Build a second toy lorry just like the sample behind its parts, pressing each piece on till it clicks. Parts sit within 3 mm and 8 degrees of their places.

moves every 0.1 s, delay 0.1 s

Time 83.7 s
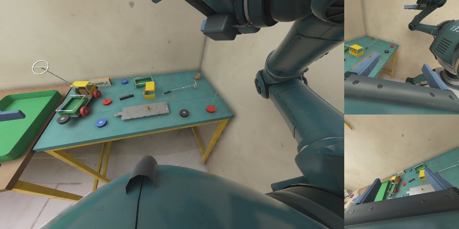C548 R504506324446523581581542542110e572542322 L420546278589519542542503410110e387583198

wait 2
L501502502498500500500
L503506504495500500500e500501504
L506510507491499499500e500503507
L509513509487499499500e500504509
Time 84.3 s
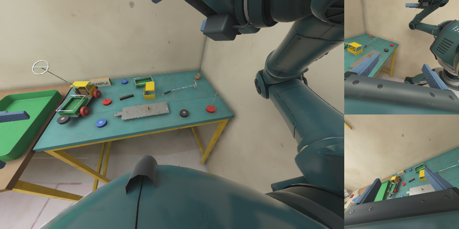C548 R504506324446523581581542542110e572542322 L422549280589521541543497410110e387584200

L511517511484499499500e498503511
L513520513482498500500e498503514
L516523514478497500500e499504516
L519525515476496501500e499504518
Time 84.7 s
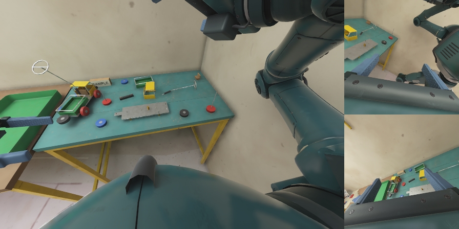C548 R504506324446523581581542541110e572542322 L427557285588530536545472415110e386585205

L521527515475495502500e498503520
L522529516473493504500e498503521
L522530515472492505500e498501523
L523531514472490506500e498501524
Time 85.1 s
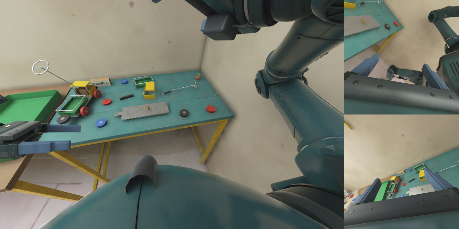C548 R504506324446523581581542541110e572542322 L436569292584546529553445436110e385587214

L523532513473488507500e498500524
L523531512474486509500e498499525
L521530510476485510500e498497525
L519529509478483511500e498495525
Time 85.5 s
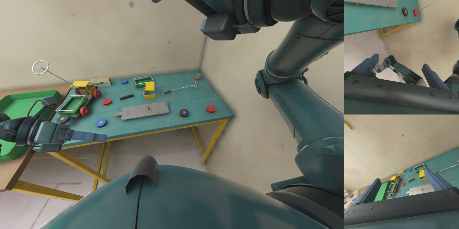C548 R504506324446523581581542541110e572542322 L446582297573565522569433471110e384586225

L516528509480482512500e498494524
L514526508483481512500e498493524
L512525507486480511500e498492522
L509522506489480511500e498492520
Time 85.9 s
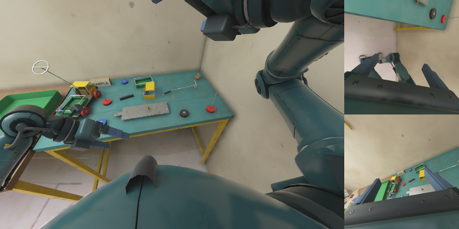C548 R504506324446523581581542541110e572542322 L452593301555581521582443508110e383583235

L506520505491480511500e498491519
L504517505493480510500e498491518
L502515505496481508500e498491515
L501512504498484507500e498492513
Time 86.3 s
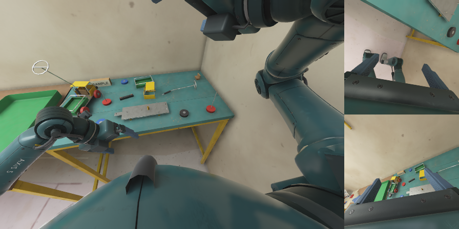C548 R504506324446523581581542541110e572542322 L454601303536590525582457537110e382580242

L500511503499485506500e499492512
L500508503500487505500e499493510
L500506503500489504500e499493509
L499505502500492503500e499495506
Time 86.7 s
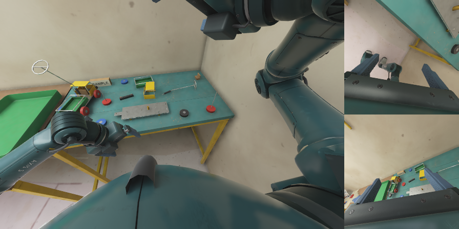C548 R504506324446523581581542542110e572542322 L454604304524592530577463552110e382577247

L499504502500494502500e499496504
hold
hold
hold
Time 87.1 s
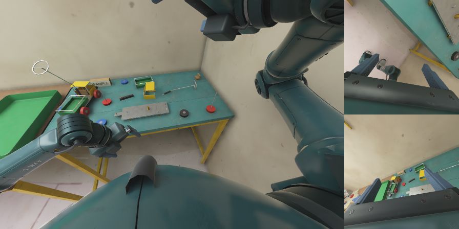C548 R504506324446523581581542542110e572542322 L453606305521593531574464556110e382576248

R500498500 L500499500
R500492500e500492500 L500493500e500493500
R500484500e500484500 L500484500e500483500
R500477500e500477500 L500476500e500477500
R500474500e499474500 L500473500e500476501
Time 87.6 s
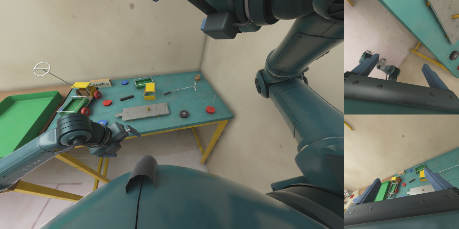C548 R504506324446523581581542541110e572540322 L453605305521593531574464556110e382574248

R500473500e499473501 L500473500e500476502
R500476500e499476500 L500477500e500477501
R500483500e501482499 L500483500e500479498
R500492500 L500492500e500487497
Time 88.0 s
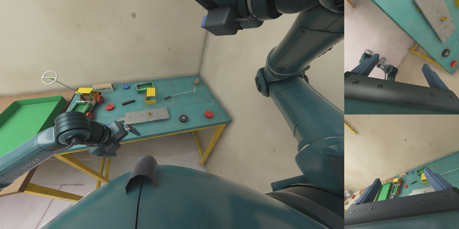C548 R504504324446523581581542541110e572540322 L453604305521593531575464556110e382574248

hold
hold
hold
hold
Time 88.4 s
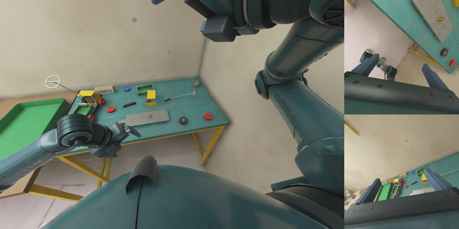C548 R504506324446523581581542541110e572542322 L453606305521593531575464556110e382576248

hold
B505501503
B516504509
B528508517
B540511524
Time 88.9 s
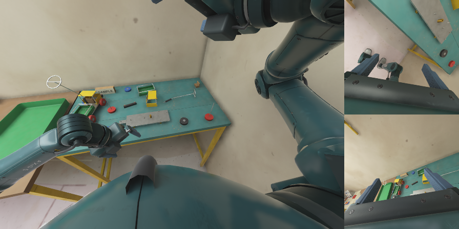C548 R504506324446522581581542542110e570542325 L453606305521593531575464556110e380576249

B549514530
B557516535
B561518537
B564519539
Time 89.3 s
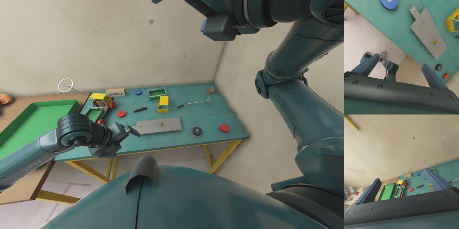C548 R504506324446523581581542542110e569542326 L453606305521593531575464556110e380576249

B564519539
B562518538
B557517535
B550514530
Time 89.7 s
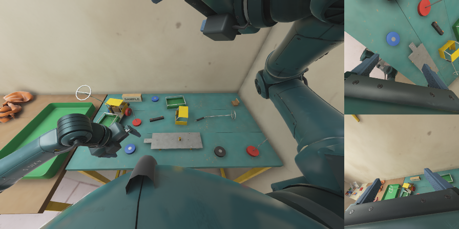C548 R504506324446523581581542541110e569542325 L453606305521593531574464556110e380576249

B540511525
B529508518
B517505511
hold
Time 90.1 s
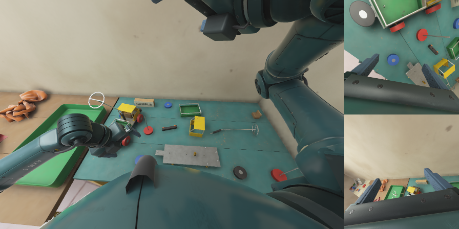C548 R504506324446523581581542541110e572542322 L454606305521593531574464556110e382576248

hold
L501499499
hold
hold
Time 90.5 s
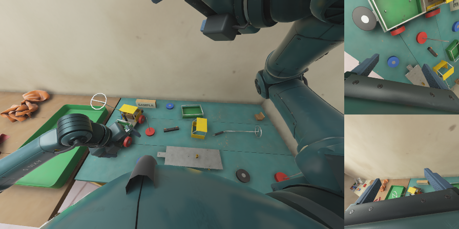C548 R504506324446523581581542542110e572542322 L453606305521593531575464556110e382576248

hold
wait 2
R499499501500500501500
R498496502501500504500
R497492504501501507500e503499499
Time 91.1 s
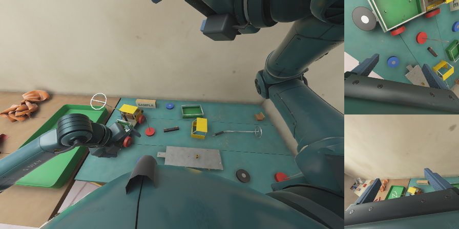C548 R504506324446522581580543542110e572542322 L453606305521593531575464556110e382576248

R496489505502501509500e506499499
R496484506503501512500e507500499
R495481508504500515500e506501497
R495477509505500517500e508503498
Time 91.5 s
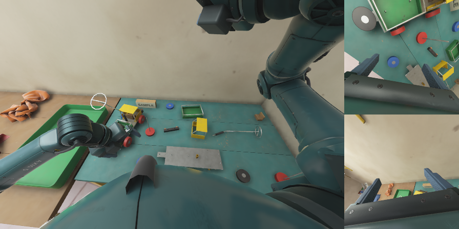C548 R502500326445511582573553542110e574542321 L453606305521593531575464556110e382576248

R496474509506500519500e510503498
R496470508508499521500e510502497
R497468507509497522500e511501495
R498466505511496522500e513504496
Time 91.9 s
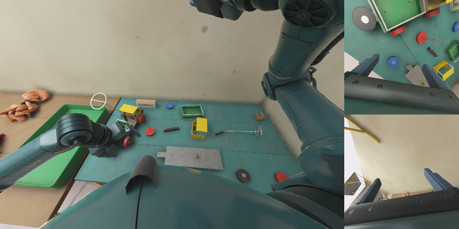C548 R500489330444488582556567548110e578543320 L453606305521593531574464556110e382576248

R499465502513495521500e513504496
R500465498515493520500e514504495
R499467493517491518500e516503494
R498471488518489515500e516502493
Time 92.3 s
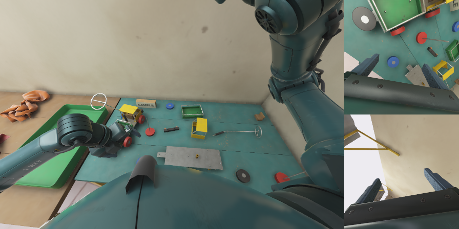C548 R500474331446456572530570565110e584544318 L453606305521593531575464556110e382576248

R495476484519487511500e517503493
R492485480520485507500e518502491
R488495477520483502500e516505491
R484505475519483496500e517504491
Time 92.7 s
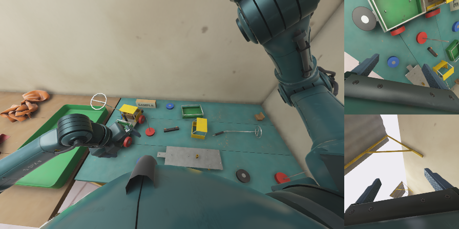C548 R498466323442432545506552585110e591545315 L453606305521593531575464556110e382576248

R479517476518483490500e518501490
R476529478516484484500e517501490
R475543483513485479500e517501489
R475557489510487474500e516502489
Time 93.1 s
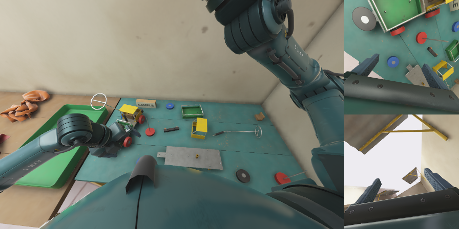C548 R489474314424436513491530595110e597545311 L453606305521593531575464556110e382576248

R478567497507490469500
R484577504503493466500e516500488
R492583512500497464500e515499488
R500589520497501462500e513499489
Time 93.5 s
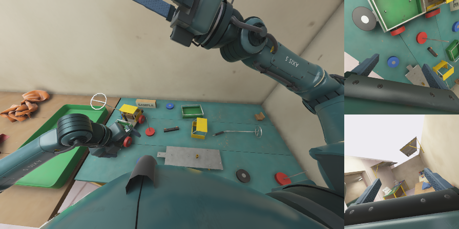C548 R481504313403474497490526596110e604546306 L454606305521593531575464556110e382576248

R510591525495505462500e514498488
R521589529493509463500e513498488
R531585531492512464500e511498489
R540578532492515465500e510497490
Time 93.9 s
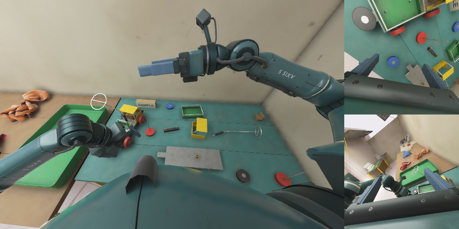C548 R486541324404527506515532593110e609546301 L453606305521593531575464556110e382576248

R547570532493517467500e510497490
R551562529493518470500e508499491
R554555526494519472500
R554546523495519475500
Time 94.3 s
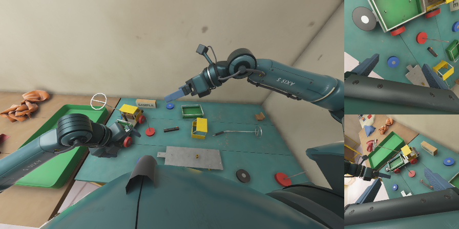C548 R506570338430568522551527582110e613545297 L453606305521593531575464556110e382576248

R552537519496518478500
R548530515497517481500
R543523512498515484500
R536517509498513487500
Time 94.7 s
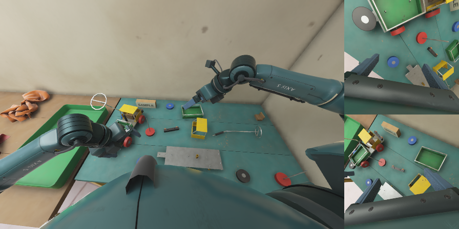C548 R527585345460586533576511564110e616544294 L453606305521593531575464556110e382576248

R529512506499510489500
R521509504499507492500
R513505502500505495500
R506502501
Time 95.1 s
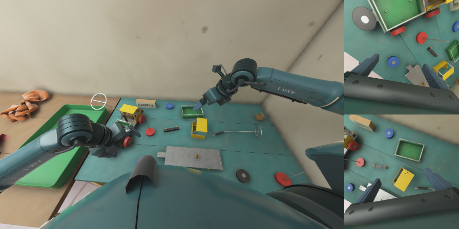C548 R538590348477591535585501553110e617544293 L453606305521593531575464556110e382576248

hold
hold
R514504503499502500460
R530508506498505500460
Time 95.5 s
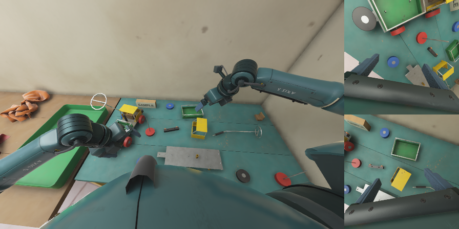C548 R539590348478591536586500552110e618544292 L453606305521593531575464556110e382576248

R543512508498507500460
R549514508498508500460
R551515509498509499460
R551516509498509499468
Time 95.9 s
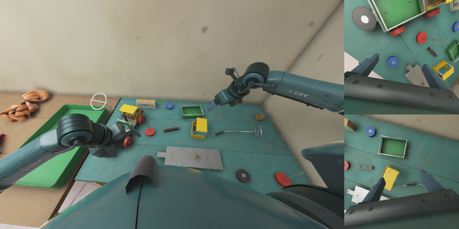C548 R558595352482592535590501543078e624542282 L453606305521593531575464556110e382576248

R551516510499509500500
R552516510499509500500
R551515509499509499500
R551515509499508499500
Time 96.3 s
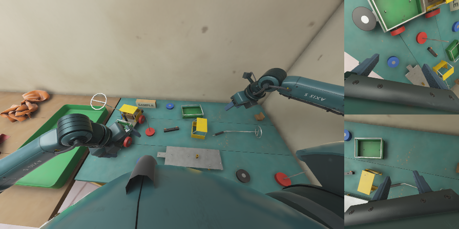C548 R579602356487593535595501530050e628540274 L453606305521593531575464556110e382576248

R551515509499508499500
R552515510499509499500
R552515510499509499500
R552515510499509500500
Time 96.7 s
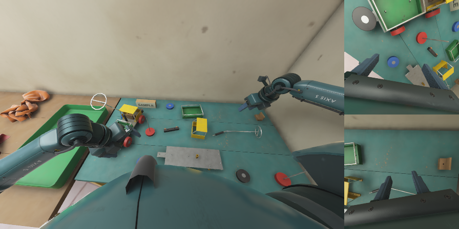C548 R601608360493594535598501518050e629540272 L453606305521593531575464556110e382576248

R551516509499509500500
R551515509500509499500
R548514509500509499500
R542514509500507499500
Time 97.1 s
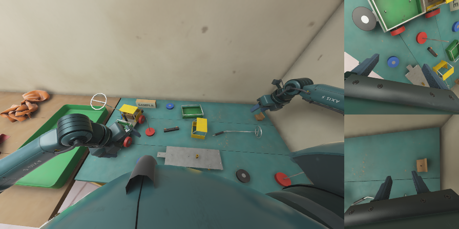C548 R622615364497594534600501506050e628542274 L453606305521593531575464556110e382576248

R529516507500505499500
R517518505500503499500
R508512503
hold
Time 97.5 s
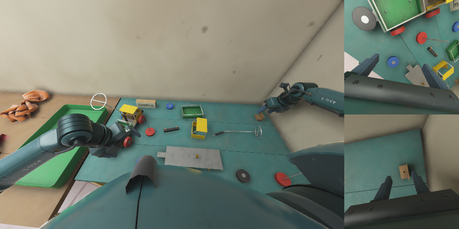C548 R633621367500594534600500499050e626545278 L453606305521593531575464556110e382576248

hold
hold
hold
R500510501
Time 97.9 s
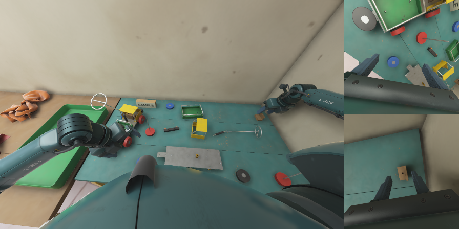C548 R633622367500594534600500499050e626545278 L453606305521593531575464556110e382576248

R501519501
R500524501e495505509
R501521502500501500500e495505509
R500517503
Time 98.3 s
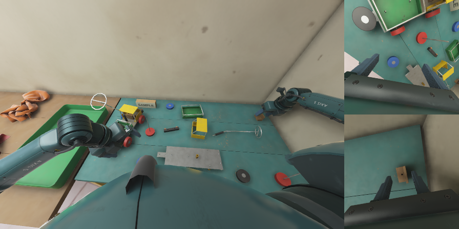C548 R633629368500594534600500499050e624548281 L453606305521593531575464556110e382576248

R500516502
R500509501
R500503500
hold
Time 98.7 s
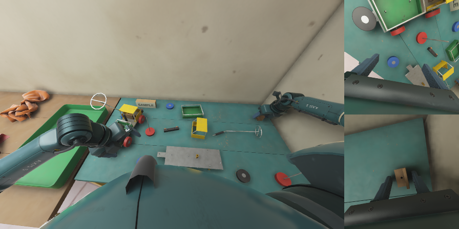C548 R633634369501594534600500499050e623550283 L453606305521593531575464556110e382576248

R500500500500500500460
R500500500500500500460
R500500500500500500460
R500500500500500500462
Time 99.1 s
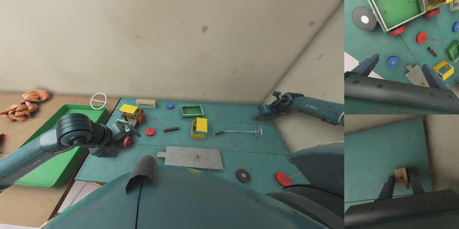C548 R633634369501594534600500499029e623550283 L453606305521593531575464556110e382576248

hold
hold
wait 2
R499486500
R497472499500498500500
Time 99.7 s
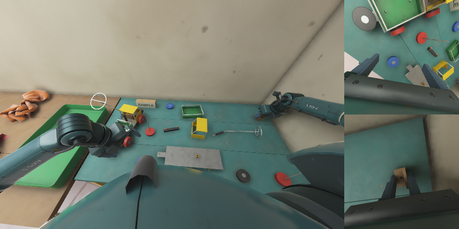C548 R633632368501594534600500499027e623549282 L453606305521593531575464556110e382576248

R491469497498492498500
R482478494496486496500
R477488493496483494500
R476495492496482494500
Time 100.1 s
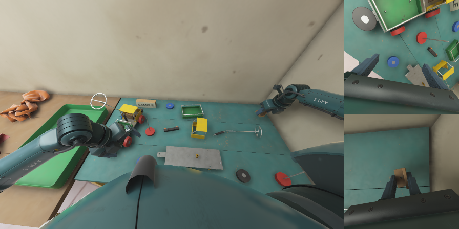C548 R627622366500595531599495515027e625545279 L453606305521593531575464556110e382576248

R476499491495481495500
R476499491495481496500
R476499491495481496500
R477499491496481496500
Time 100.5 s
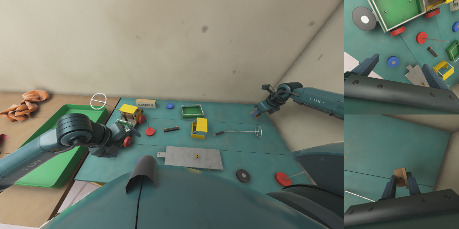C548 R617622363500597524590490542027e626544279 L453606305521593531575464556110e382576248

R476499491496481496500
R477499490496482496500
R477499489495482497500
R477499489495481497500
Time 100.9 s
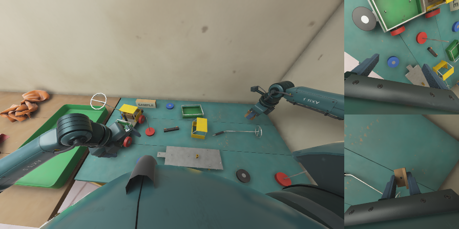C548 R608621358500598518575488565027e625544279 L453606305521593531575464556110e382576248

R477498489496480497500
R477499489496481498500
R478499488495481498500
R478499488495481498500
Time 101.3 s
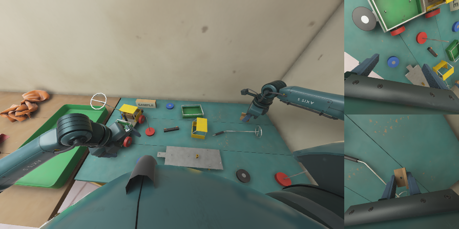C548 R598621353500599512553490584027e625544280 L453606305521593531575464556110e382576248

R478499487496481498500
R478499487496481499500
R478499486495481499500
R479498487495481500500
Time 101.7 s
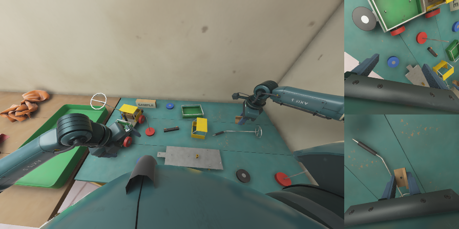C548 R589620348500600506528495596027e624545281 L453606305521593531575464556110e382576248

R479498487496481500500
R479499486496481500500
R479499485496481500500
R479499485495481501500
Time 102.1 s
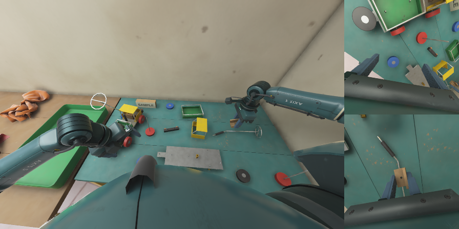C548 R580620342499600500500500600027e623546283 L453606305521593531575464556110e382576248

R479499486495480501500e496498508
R479499486496481501500e497499506
R480498485496481501500
R480499484495481502500
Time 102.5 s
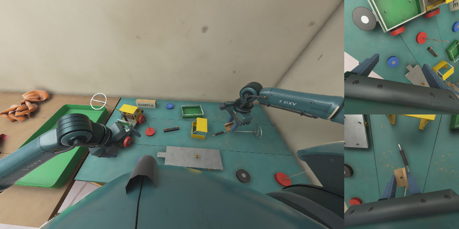C548 R572619336499600493473506596027e622546286 L454606305521593531575464556110e382576248

R480499484495481502500
R481499484496481503500
R481499483496481503500
R481499483496481503500
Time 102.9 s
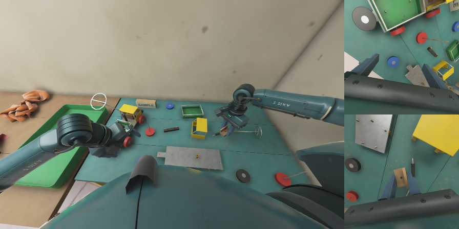C548 R563619329498599487447511584027e620548288 L453606305521593531575464556110e382576248

R481499484496481503500
R482498483496481504500
R482498483496481504500
R482499483496481504500
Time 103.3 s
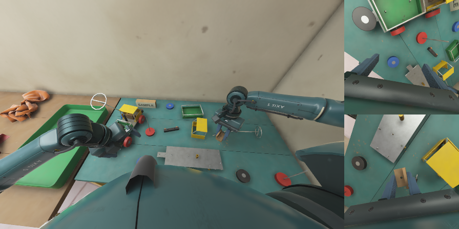C548 R556618322498598481425512565027e618549291 L453606305521593531575464556110e382576248

R482499482496481504500
R482499481496481505500
R483499481495482505500
R483499482495482505500
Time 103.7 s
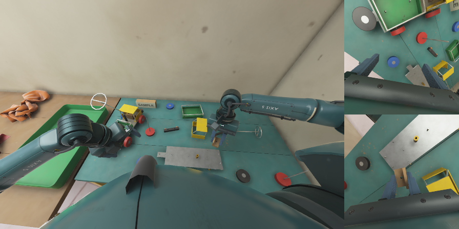C548 R548618314498597474410510542027e615551294 L453606305521593531575464556110e382576248

R484499482496482506500e493501508
R484499480496482506500
R485502481496483506500
R487508484497485506500
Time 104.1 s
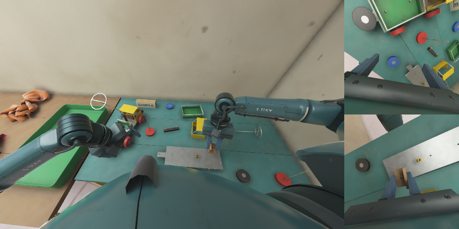C548 R542618306498595468401504517027e612553297 L453606305521593531575464556110e382576248

R491516489498490504500
R495520493499494502500
R498515497
hold
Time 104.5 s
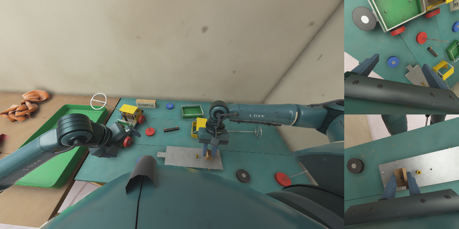C548 R539625302498594466400500506027e610556298 L453606305521593531575464556110e382576248

hold
hold
R499502501
R499504501501500500500
R499506500
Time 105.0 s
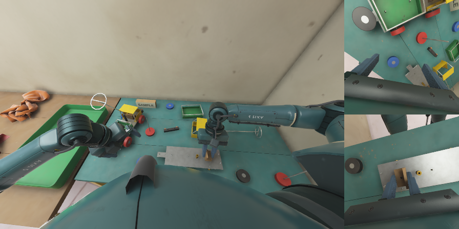C548 R539625303498594466400500506027e609557298 L453606305521593531575464556110e382576248

R500505500
R500506500
R500506500
R500506500
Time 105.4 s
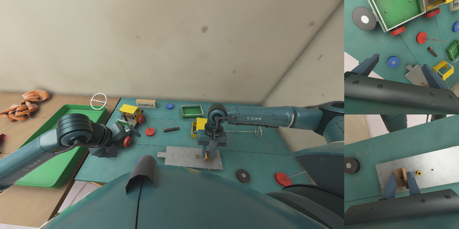C548 R539628303498594467400500506027e609558298 L453606305521593531575464556110e382576248

R500505500
hold
hold
hold
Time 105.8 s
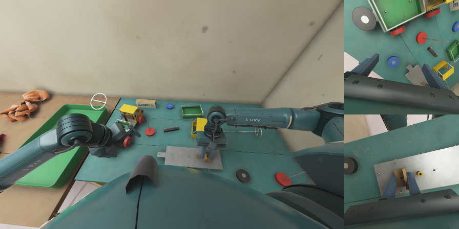C548 R539629303498594467400500506027e609558298 L453606305521593531575464556110e382576248

R500504501
R500508501
R500510500
R500512500
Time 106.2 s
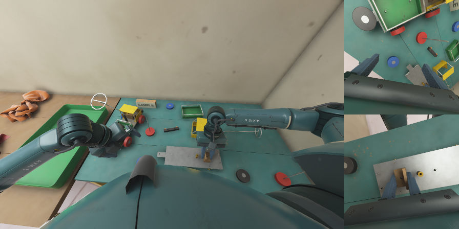C548 R539630303499594467400501506027e609559299 L454606305521593531575464556110e382576248

R500512500
R500512500500500500500
R500508500
R500503500
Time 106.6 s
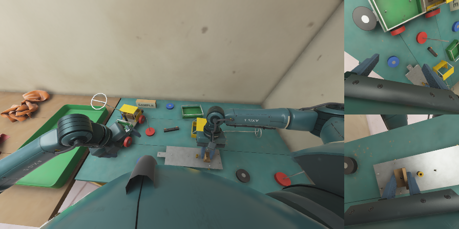C548 R539630303499594466400501506027e608559299 L454606305521593531575464556110e382576248

R500498500
R500493500
R499492500
hold
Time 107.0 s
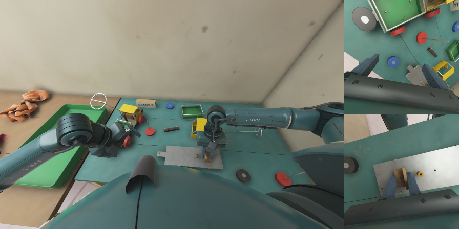C548 R539628303499594467400501506027e609558298 L453606305521593531575464556110e382576248

hold
hold
R500504500
R500508500
hold
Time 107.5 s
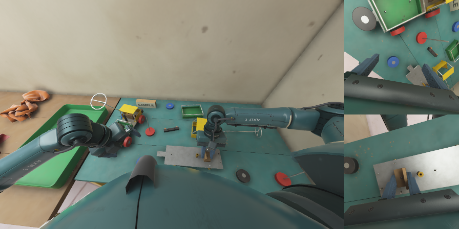C548 R539630303499594467400501506027e608559298 L453606305521593531575464556110e382576248

R500502500500500500510
R500501500500500501506
hold
R500500500500500500500
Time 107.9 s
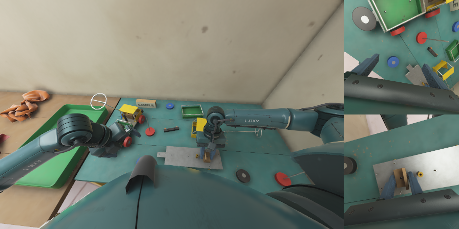C548 R539630303498594467400500506033e609559298 L454606305521593531575464556110e382576248

hold
hold
hold
R500486504
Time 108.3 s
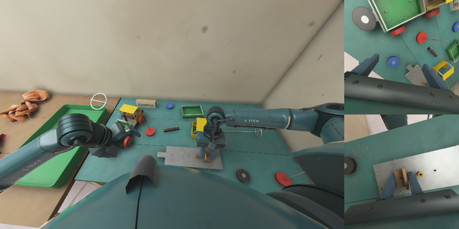C548 R539630303499594467400501506033e608559298 L453606305521593531575464556110e382576248

R500472508501500500500
R500465519506501499500
R500467530511502498500
R500473539515503497500
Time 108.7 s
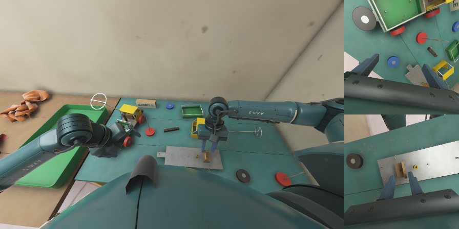C548 R539618310499597475400501507033e609554299 L453606305521593531575464556110e382576248

R499479542518504497540
R499483543519504498540e495489507
R499484544519504498540
R499485542518503498533
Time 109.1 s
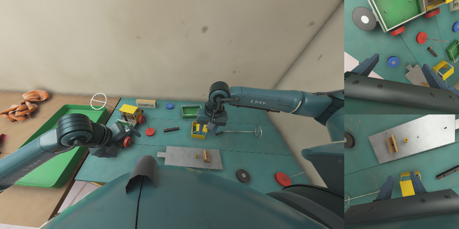C548 R538610328502600500401502514052e608549302 L453606305521593531575464556110e382576248

R499488538517503498500
R499497529513502499500
R500506520509502500500
R500507510
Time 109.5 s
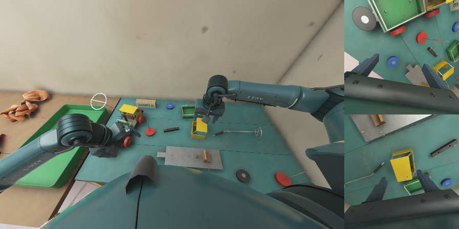C548 R538608341503598519401500517076e606549304 L453606305521593531575464556110e382576248

hold
hold
hold
R500500500
R500502500
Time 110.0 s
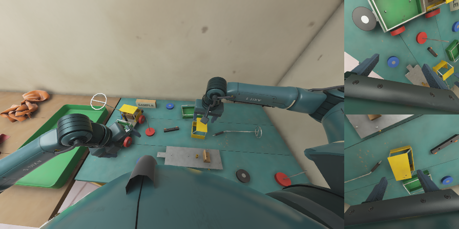C548 R538608341503598520402500518076e606550304 L453606305521593531575464556110e382576248

R500510501501500499500
R500519502502500499500
R500523502
R501522502
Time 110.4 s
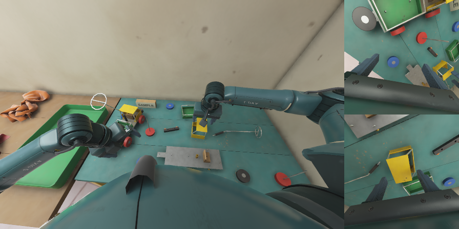C548 R537615342504597522402500518076e605552304 L453606305521593531575464556110e382576248

R501518502
R500516501
R500510501
hold
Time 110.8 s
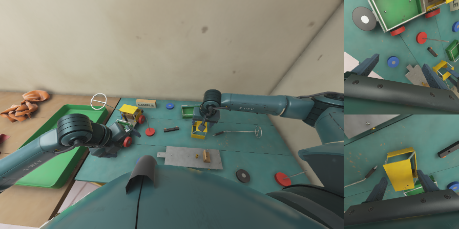C548 R538621343504597522402500518076e604555304 L453606305521593531575464556110e382576248

R500500500501500500500
R500499500501500500460
R500500500500500500460
R500500501500500500460
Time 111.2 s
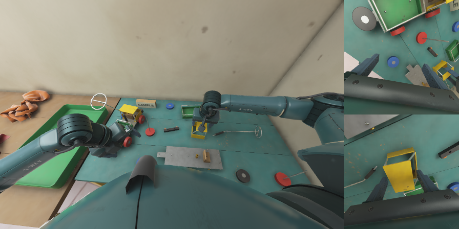C548 R538621343504597523402500518065e604555304 L453606305521593531575464556110e382576248

R500500500500500500460
R500499500500500500460
R500499500500500500490
R500500500500500500490
R500500500500500500490
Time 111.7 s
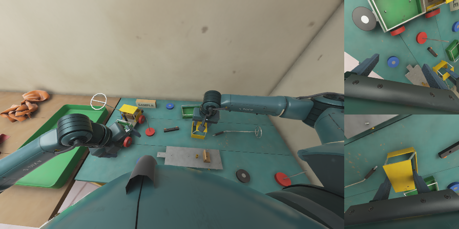C548 R538621343504597522402500518053e604555304 L453606305521593531575464556110e382576248

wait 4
R500486500
R500473499500502500500
R500469497499507502500
R500475494498513503500
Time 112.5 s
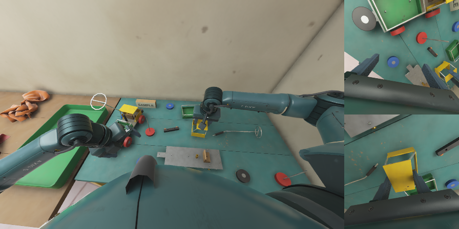C548 R538614342504597522402500520053e605552304 L453606305521593531575464556110e382576248

R500482493498517504500
R500489493498519504500
R500494492498519504500
R500496492498519503500
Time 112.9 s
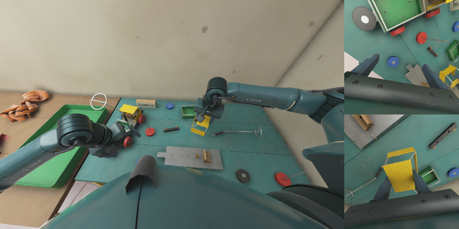C548 R538607340504598519410495543053e606551303 L453606305521593531575464556110e382576248

R501496492498519503500
R500495492498518503500
R500495492498518503500
R500496492498519503500e502497499
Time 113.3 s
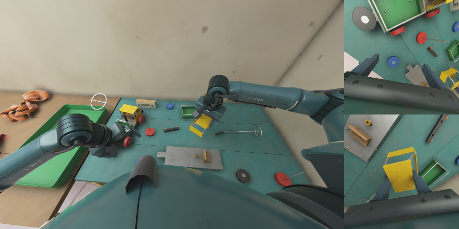C548 R538605336503599515425493566053e607551303 L453606305521593531575464556110e382576248

R501496492498519503500
R500496491498519503500
R500496491497518503500
R500496491497518502500
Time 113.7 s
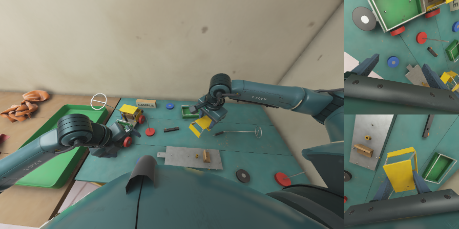C548 R538604333503599511446492584053e608550302 L453606305521593531575464556110e382576248

R501497492498519502500
R500498491498519502500
R500497491498519502500
R500497491498519501500
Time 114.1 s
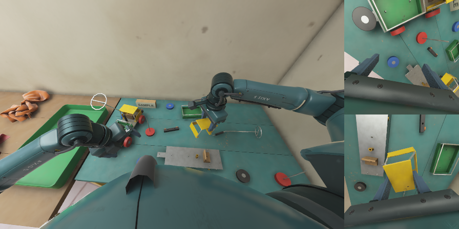C548 R538603329502600507471494596053e608551301 L453606305521593531575464556110e382576248

R500497491497519501500
R500498491497519501500
R501498491498519501500
R501498490498519501500
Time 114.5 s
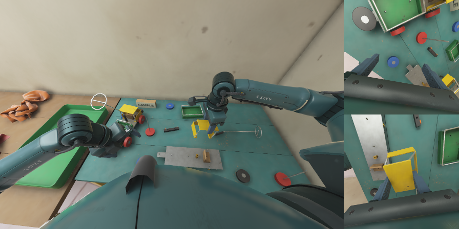C548 R538602325502600503499497600053e609551301 L453606305521593531575464556110e382576248

R500498490497518500500
R500499491497519500500
R500500491497519500500
R500499491498519500500
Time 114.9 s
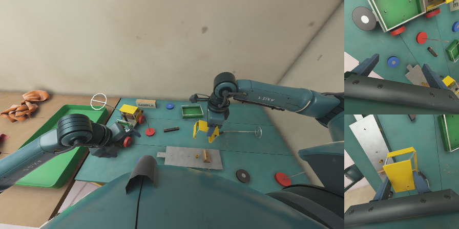C548 R539601321501600499526501597053e610551300 L453606305521593531575464556110e382576248

R500499490498518500500
R500499490497519500500
R500500491497519499500
R500501491497519499500
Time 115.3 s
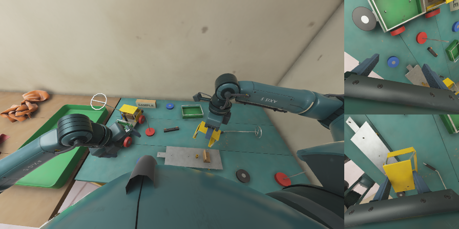C548 R539601317500600495551504586053e610552299 L453606305521593531575464556110e382576248

R500501490497518499500e502497499
R501501491498519499500
R501501491498519498500
R500501491497519498500
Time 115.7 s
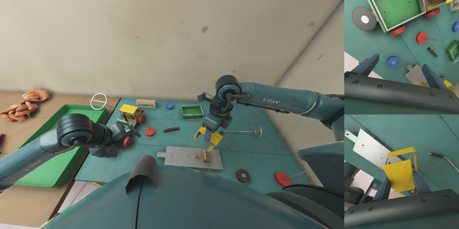C548 R539601313500600491573506568053e611551298 L453606305521593531575464556110e382576248

R500501491497518498500
R500502491497518498500
R500502491497519498500
R500502491497519498500
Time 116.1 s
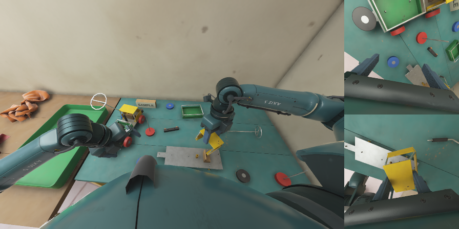C548 R539602310500599487588506546053e612552298 L453606305521593531575464556110e382576248

R500503491497519498500
R500503491497518497500
R500503491497518497500
R500504492497518497500
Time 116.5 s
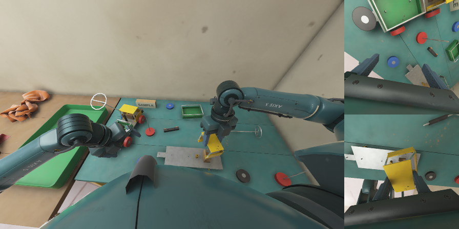C548 R539603306500598483598504520053e612553297 L453606305521593531575464556110e382576248

R501508492498517497500
R501513493498515497500
R500519495498511498500
R500521497499506499500
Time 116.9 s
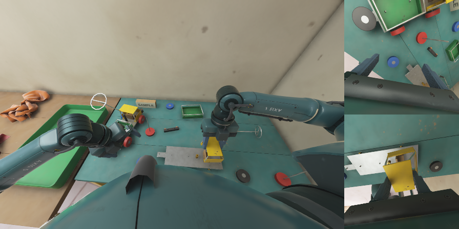C548 R539607303499598480600500497053e613555295 L453606305521593531575464556110e382576248

R500515499
hold
hold
hold
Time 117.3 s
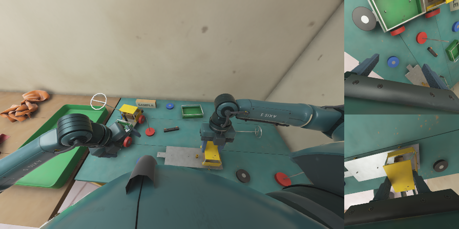C548 R539612302499598479600500494053e613556295 L453606305521593531575464556110e382576248

R500501498
R499503497
R499504498
R499505499
R500505500
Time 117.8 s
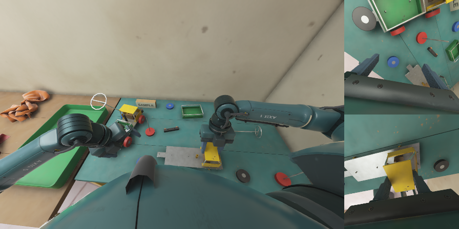C548 R539613302499598479600500494053e612557295 L453606305521593531575464556110e382576248

R500506500
R500506500
R500505500
hold
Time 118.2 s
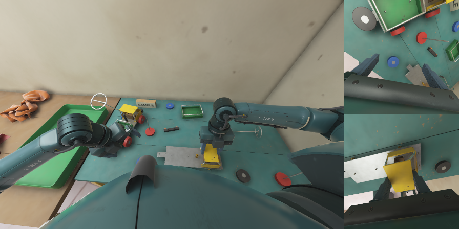C548 R539616302499598479600500494053e612558295 L453606305521593531575464556110e382576248

R500501500
hold
hold
R500504500
R500508500
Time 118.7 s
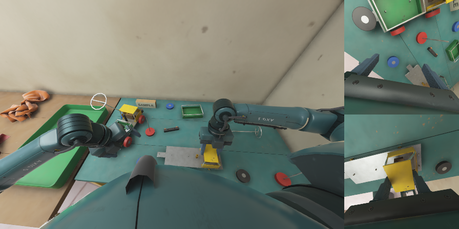C548 R539617302499598479600500494053e612558295 L453606305521593531575464556110e382576248

R500510500
R500512500501501500500
R500513499
R500512499
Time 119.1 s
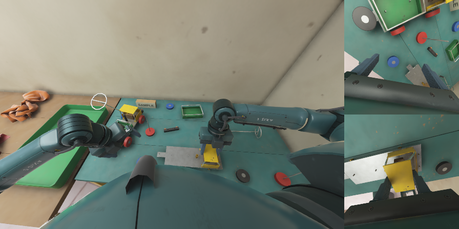C548 R539617302499598480600500494053e612558295 L454606305521593531575464556110e382576248

R500508499
R500504499
R500498499
R500493499
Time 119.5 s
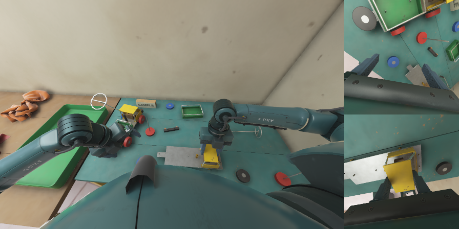C548 R539617302499598480600500494053e612558294 L453606305521593531575464556110e382576248

R500492499500500500500
hold
hold
hold
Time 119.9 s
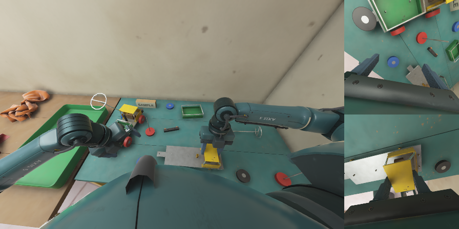C548 R539615301499598480600500494053e613557294 L453606305521593531575464556110e382576248

R500504500
R499507500
R499506500
R500502500500500500510
R501500500500500500508
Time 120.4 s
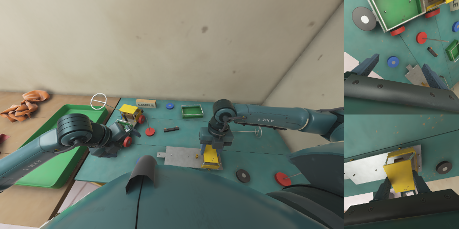C548 R539617301499598480600500494054e612558294 L453606305521593531575464556110e382576248

R500500500
hold
hold
hold
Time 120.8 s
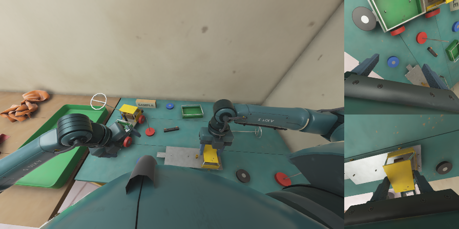C548 R539617301499598480600500494061e612558294 L454606305521593531575464556110e382576248

R500487502 L502502498501505502464
R501474506501499500500e502487504 L504504496503511505500
R503467517504497501500 L506506494504514506500
R505470527508495503500 L506507494504515506500
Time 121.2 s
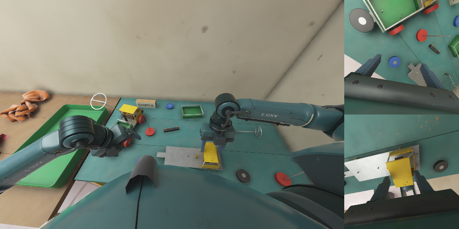C548 R539608305498598482600501496061e613554295 L455607303520593531583467545091e382576249

R507478537511492504500 L506507494505516507500
R508486543513490504500 L506507494505516507500
R509489547515490504500 L507507494504516507500
R509490547516490504500 L507507494504516507500
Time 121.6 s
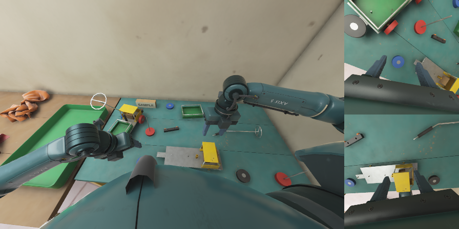C548 R542601322493600499599507509061e616550294 L458610301518593533594474523074e383576249

R508490546516490503500 L506507493504516507500
R508490546516489502500 L506508493503516507500
R508490546516490502500 L506508494503516507500
R508490545515490501500 L506507494504515507500
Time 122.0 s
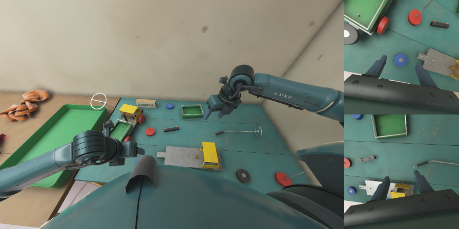C548 R545596341488597520596507526061e617548292 L460613298515593533599484499074e384577251

R508490542515491501500 L506507493504515507500
R507491537513492501500 L506507494503515507500
R506494530511494500500 L506508495503515507500
R504497522508496500500e500498500 L505509496503513506500
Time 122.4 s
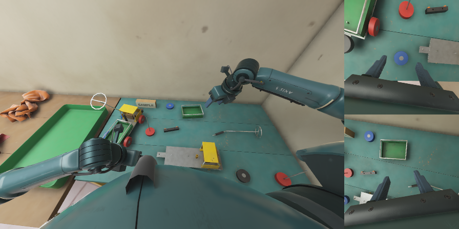C548 R548593357484592536593502538061e617548292 L463616296513593535597495477074e385578253

R501499512505498500500e500498500 L504513497502510504500
R501499504e500498500 L503514499501506503500
Re500500500 L502510500500503502500
hold
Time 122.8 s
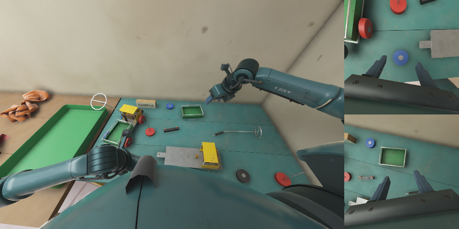C548 R549593360483590540592500539061e617547292 L464621295512593535595500467074e387579253

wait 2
L500500500
L500502500
L500510501
L500519503
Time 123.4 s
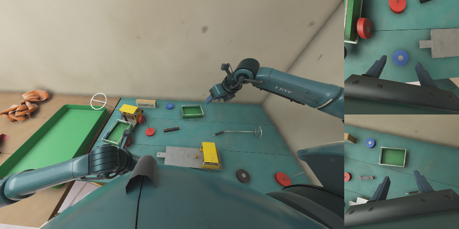C548 R549592360483590540592500539061e617547292 L464622295512593535594500467074e387580252

L501522504
L501521504
L501518503
L501516503
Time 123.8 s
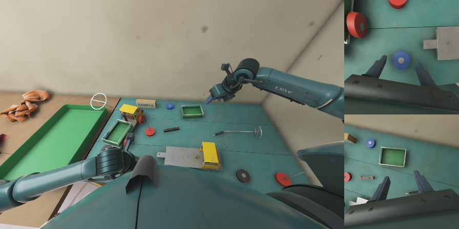C548 R549593360483590540592500539061e617547292 L464631297512593535594500467074e388582251

L501509502
L500503501
hold
L500500499500500500460
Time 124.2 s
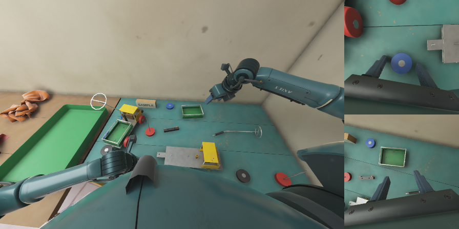C548 R549593360483590540592500539061e617547292 L465634298512593535594500467074e388583250

L500500500500500500460
L500500500500500500460
L500500500500500500460
L500500500500500500460
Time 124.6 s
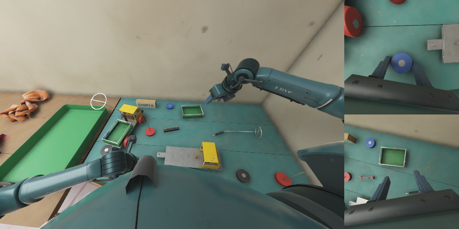C548 R549593360483590540592500539061e617547292 L465634298512593535594500467051e388583250

L500500500500500500490
L500500500500500500490
L500500500500500500490
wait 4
L500486500e498493506
L503473502500501500500
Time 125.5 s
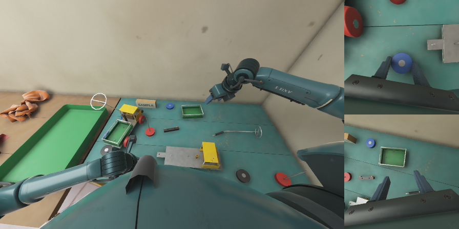C548 R549593360483590540592500539061e617547292 L465633297512593535594500467050e388582251

L515471512500503500500
L529479522500506500500
L538488530500508500500
L543495533500509500500
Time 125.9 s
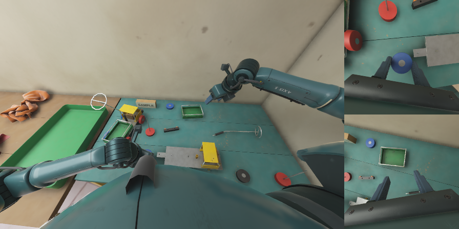C548 R549593359483590540592500539061e617547292 L474623305514593534592500460050e396582263

L545499534500509500500
L545500534500509500500
L545500534500509500500
L545500534500510499500
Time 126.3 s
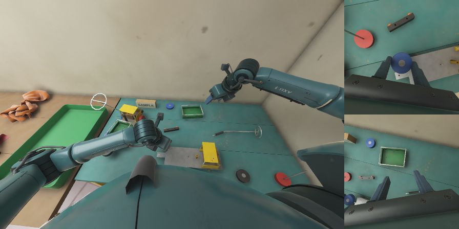C548 R549593359483590540592500539061e617547292 L493623320518593531586500449050e413582277

L544500534501510499500
L545500535501509499500
L545500534501509500500
L544501534501509499500
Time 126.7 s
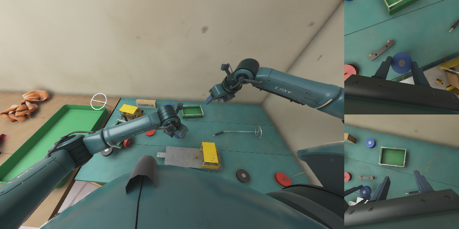C548 R549593360483590540592500539061e617547292 L511623335523593528578500437050e432578287

L541504531501509499500
L535509527501507499500
L522516518501504499500
L510520509501502499500
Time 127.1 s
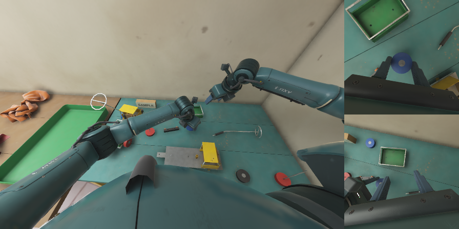C548 R549593359483590540592500539061e617547292 L526627345526593526571500430050e448574290

L502516503501501500500
hold
hold
hold
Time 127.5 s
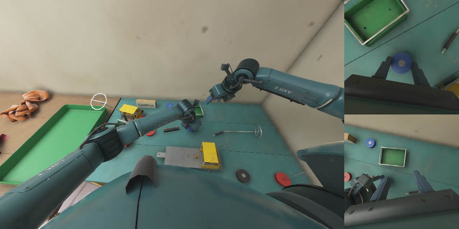C548 R549593360483590540592500539061e617547292 L526631346526593527571500429050e450575289

L499505500
L500509500
L500510500
L500508500
L500505500
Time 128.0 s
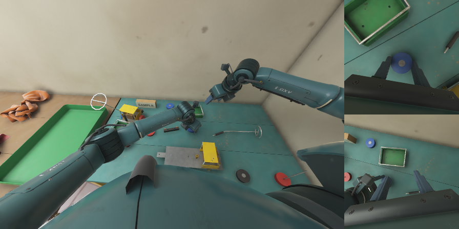C548 R549593360483590540592500539061e617547292 L526634346526593526571500429050e451576288

L500502500500500500512
hold
hold
hold
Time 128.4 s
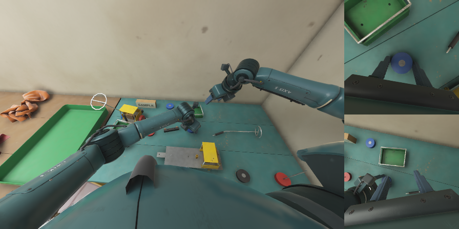C548 R549593359483590540592500539061e617547292 L526635346526593526571500429062e451577288

hold
hold
R498502502498506501540 L495489494
R495504504495512501540 L488477488500499500500
R493506506494516501540 L482470482499495498500
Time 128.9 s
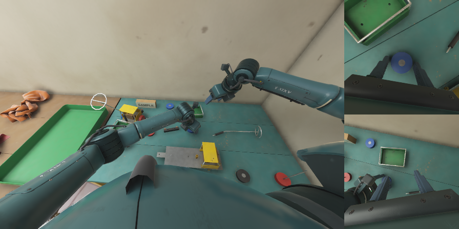C548 R548593360484591539594502534071e615548294 L525632345526593527571500429062e446576289

R493508507494517502535 L481471478497490497500
R493508507495518502500 L484478476496486496500
R493508506495518501500 L488486477495483496540
R493508506495518501500 L488490479495481496540
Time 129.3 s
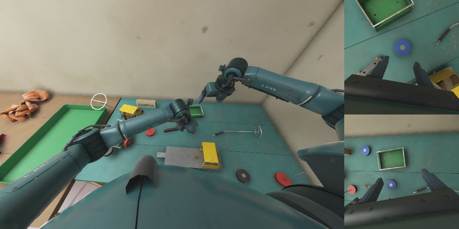C548 R545596363491594534599506510107e609551300 L518622335527592527580494441062e436578287

R493508507495519501500 L488490481495481495540
R493508507496519500500 L487491482495482495536
R493508506496518500500 L486491483495482495500
R493508506496518500500 L486490484495482495500
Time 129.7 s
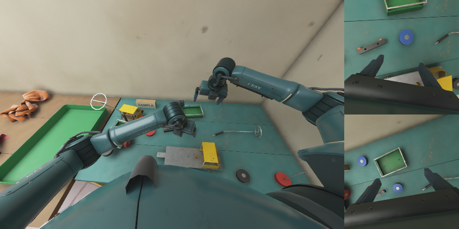C548 R542600365499596529598506482110e602554306 L513618327526592528592485465096e430582284

R493508506497519500500 L485489485495482495500
R493508507497519499500 L484490486495482495500
R493508506497519499500 L483490487495482495500
R493507506498518499500 L483490489495482495500
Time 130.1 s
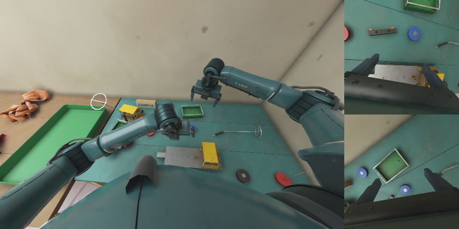C548 R539603368506597523590504456110e594556310 L507613321526592529597475492110e425586279

R493508506499518499500 L482489490496482495500
R493508507499519499500e481502510 L480488491496482495500
R493508506499519498500e480501510 L480489492495482495500e487503493
R493507507499519498500 L479489494495482495500e484497496
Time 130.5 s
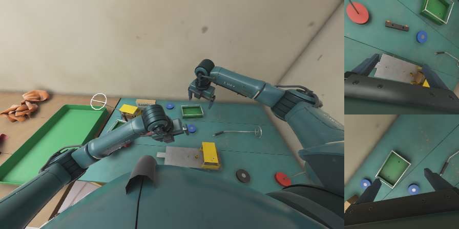C548 R536606370513597518575502433110e587557314 L499608317526592530593468518110e420588275

R493508507499519498500 L479489496496482495500e483496496
R493508507500519497500 L479489497496482495500e481492498
R493508506500518497500 L479489498495482495500e482492498
R493508506501518497500 L479489500495482494500e485496495
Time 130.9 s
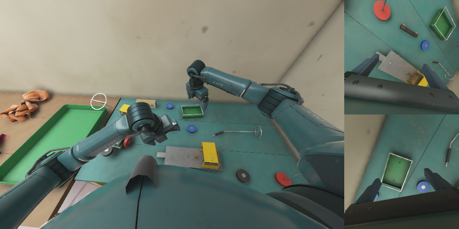C548 R533610373521597512553499415110e577558317 L490603315525592531582463544110e412585274

R493508506501518497500 L479490501495482494500e487499493
R493508506501518496500 L479491502496483495500e483493496
R493507507502518496500 L479490504496483495500e482490497
R493508506502517496500 L479490505496482494500e486494495
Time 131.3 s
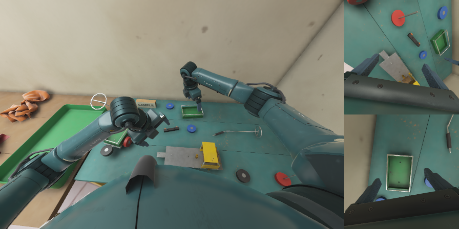C548 R530613376528596507529498404110e567559319 L482599315524592532564460565110e406583272

R495510505502515497500 L479491506495482494500
R497513504502511497500 L479492507495482494500
R499515503501508498500 L480492508496483495500
R500510501 L483492507497485496500e489493497
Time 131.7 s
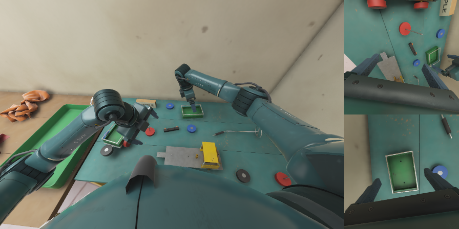C548 R529618377534594503510499400110e559560320 L473595318524591532541460582110e402583269

R500504501501501500500 L485494506497488496500e486488498
L488495505498490497500e489491498
R500500500 L492497504498493498500e494497498
L496499502499496499500
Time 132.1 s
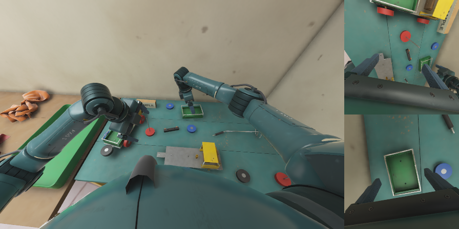C548 R529620378534594503508500400110e559561320 L467593320524591533524461589110e398579268

hold
L500500500
hold
R500501500
R501510500
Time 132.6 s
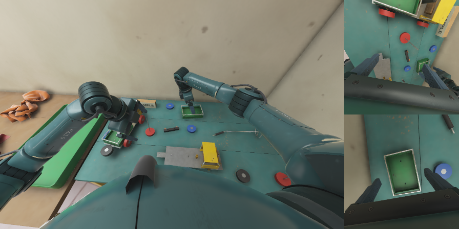C548 R529620378534594503508500400110e559561320 L466593320523591533522462590110e398579268

R503519499
R503523499
R503521500
R503519500
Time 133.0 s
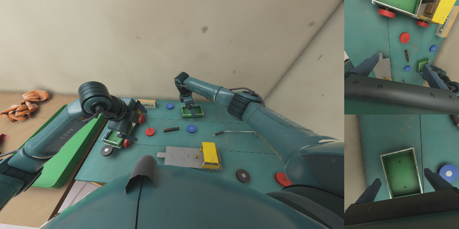C548 R530628378534594503508500400110e558564319 L466593320523591533522462590110e398579268

R503516500
R502510500
hold
hold
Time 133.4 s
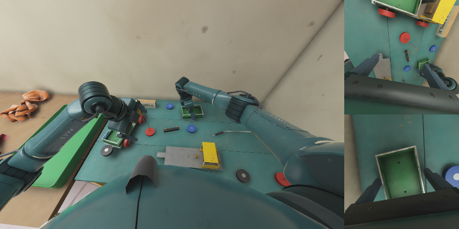C548 R531632378534594503508500400110e557566318 L466593320523591533522462590110e398579268

R500500500500500501460
R500500500500500501460
R500500500500500500460
R499500500500500500460
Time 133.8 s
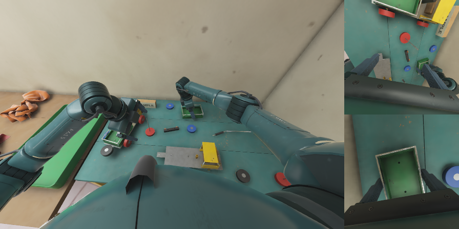C548 R531632378534594503508500400088e558566318 L466593320523591533522462590110e398579268

R499500500500500500460
R500500500500500500490
R500500500500500500490
R500500500500500500490
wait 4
R500486500
R499473498499498500500
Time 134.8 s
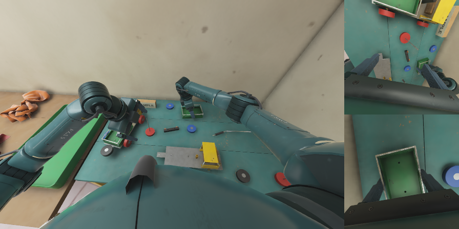C548 R531632377534594503508500400087e558565318 L466593320523591533522462590110e398579268

R498471494497492502500
R497479489495486503500
R496487488494483503500
R495493488494483504500
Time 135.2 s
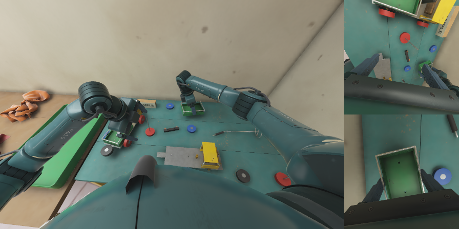C548 R529622375530595503522496402087e565562319 L466593320524591533522462590110e398579268

R495497487494482504500
R496498487495482504500
R495499487495482504500
R495499488496482504500
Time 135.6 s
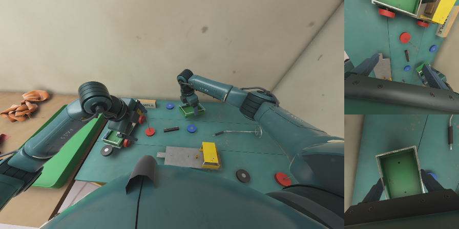C548 R528620369525597503546491412087e571563318 L466593320524591533522462590110e398579268

R495499487496482504500
R495499487496482504500
R495499487496482504500
R495499487496481504500
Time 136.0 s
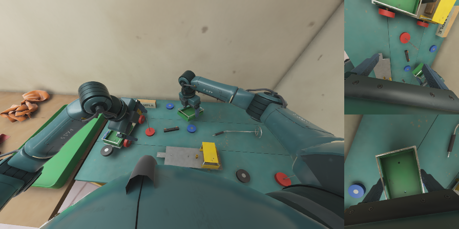C548 R525620364518598503568490428087e575563316 L466593320523591533522462590110e398579268

R495499488497482503500
R495499488497482504500
R495499487497482504500
R495498487498481504500
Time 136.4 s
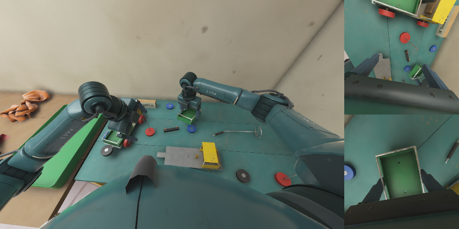C548 R524619359512599503586491449087e580563315 L466593320524591533522462590110e398579268

R495498487498481504500
R495499487498482504500
R495499487498482504500
R495499487499481504500
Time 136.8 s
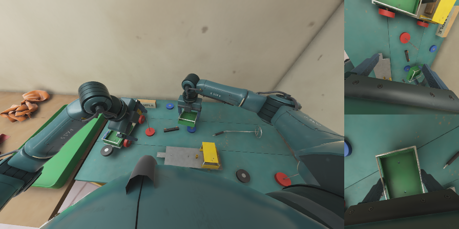C548 R521619353506600502596495474087e583563314 L466593320523591533522462590110e398579268

R495499488500481504500
R495499488500482504500
R495498487500482504500
R495498487500481504500
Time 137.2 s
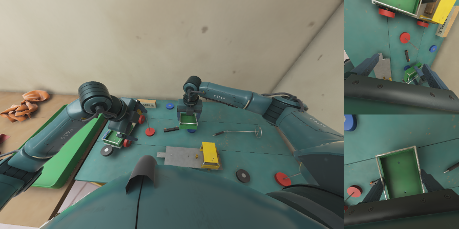C548 R519618348500600503600500501087e587563312 L466593320523591533522462590110e398579268

R495499487500481504500
R495499488500482504500
R495499488501482504500
R496499487501482504500
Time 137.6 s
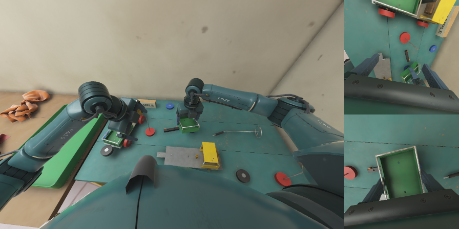C548 R517618343493600502596506528087e590563310 L466593320523591533522462590110e398579268

R495499487502481504500
R495498487502481504500
R495498488502481504500
R495499488502482504500
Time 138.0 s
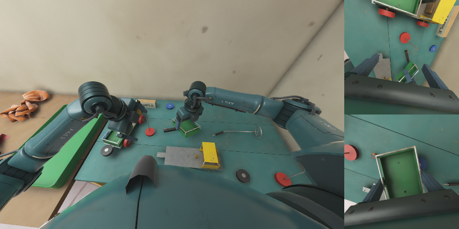C548 R515617338487599502584510553087e593563309 L466593320524591533522462590110e398579268

R495499487503482504500
R495499487503482504500
R495498487503482504500
R495498487503482504500
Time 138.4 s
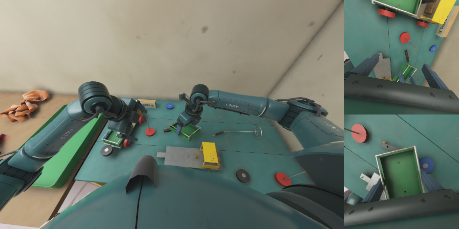C548 R513617332481598502567511574087e595563307 L466593320523591533522462590110e398579268

R495499488504482504500
R495499488505482504500
R495499487505482504500
R495499487504482504500
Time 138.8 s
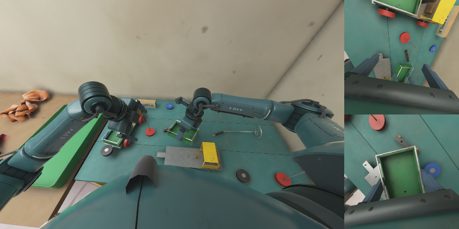C548 R511616327475597503544509589087e598563305 L466593320523591533522462590110e398579268

R495500487505482504500
R496501488505483504500
R496505488505484503500
R496508490505486503500
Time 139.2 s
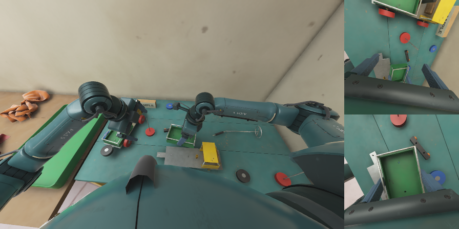C548 R510617322469595502520504598087e600563304 L466593320523591533522462590110e398579268

R497514493504490502500
R498518495502493502500
R499513498
hold
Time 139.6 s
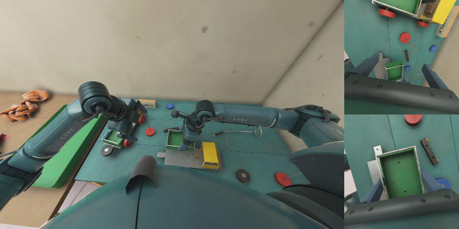C548 R508623319466594502506500600087e600566302 L466593320523591533522462590110e398579268

R500500500
hold
R500500498
R499500490
R499501481
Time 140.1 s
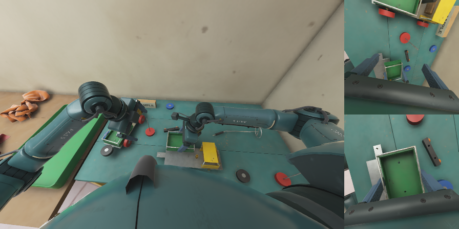C548 R508623318466594502506500600087e601566302 L466593320523591533522462590110e398579268

R499502476
R498502475500500499500e500502499
R498502476
R498501480
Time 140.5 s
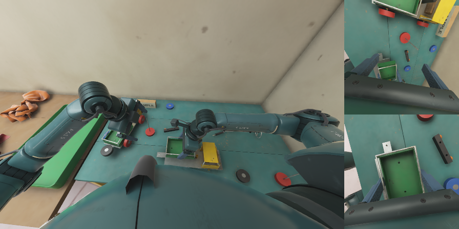C548 R508624309466594502506500600087e601567301 L466593320523591533522462590110e398579268

R499503488500501500500
R500504496
R500506499500500500500
R500507500
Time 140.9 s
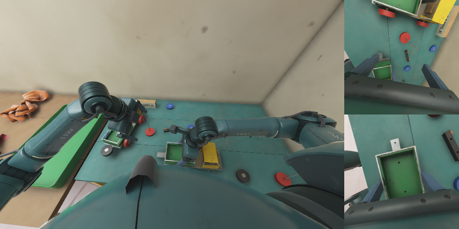C548 R507625304466594503507500600087e601569300 L466593320523591533522462590110e398579268

R500508500
R500509500
R500506500
hold
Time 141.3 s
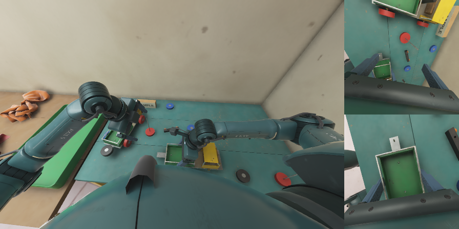C548 R507628305466594503507499600087e601570300 L466593320523591533522462590110e398579268

hold
R500507500
R500509500
R500512500
R501516500
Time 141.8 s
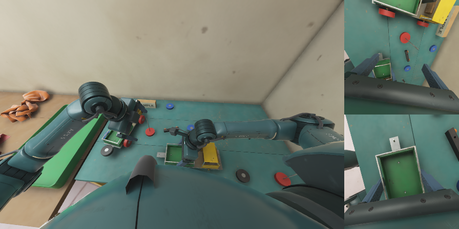C548 R507628305466594503507499600087e601570300 L466593320523591533522462590110e398579268

hold
hold
R501510500
R501504500
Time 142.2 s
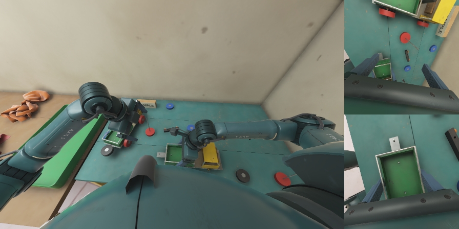C548 R507628305465594503507499600087e601570300 L466593320523591533522462590110e398580268

R501499500
R501494500
R500493500
hold
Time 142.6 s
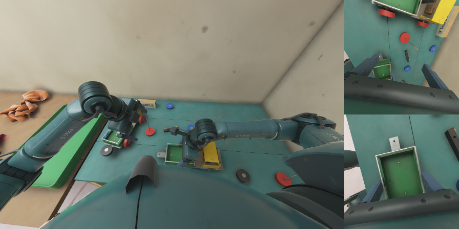C548 R507627304466594502507500600087e601569300 L466592320523591533522462590110e398579268

R500498500
hold
hold
R500503500
R500505500
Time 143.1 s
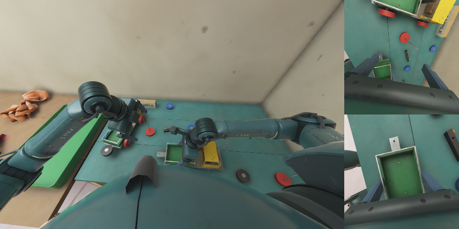C548 R507626304466594503507500600087e601570300 L466593320523591533522462590110e398579268

R500504500
R500502500500500500510
R500500499500500500508
hold
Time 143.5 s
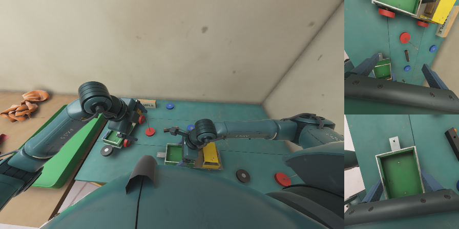C548 R507628304466594503507500600094e601570299 L466593320523591533522462590110e398579268

hold
hold
hold
R502487501
R504474502499502499500
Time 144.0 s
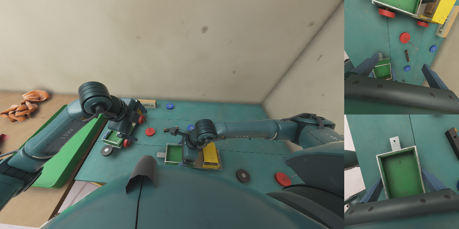C548 R508626304466594502507500600095e601569299 L466593320523591533522462590110e398579268

R503472508497507497500
R500479514494512496500
R497487519492515495500
R496495520492516495515e485496514
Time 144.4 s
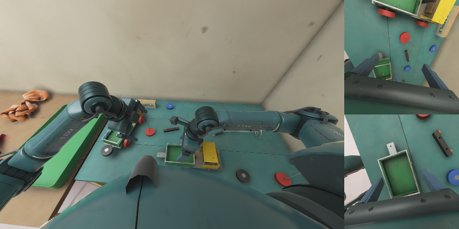C548 R508617309471596500522506597095e599566303 L466593320523591533522462590110e398579268

R494500519492516495500
R494501519492516494500
R494501520493516494500
R495501520493517494500
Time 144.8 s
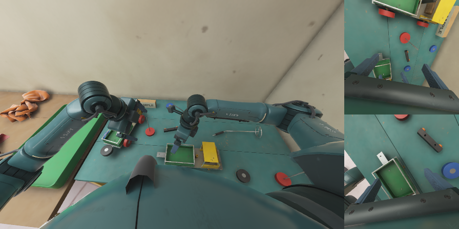C548 R505616317479598495544514588110e591565309 L466592320523591533522462590110e398579268

R495501520494517494500
R495501520494516494500
R494501520495516493500
R494501519495517493500
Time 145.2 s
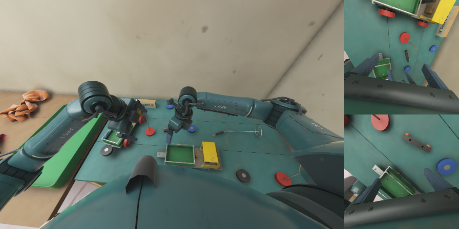C548 R503617326486599491566517574110e584565312 L466592320523591533522462590110e398579268

R494501520495517493500
R495501520495516493500
R495501520496517492500
R495501520496517492500
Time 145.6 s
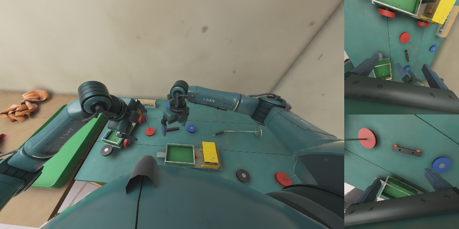C548 R501617334493599486583513554110e575565316 L466592320523591533522462590110e398579268

R495501519497516492500
R494501519497516492500
R495502518497515492500
R496504516498513493500
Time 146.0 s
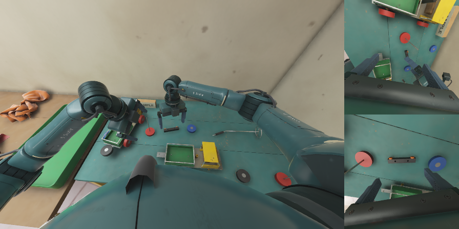C548 R498618342501598481594505533110e565563318 L466592320523591533522462590110e398579268

R497508512499511495500
R498512507500507497500
R499510503500504498500
hold
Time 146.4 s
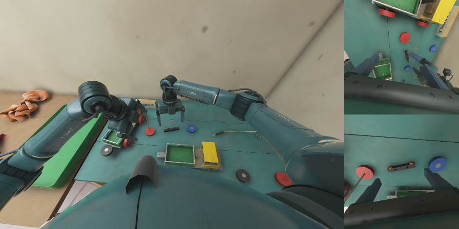C548 R497622345505598480598500522110e560564319 L466592320523591533522462590110e398579268

R499500500500500500500
hold
R500501500
R500510498
R501519496
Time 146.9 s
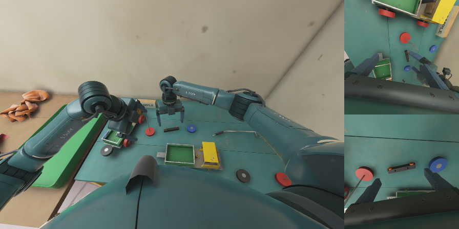C548 R497622345505598480598500522110e560565318 L466592320523591533522462590110e398579268

R501523495499500500500
R501522497
R500520497
R500516498
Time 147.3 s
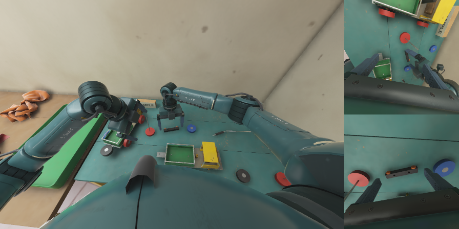C548 R498631343505598479598500522110e559568317 L466592320523591533522462590110e398579268

R500510499
hold
hold
R500499500500500500460
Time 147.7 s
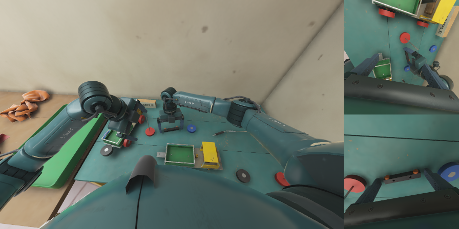C548 R498635343505598479598500522110e559569316 L466592320523591533522462590110e398579268

R501500500500500500460
R501500500500500500460
R500500500500500500460
R500500500500500500460
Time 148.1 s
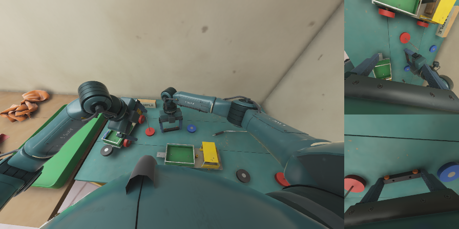C548 R498635343505598479598500522088e559569316 L466592320523591533522462590110e398579268

R500500500500500500490
R500500500500500500490
R500500500500500500490
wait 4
R500487500 L512505496497499500500
R502474501500501500500 L526511491494498499500
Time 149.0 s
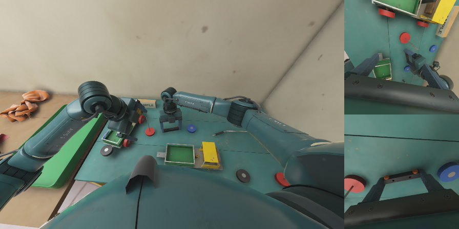C548 R498634343505598479598500522087e559569317 L467592320523592533522462590110e399580269

R512470506501507499500 L538515488492497500500
R523476510502512499500 L542518486491496500500
R531486513502516499500 L545519485491496500500
R533494514502518499500 L545520485491496500500
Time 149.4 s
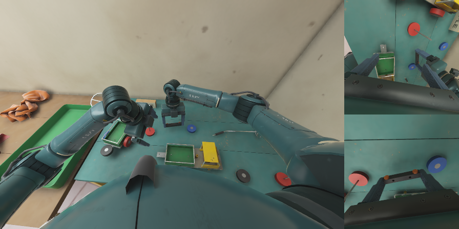C548 R504624346503598481599499510087e568565317 L482599315523595523517473595110e413584275

R534498513502519499500 L545519485490497500500
R534499511502518499500 L545519485490497500500
R533498508502518499500 L545519485491496500500
R533498506502518499500 L544519485491496501500
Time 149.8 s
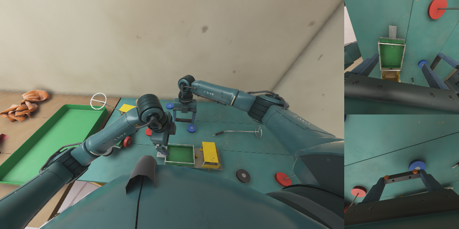C548 R518622351499599483599498483087e580564315 L501607309522597510513487598110e429588278

R533498504502518500500 L541518486491496501500
R533498502502519500500 L536517487492497500500
R532498498501519500500 L525517492495498500500
R531498494501518500500 L514517496498499500500
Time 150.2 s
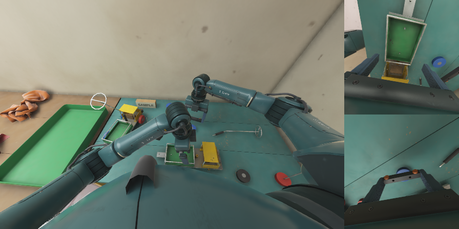C548 R532622353496599487590498457087e592563309 L517615304521598499508499600110e443590278

R531498490501518500500 L506512498
R530498485501518500500
R527497480501518501500
R525497476500518501500
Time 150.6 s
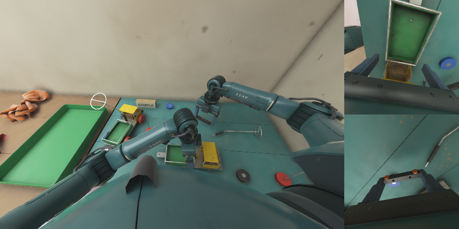C548 R545621348492599491576500435087e605561300 L520619303520598499507500600110e444591277

R520497474500519501500
R516498471499519501500
R512498469499518501500
R509498468499518501500
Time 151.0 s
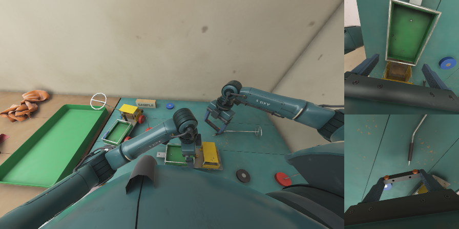C548 R553620337488599493556501417087e616557290 L520619304521598499507500600110e443591277

R505498468500518502500
R503499467499519502500
R501498466499519502500
R499498465499518502500
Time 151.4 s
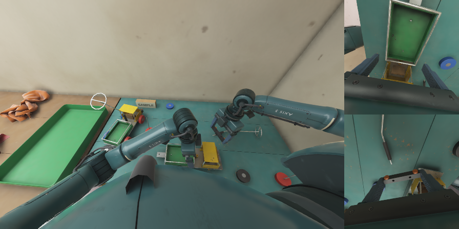C548 R555619323485599497531502405087e624551280 L520619304521598499507500600110e443591277

R498498464499518502500
R496500464498518502500
R495504466498517502500
R495509470498515502500
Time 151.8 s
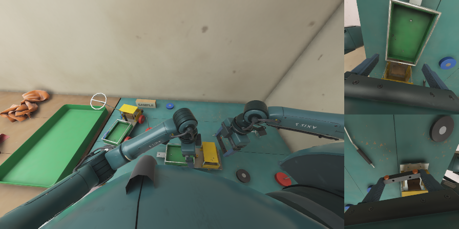C548 R554618309481598500506501400087e628545272 L520619304521598499507500600110e443591277

R497515480499510502500
R498519490499505501500
R499514497
R500506499
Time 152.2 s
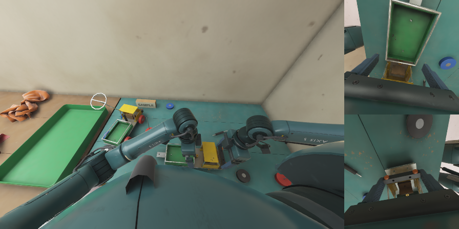C548 R553625301479598501493499400087e628546271 L520619304521598499507500600110e443591277

hold
R501500500501500500500
hold
hold
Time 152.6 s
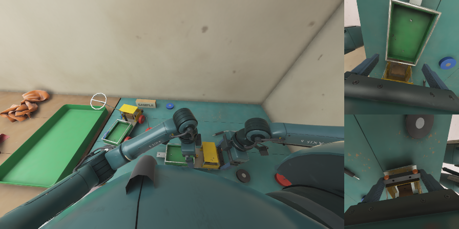C548 R553625301480598501493500400087e629545271 L520619304521598499507500600110e443591277

R499499500 L500510501
L501521501499499499500
L502526500
L502525500
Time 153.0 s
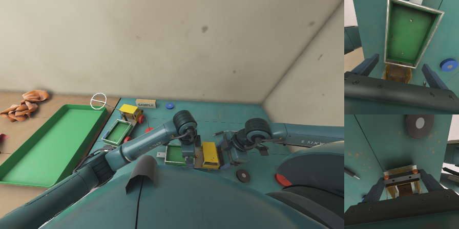C548 R553625301480598502493500400087e628546271 L520624304521598498506500600110e443593275

L502524500
L502521500
L501513499
hold
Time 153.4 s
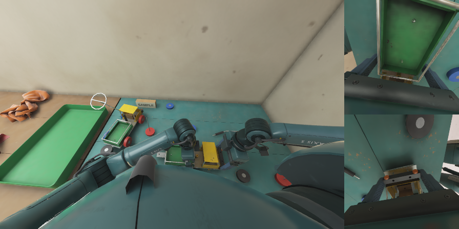C548 R553625301479598502493500400087e628546271 L521634304521598498506501600110e443595273

L500500500
L500499500500500500460
L500500500500500500460
L500500500500500500460
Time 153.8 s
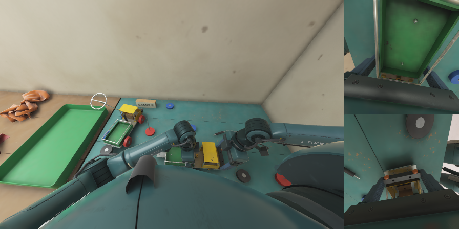C548 R553625301479598502493500400087e628546271 L521634304521598498506501600104e443595273

L500500500500500500460
L500500500500500500460
L500500500500500500490
L500500500500500500490
L500500500500500500490
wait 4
R500501501
R499502503500499500500
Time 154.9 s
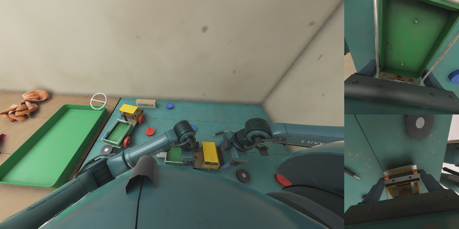C548 R553625301479598502493500400087e628546271 L521634304521598498506500600091e443595273

R499504502
R500505501
R500506500
R500506500
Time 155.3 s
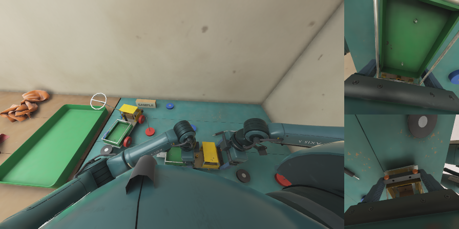C548 R553627302480598501494500400087e628547272 L521634304521598498506500600091e443595273

R500506500
R500505500
hold
hold
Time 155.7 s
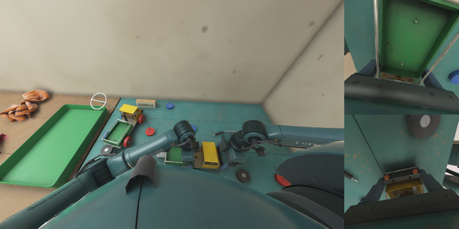C548 R553629302479598501494500400087e628548272 L521634304521598498506500600091e443595273

hold
R500504500
R500509500 L500502500
R500510500
R500511500 L501503500
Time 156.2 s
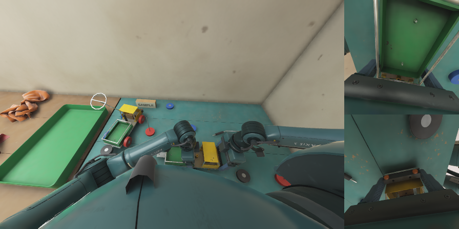C548 R553630302479598502494500400087e628549272 L521634304521598498506500600091e443595273

R500512500 L501504500
R500511500
R500507500 L501503500
R500503500 L500501500
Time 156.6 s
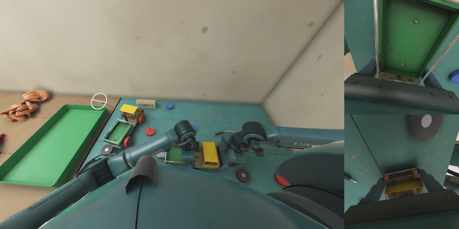C548 R553630302479598502494500400087e628548273 L521634304521598498506500600091e443595274

R500497500
R500492500 L500500500
R500492500
hold
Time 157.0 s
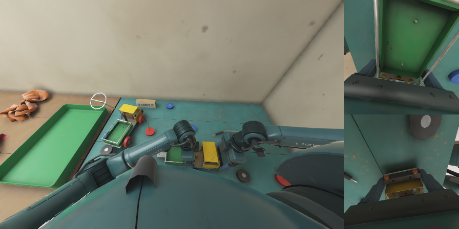C548 R553629302480598501494500400087e628548272 L521633304523597498506501600091e443595273

R499497500
L499502500
R499498500
R499503500
R499507500
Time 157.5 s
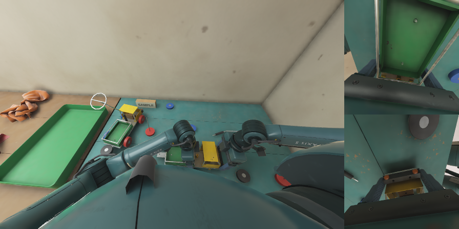C548 R553629302481598501494500400087e628548272 L521634304522597498506500600091e443595273

R500506500
R501503500500500500510
R501502500499500499508
hold
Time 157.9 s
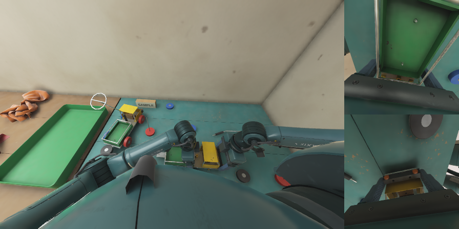C548 R553630302479598502494501400095e628548272 L521634304520598499506500600091e443595273

R500500500500500499500
hold
hold
hold
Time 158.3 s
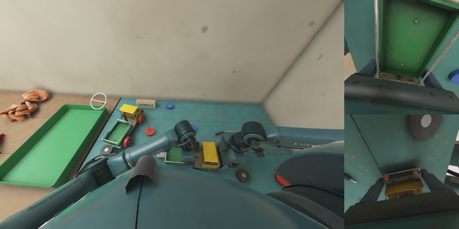C548 R553630302480598501494500400095e628549272 L521634304521598498506500600091e443595273

R502486501 L500486500
R503473502501498500500 L499473500501501499500
R502470507503492500500 L493466500503505499500
R501478513505486499500 L485469497506511499500
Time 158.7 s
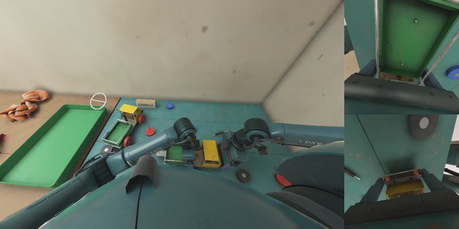C548 R554623302479598502496501400096e629544270 L521627304521598500507499600091e442593275

R500486521508483499500 L480475495508517499500
R501492525509482498500 L478484490508522499500
R499497520508482499500 L477487496510519497500
R498499519508482499500 L477487497511516496500
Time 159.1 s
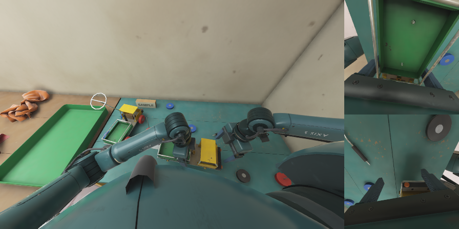C548 R553618310480598506521510403095e628545272 L513618302524597506527487595092e431591276

R498499519508482498500 L478487497512515495500
R498499518507482497500 L479487497512513495500
R499499518507483497500 L479487498512513494500
R499499518508483498500 L479487497512512493500
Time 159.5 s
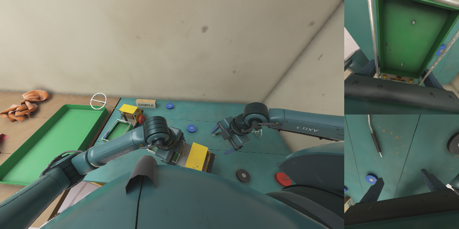C548 R552617317481597511545519413095e627548275 L504612301533593517545469584092e416589272

R499499518508483498500e496501507 L479487497512512492500
R498499519507482497500 L479487497512511491500
R498499519507482496500 L480487498512511490500
R499499518507483496500 L480488497512511489500
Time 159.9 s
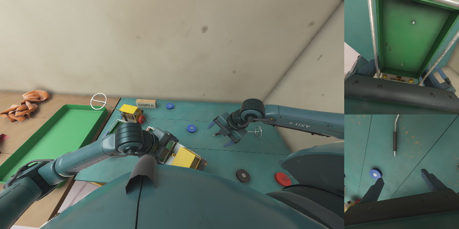C548 R552617325481597516566525430095e625550278 L495607300547584526553449568092e400587262

R499498518508483496500 L480487497512510489500
R498498519508483496500 L481487497512509488500
R498499519507482496500 L481487497511509487500
R499499518507482496500 L481488497511509487500
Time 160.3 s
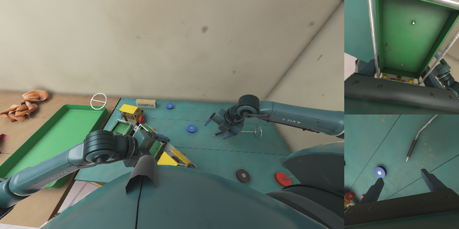C548 R551617333482596522583527451095e623552281 L487602298564570532552430549092e385581246

R499499518507483495500 L482487497511508487500
R499499518507483495500 L483487497511508486500
R498499519507483495500 L483487497510508485500
R499499519507483495500 L482488498510507485500
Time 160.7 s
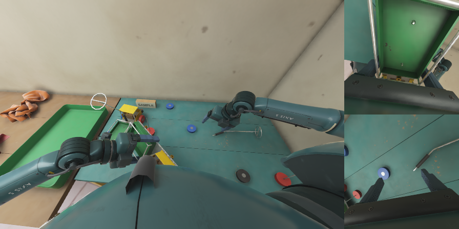C548 R551616340482595527594525477095e621553284 L479597297579551533542415531092e374570232

R498498518507484494500 L482488499510506485500
R499498517507484494500 L483488499510505485500
R499499518507484494500 L484488498510505484500
R499499518507483494500 L485488497509505484500
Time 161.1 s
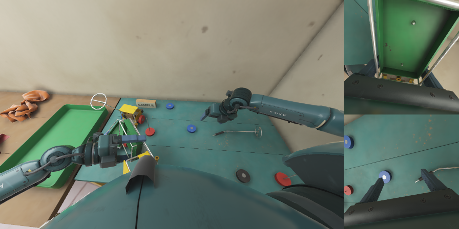C548 R550615348483593532598518502095e619555287 L472592296590529532525405515091e372567222

R498499518507483494500 L486488498508505484500
R498499518507484494500 L488489498507504486500
R499499516506486494500 L490496499506503489500
R500499513505488494500 L493502499505502492500
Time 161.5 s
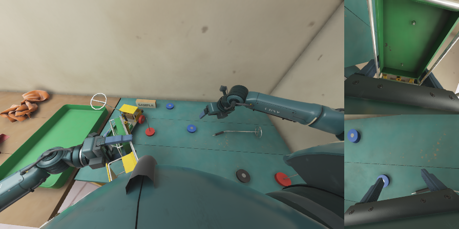C548 R549615355483591537596508527095e617556289 L466588295596507528506400503091e376573215

R499499510504490496500 L497503499502501495500
R499500508503493497500
R500500505502496498500 L500500500
L500500500500500500500
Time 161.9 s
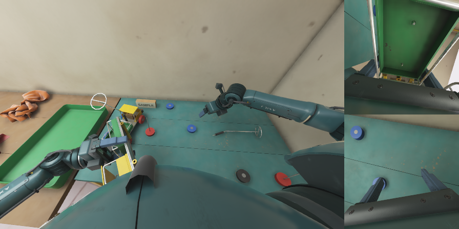C548 R549615359483590539592500539095e616556291 L464589295596500526500400500091e377576214

hold
hold
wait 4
R485496495500496500460e496499506
R468491491499493500460e489501514
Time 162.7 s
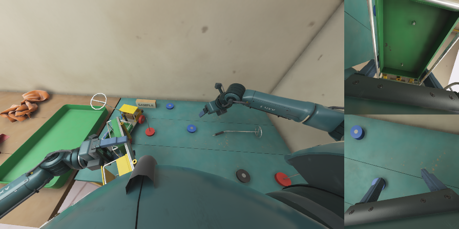C548 R548615359483590539592500540095e615556291 L464589295596500526500400500091e377576214

R453488488499489500460
R448487487500488500460
R446486485500487500460
R445486485500487500466
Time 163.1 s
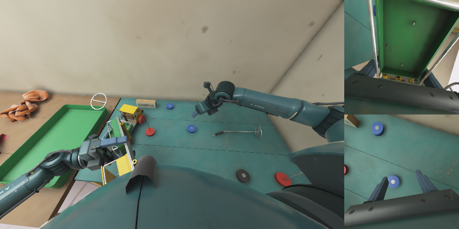C548 R529610354477590536584500554061e606559300 L464590295596500526500400500091e377576214

R445486485500487501500
R445487485500487501500
R446486486501487501500e464502523
R446487486501487501500e462500522
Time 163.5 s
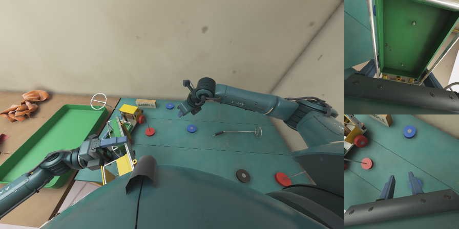C548 R506604347470590531573501568032e592562310 L464590295596500526500400500091e377576214

R445486486501487501500e459499521
R446487486501488502500e458499518
R448486487502489502500
R453489488502489502500
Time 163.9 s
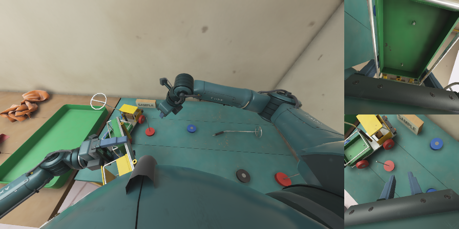C548 R483598341463589526560501580032e575561317 L464589295596500526500400500091e377576214

R464498492501492501500
R477508495500495501500
R488508498
hold
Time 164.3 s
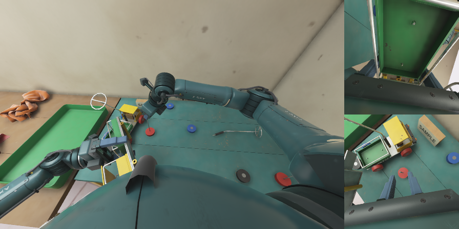C548 R470599338460589523551500586032e566562319 L464589295596500526500400500091e377576214

hold
hold
hold
R499509502
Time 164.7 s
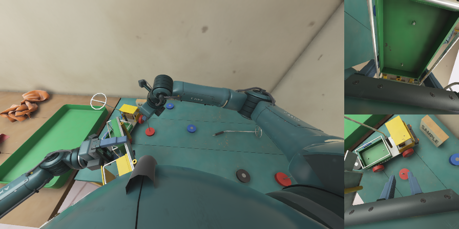C548 R470599338460588524551500586032e566562319 L464589295596500526500400500091e377576214

R497518504
R496522504
R496520503
R497518502
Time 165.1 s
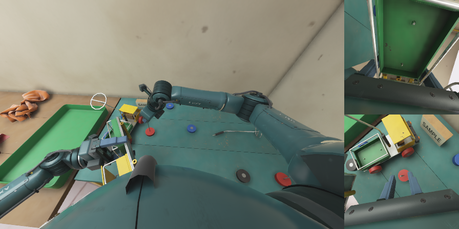C548 R468607340460588523551500586032e565565317 L464589295596500526500400500091e377576214

R497515502
R498509501
R499503500
hold
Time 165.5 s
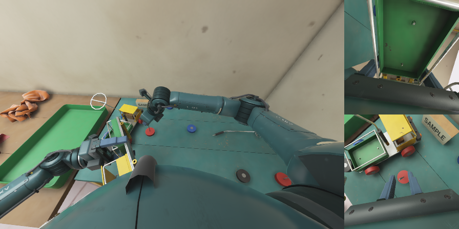C548 R467611340460588524551500586032e564567317 L464589295596500526500400500091e377576214

R500500500500500500468
hold
hold
hold
hold
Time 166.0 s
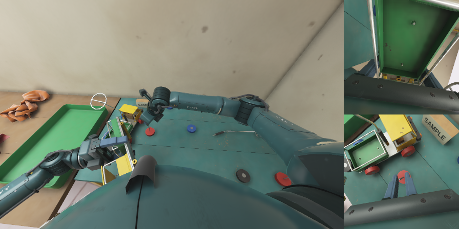C548 R467611340460588524551500586008e564567317 L464589295596500526500400500091e377576214

hold
hold
hold
R501487500
R503476500
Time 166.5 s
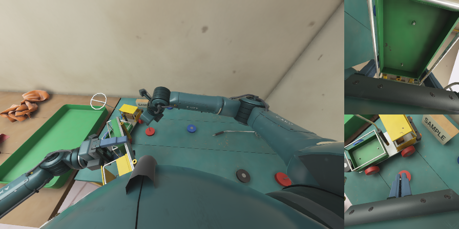C548 R467611340460588523551500586003e564567317 L464589295596500526500400500091e377576214

R514471499500502500500
R528477498500503500500
R541486498500505500500
R548496497500506500500
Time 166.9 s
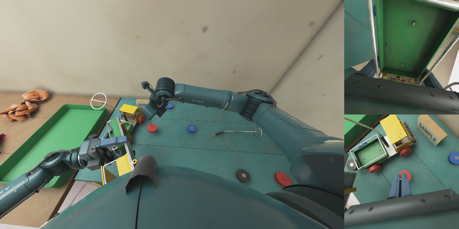C548 R475600340460588525553500585003e573563317 L464589295596500526500400500091e377576214

R551501496500506499500
R550503496500506499500
R544507497499505500500
R537512497499504500500
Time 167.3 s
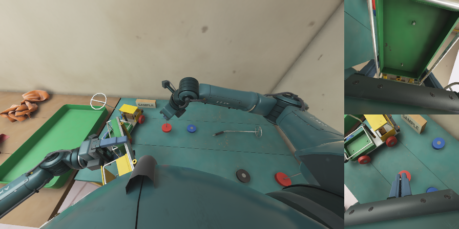C548 R496600339463588529561500579003e592562310 L464589295596500526500400500091e377576214

R523518498500503500500
R511520500
R502514500
hold
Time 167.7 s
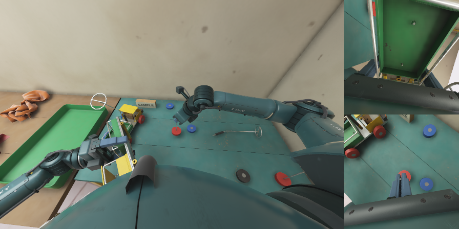C548 R504607338464588530563500577003e598564305 L464589295596500526500400500091e377576214

R500500500
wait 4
R499499501
hold
hold
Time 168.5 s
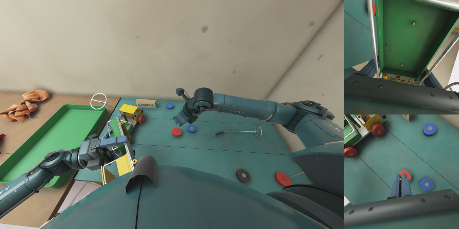C548 R504608339464588530563500577003e597564306 L464589295596500526500400500091e377576214

hold
R501505499
R501509499
R501511499
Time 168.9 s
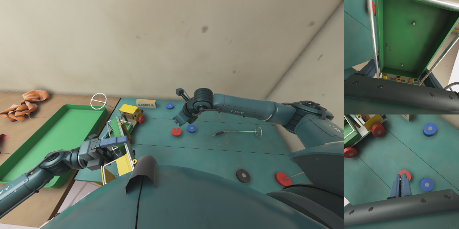C548 R504609338464588530563500577003e597564305 L464589295596500526500400500091e377576214

R500509500
Re501499500
R500504500499500500521
hold
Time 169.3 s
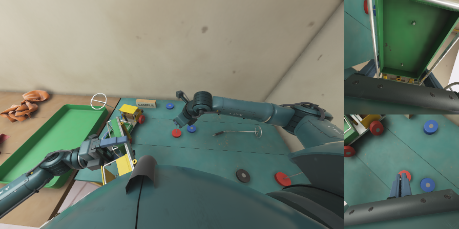C548 R504612338464588530563500577007e598565305 L464589295596500526500400500091e377576215

hold
hold
hold
hold
R503487498
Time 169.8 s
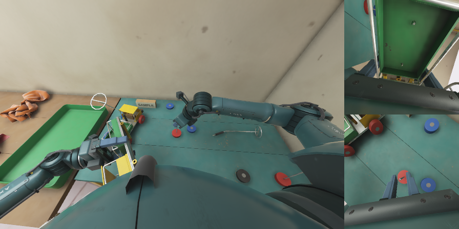C548 R504612338464588529563501577024e597565305 L464589295596500526500400500091e377576214

R507477496
R519482496499503499500
R531497497498506497500
R535511499497508497500
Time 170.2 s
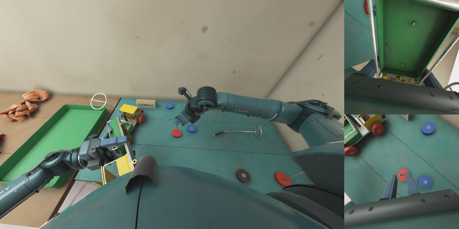C548 R510606337466589530566500575024e603561302 L464589295596500526500400500091e377576214

R532520500497507497500
R526522501498506497500
R520518501499505498500
R511510501499503499500
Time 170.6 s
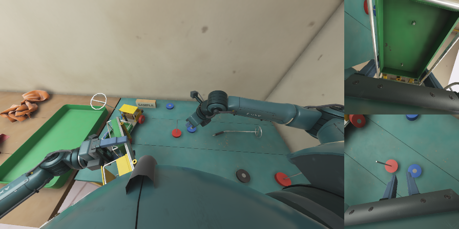C548 R522613337472591530572500569024e609561297 L464589295596500526500400500091e377576214

hold
hold
hold
R500500500
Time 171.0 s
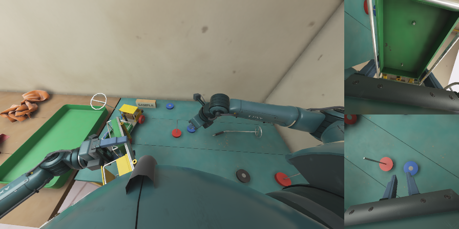C548 R524615338473592529574500568024e609561296 L464589295596500526500400500091e377576214

L501499501 B499501500
L502500503 B497502500
L504500505 B496504500
L506500506 B495507500
L507499508 B494509500
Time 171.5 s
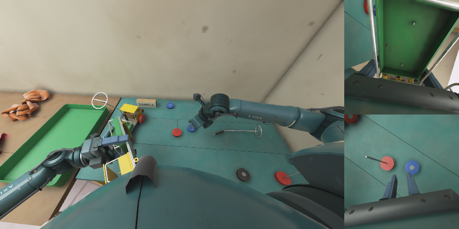C548 R524615338473592529574500568024e609561296 L466590297596500526500400500091e378578216

L507499509 B492510500
L508500510 B491510500
L509500511 B490511500
L510499512 B490512500
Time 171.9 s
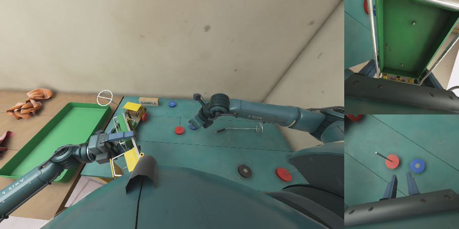C548 R524615338473592529574500568024e609561296 L469590301596500526500400500091e380581221

L510499512 B490513500
L510499512 B490513500
L510500513 B490512500
L510500512 B491511500
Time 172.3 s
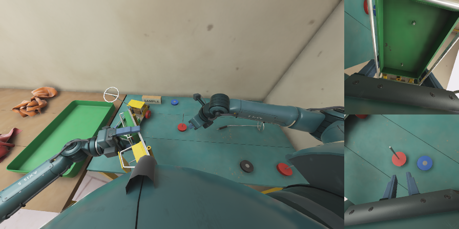C548 R524615338473592529574500568024e610561296 L474589306596500526500400500091e383584227

L509500510 B492510499
L507500509 B492510499
L506499508 B493509500
L505499506 B495507501
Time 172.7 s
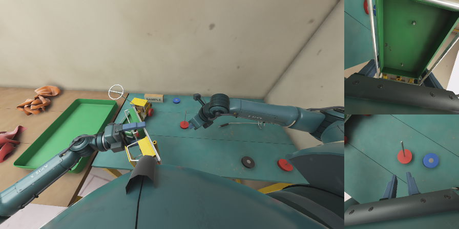C548 R524615338473592529574500568024e609561296 L477590310596500526500400500091e385586231

L504499505 B497504500
B498502500
hold
hold
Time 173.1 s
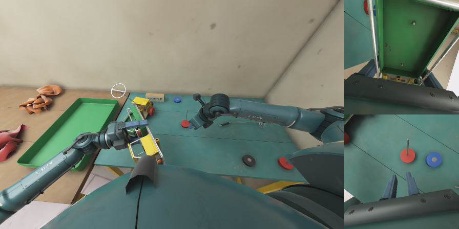C548 R524615338473592529574500568024e609561296 L478589312596500526500400500091e385586233

L500500500
hold
hold
R514497494498505500508
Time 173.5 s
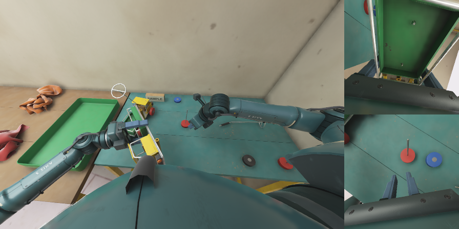C548 R524615338473592529574500568024e609561296 L478590312596500527500400500091e385586233

R530493488497510500500
R543491483496514499500
R548491480495516499500
R551491480495517499500
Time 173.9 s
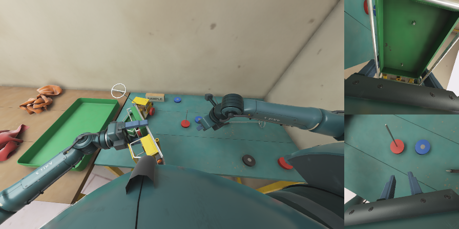C548 R540612332479593529585503553032e620553286 L478590311596500526500400500091e385587233

R551491480496518499500
R551491479496518499500
R550491479496518500500
R551491480496518499500
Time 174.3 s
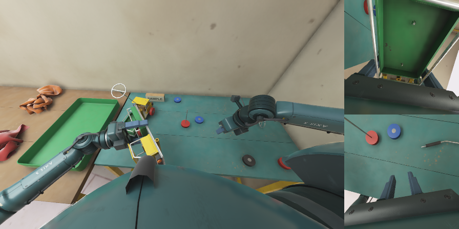C548 R561608323487595528595504530032e630539268 L478590311596500526500400500091e385586233

R551490480497517499500
R551490480498517499500
R552490480498518499500e499466452
R551491480498518499500
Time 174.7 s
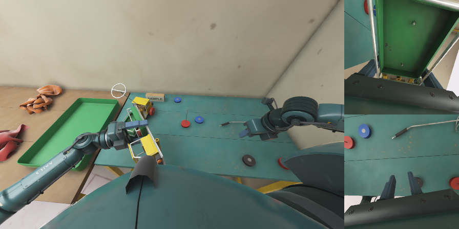C548 R583604315495596527600504504032e632522249 L478590312596500526500400500091e385587233

R551491480498518499500
R551491480499518498500
R550491480499518498500
R551491480500518499500
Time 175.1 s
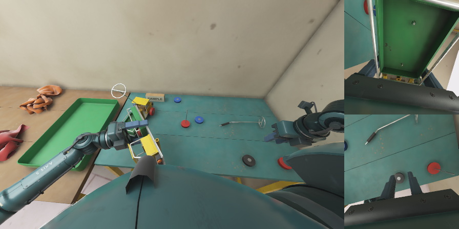C548 R604600307504597526598502478032e628512232 L478590311596500526500400500091e385587233

R551490481500518499500
R547491482500516498500e488490475
R542494483500514498500
R532502488501511499500
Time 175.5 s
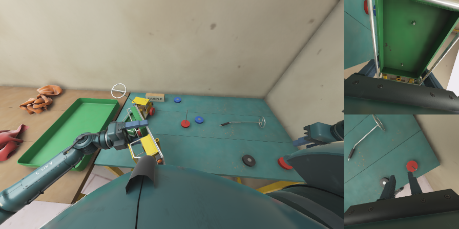C548 R624596300511596524590500456032e623506221 L478589311596500527500400500091e385586233

R521509494501507499500
R510508498500503499500
hold
hold
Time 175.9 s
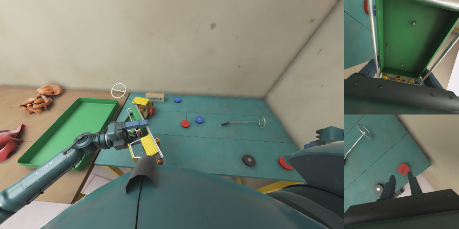C548 R630599298514596524587500450032e623506221 L478589311596500527500400500091e385586233

hold
R500510500
R500519501499500500500
R500523501
R500521502
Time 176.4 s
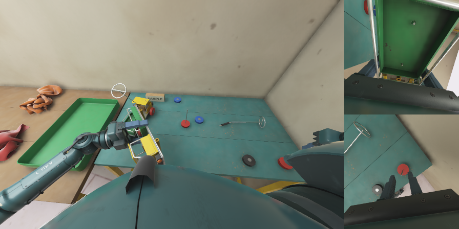C548 R630604299514596523587500450032e625508224 L478589311596500527500400500091e385586233

R501517502
R501515501
R501509500
hold
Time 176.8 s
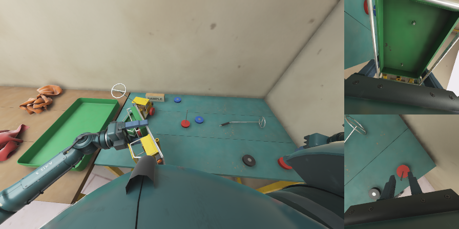C548 R630611299514596523587499450032e626511228 L478589311596500527500400500091e385586233

hold
R500500500500500500468
hold
hold
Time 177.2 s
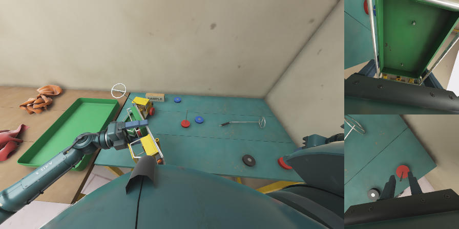C548 R630611299514596523587499450024e627511228 L478589311596500527500400500091e385586233

hold
hold
hold
hold
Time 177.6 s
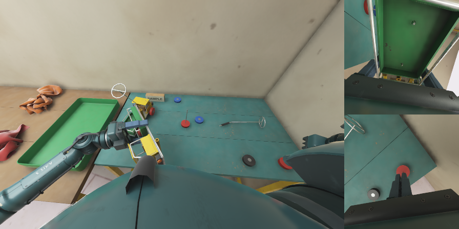C548 R630611299514596523587499450003e627511228 L478589311596500527500400500091e385586233

hold
R499487500
R497474502
R487471509500499500500e496496492
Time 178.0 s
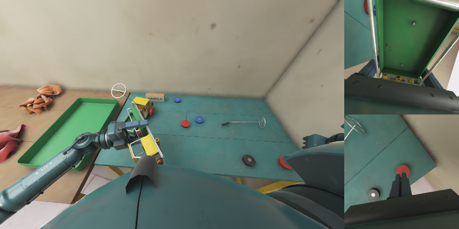C548 R630608299514596523587499450003e625509226 L478589311596500527500400500091e385586233

R475477518500498500500
R464488525500496500500
R457497526500496500500
R453500525500496500500
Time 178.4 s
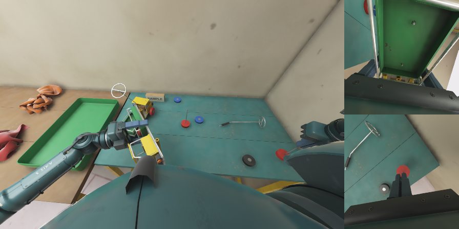C548 R619600307513596524589499454003e628511231 L478589311596500527500400500091e385586233

R452500524500496500500
R451501521500495501500
R450501519500495501500
R449500517501495500500
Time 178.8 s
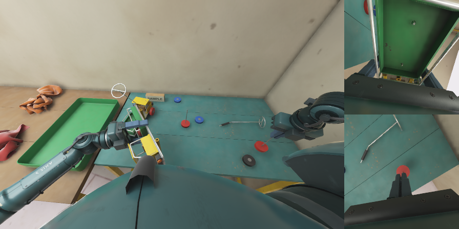C548 R598600316511596524591500459003e632521247 L478589311596500527500400500091e385586233

R448500515501496500500
R448501513500496500500
R447501511500496500500
R447500509500495500500
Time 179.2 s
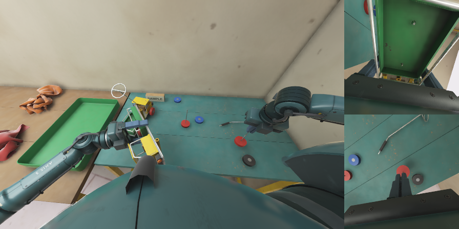C548 R576600322510596525594500465003e630537267 L478589311596500527500400500091e385586233

R447500506500495500500e479539551
R447500503500496500500e473534551
R447501502501496500500
R452506499501496500500
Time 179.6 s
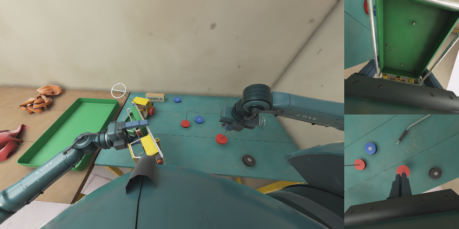C548 R554600323508596526595500470003e619552288 L478589311596500527500400500091e385586233

R461511498500497501500
R476517498500498501500
R490519499
R497514499
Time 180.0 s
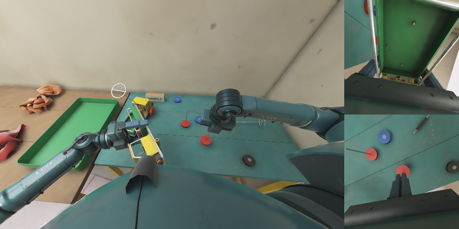C548 R540606323507596527597500474003e610560296 L478589311596500527500400500091e385586233

R500505499
hold
hold
R500505500
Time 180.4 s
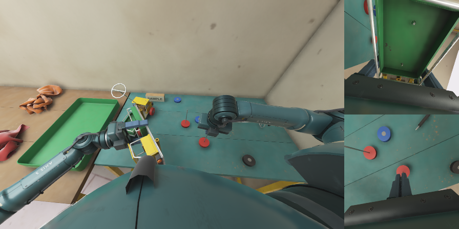C548 R540608323507596527597501474003e610561295 L478589311596500526500400500091e385586233

R500509499499500500500
R500510499
R500508500
R500505500
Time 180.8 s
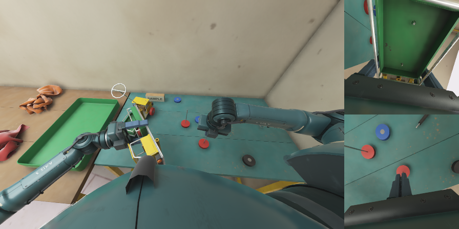C548 R540611322507596526597500474003e610562295 L478589311596500527500400500091e385586233

R500504500500500500521
hold
hold
hold
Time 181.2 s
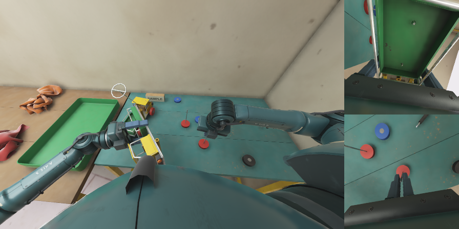C548 R540612322507596526597500474017e610562295 L478590311596500527500400500091e385586233

hold
hold
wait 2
R500486498
R500474498500498500500
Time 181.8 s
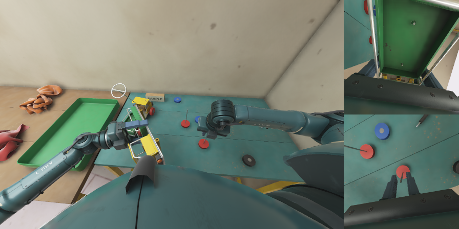C548 R540612322507596526597500474024e610562295 L478589311596500526500400500091e385586233

R500470500498492502500
R501475503496487504500
R502481506495484505500
R503488508496483505540
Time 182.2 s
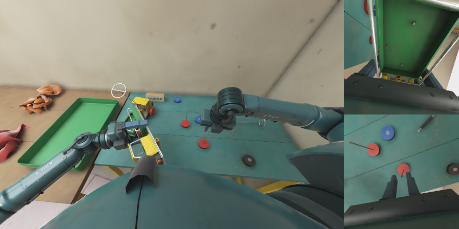C548 R540601323500597523599503487024e613556294 L478589311596500526500400500091e385586233

R503493509497482505540
R503495509497482506540
R503495508498482506540
R503495508498482507540
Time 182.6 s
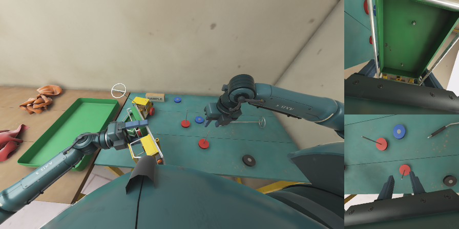C548 R541597326487598517599511512048e618552289 L478589311596500527500400500091e385586233

R503495508499482507540
R503495509500483507534 L502499501
R502495509500483507500 L510496505
R503496509500483507500 L521493511500499500500
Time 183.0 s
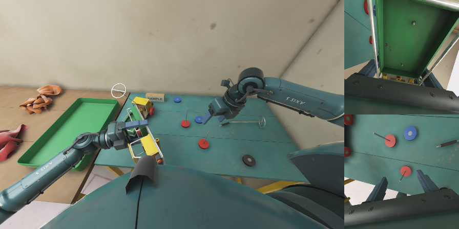C548 R542595330474596511591520536084e621550286 L478589312596500527500400500091e386587234

R503496509501483508500 L533492517
R503496508502483508500 L541493520500498501500
R503495508503483508500 L545494522
R503495509503483508500 L545494523501498500500
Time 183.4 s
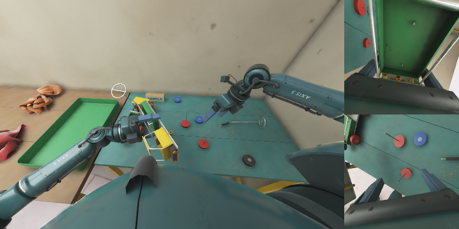C548 R543594333462593504576529558096e622549284 L493586319596501528501400500091e393589248

R503495509503483509500 L546494523501498500500
R502495509503484509500 L546494523500498501500
R503495508504484509500 L545494523500498501500
R503495508505484510500 L544495522
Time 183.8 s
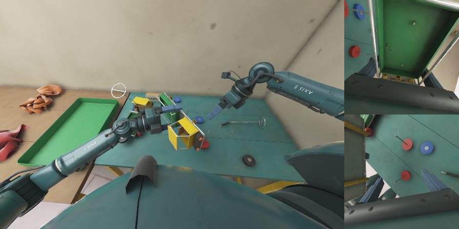C548 R545591337451587497557534575096e622549283 L512584329595501530502400499091e405588265

R503496508506485510500e500499500 L541497521501498501500
R502496509506486510500 L535499518
R503495509506486510500 L522508512
R503495509506485511500 L510516506
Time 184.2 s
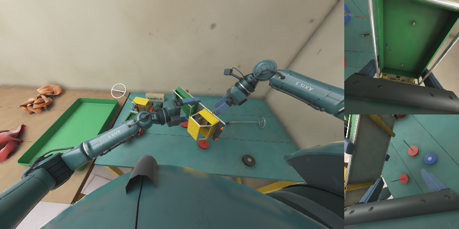C548 R546590341440579492534534588096e622550284 L528583337595502532503400498091e417587274

R503495508507486511500 L502514502
R502495508508487511500
R502495508508487511500
R503495509508487511500
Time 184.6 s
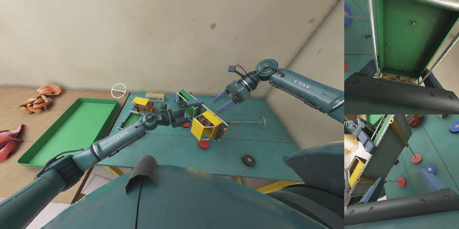C548 R547588344430570486510529595096e620553286 L529588338595502532503400498091e419590273

R503495509509488511500
R503496508509489511500
R502496508509489512500
R502495508509490511500
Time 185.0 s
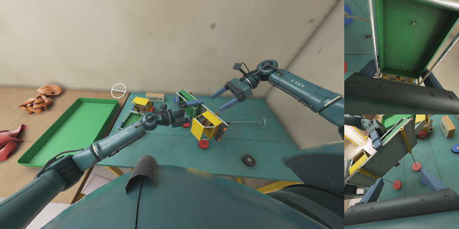C548 R548586348422560481489517598096e617556288 L529588338595502532503400498091e419590273

R502496507508492510500
R502497506507493508500
R501498504505495506500
R501498504504497505500
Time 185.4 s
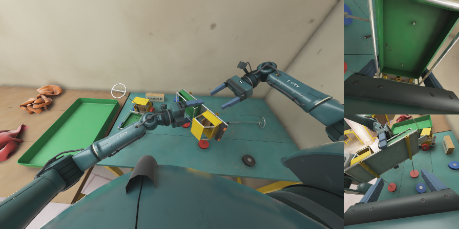C548 R549584351417551478476504597096e615559291 L529588338595502532503400498091e419590273

R501500502502498503500
hold
R500500500
hold
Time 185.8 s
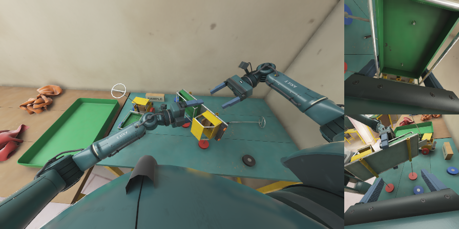C548 R549584351416548477474500596096e614560291 L529588338595502532503400498091e419590273

L500500500
L499502501
L499505502500501501500
L499506501
L500505500
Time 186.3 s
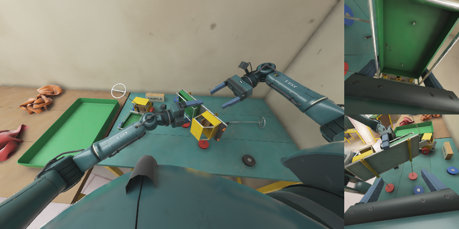C548 R549584351416548477474500596096e614560291 L528589339595503532504400498091e420591272

L500506500
L500507500
L500508500
L500508500
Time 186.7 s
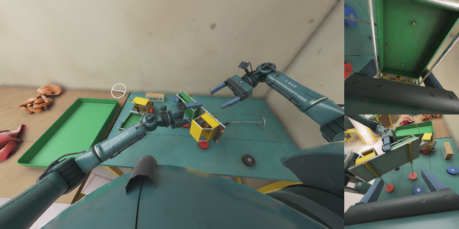C548 R549584351416548477474500597096e614560291 L528592339595503532504400498091e421593271

L500505500
L500502500
hold
hold
hold
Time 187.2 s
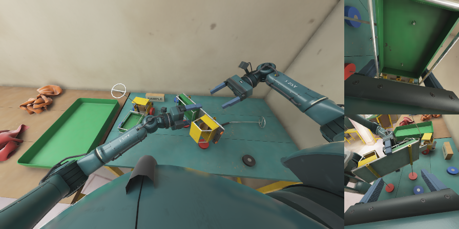C548 R549584351416548477474500597096e614560291 L528594339595503532504400498091e422594270

L500510500
L500521500
L500528500
L500527500
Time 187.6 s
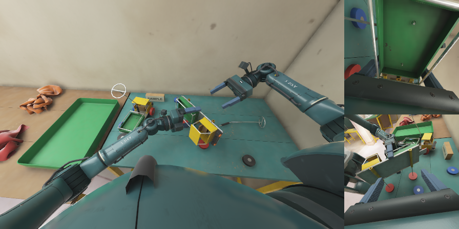C548 R549584351416549477474500597096e614560291 L528601339595503531504400498091e425597266

L500528500
L501527500
L500525500
L500521500
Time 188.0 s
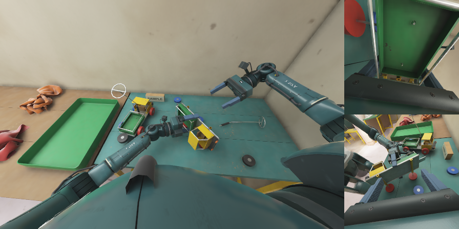C548 R549584351416549477474500597096e614560291 L529613339595503531504400498091e431601262

L500517500
L501513500
L500508499
hold
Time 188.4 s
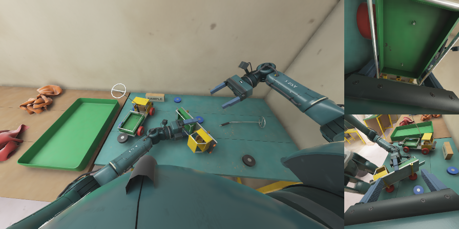C548 R549584351416548477474500597096e614560291 L529619339595503531504400498091e434603261

hold
hold
R495504507499504496478
R489508515497508492500
R484512520495511489500
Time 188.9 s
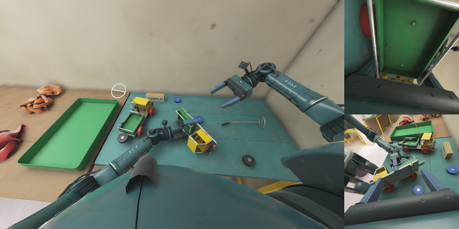C548 R548585353417551480477502597089e613560293 L528619339595503532504400498091e434603261

R483514522495513487500
R484515523496515487500 L500500500
R484514524496515488500
R483515524496516489500
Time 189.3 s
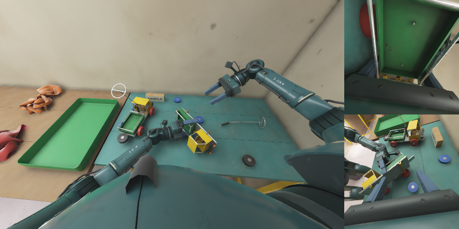C548 R541591362424564491497511599074e608560298 L528619339595503532504400498091e434603261

R482515524497517490500
R483515523498517490500
R483514523498517491500
R483515523498517492500
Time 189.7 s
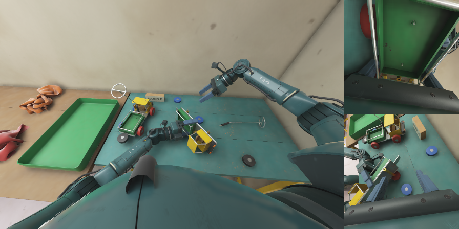C548 R534597372434575504523514596074e602560303 L528619339595503532504400498091e434603261

R483515524499518492500
R483515524499519492500
R483514523500519493500
R483515523501519495500
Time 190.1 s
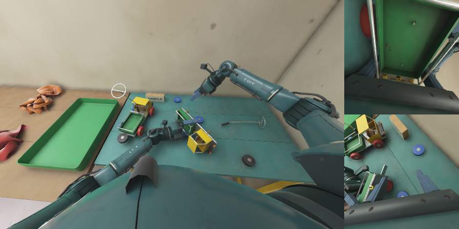C548 R526603382446582518548512587074e595560309 L529619339595503532504400498091e434603261

R483515524502519495500
R483515524502519496500
R483514524502519496500
R483515523503520497500
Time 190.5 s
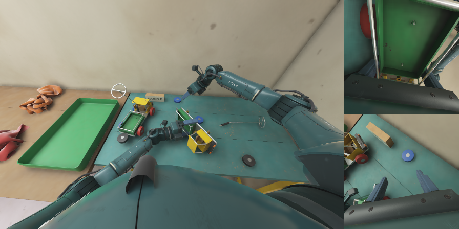C548 R519610392458584533570507571074e585562313 L529619339595503532504400498091e434603261

R483515523504519498500
R485514522504518499500
R486514520504516499500
R489516517504512499500
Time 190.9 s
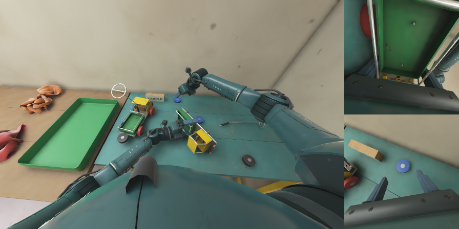C548 R512616401471583547586502550074e573564317 L529619339595503532504400498091e434603261

R492518513503508499500
R496512507
R498505502
hold
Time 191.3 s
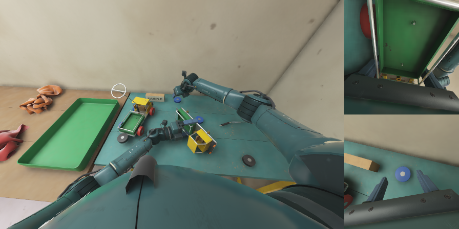C548 R509621406476582552591500542074e567565317 L529619339595503532504400498091e434603261

hold
hold
R500509502
R499519504
R498524505
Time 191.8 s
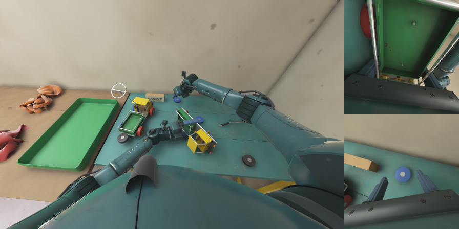C548 R509624406476582552591500542074e564566317 L528619339595503532504400498091e434603261

R498521505
R498517505
R498514504
R499509503
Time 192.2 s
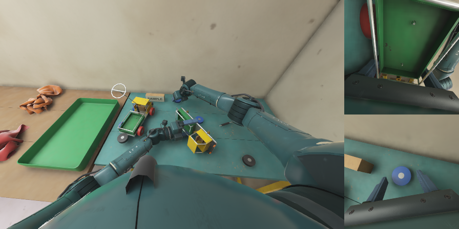C548 R508632408476582552591500542074e557569317 L528619339595503532504400498091e434603261

R500504501
hold
R500500500500501500460
R500500500500501500460
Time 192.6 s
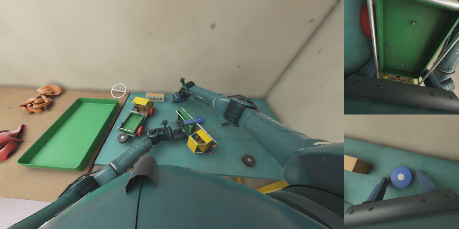C548 R508634409476582552591500542074e556569317 L528619339595503532504400498091e434603261

R500499500500500500460
hold
hold
R500500500500500500460
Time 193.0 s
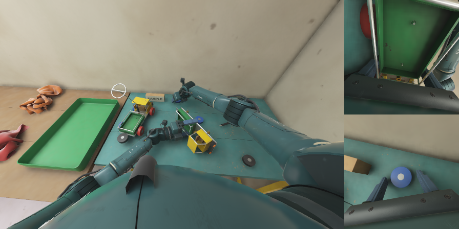C548 R508634409477582552591500541066e556569317 L528619339595503532504400498091e434603261

R500500500500500500460
R500500500500500500460
R500500500500500500490
R500500500500500500490
R500500500500500500490
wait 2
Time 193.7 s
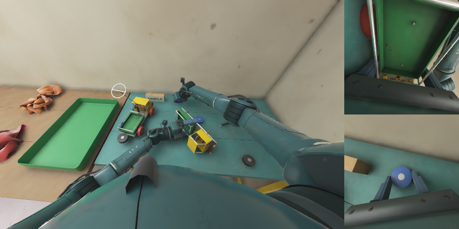C548 R508634409476582552591500541051e556569317 L528619339595503532504400498091e434603261

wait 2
R500487499
R500472497
R503461489500499500500
R506460479500497500500
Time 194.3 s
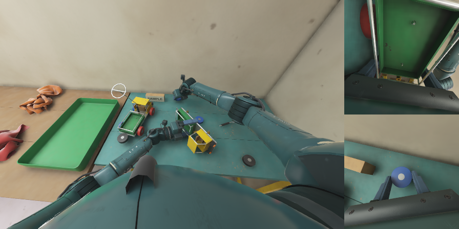C548 R508624407476582552591500542051e564566317 L529619339595503531504400498091e434603261

R510462467499496500500
R512466459499495500500e550488490
R512469455499495500500e548487487
R513471453499494500500
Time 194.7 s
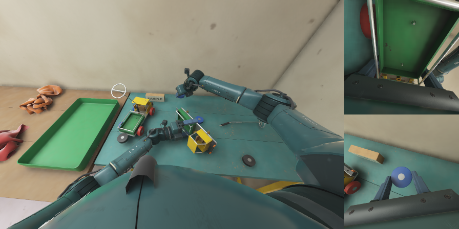C548 R513609392473582551588499547051e584561314 L528619339595503531504400498091e434603261

R513473453499494500500
R513475452499495500500
R513477450499495500500
R514479449499494500500
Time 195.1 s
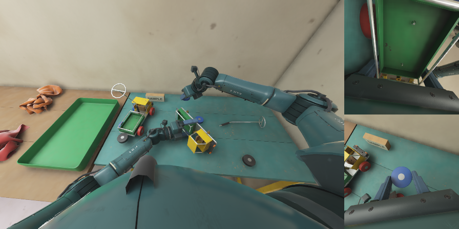C548 R519598372470582549585499553051e600557306 L528619339595503531504400498091e434603261

R514482449499494500500
R514486448499495500500
R513493451499495501500
R511502458500496500500
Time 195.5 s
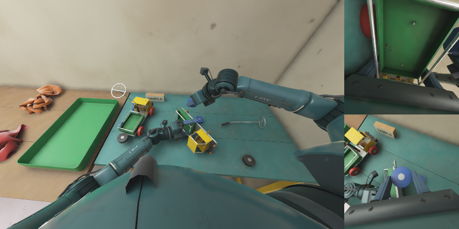C548 R525592351466582546580500560051e613552296 L528619339595503531504400498091e434603261

R507514474500497500500
R502520489e505501493
R501516498
hold
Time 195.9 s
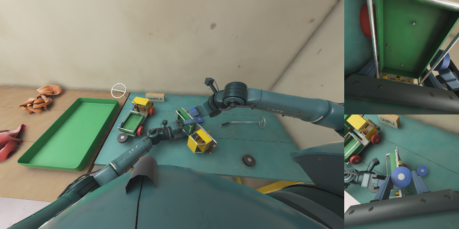C548 R527598345465582546579500562051e616552292 L529619339595503532504400498091e434603261

hold
hold
R494500506
R489500513
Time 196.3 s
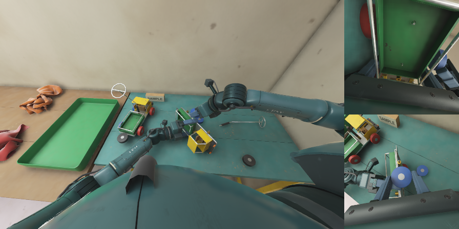C548 R526599346465582546579500562051e615553293 L528619339595503532504400498091e434603261

R486501517
R486501517
R488501516
R490500513
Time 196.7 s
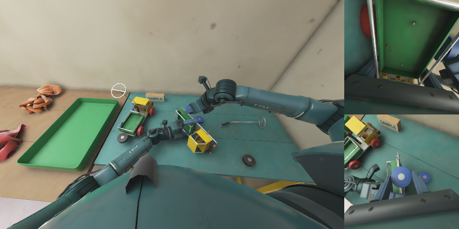C548 R521599352465582545579500562051e609555298 L528619339595503532504400498091e434603261

R493502508
R497504503
R500506500
R501506500
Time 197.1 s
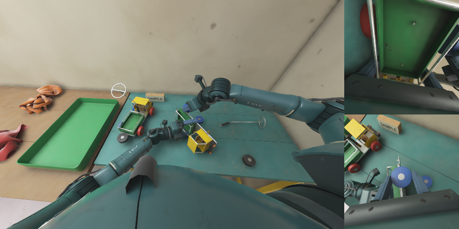C548 R519600354465582545579500562051e607557300 L528619339595503532504400498091e434603261

R501506500
R500505500
R500503499
hold
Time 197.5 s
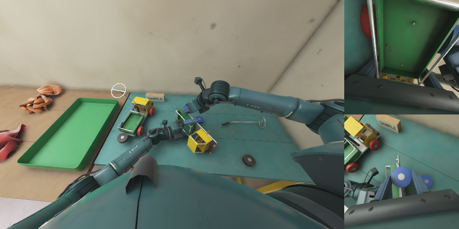C548 R519602354465582545579500562051e607558300 L528619339595503532504400498091e434603261

R500500500
hold
R500501500
R500504500
R500508500
R500509500
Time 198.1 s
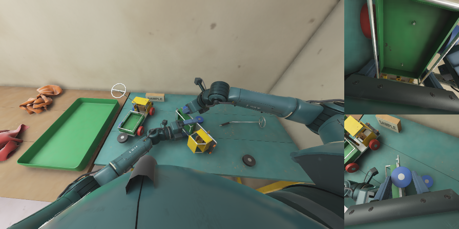C548 R519604355465582546579500562051e607558300 L529619339595503532504400498091e434603261

R501510499
R501510499
R501509499
R501505499
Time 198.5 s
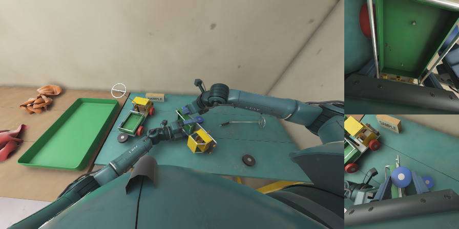C548 R519604355464581547579500562051e608559300 L528619339595503532504400498091e434603261

R501501499
R501494499
R501489499
R500489500
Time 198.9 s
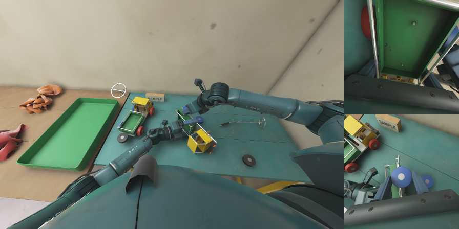C548 R519602354465582546579500562051e608558300 L529619339595503531504400498091e434603261

hold
R499497501500500500500
R500497500
hold
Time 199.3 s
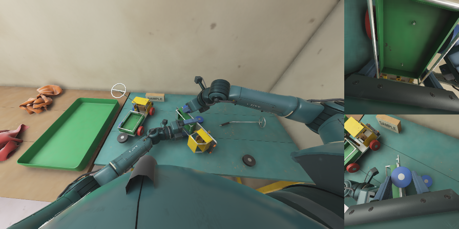C548 R519601354465582545579499562051e607557300 L529618339595503531504400496091e434603261

R500498500
R500504500
R500509500
R500508499
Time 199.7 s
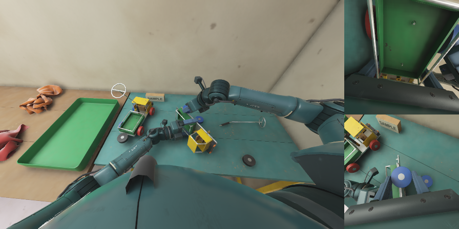C548 R519603355465582545579500562051e607558300 L528619339595503532504400498091e434603261

R501504499500500500510
R500501499500500500508
hold
hold
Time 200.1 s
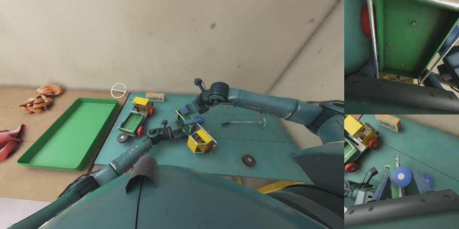C548 R519604354465582546579500562059e607558299 L529619339595503532504400498091e434603261

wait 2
R503488496e503490500
R506474492
R511465484499501499500
R515465477498502499500
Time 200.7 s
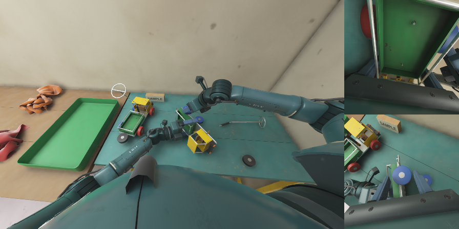C548 R521597352465582546579500561059e610554298 L528619339595503532504400498091e434603261

R525470473496503498500
R534479475494505497515
R541493490494506497500
R541509508494505497500
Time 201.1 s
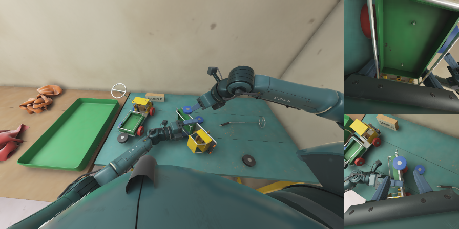C548 R532586342470585543582501557068e619546290 L528619339595503531504400498091e434603261

R531528521494505497500
R516540525495505497500
R505547525495505496500
R500547524496505497500
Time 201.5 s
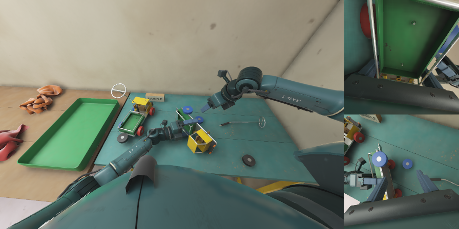C548 R543598351477590538586501551074e618550290 L528619339595503532504400498091e434603261

R496544522497505497500
R495540519497504498500e482515517
R495533513498503498500
R497526509
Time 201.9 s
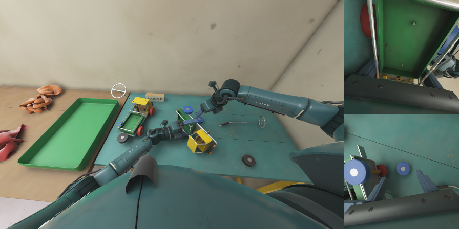C548 R542616359482593533589501545074e611557297 L529619339595503532504400498091e434603261

R498515503
hold
R500500500
hold
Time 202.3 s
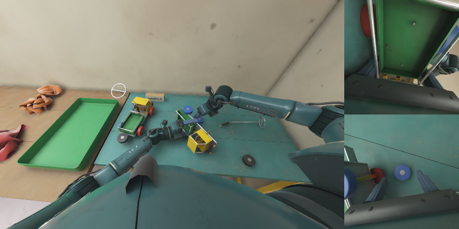C548 R541621361483593534590500545074e609559298 L528619339595503532504400498091e434603261

R500502501
R500509502
R499518503
R498523503
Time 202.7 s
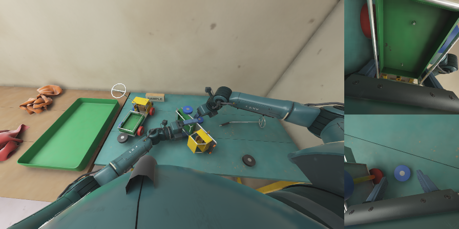C548 R541625362483593534590500544074e608560298 L528619339595503532504400498091e434603261

R498522503
R499518503
R499515502
R499509502
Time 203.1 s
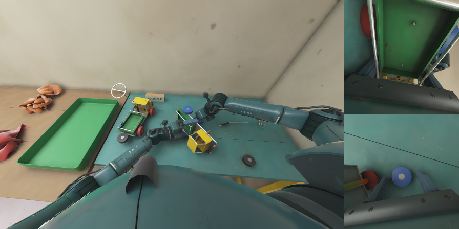C548 R540633363483593534590500544074e606564298 L529619339595503532504400498091e434603261

hold
R500500500
R500500499500500500460
R500500500500500500460
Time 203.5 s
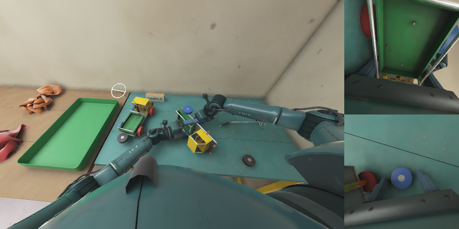C548 R540634363483593534590500545070e606564299 L528619339595503532504400498091e434603261

R500500500500500500460
R500499500500500500460
R500499500500500500460
R500500500500500500490
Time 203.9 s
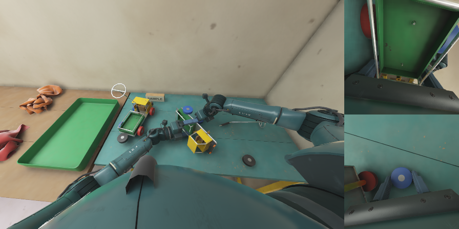C548 R540634363483593534590500545051e606564299 L528619339595503532504400498091e434603261

R500500500500500500490
R500500500500500500490
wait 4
R500487499
R501474498
R508465492500497500500 L500499500
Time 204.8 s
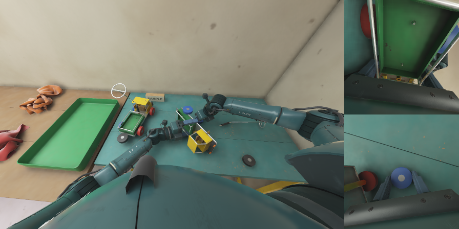C548 R540631363483593534590500545051e607562298 L528619339595503532504400498091e434603261

R516465485499493500500
R522467475499488499500
R523470467499485499500
R521472461499484500500
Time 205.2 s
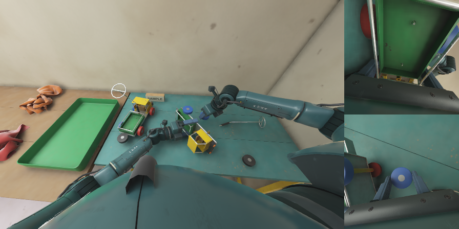C548 R547617355480593531584499555051e617553290 L528619339595503531504400498091e434603261

R517472458499484500500
R510472457499484500500
R505471456499484500500
R499471455499484501500
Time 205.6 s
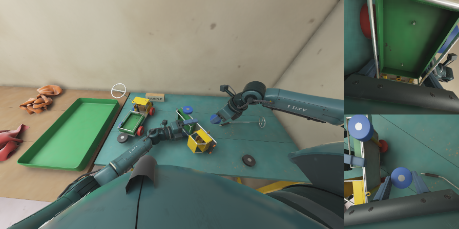C548 R553605338474593526569499572051e627543276 L528619339595503531504400498091e434603261

R494473455500484501500
R489480460500485501500
R487489467500487501500
R490504479500492501500
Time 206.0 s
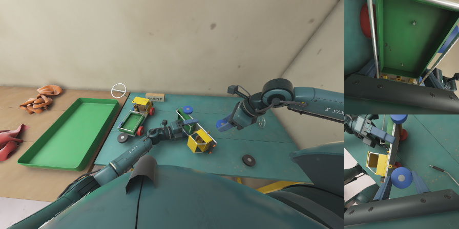C548 R551595321468593520552499586051e630537267 L529619339595503531504400498091e434603261

R495516490
R499514498
hold
R500500500
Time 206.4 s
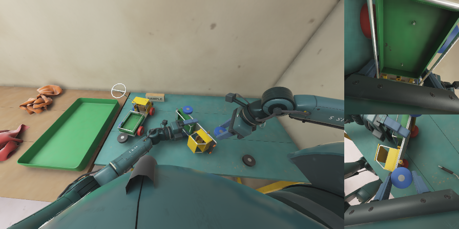C548 R549599317467593518547500588051e630537267 L529619339595503532504400498091e434603261

hold
R498500501
R490501506
R482502511500500499500
R479503514
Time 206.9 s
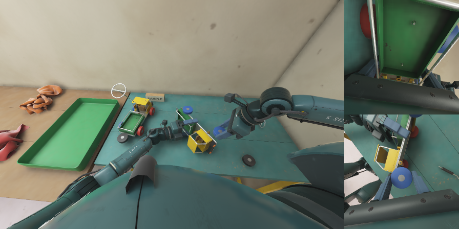C548 R546599318467593518547500588051e628541273 L528619339595503532504400498091e434603261

R481503513500500499500e487513528
R488503507
R495504503
R500506500
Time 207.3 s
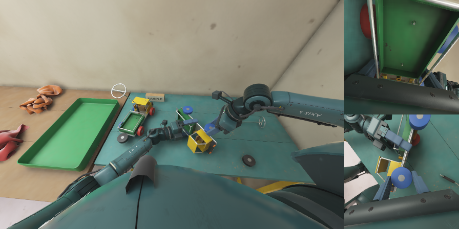C548 R540601322468593518547499588051e625545280 L529619339595503532504400498091e434603261

R500506499
R500505499
R500505500
hold
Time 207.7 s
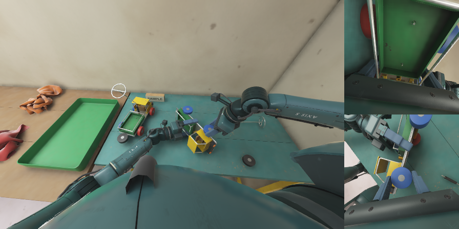C548 R540603322468593518547499588051e625545280 L529619339595503532504400498091e434603261

hold
hold
R500504500
R500508500
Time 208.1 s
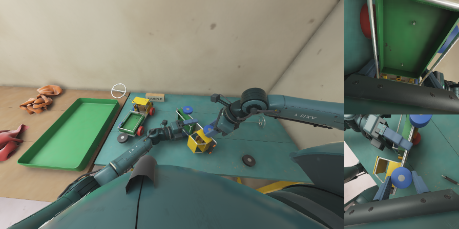C548 R540604322468593518547499588051e625545280 L529619339595503532504400498091e434603261

R500510499
R501510500
R501511500
R501510500
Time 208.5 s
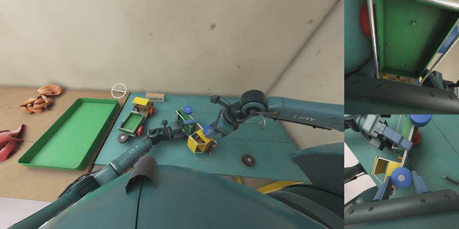C548 R540605323467592519547499588051e625546280 L529619339595503532504400498091e434603261

R501506500
R501502500
R501495500
R501490500
R500490500
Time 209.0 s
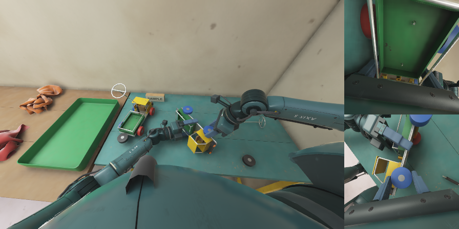C548 R540604322468593518547499588051e625545280 L529619339595503531504400498091e434603261

hold
hold
hold
R499504500
R500509500
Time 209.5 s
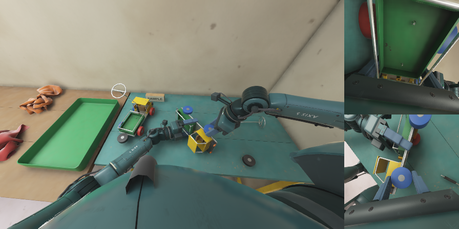C548 R540603322468593518547499588051e625545280 L529618339595502531503400499091e434603261

R500508499
R501504499500500500510
R500501500500500500508
hold
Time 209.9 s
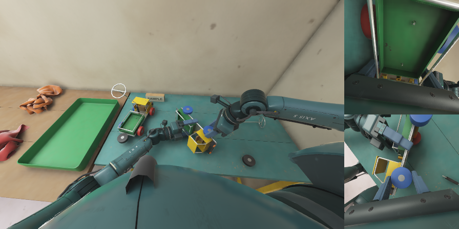C548 R540605322468593518547499588056e625546280 L528619339595503532504400498091e434603261

R500500500
hold
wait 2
R502487499 L500487500499500501500
R507475498500501500500 L499477499498501503500
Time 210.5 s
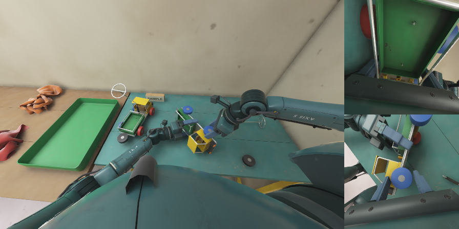C548 R540605322468593518547500588059e625545279 L529619339595503532504400498091e433602261

R518475498500505500500 L497480497496502508500
R530487499500510499500 L496492495493503512500
R541502499501515500500 L495499495491504515500
R545514496501517500515 L494503495490505515500
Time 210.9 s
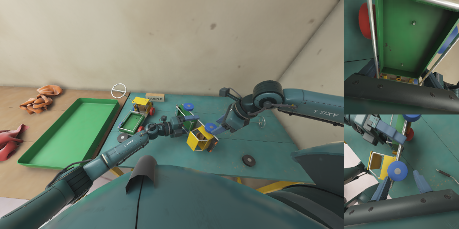C548 R549597322470593521556499583059e630538268 L528612338594518528517402505091e421591272

R547520491502518501500 L493504495491505516500
R546521487502518501500 L493504494491505516500e491462527
R545522482502519501500e501476458 L493503494491505516500
R542521477502519502500 L493503494492505516500
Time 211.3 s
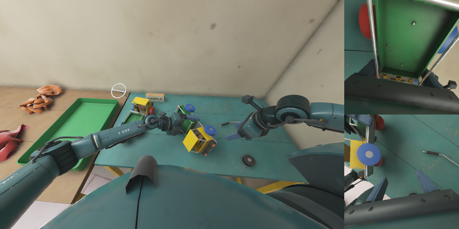C548 R569605318476592531575498566074e632526250 L525614335589542518540410516091e416575283

R538521473503518502500 L493503495493506516500
R536521469503518502500 L492503494493506517500
R530519468503517503500 L492503494493507517500
R525517469503515503500 L492503494494507516500
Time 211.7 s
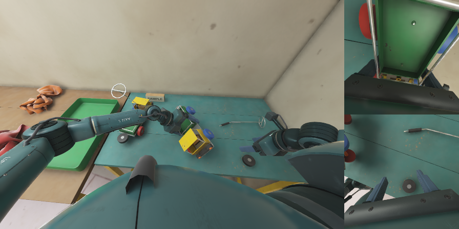C548 R585614307482590540590498544074e630518235 L522616333577563505561424521091e419563291

R515518479502510502500 L492503494494507516500
R507518490501505501500 L491503494494508516500
R502513497500502500500 L492502494495509516500
L491503494496509516500
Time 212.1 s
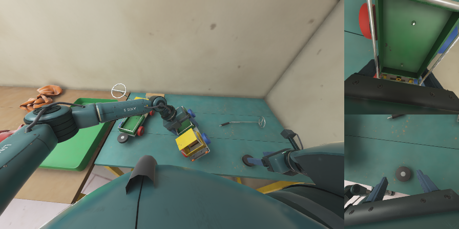C548 R590621299485588545595500532074e630522229 L518617330560579491579442520091e425556295

L491502494497509516500
L490503493497509516500
L491502493498510516500
L490502494498511515500
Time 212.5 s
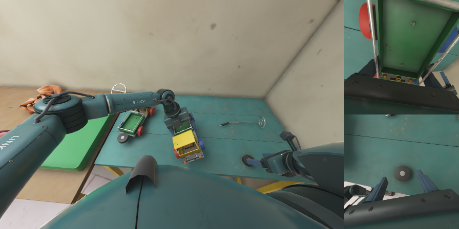C548 R590622299485588545595500532074e630522229 L515619328539590480592463511091e434550298

L490502494499512515500
L489502494500512514500
L490502494501512514500
L490502494501513513500
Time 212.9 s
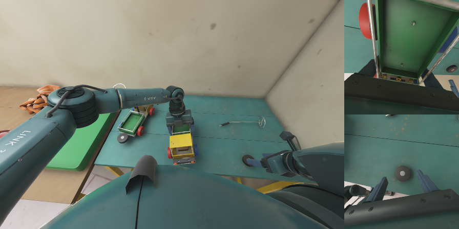C548 R590622299485588544595500532074e630522229 L510620325515596474598483494091e443546299

L491502494501513511500
L491503496501511509500
L494510497501508506500
L496516498500505504500
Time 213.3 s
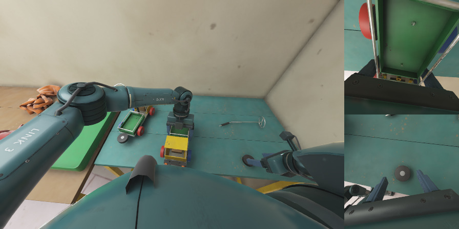C548 R590622299485588544595500532074e630522229 L507621323496597475597498477091e449545299

L498515498
L500511499
L500508500500500500500
L500507500
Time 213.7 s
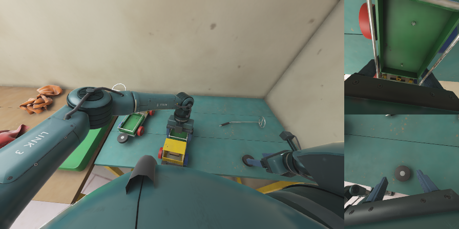C548 R590622299485588544595500532074e630522229 L506628322493597475597501475091e451549299

L500506500
L500504500
L500503500
hold
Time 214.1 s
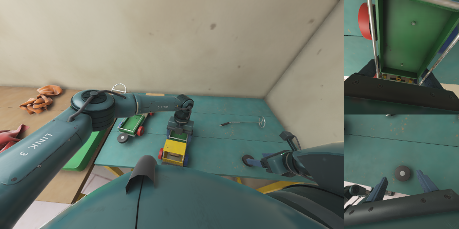C548 R590622299485588544595500532074e630522229 L506629323492597475597502474091e452550299

hold
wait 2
R501500501
hold
hold
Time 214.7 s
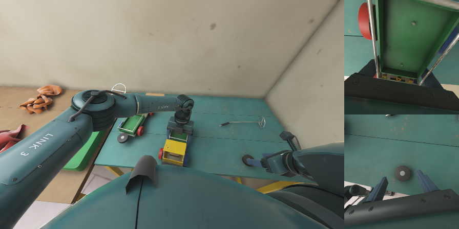C548 R591622300485588545595500532074e630522230 L506629323492597475597502474091e452550299

hold
L500501500
L500500500
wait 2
R499509501497500499500
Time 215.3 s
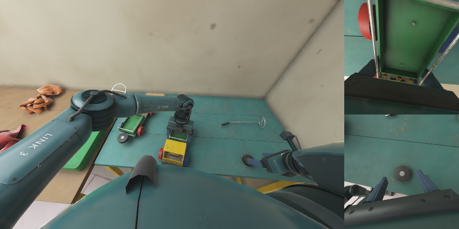C548 R591622299485588544595500532074e630522229 L506629323492597475597501474091e451549298

R498517503493500498500
R498522505493500498500
R499522504494500498500
R499520503
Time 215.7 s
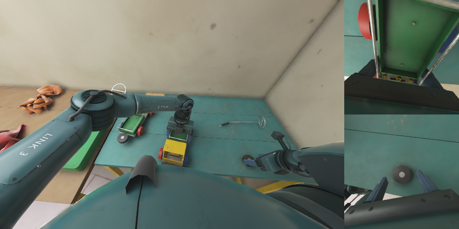C548 R590630301488592537595500532074e632527239 L506629323492597475597501474091e451549298

R499517503
R499510502
hold
R500500500
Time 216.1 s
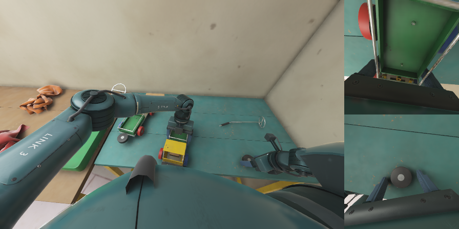C548 R590634302488593536595500532074e633530243 L506629323492597475597501474091e451549298

R500500500500500500460
R500500500500500500460
R500500500500500500460
R500500500500500500460
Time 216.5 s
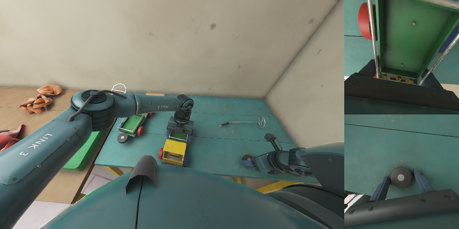C548 R590634302488593536595500532054e633530243 L506629323492597475597501474091e451549298

R500500500500500500460
R500500500500500500490
R500500500500500500490
R500500500500500500490
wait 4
R499486500
R499474502500499500500
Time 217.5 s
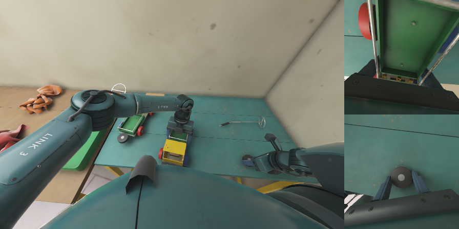C548 R590634302488593536595500532051e633529242 L506629323492597475597501474091e451549298

R496471510498494498500
R492476519497488497500
R487485525497484496500
R487492526497482496500
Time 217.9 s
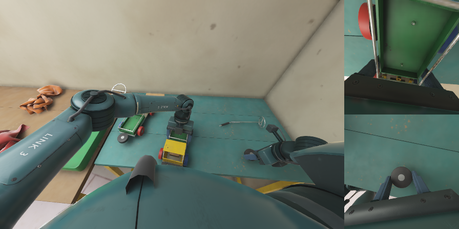C548 R587623307487594532591498542051e632526244 L506629323492597475597501474091e451549298

R486496527497481496500
R485497527497482497500
R484497526498482497500
R483496526498481497500
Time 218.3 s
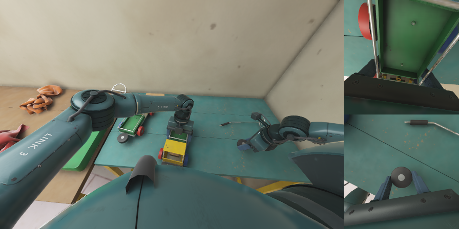C548 R581621318485596524576496564051e632533257 L506629323492597475597501474091e451549298

R483496525498481498500
R482496525497481498500
R482496524497482498500
R481496524498482499500
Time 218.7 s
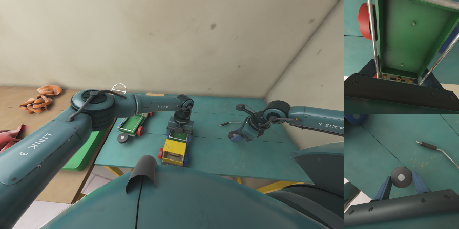C548 R573619328482597515556497583051e629539269 L506629323492597475597501474091e451549298

R481496523498481499500
R480496523498481499500
R479496523498481500500
R478497522499482501500e484507530
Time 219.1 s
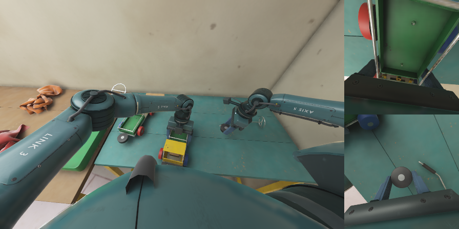C548 R565618338481598507532499595051e624545282 L506629323492597475597501474091e451549298

R478496522499482501500
R478496521499481501500
R477496520498481502500
R477497520498481502500
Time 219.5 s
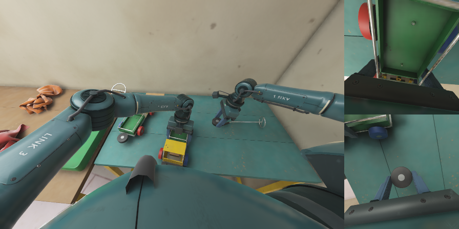C548 R556616346478598499505502600051e616547294 L506629323492597475597501474091e451549298

R476496520499482502500
R475496519499482503500
R475496517499482503500
R475497517499481503500
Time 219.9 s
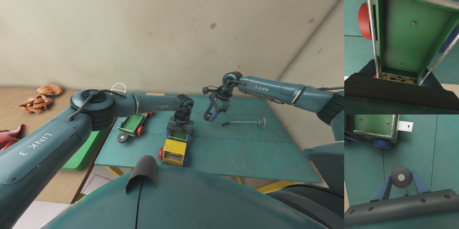C548 R545614354476597490478504598051e605550304 L506629323492597475597501474091e451549299

R475497516500482504500
R474496516500482505500
R474496515500482505500
R473497514499482505500
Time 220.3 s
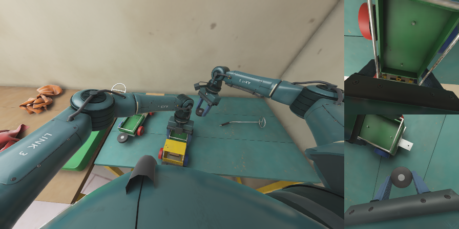C548 R534613361474595483453503588051e593552312 L506629323492597475597501474091e451549299

R475501512499484504500
R478506511500486504500
R485515507501490503500
R492520504500495502500
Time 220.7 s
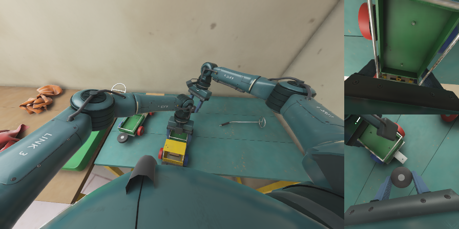C548 R525614365473593476434501575051e581554317 L506629323492597475597501474091e451549299

R498515501
hold
hold
R500500500
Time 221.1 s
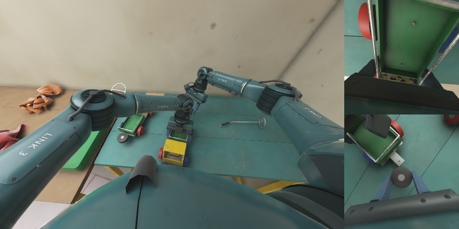C548 R523619366472593475432500574051e579556318 L506629323492597475597501474091e451549299

R499501499
R491502492
R484504485
R481505483
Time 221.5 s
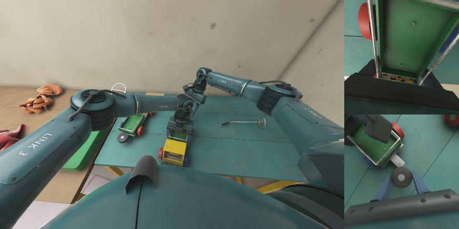C548 R520620363472593475432500574051e580556317 L506629323492597475597501474091e451549299

R483505484499500501500
R489504490
R495505497
R499506500
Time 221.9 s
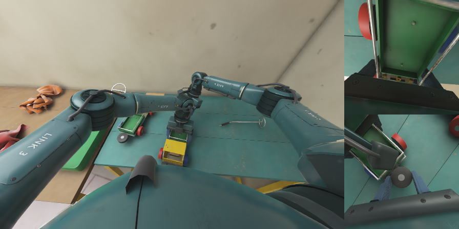C548 R515622358472592474432500574051e579558317 L506629323492597475597501474091e451549299

R500506500
R500505500
R500505500
hold
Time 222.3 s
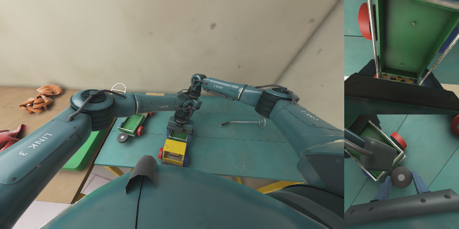C548 R515624358472592474432500574051e579559317 L506629323492597475597501474091e451549299

hold
hold
R500505500 L500502500
R500510500 L500503500
R500513500 L501505499
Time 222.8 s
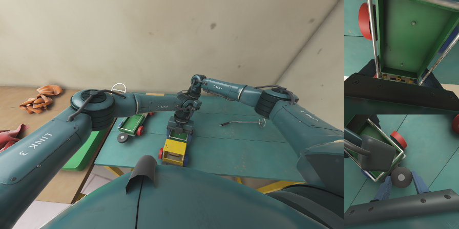C548 R515625359472592474432500574051e578560317 L506629323492597475597502474091e452549299

R500515500 L500507499
R500514500500500499500
R501512500
R501508500 L500506500
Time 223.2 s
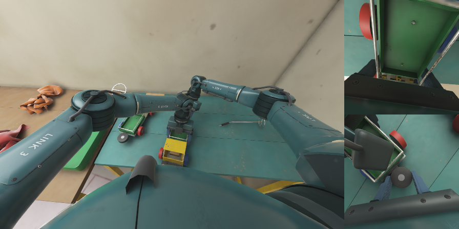C548 R515626359471592473432500574051e578560318 L506629323492597475597501475091e452550299

R501502500 L500504499
R501497500 L500502499
R501492499 L500501499
R501492500
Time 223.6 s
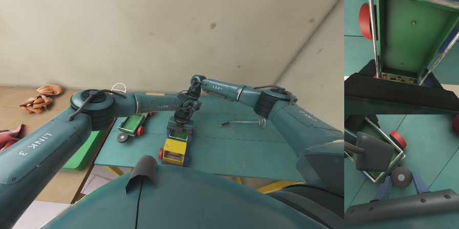C548 R515625358472592474433500574051e579559317 L506629323492597476597501475091e451549299

R500494500
hold
hold
hold
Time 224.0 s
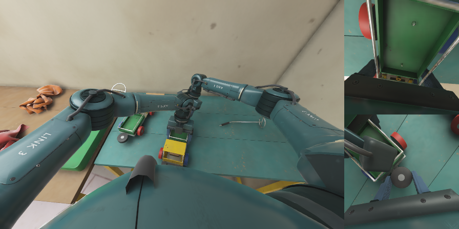C548 R515623358472593475433500574051e579559317 L506628323492597475597501474091e451549299

hold
hold
hold
R500502500
R500505500
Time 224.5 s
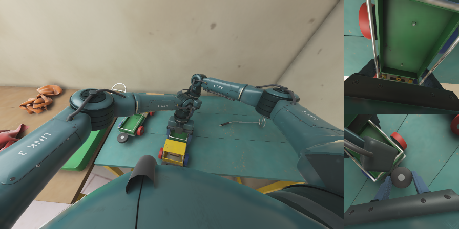C548 R515623358472593474432500574051e579559317 L506628323492597475597501475091e451549299

R500505500
R500503500500500500510
R500501500501500500508
hold
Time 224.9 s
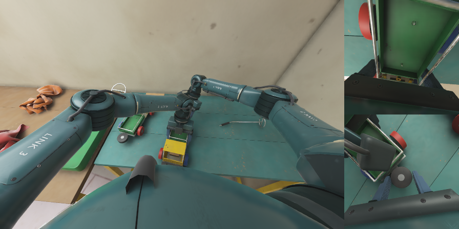C548 R515625358472592474432500574061e579559317 L506629322492596475597501475091e451549299

R500501500500500499500
hold
R500500500
hold
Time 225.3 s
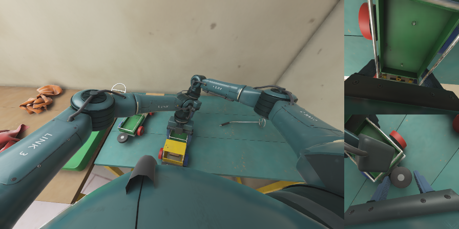C548 R515625358472593474432500574059e578559317 L506629322492596475597501475091e451549298

hold
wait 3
R508491507 L500501500500500499514
R516483514500501500500
R523480517499506498500
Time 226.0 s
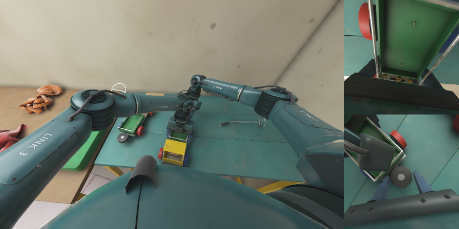C548 R517622360472593474433500574059e579557317 L506629322492597475597501475098e451549298

R524483513497512497500
R522488509496516495500
R518494504495517495475 L500498500
R514497501496518494500 L500487501
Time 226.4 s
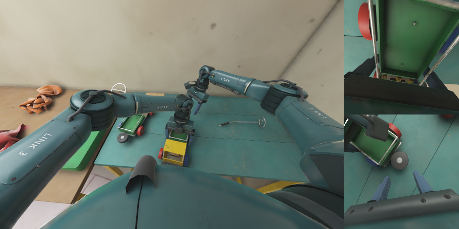C548 R526616365473593475447507584057e583554317 L506629322493597475597501474105e451549299

R512498500496518495500 L500473502
R512500498496518495500 L500463502
R512501498495518495500 L499459501501500500500
R511501498496518495500 L494458497502501500500
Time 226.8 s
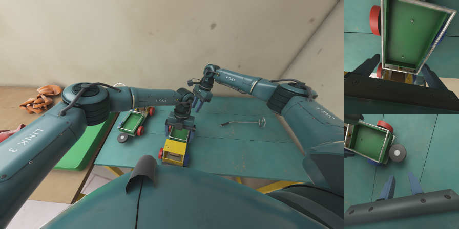C548 R532616365473593477471515595034e587554315 L506617323493597475597500475105e448541300

R511501498496518495500 L487460491504501499500
R511501498496518495500 L475470483507501497500
R511500498496518495500 L464482476510502495500
R511500498496518495500 L456489476512502495500
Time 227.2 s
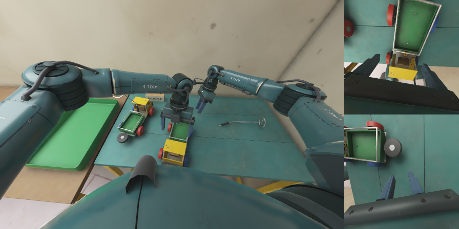C548 R536616364474594478498522597034e591553313 L499603318495599484596500473105e431530299

R511500498496518495500 L453491480513502495500
R511501498496518495500e508495496 L450491487513502495500
R511501498496518496500e509495495 L449491494512502495500
R511500498496518496500 L448491502512503495500
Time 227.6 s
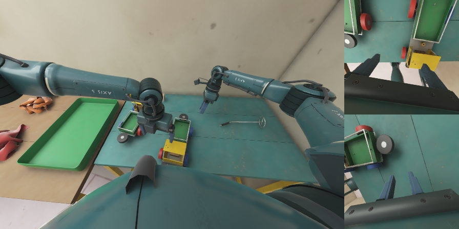C548 R541616364475595480525527593034e594551312 L479599311502600503595499470105e405523289

R511501498496518496500 L448491508513503495500
R511501499496518495500 L450491516514502496500e451498458
R511501498496518495500 L452491522514502496500e459500458
R512501498497519496500 L457492526513502496500
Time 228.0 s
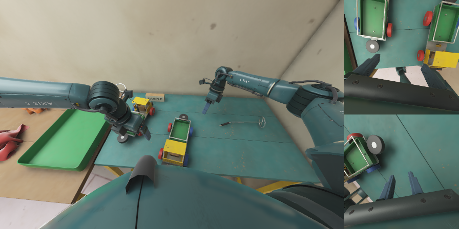C548 R545617363476595481550529581034e597551310 L458595315509597523594499466105e385522271

R512501498497519496500 L464494526511502496500
R511501498496518496500 L474496523509501497500
R511501498496518496500 L481498518506501498500
R511501498497518496500 L490499510504500499500
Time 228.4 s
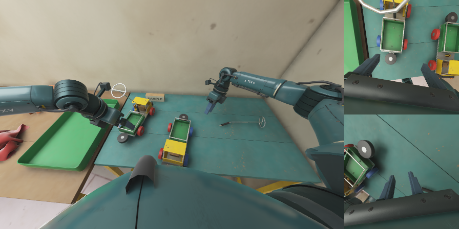C548 R550617362477596482572529563034e601550308 L444593324515592537593499464105e377525261

R512501498497518496500 L496499504
R511500498496518496500
R511500498496518497500
R511500499497519497500
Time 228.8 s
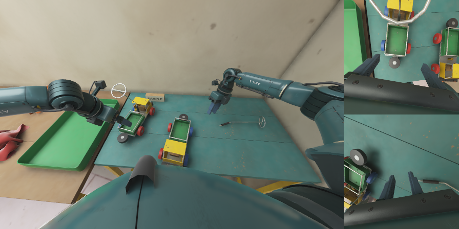C548 R555617361478596484587527541034e604550306 L442592326515591539593500464105e376525260

R511501498497519496500
R511501498497518496500
R511501498497518497500
R511500498497519497500
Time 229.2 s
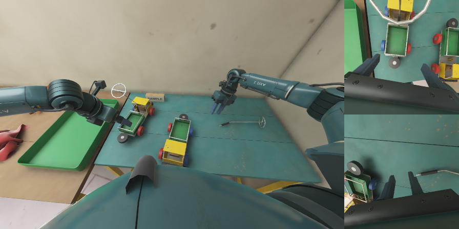C548 R560617361478597486596524515034e607549303 L442592326515591539593500464105e376525260

R511500498496519497500
R511500499497518497500
R511501499497518497500
R512501498497519497500
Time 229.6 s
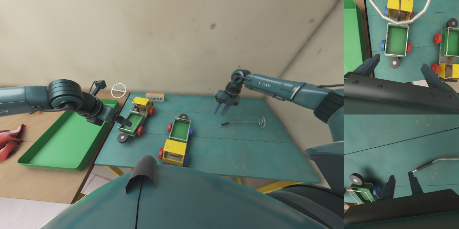C548 R564618360479597487597520487034e609548301 L442592326515591539593500464105e376525260

R512501498497519497500
R511501498497519497500
R511500498497519497500
R511500498497518497500
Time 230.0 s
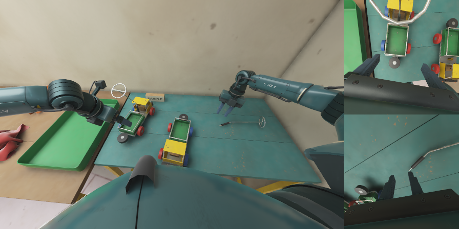C548 R569618359480597489590514460034e612548299 L442592326515591539593500464105e376525260

R511501498497518497500e504495497
R511501498497519497500
R511500499497519498500
R511500498497518498500
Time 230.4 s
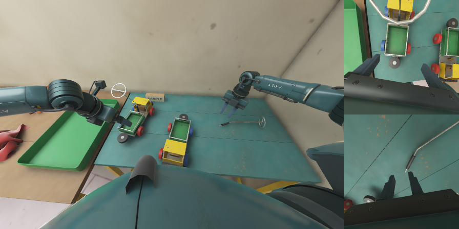C548 R574618359481598490577509437034e614546297 L442592326515591539593500464105e376525260

R511501498498518498500
R511501498498519497500
R511501498497519497500
R510502498497517498500
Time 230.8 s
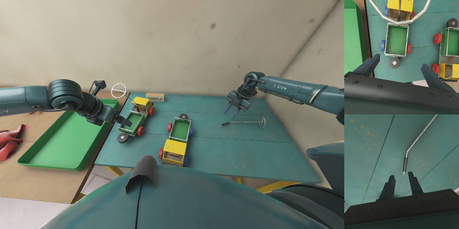C548 R578618358482598492557504418034e616546294 L442592326515591539593500464105e376525260

R509504498498515499500
R507508499499512499500
R504511499499509499500
R502509500
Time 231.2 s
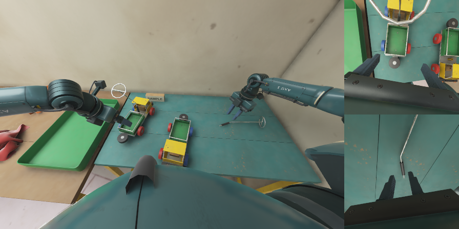C548 R582621357482598493539501408034e616546293 L442592326515591539593500464105e376525260

hold
R500500500
hold
hold
hold
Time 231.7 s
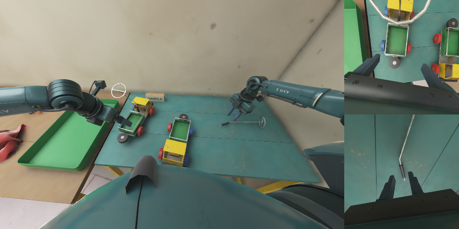C548 R582622357482598493537500407034e616547293 L442592326515591539593500464105e376525260

R498510499
R496521498
R496526497
R497522498
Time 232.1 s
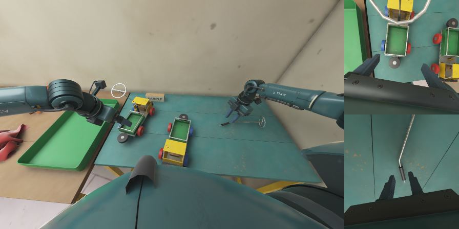C548 R581629357482598493537500407034e615549294 L442592326515591539593500464105e376525260

R498519498
R498517499
R498511500
hold
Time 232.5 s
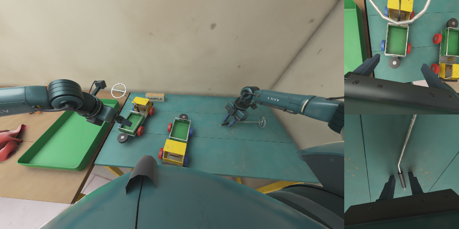C548 R580635356482598493537500407034e614551295 L442592326515591539593500464105e376525260

hold
R500503500499501501466
hold
R500503500500500500500
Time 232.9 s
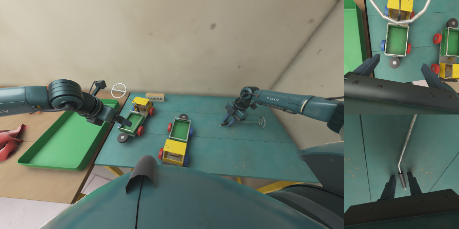C548 R580635357481598493537500407021e614552295 L442592326515591539593500464105e376525260

R500503499
hold
hold
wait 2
R500489499
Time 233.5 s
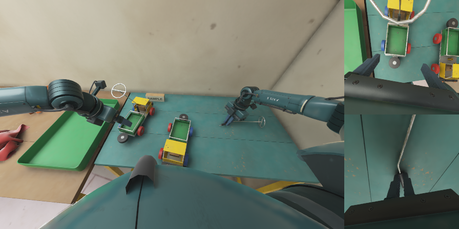C548 R580635357482598493537500407010e614551295 L442592326515591539593500464105e376525260

R499474498500499501500
R496462498501495503500 L500500500
R492463495501491505500
R489470494502487507500
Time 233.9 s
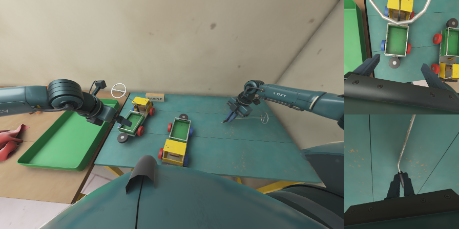C548 R578622355479597493543503410010e617547292 L442592326515591539593500464105e376525260

R487480492503484508500
R486487492504483509500
R485491492505483510500
R485494492505483510500
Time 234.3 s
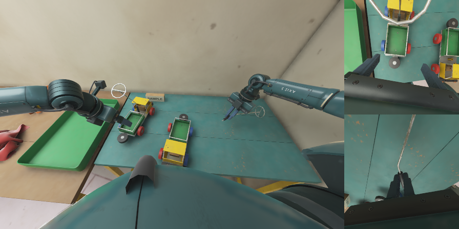C548 R573616352469595492562514423010e619546289 L442592326515591539593500464105e376525260

R486495492506483509500
R486496492506484509500
R486495492507485509500
R485496491507484510500
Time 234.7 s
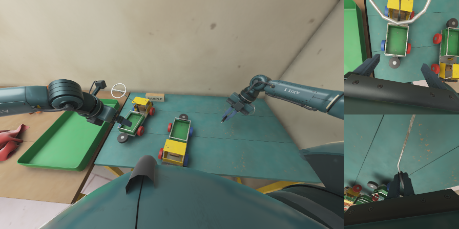C548 R567614348458590491576529441010e621546287 L442592326515591539593500464105e376525260

R486496492507484510500
R486495492508485509500
R486495492508485509500e503498495
R486495491509485509500e502498497
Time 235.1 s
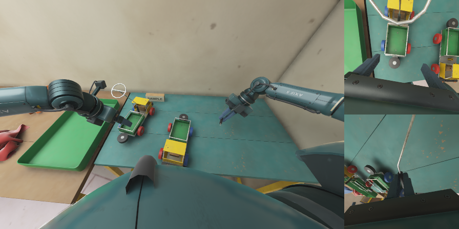C548 R561612345448585490581545464010e622546285 L442592326515591539593500464105e376525260

R486496492509486510500e502498497
R486496492510486510500e502501496
R486495492510486509500e502501496
R485495491510486509500
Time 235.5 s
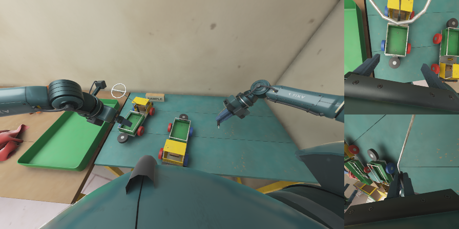C548 R555610341439579490579560488010e623546283 L442593326515591539593500464105e376525260

R485495492511487510500
R486496492511487510500
R486496492511488510500
R486495492512488510500
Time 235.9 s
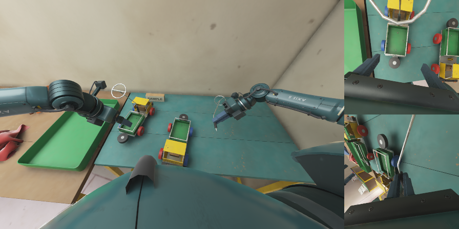C548 R549609338430571489570570513010e624547282 L442593326515591539593500464105e376525260

R486495492513488509500
R486495491513488509500
R485495492513489510500
R486496492513489510500
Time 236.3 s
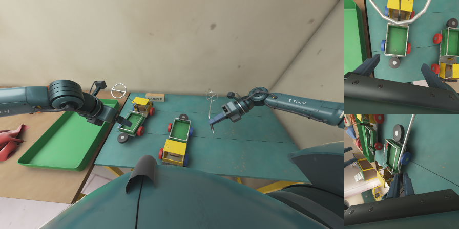C548 R543607334423563489556574537010e624548281 L442593326515591539593500464105e376525260

R486496492513489510500
R486495491514490510500
R485495492514491510500
R486495492515491509500
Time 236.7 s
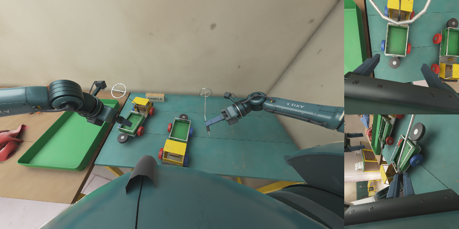C548 R537605331416554489538572558010e624549280 L442593326515591539593500464105e376525260

R485495492515491509500
R486496492515492510500
R486496491515492510500
R486495492515492510500
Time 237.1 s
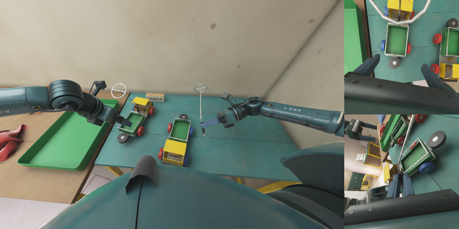C548 R531603327411544489520561576010e624551279 L442593326515591539593500464105e376525260

R485495491516493510500
R485495492516494510500
R486496492516494509500
R485496492516494509500
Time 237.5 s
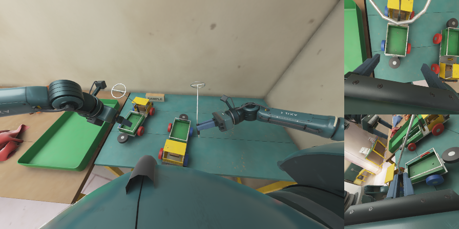C548 R525601324407534488505544590010e624554279 L442593326515591539593500464105e376525260

R484496491516495510500
R481497491517495510500
R479498491516496509500e495511504
R474501491515496509500
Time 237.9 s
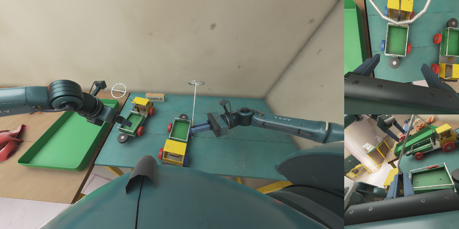C548 R517600320403523488493521597010e622558280 L442593326515591539593500464105e376525260

R471503492514497508500
R472506493509498505500
R476507495505499502500
R485505498
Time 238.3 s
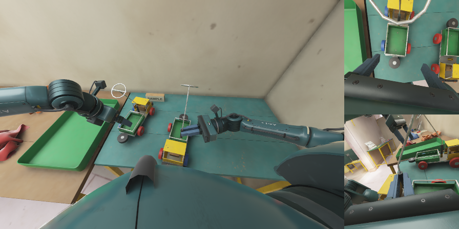C548 R506602317402517488489507599010e617566282 L442592326515591539593500464105e376525260

hold
hold
hold
R500505500500501499500
R500510500
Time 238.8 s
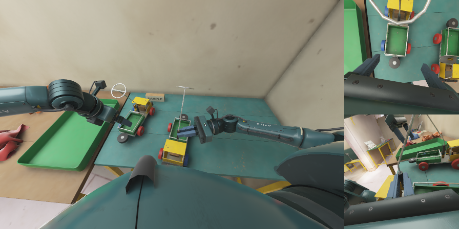C548 R505602317402517488489506599010e616567283 L442593326515591539593500464105e376525260

R500510499501501499500
R500506500501501499500
hold
hold
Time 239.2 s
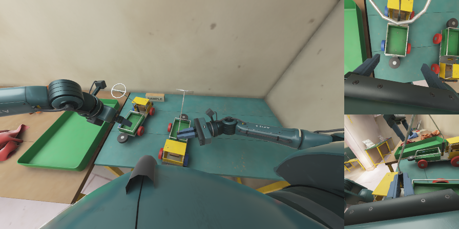C548 R505606317402519489490506599010e616568283 L442593326515591539593500464105e376525260

hold
R499501500500501499500
R498503499
R499505499501501499500
R500506500
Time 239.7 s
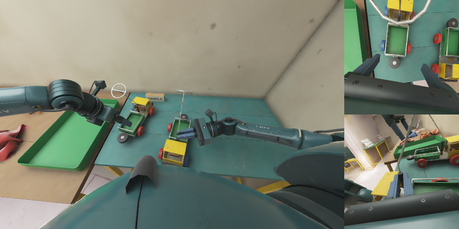C548 R504606316402520491491506599010e616568283 L442593326515591539593500464105e376525260

R500507500
R500507500
R500507500501500499500
R500506500
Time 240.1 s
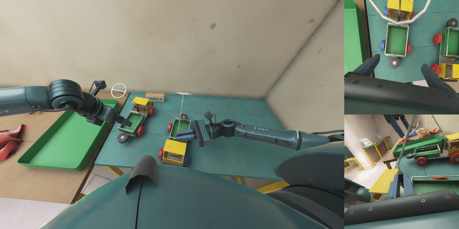C548 R504609316402520491492505600010e615570282 L442593326515591539593500464105e376525260

R500503499501500500500
hold
R500502500
hold
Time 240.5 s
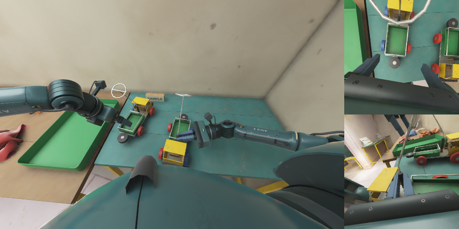C548 R504610316402520491492504600010e615570282 L442593326515591539593500464105e376525260

hold
R500505499501500499500
R500508499503500499500
R500511499
R500510499502500499500
R500511500
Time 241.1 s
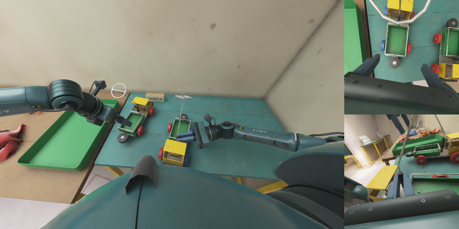C548 R504612316402521492491501600010e615571282 L442592326515591539593500464105e376525260

R500512500
R500513500
R501513500
R501514500
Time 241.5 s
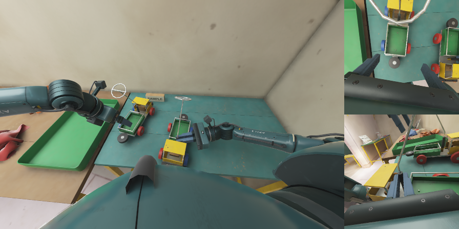C548 R504613316402520491491500600010e614573282 L442592326515591539593500464105e376525260

R501513500
R501508500
R501503500
R501499500
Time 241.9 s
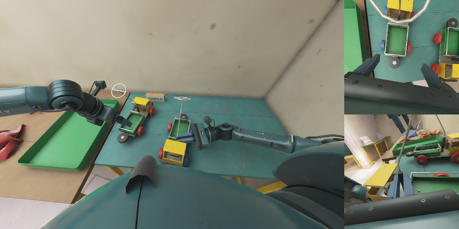C548 R504614316402520492491500600010e614573282 L442593326515591539593500464105e376525260

R502495500
R501494500
R500496500
hold
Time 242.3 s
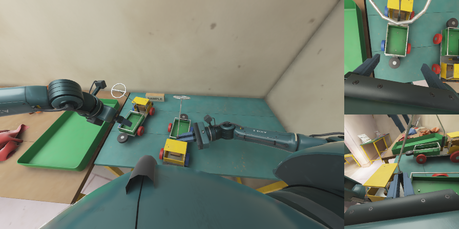C548 R504612316403522492492500600010e615571282 L442592326515591539593500464105e376525260

hold
hold
R500502500
R500505500
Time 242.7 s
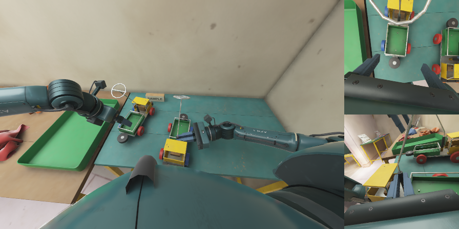C548 R504613316403522492492500600010e615571282 L442592326515591539593500464105e376525260

hold
hold
hold
R499501501
R498501501
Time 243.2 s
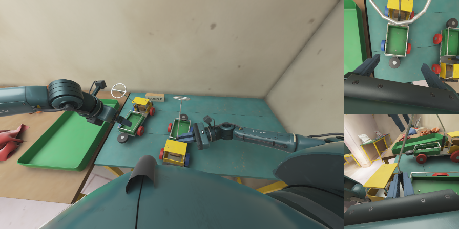C548 R504613316403522492492500600010e615572282 L442592326515591539593500464105e376525260

hold
R498500500
hold
hold
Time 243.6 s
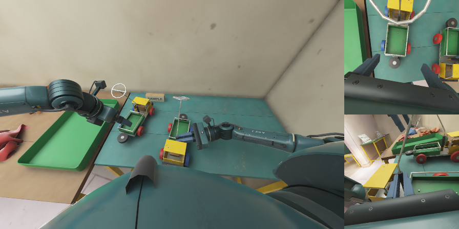C548 R503614316403522492492500600010e614572282 L442593326515591539593500464105e376525260

hold
R500500501500500500510
R500500501500500500505
hold
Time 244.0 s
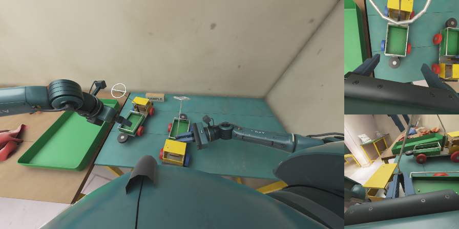C548 R503614316403522492492500600015e614572282 L442593326515591539593500464105e376525260

hold
R502500500
R509498500
R517496501e509488496
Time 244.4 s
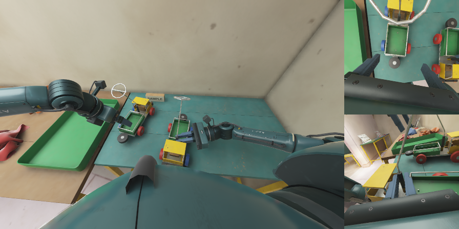C548 R505613316403522492492500600015e615571281 L442593326515591539593500464105e376525260

R522494502
R524490504
R525484506
R526478509500500500515
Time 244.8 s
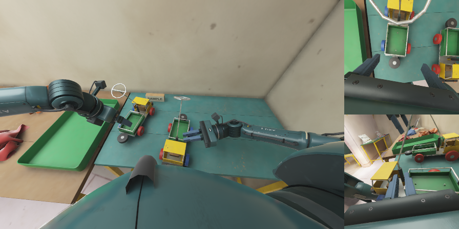C548 R515609318403522492492500600015e620564279 L442593326515591539593500464105e376525260

R525476509
R524476509
R520480508
R515485506
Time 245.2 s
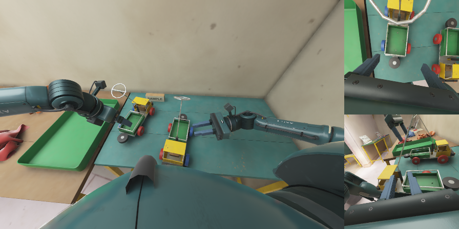C548 R524599322403522492492500600030e624556276 L442593326515591539593500464105e376525260

R508492503
hold
hold
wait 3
R500501500
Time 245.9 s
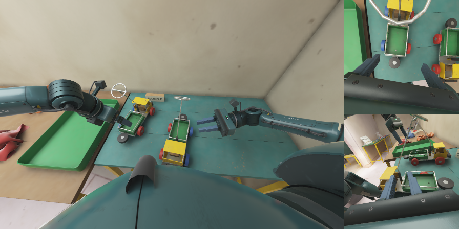C548 R526597323403522492492500600030e625555275 L442593326515591539593500464105e376525260

hold
hold
hold
hold
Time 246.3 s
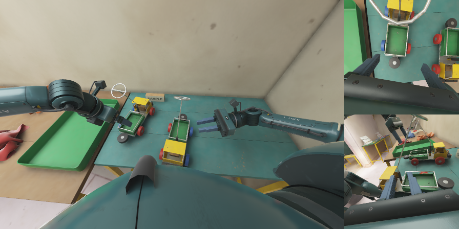C548 R526598323403522492492500600030e625555275 L442593326515591539593500464105e376525260

hold
hold
hold
hold
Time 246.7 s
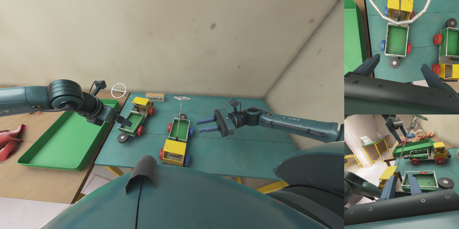C548 R526598323403522492492500600030e625555275 L442593326515591539593500464105e376525260

done
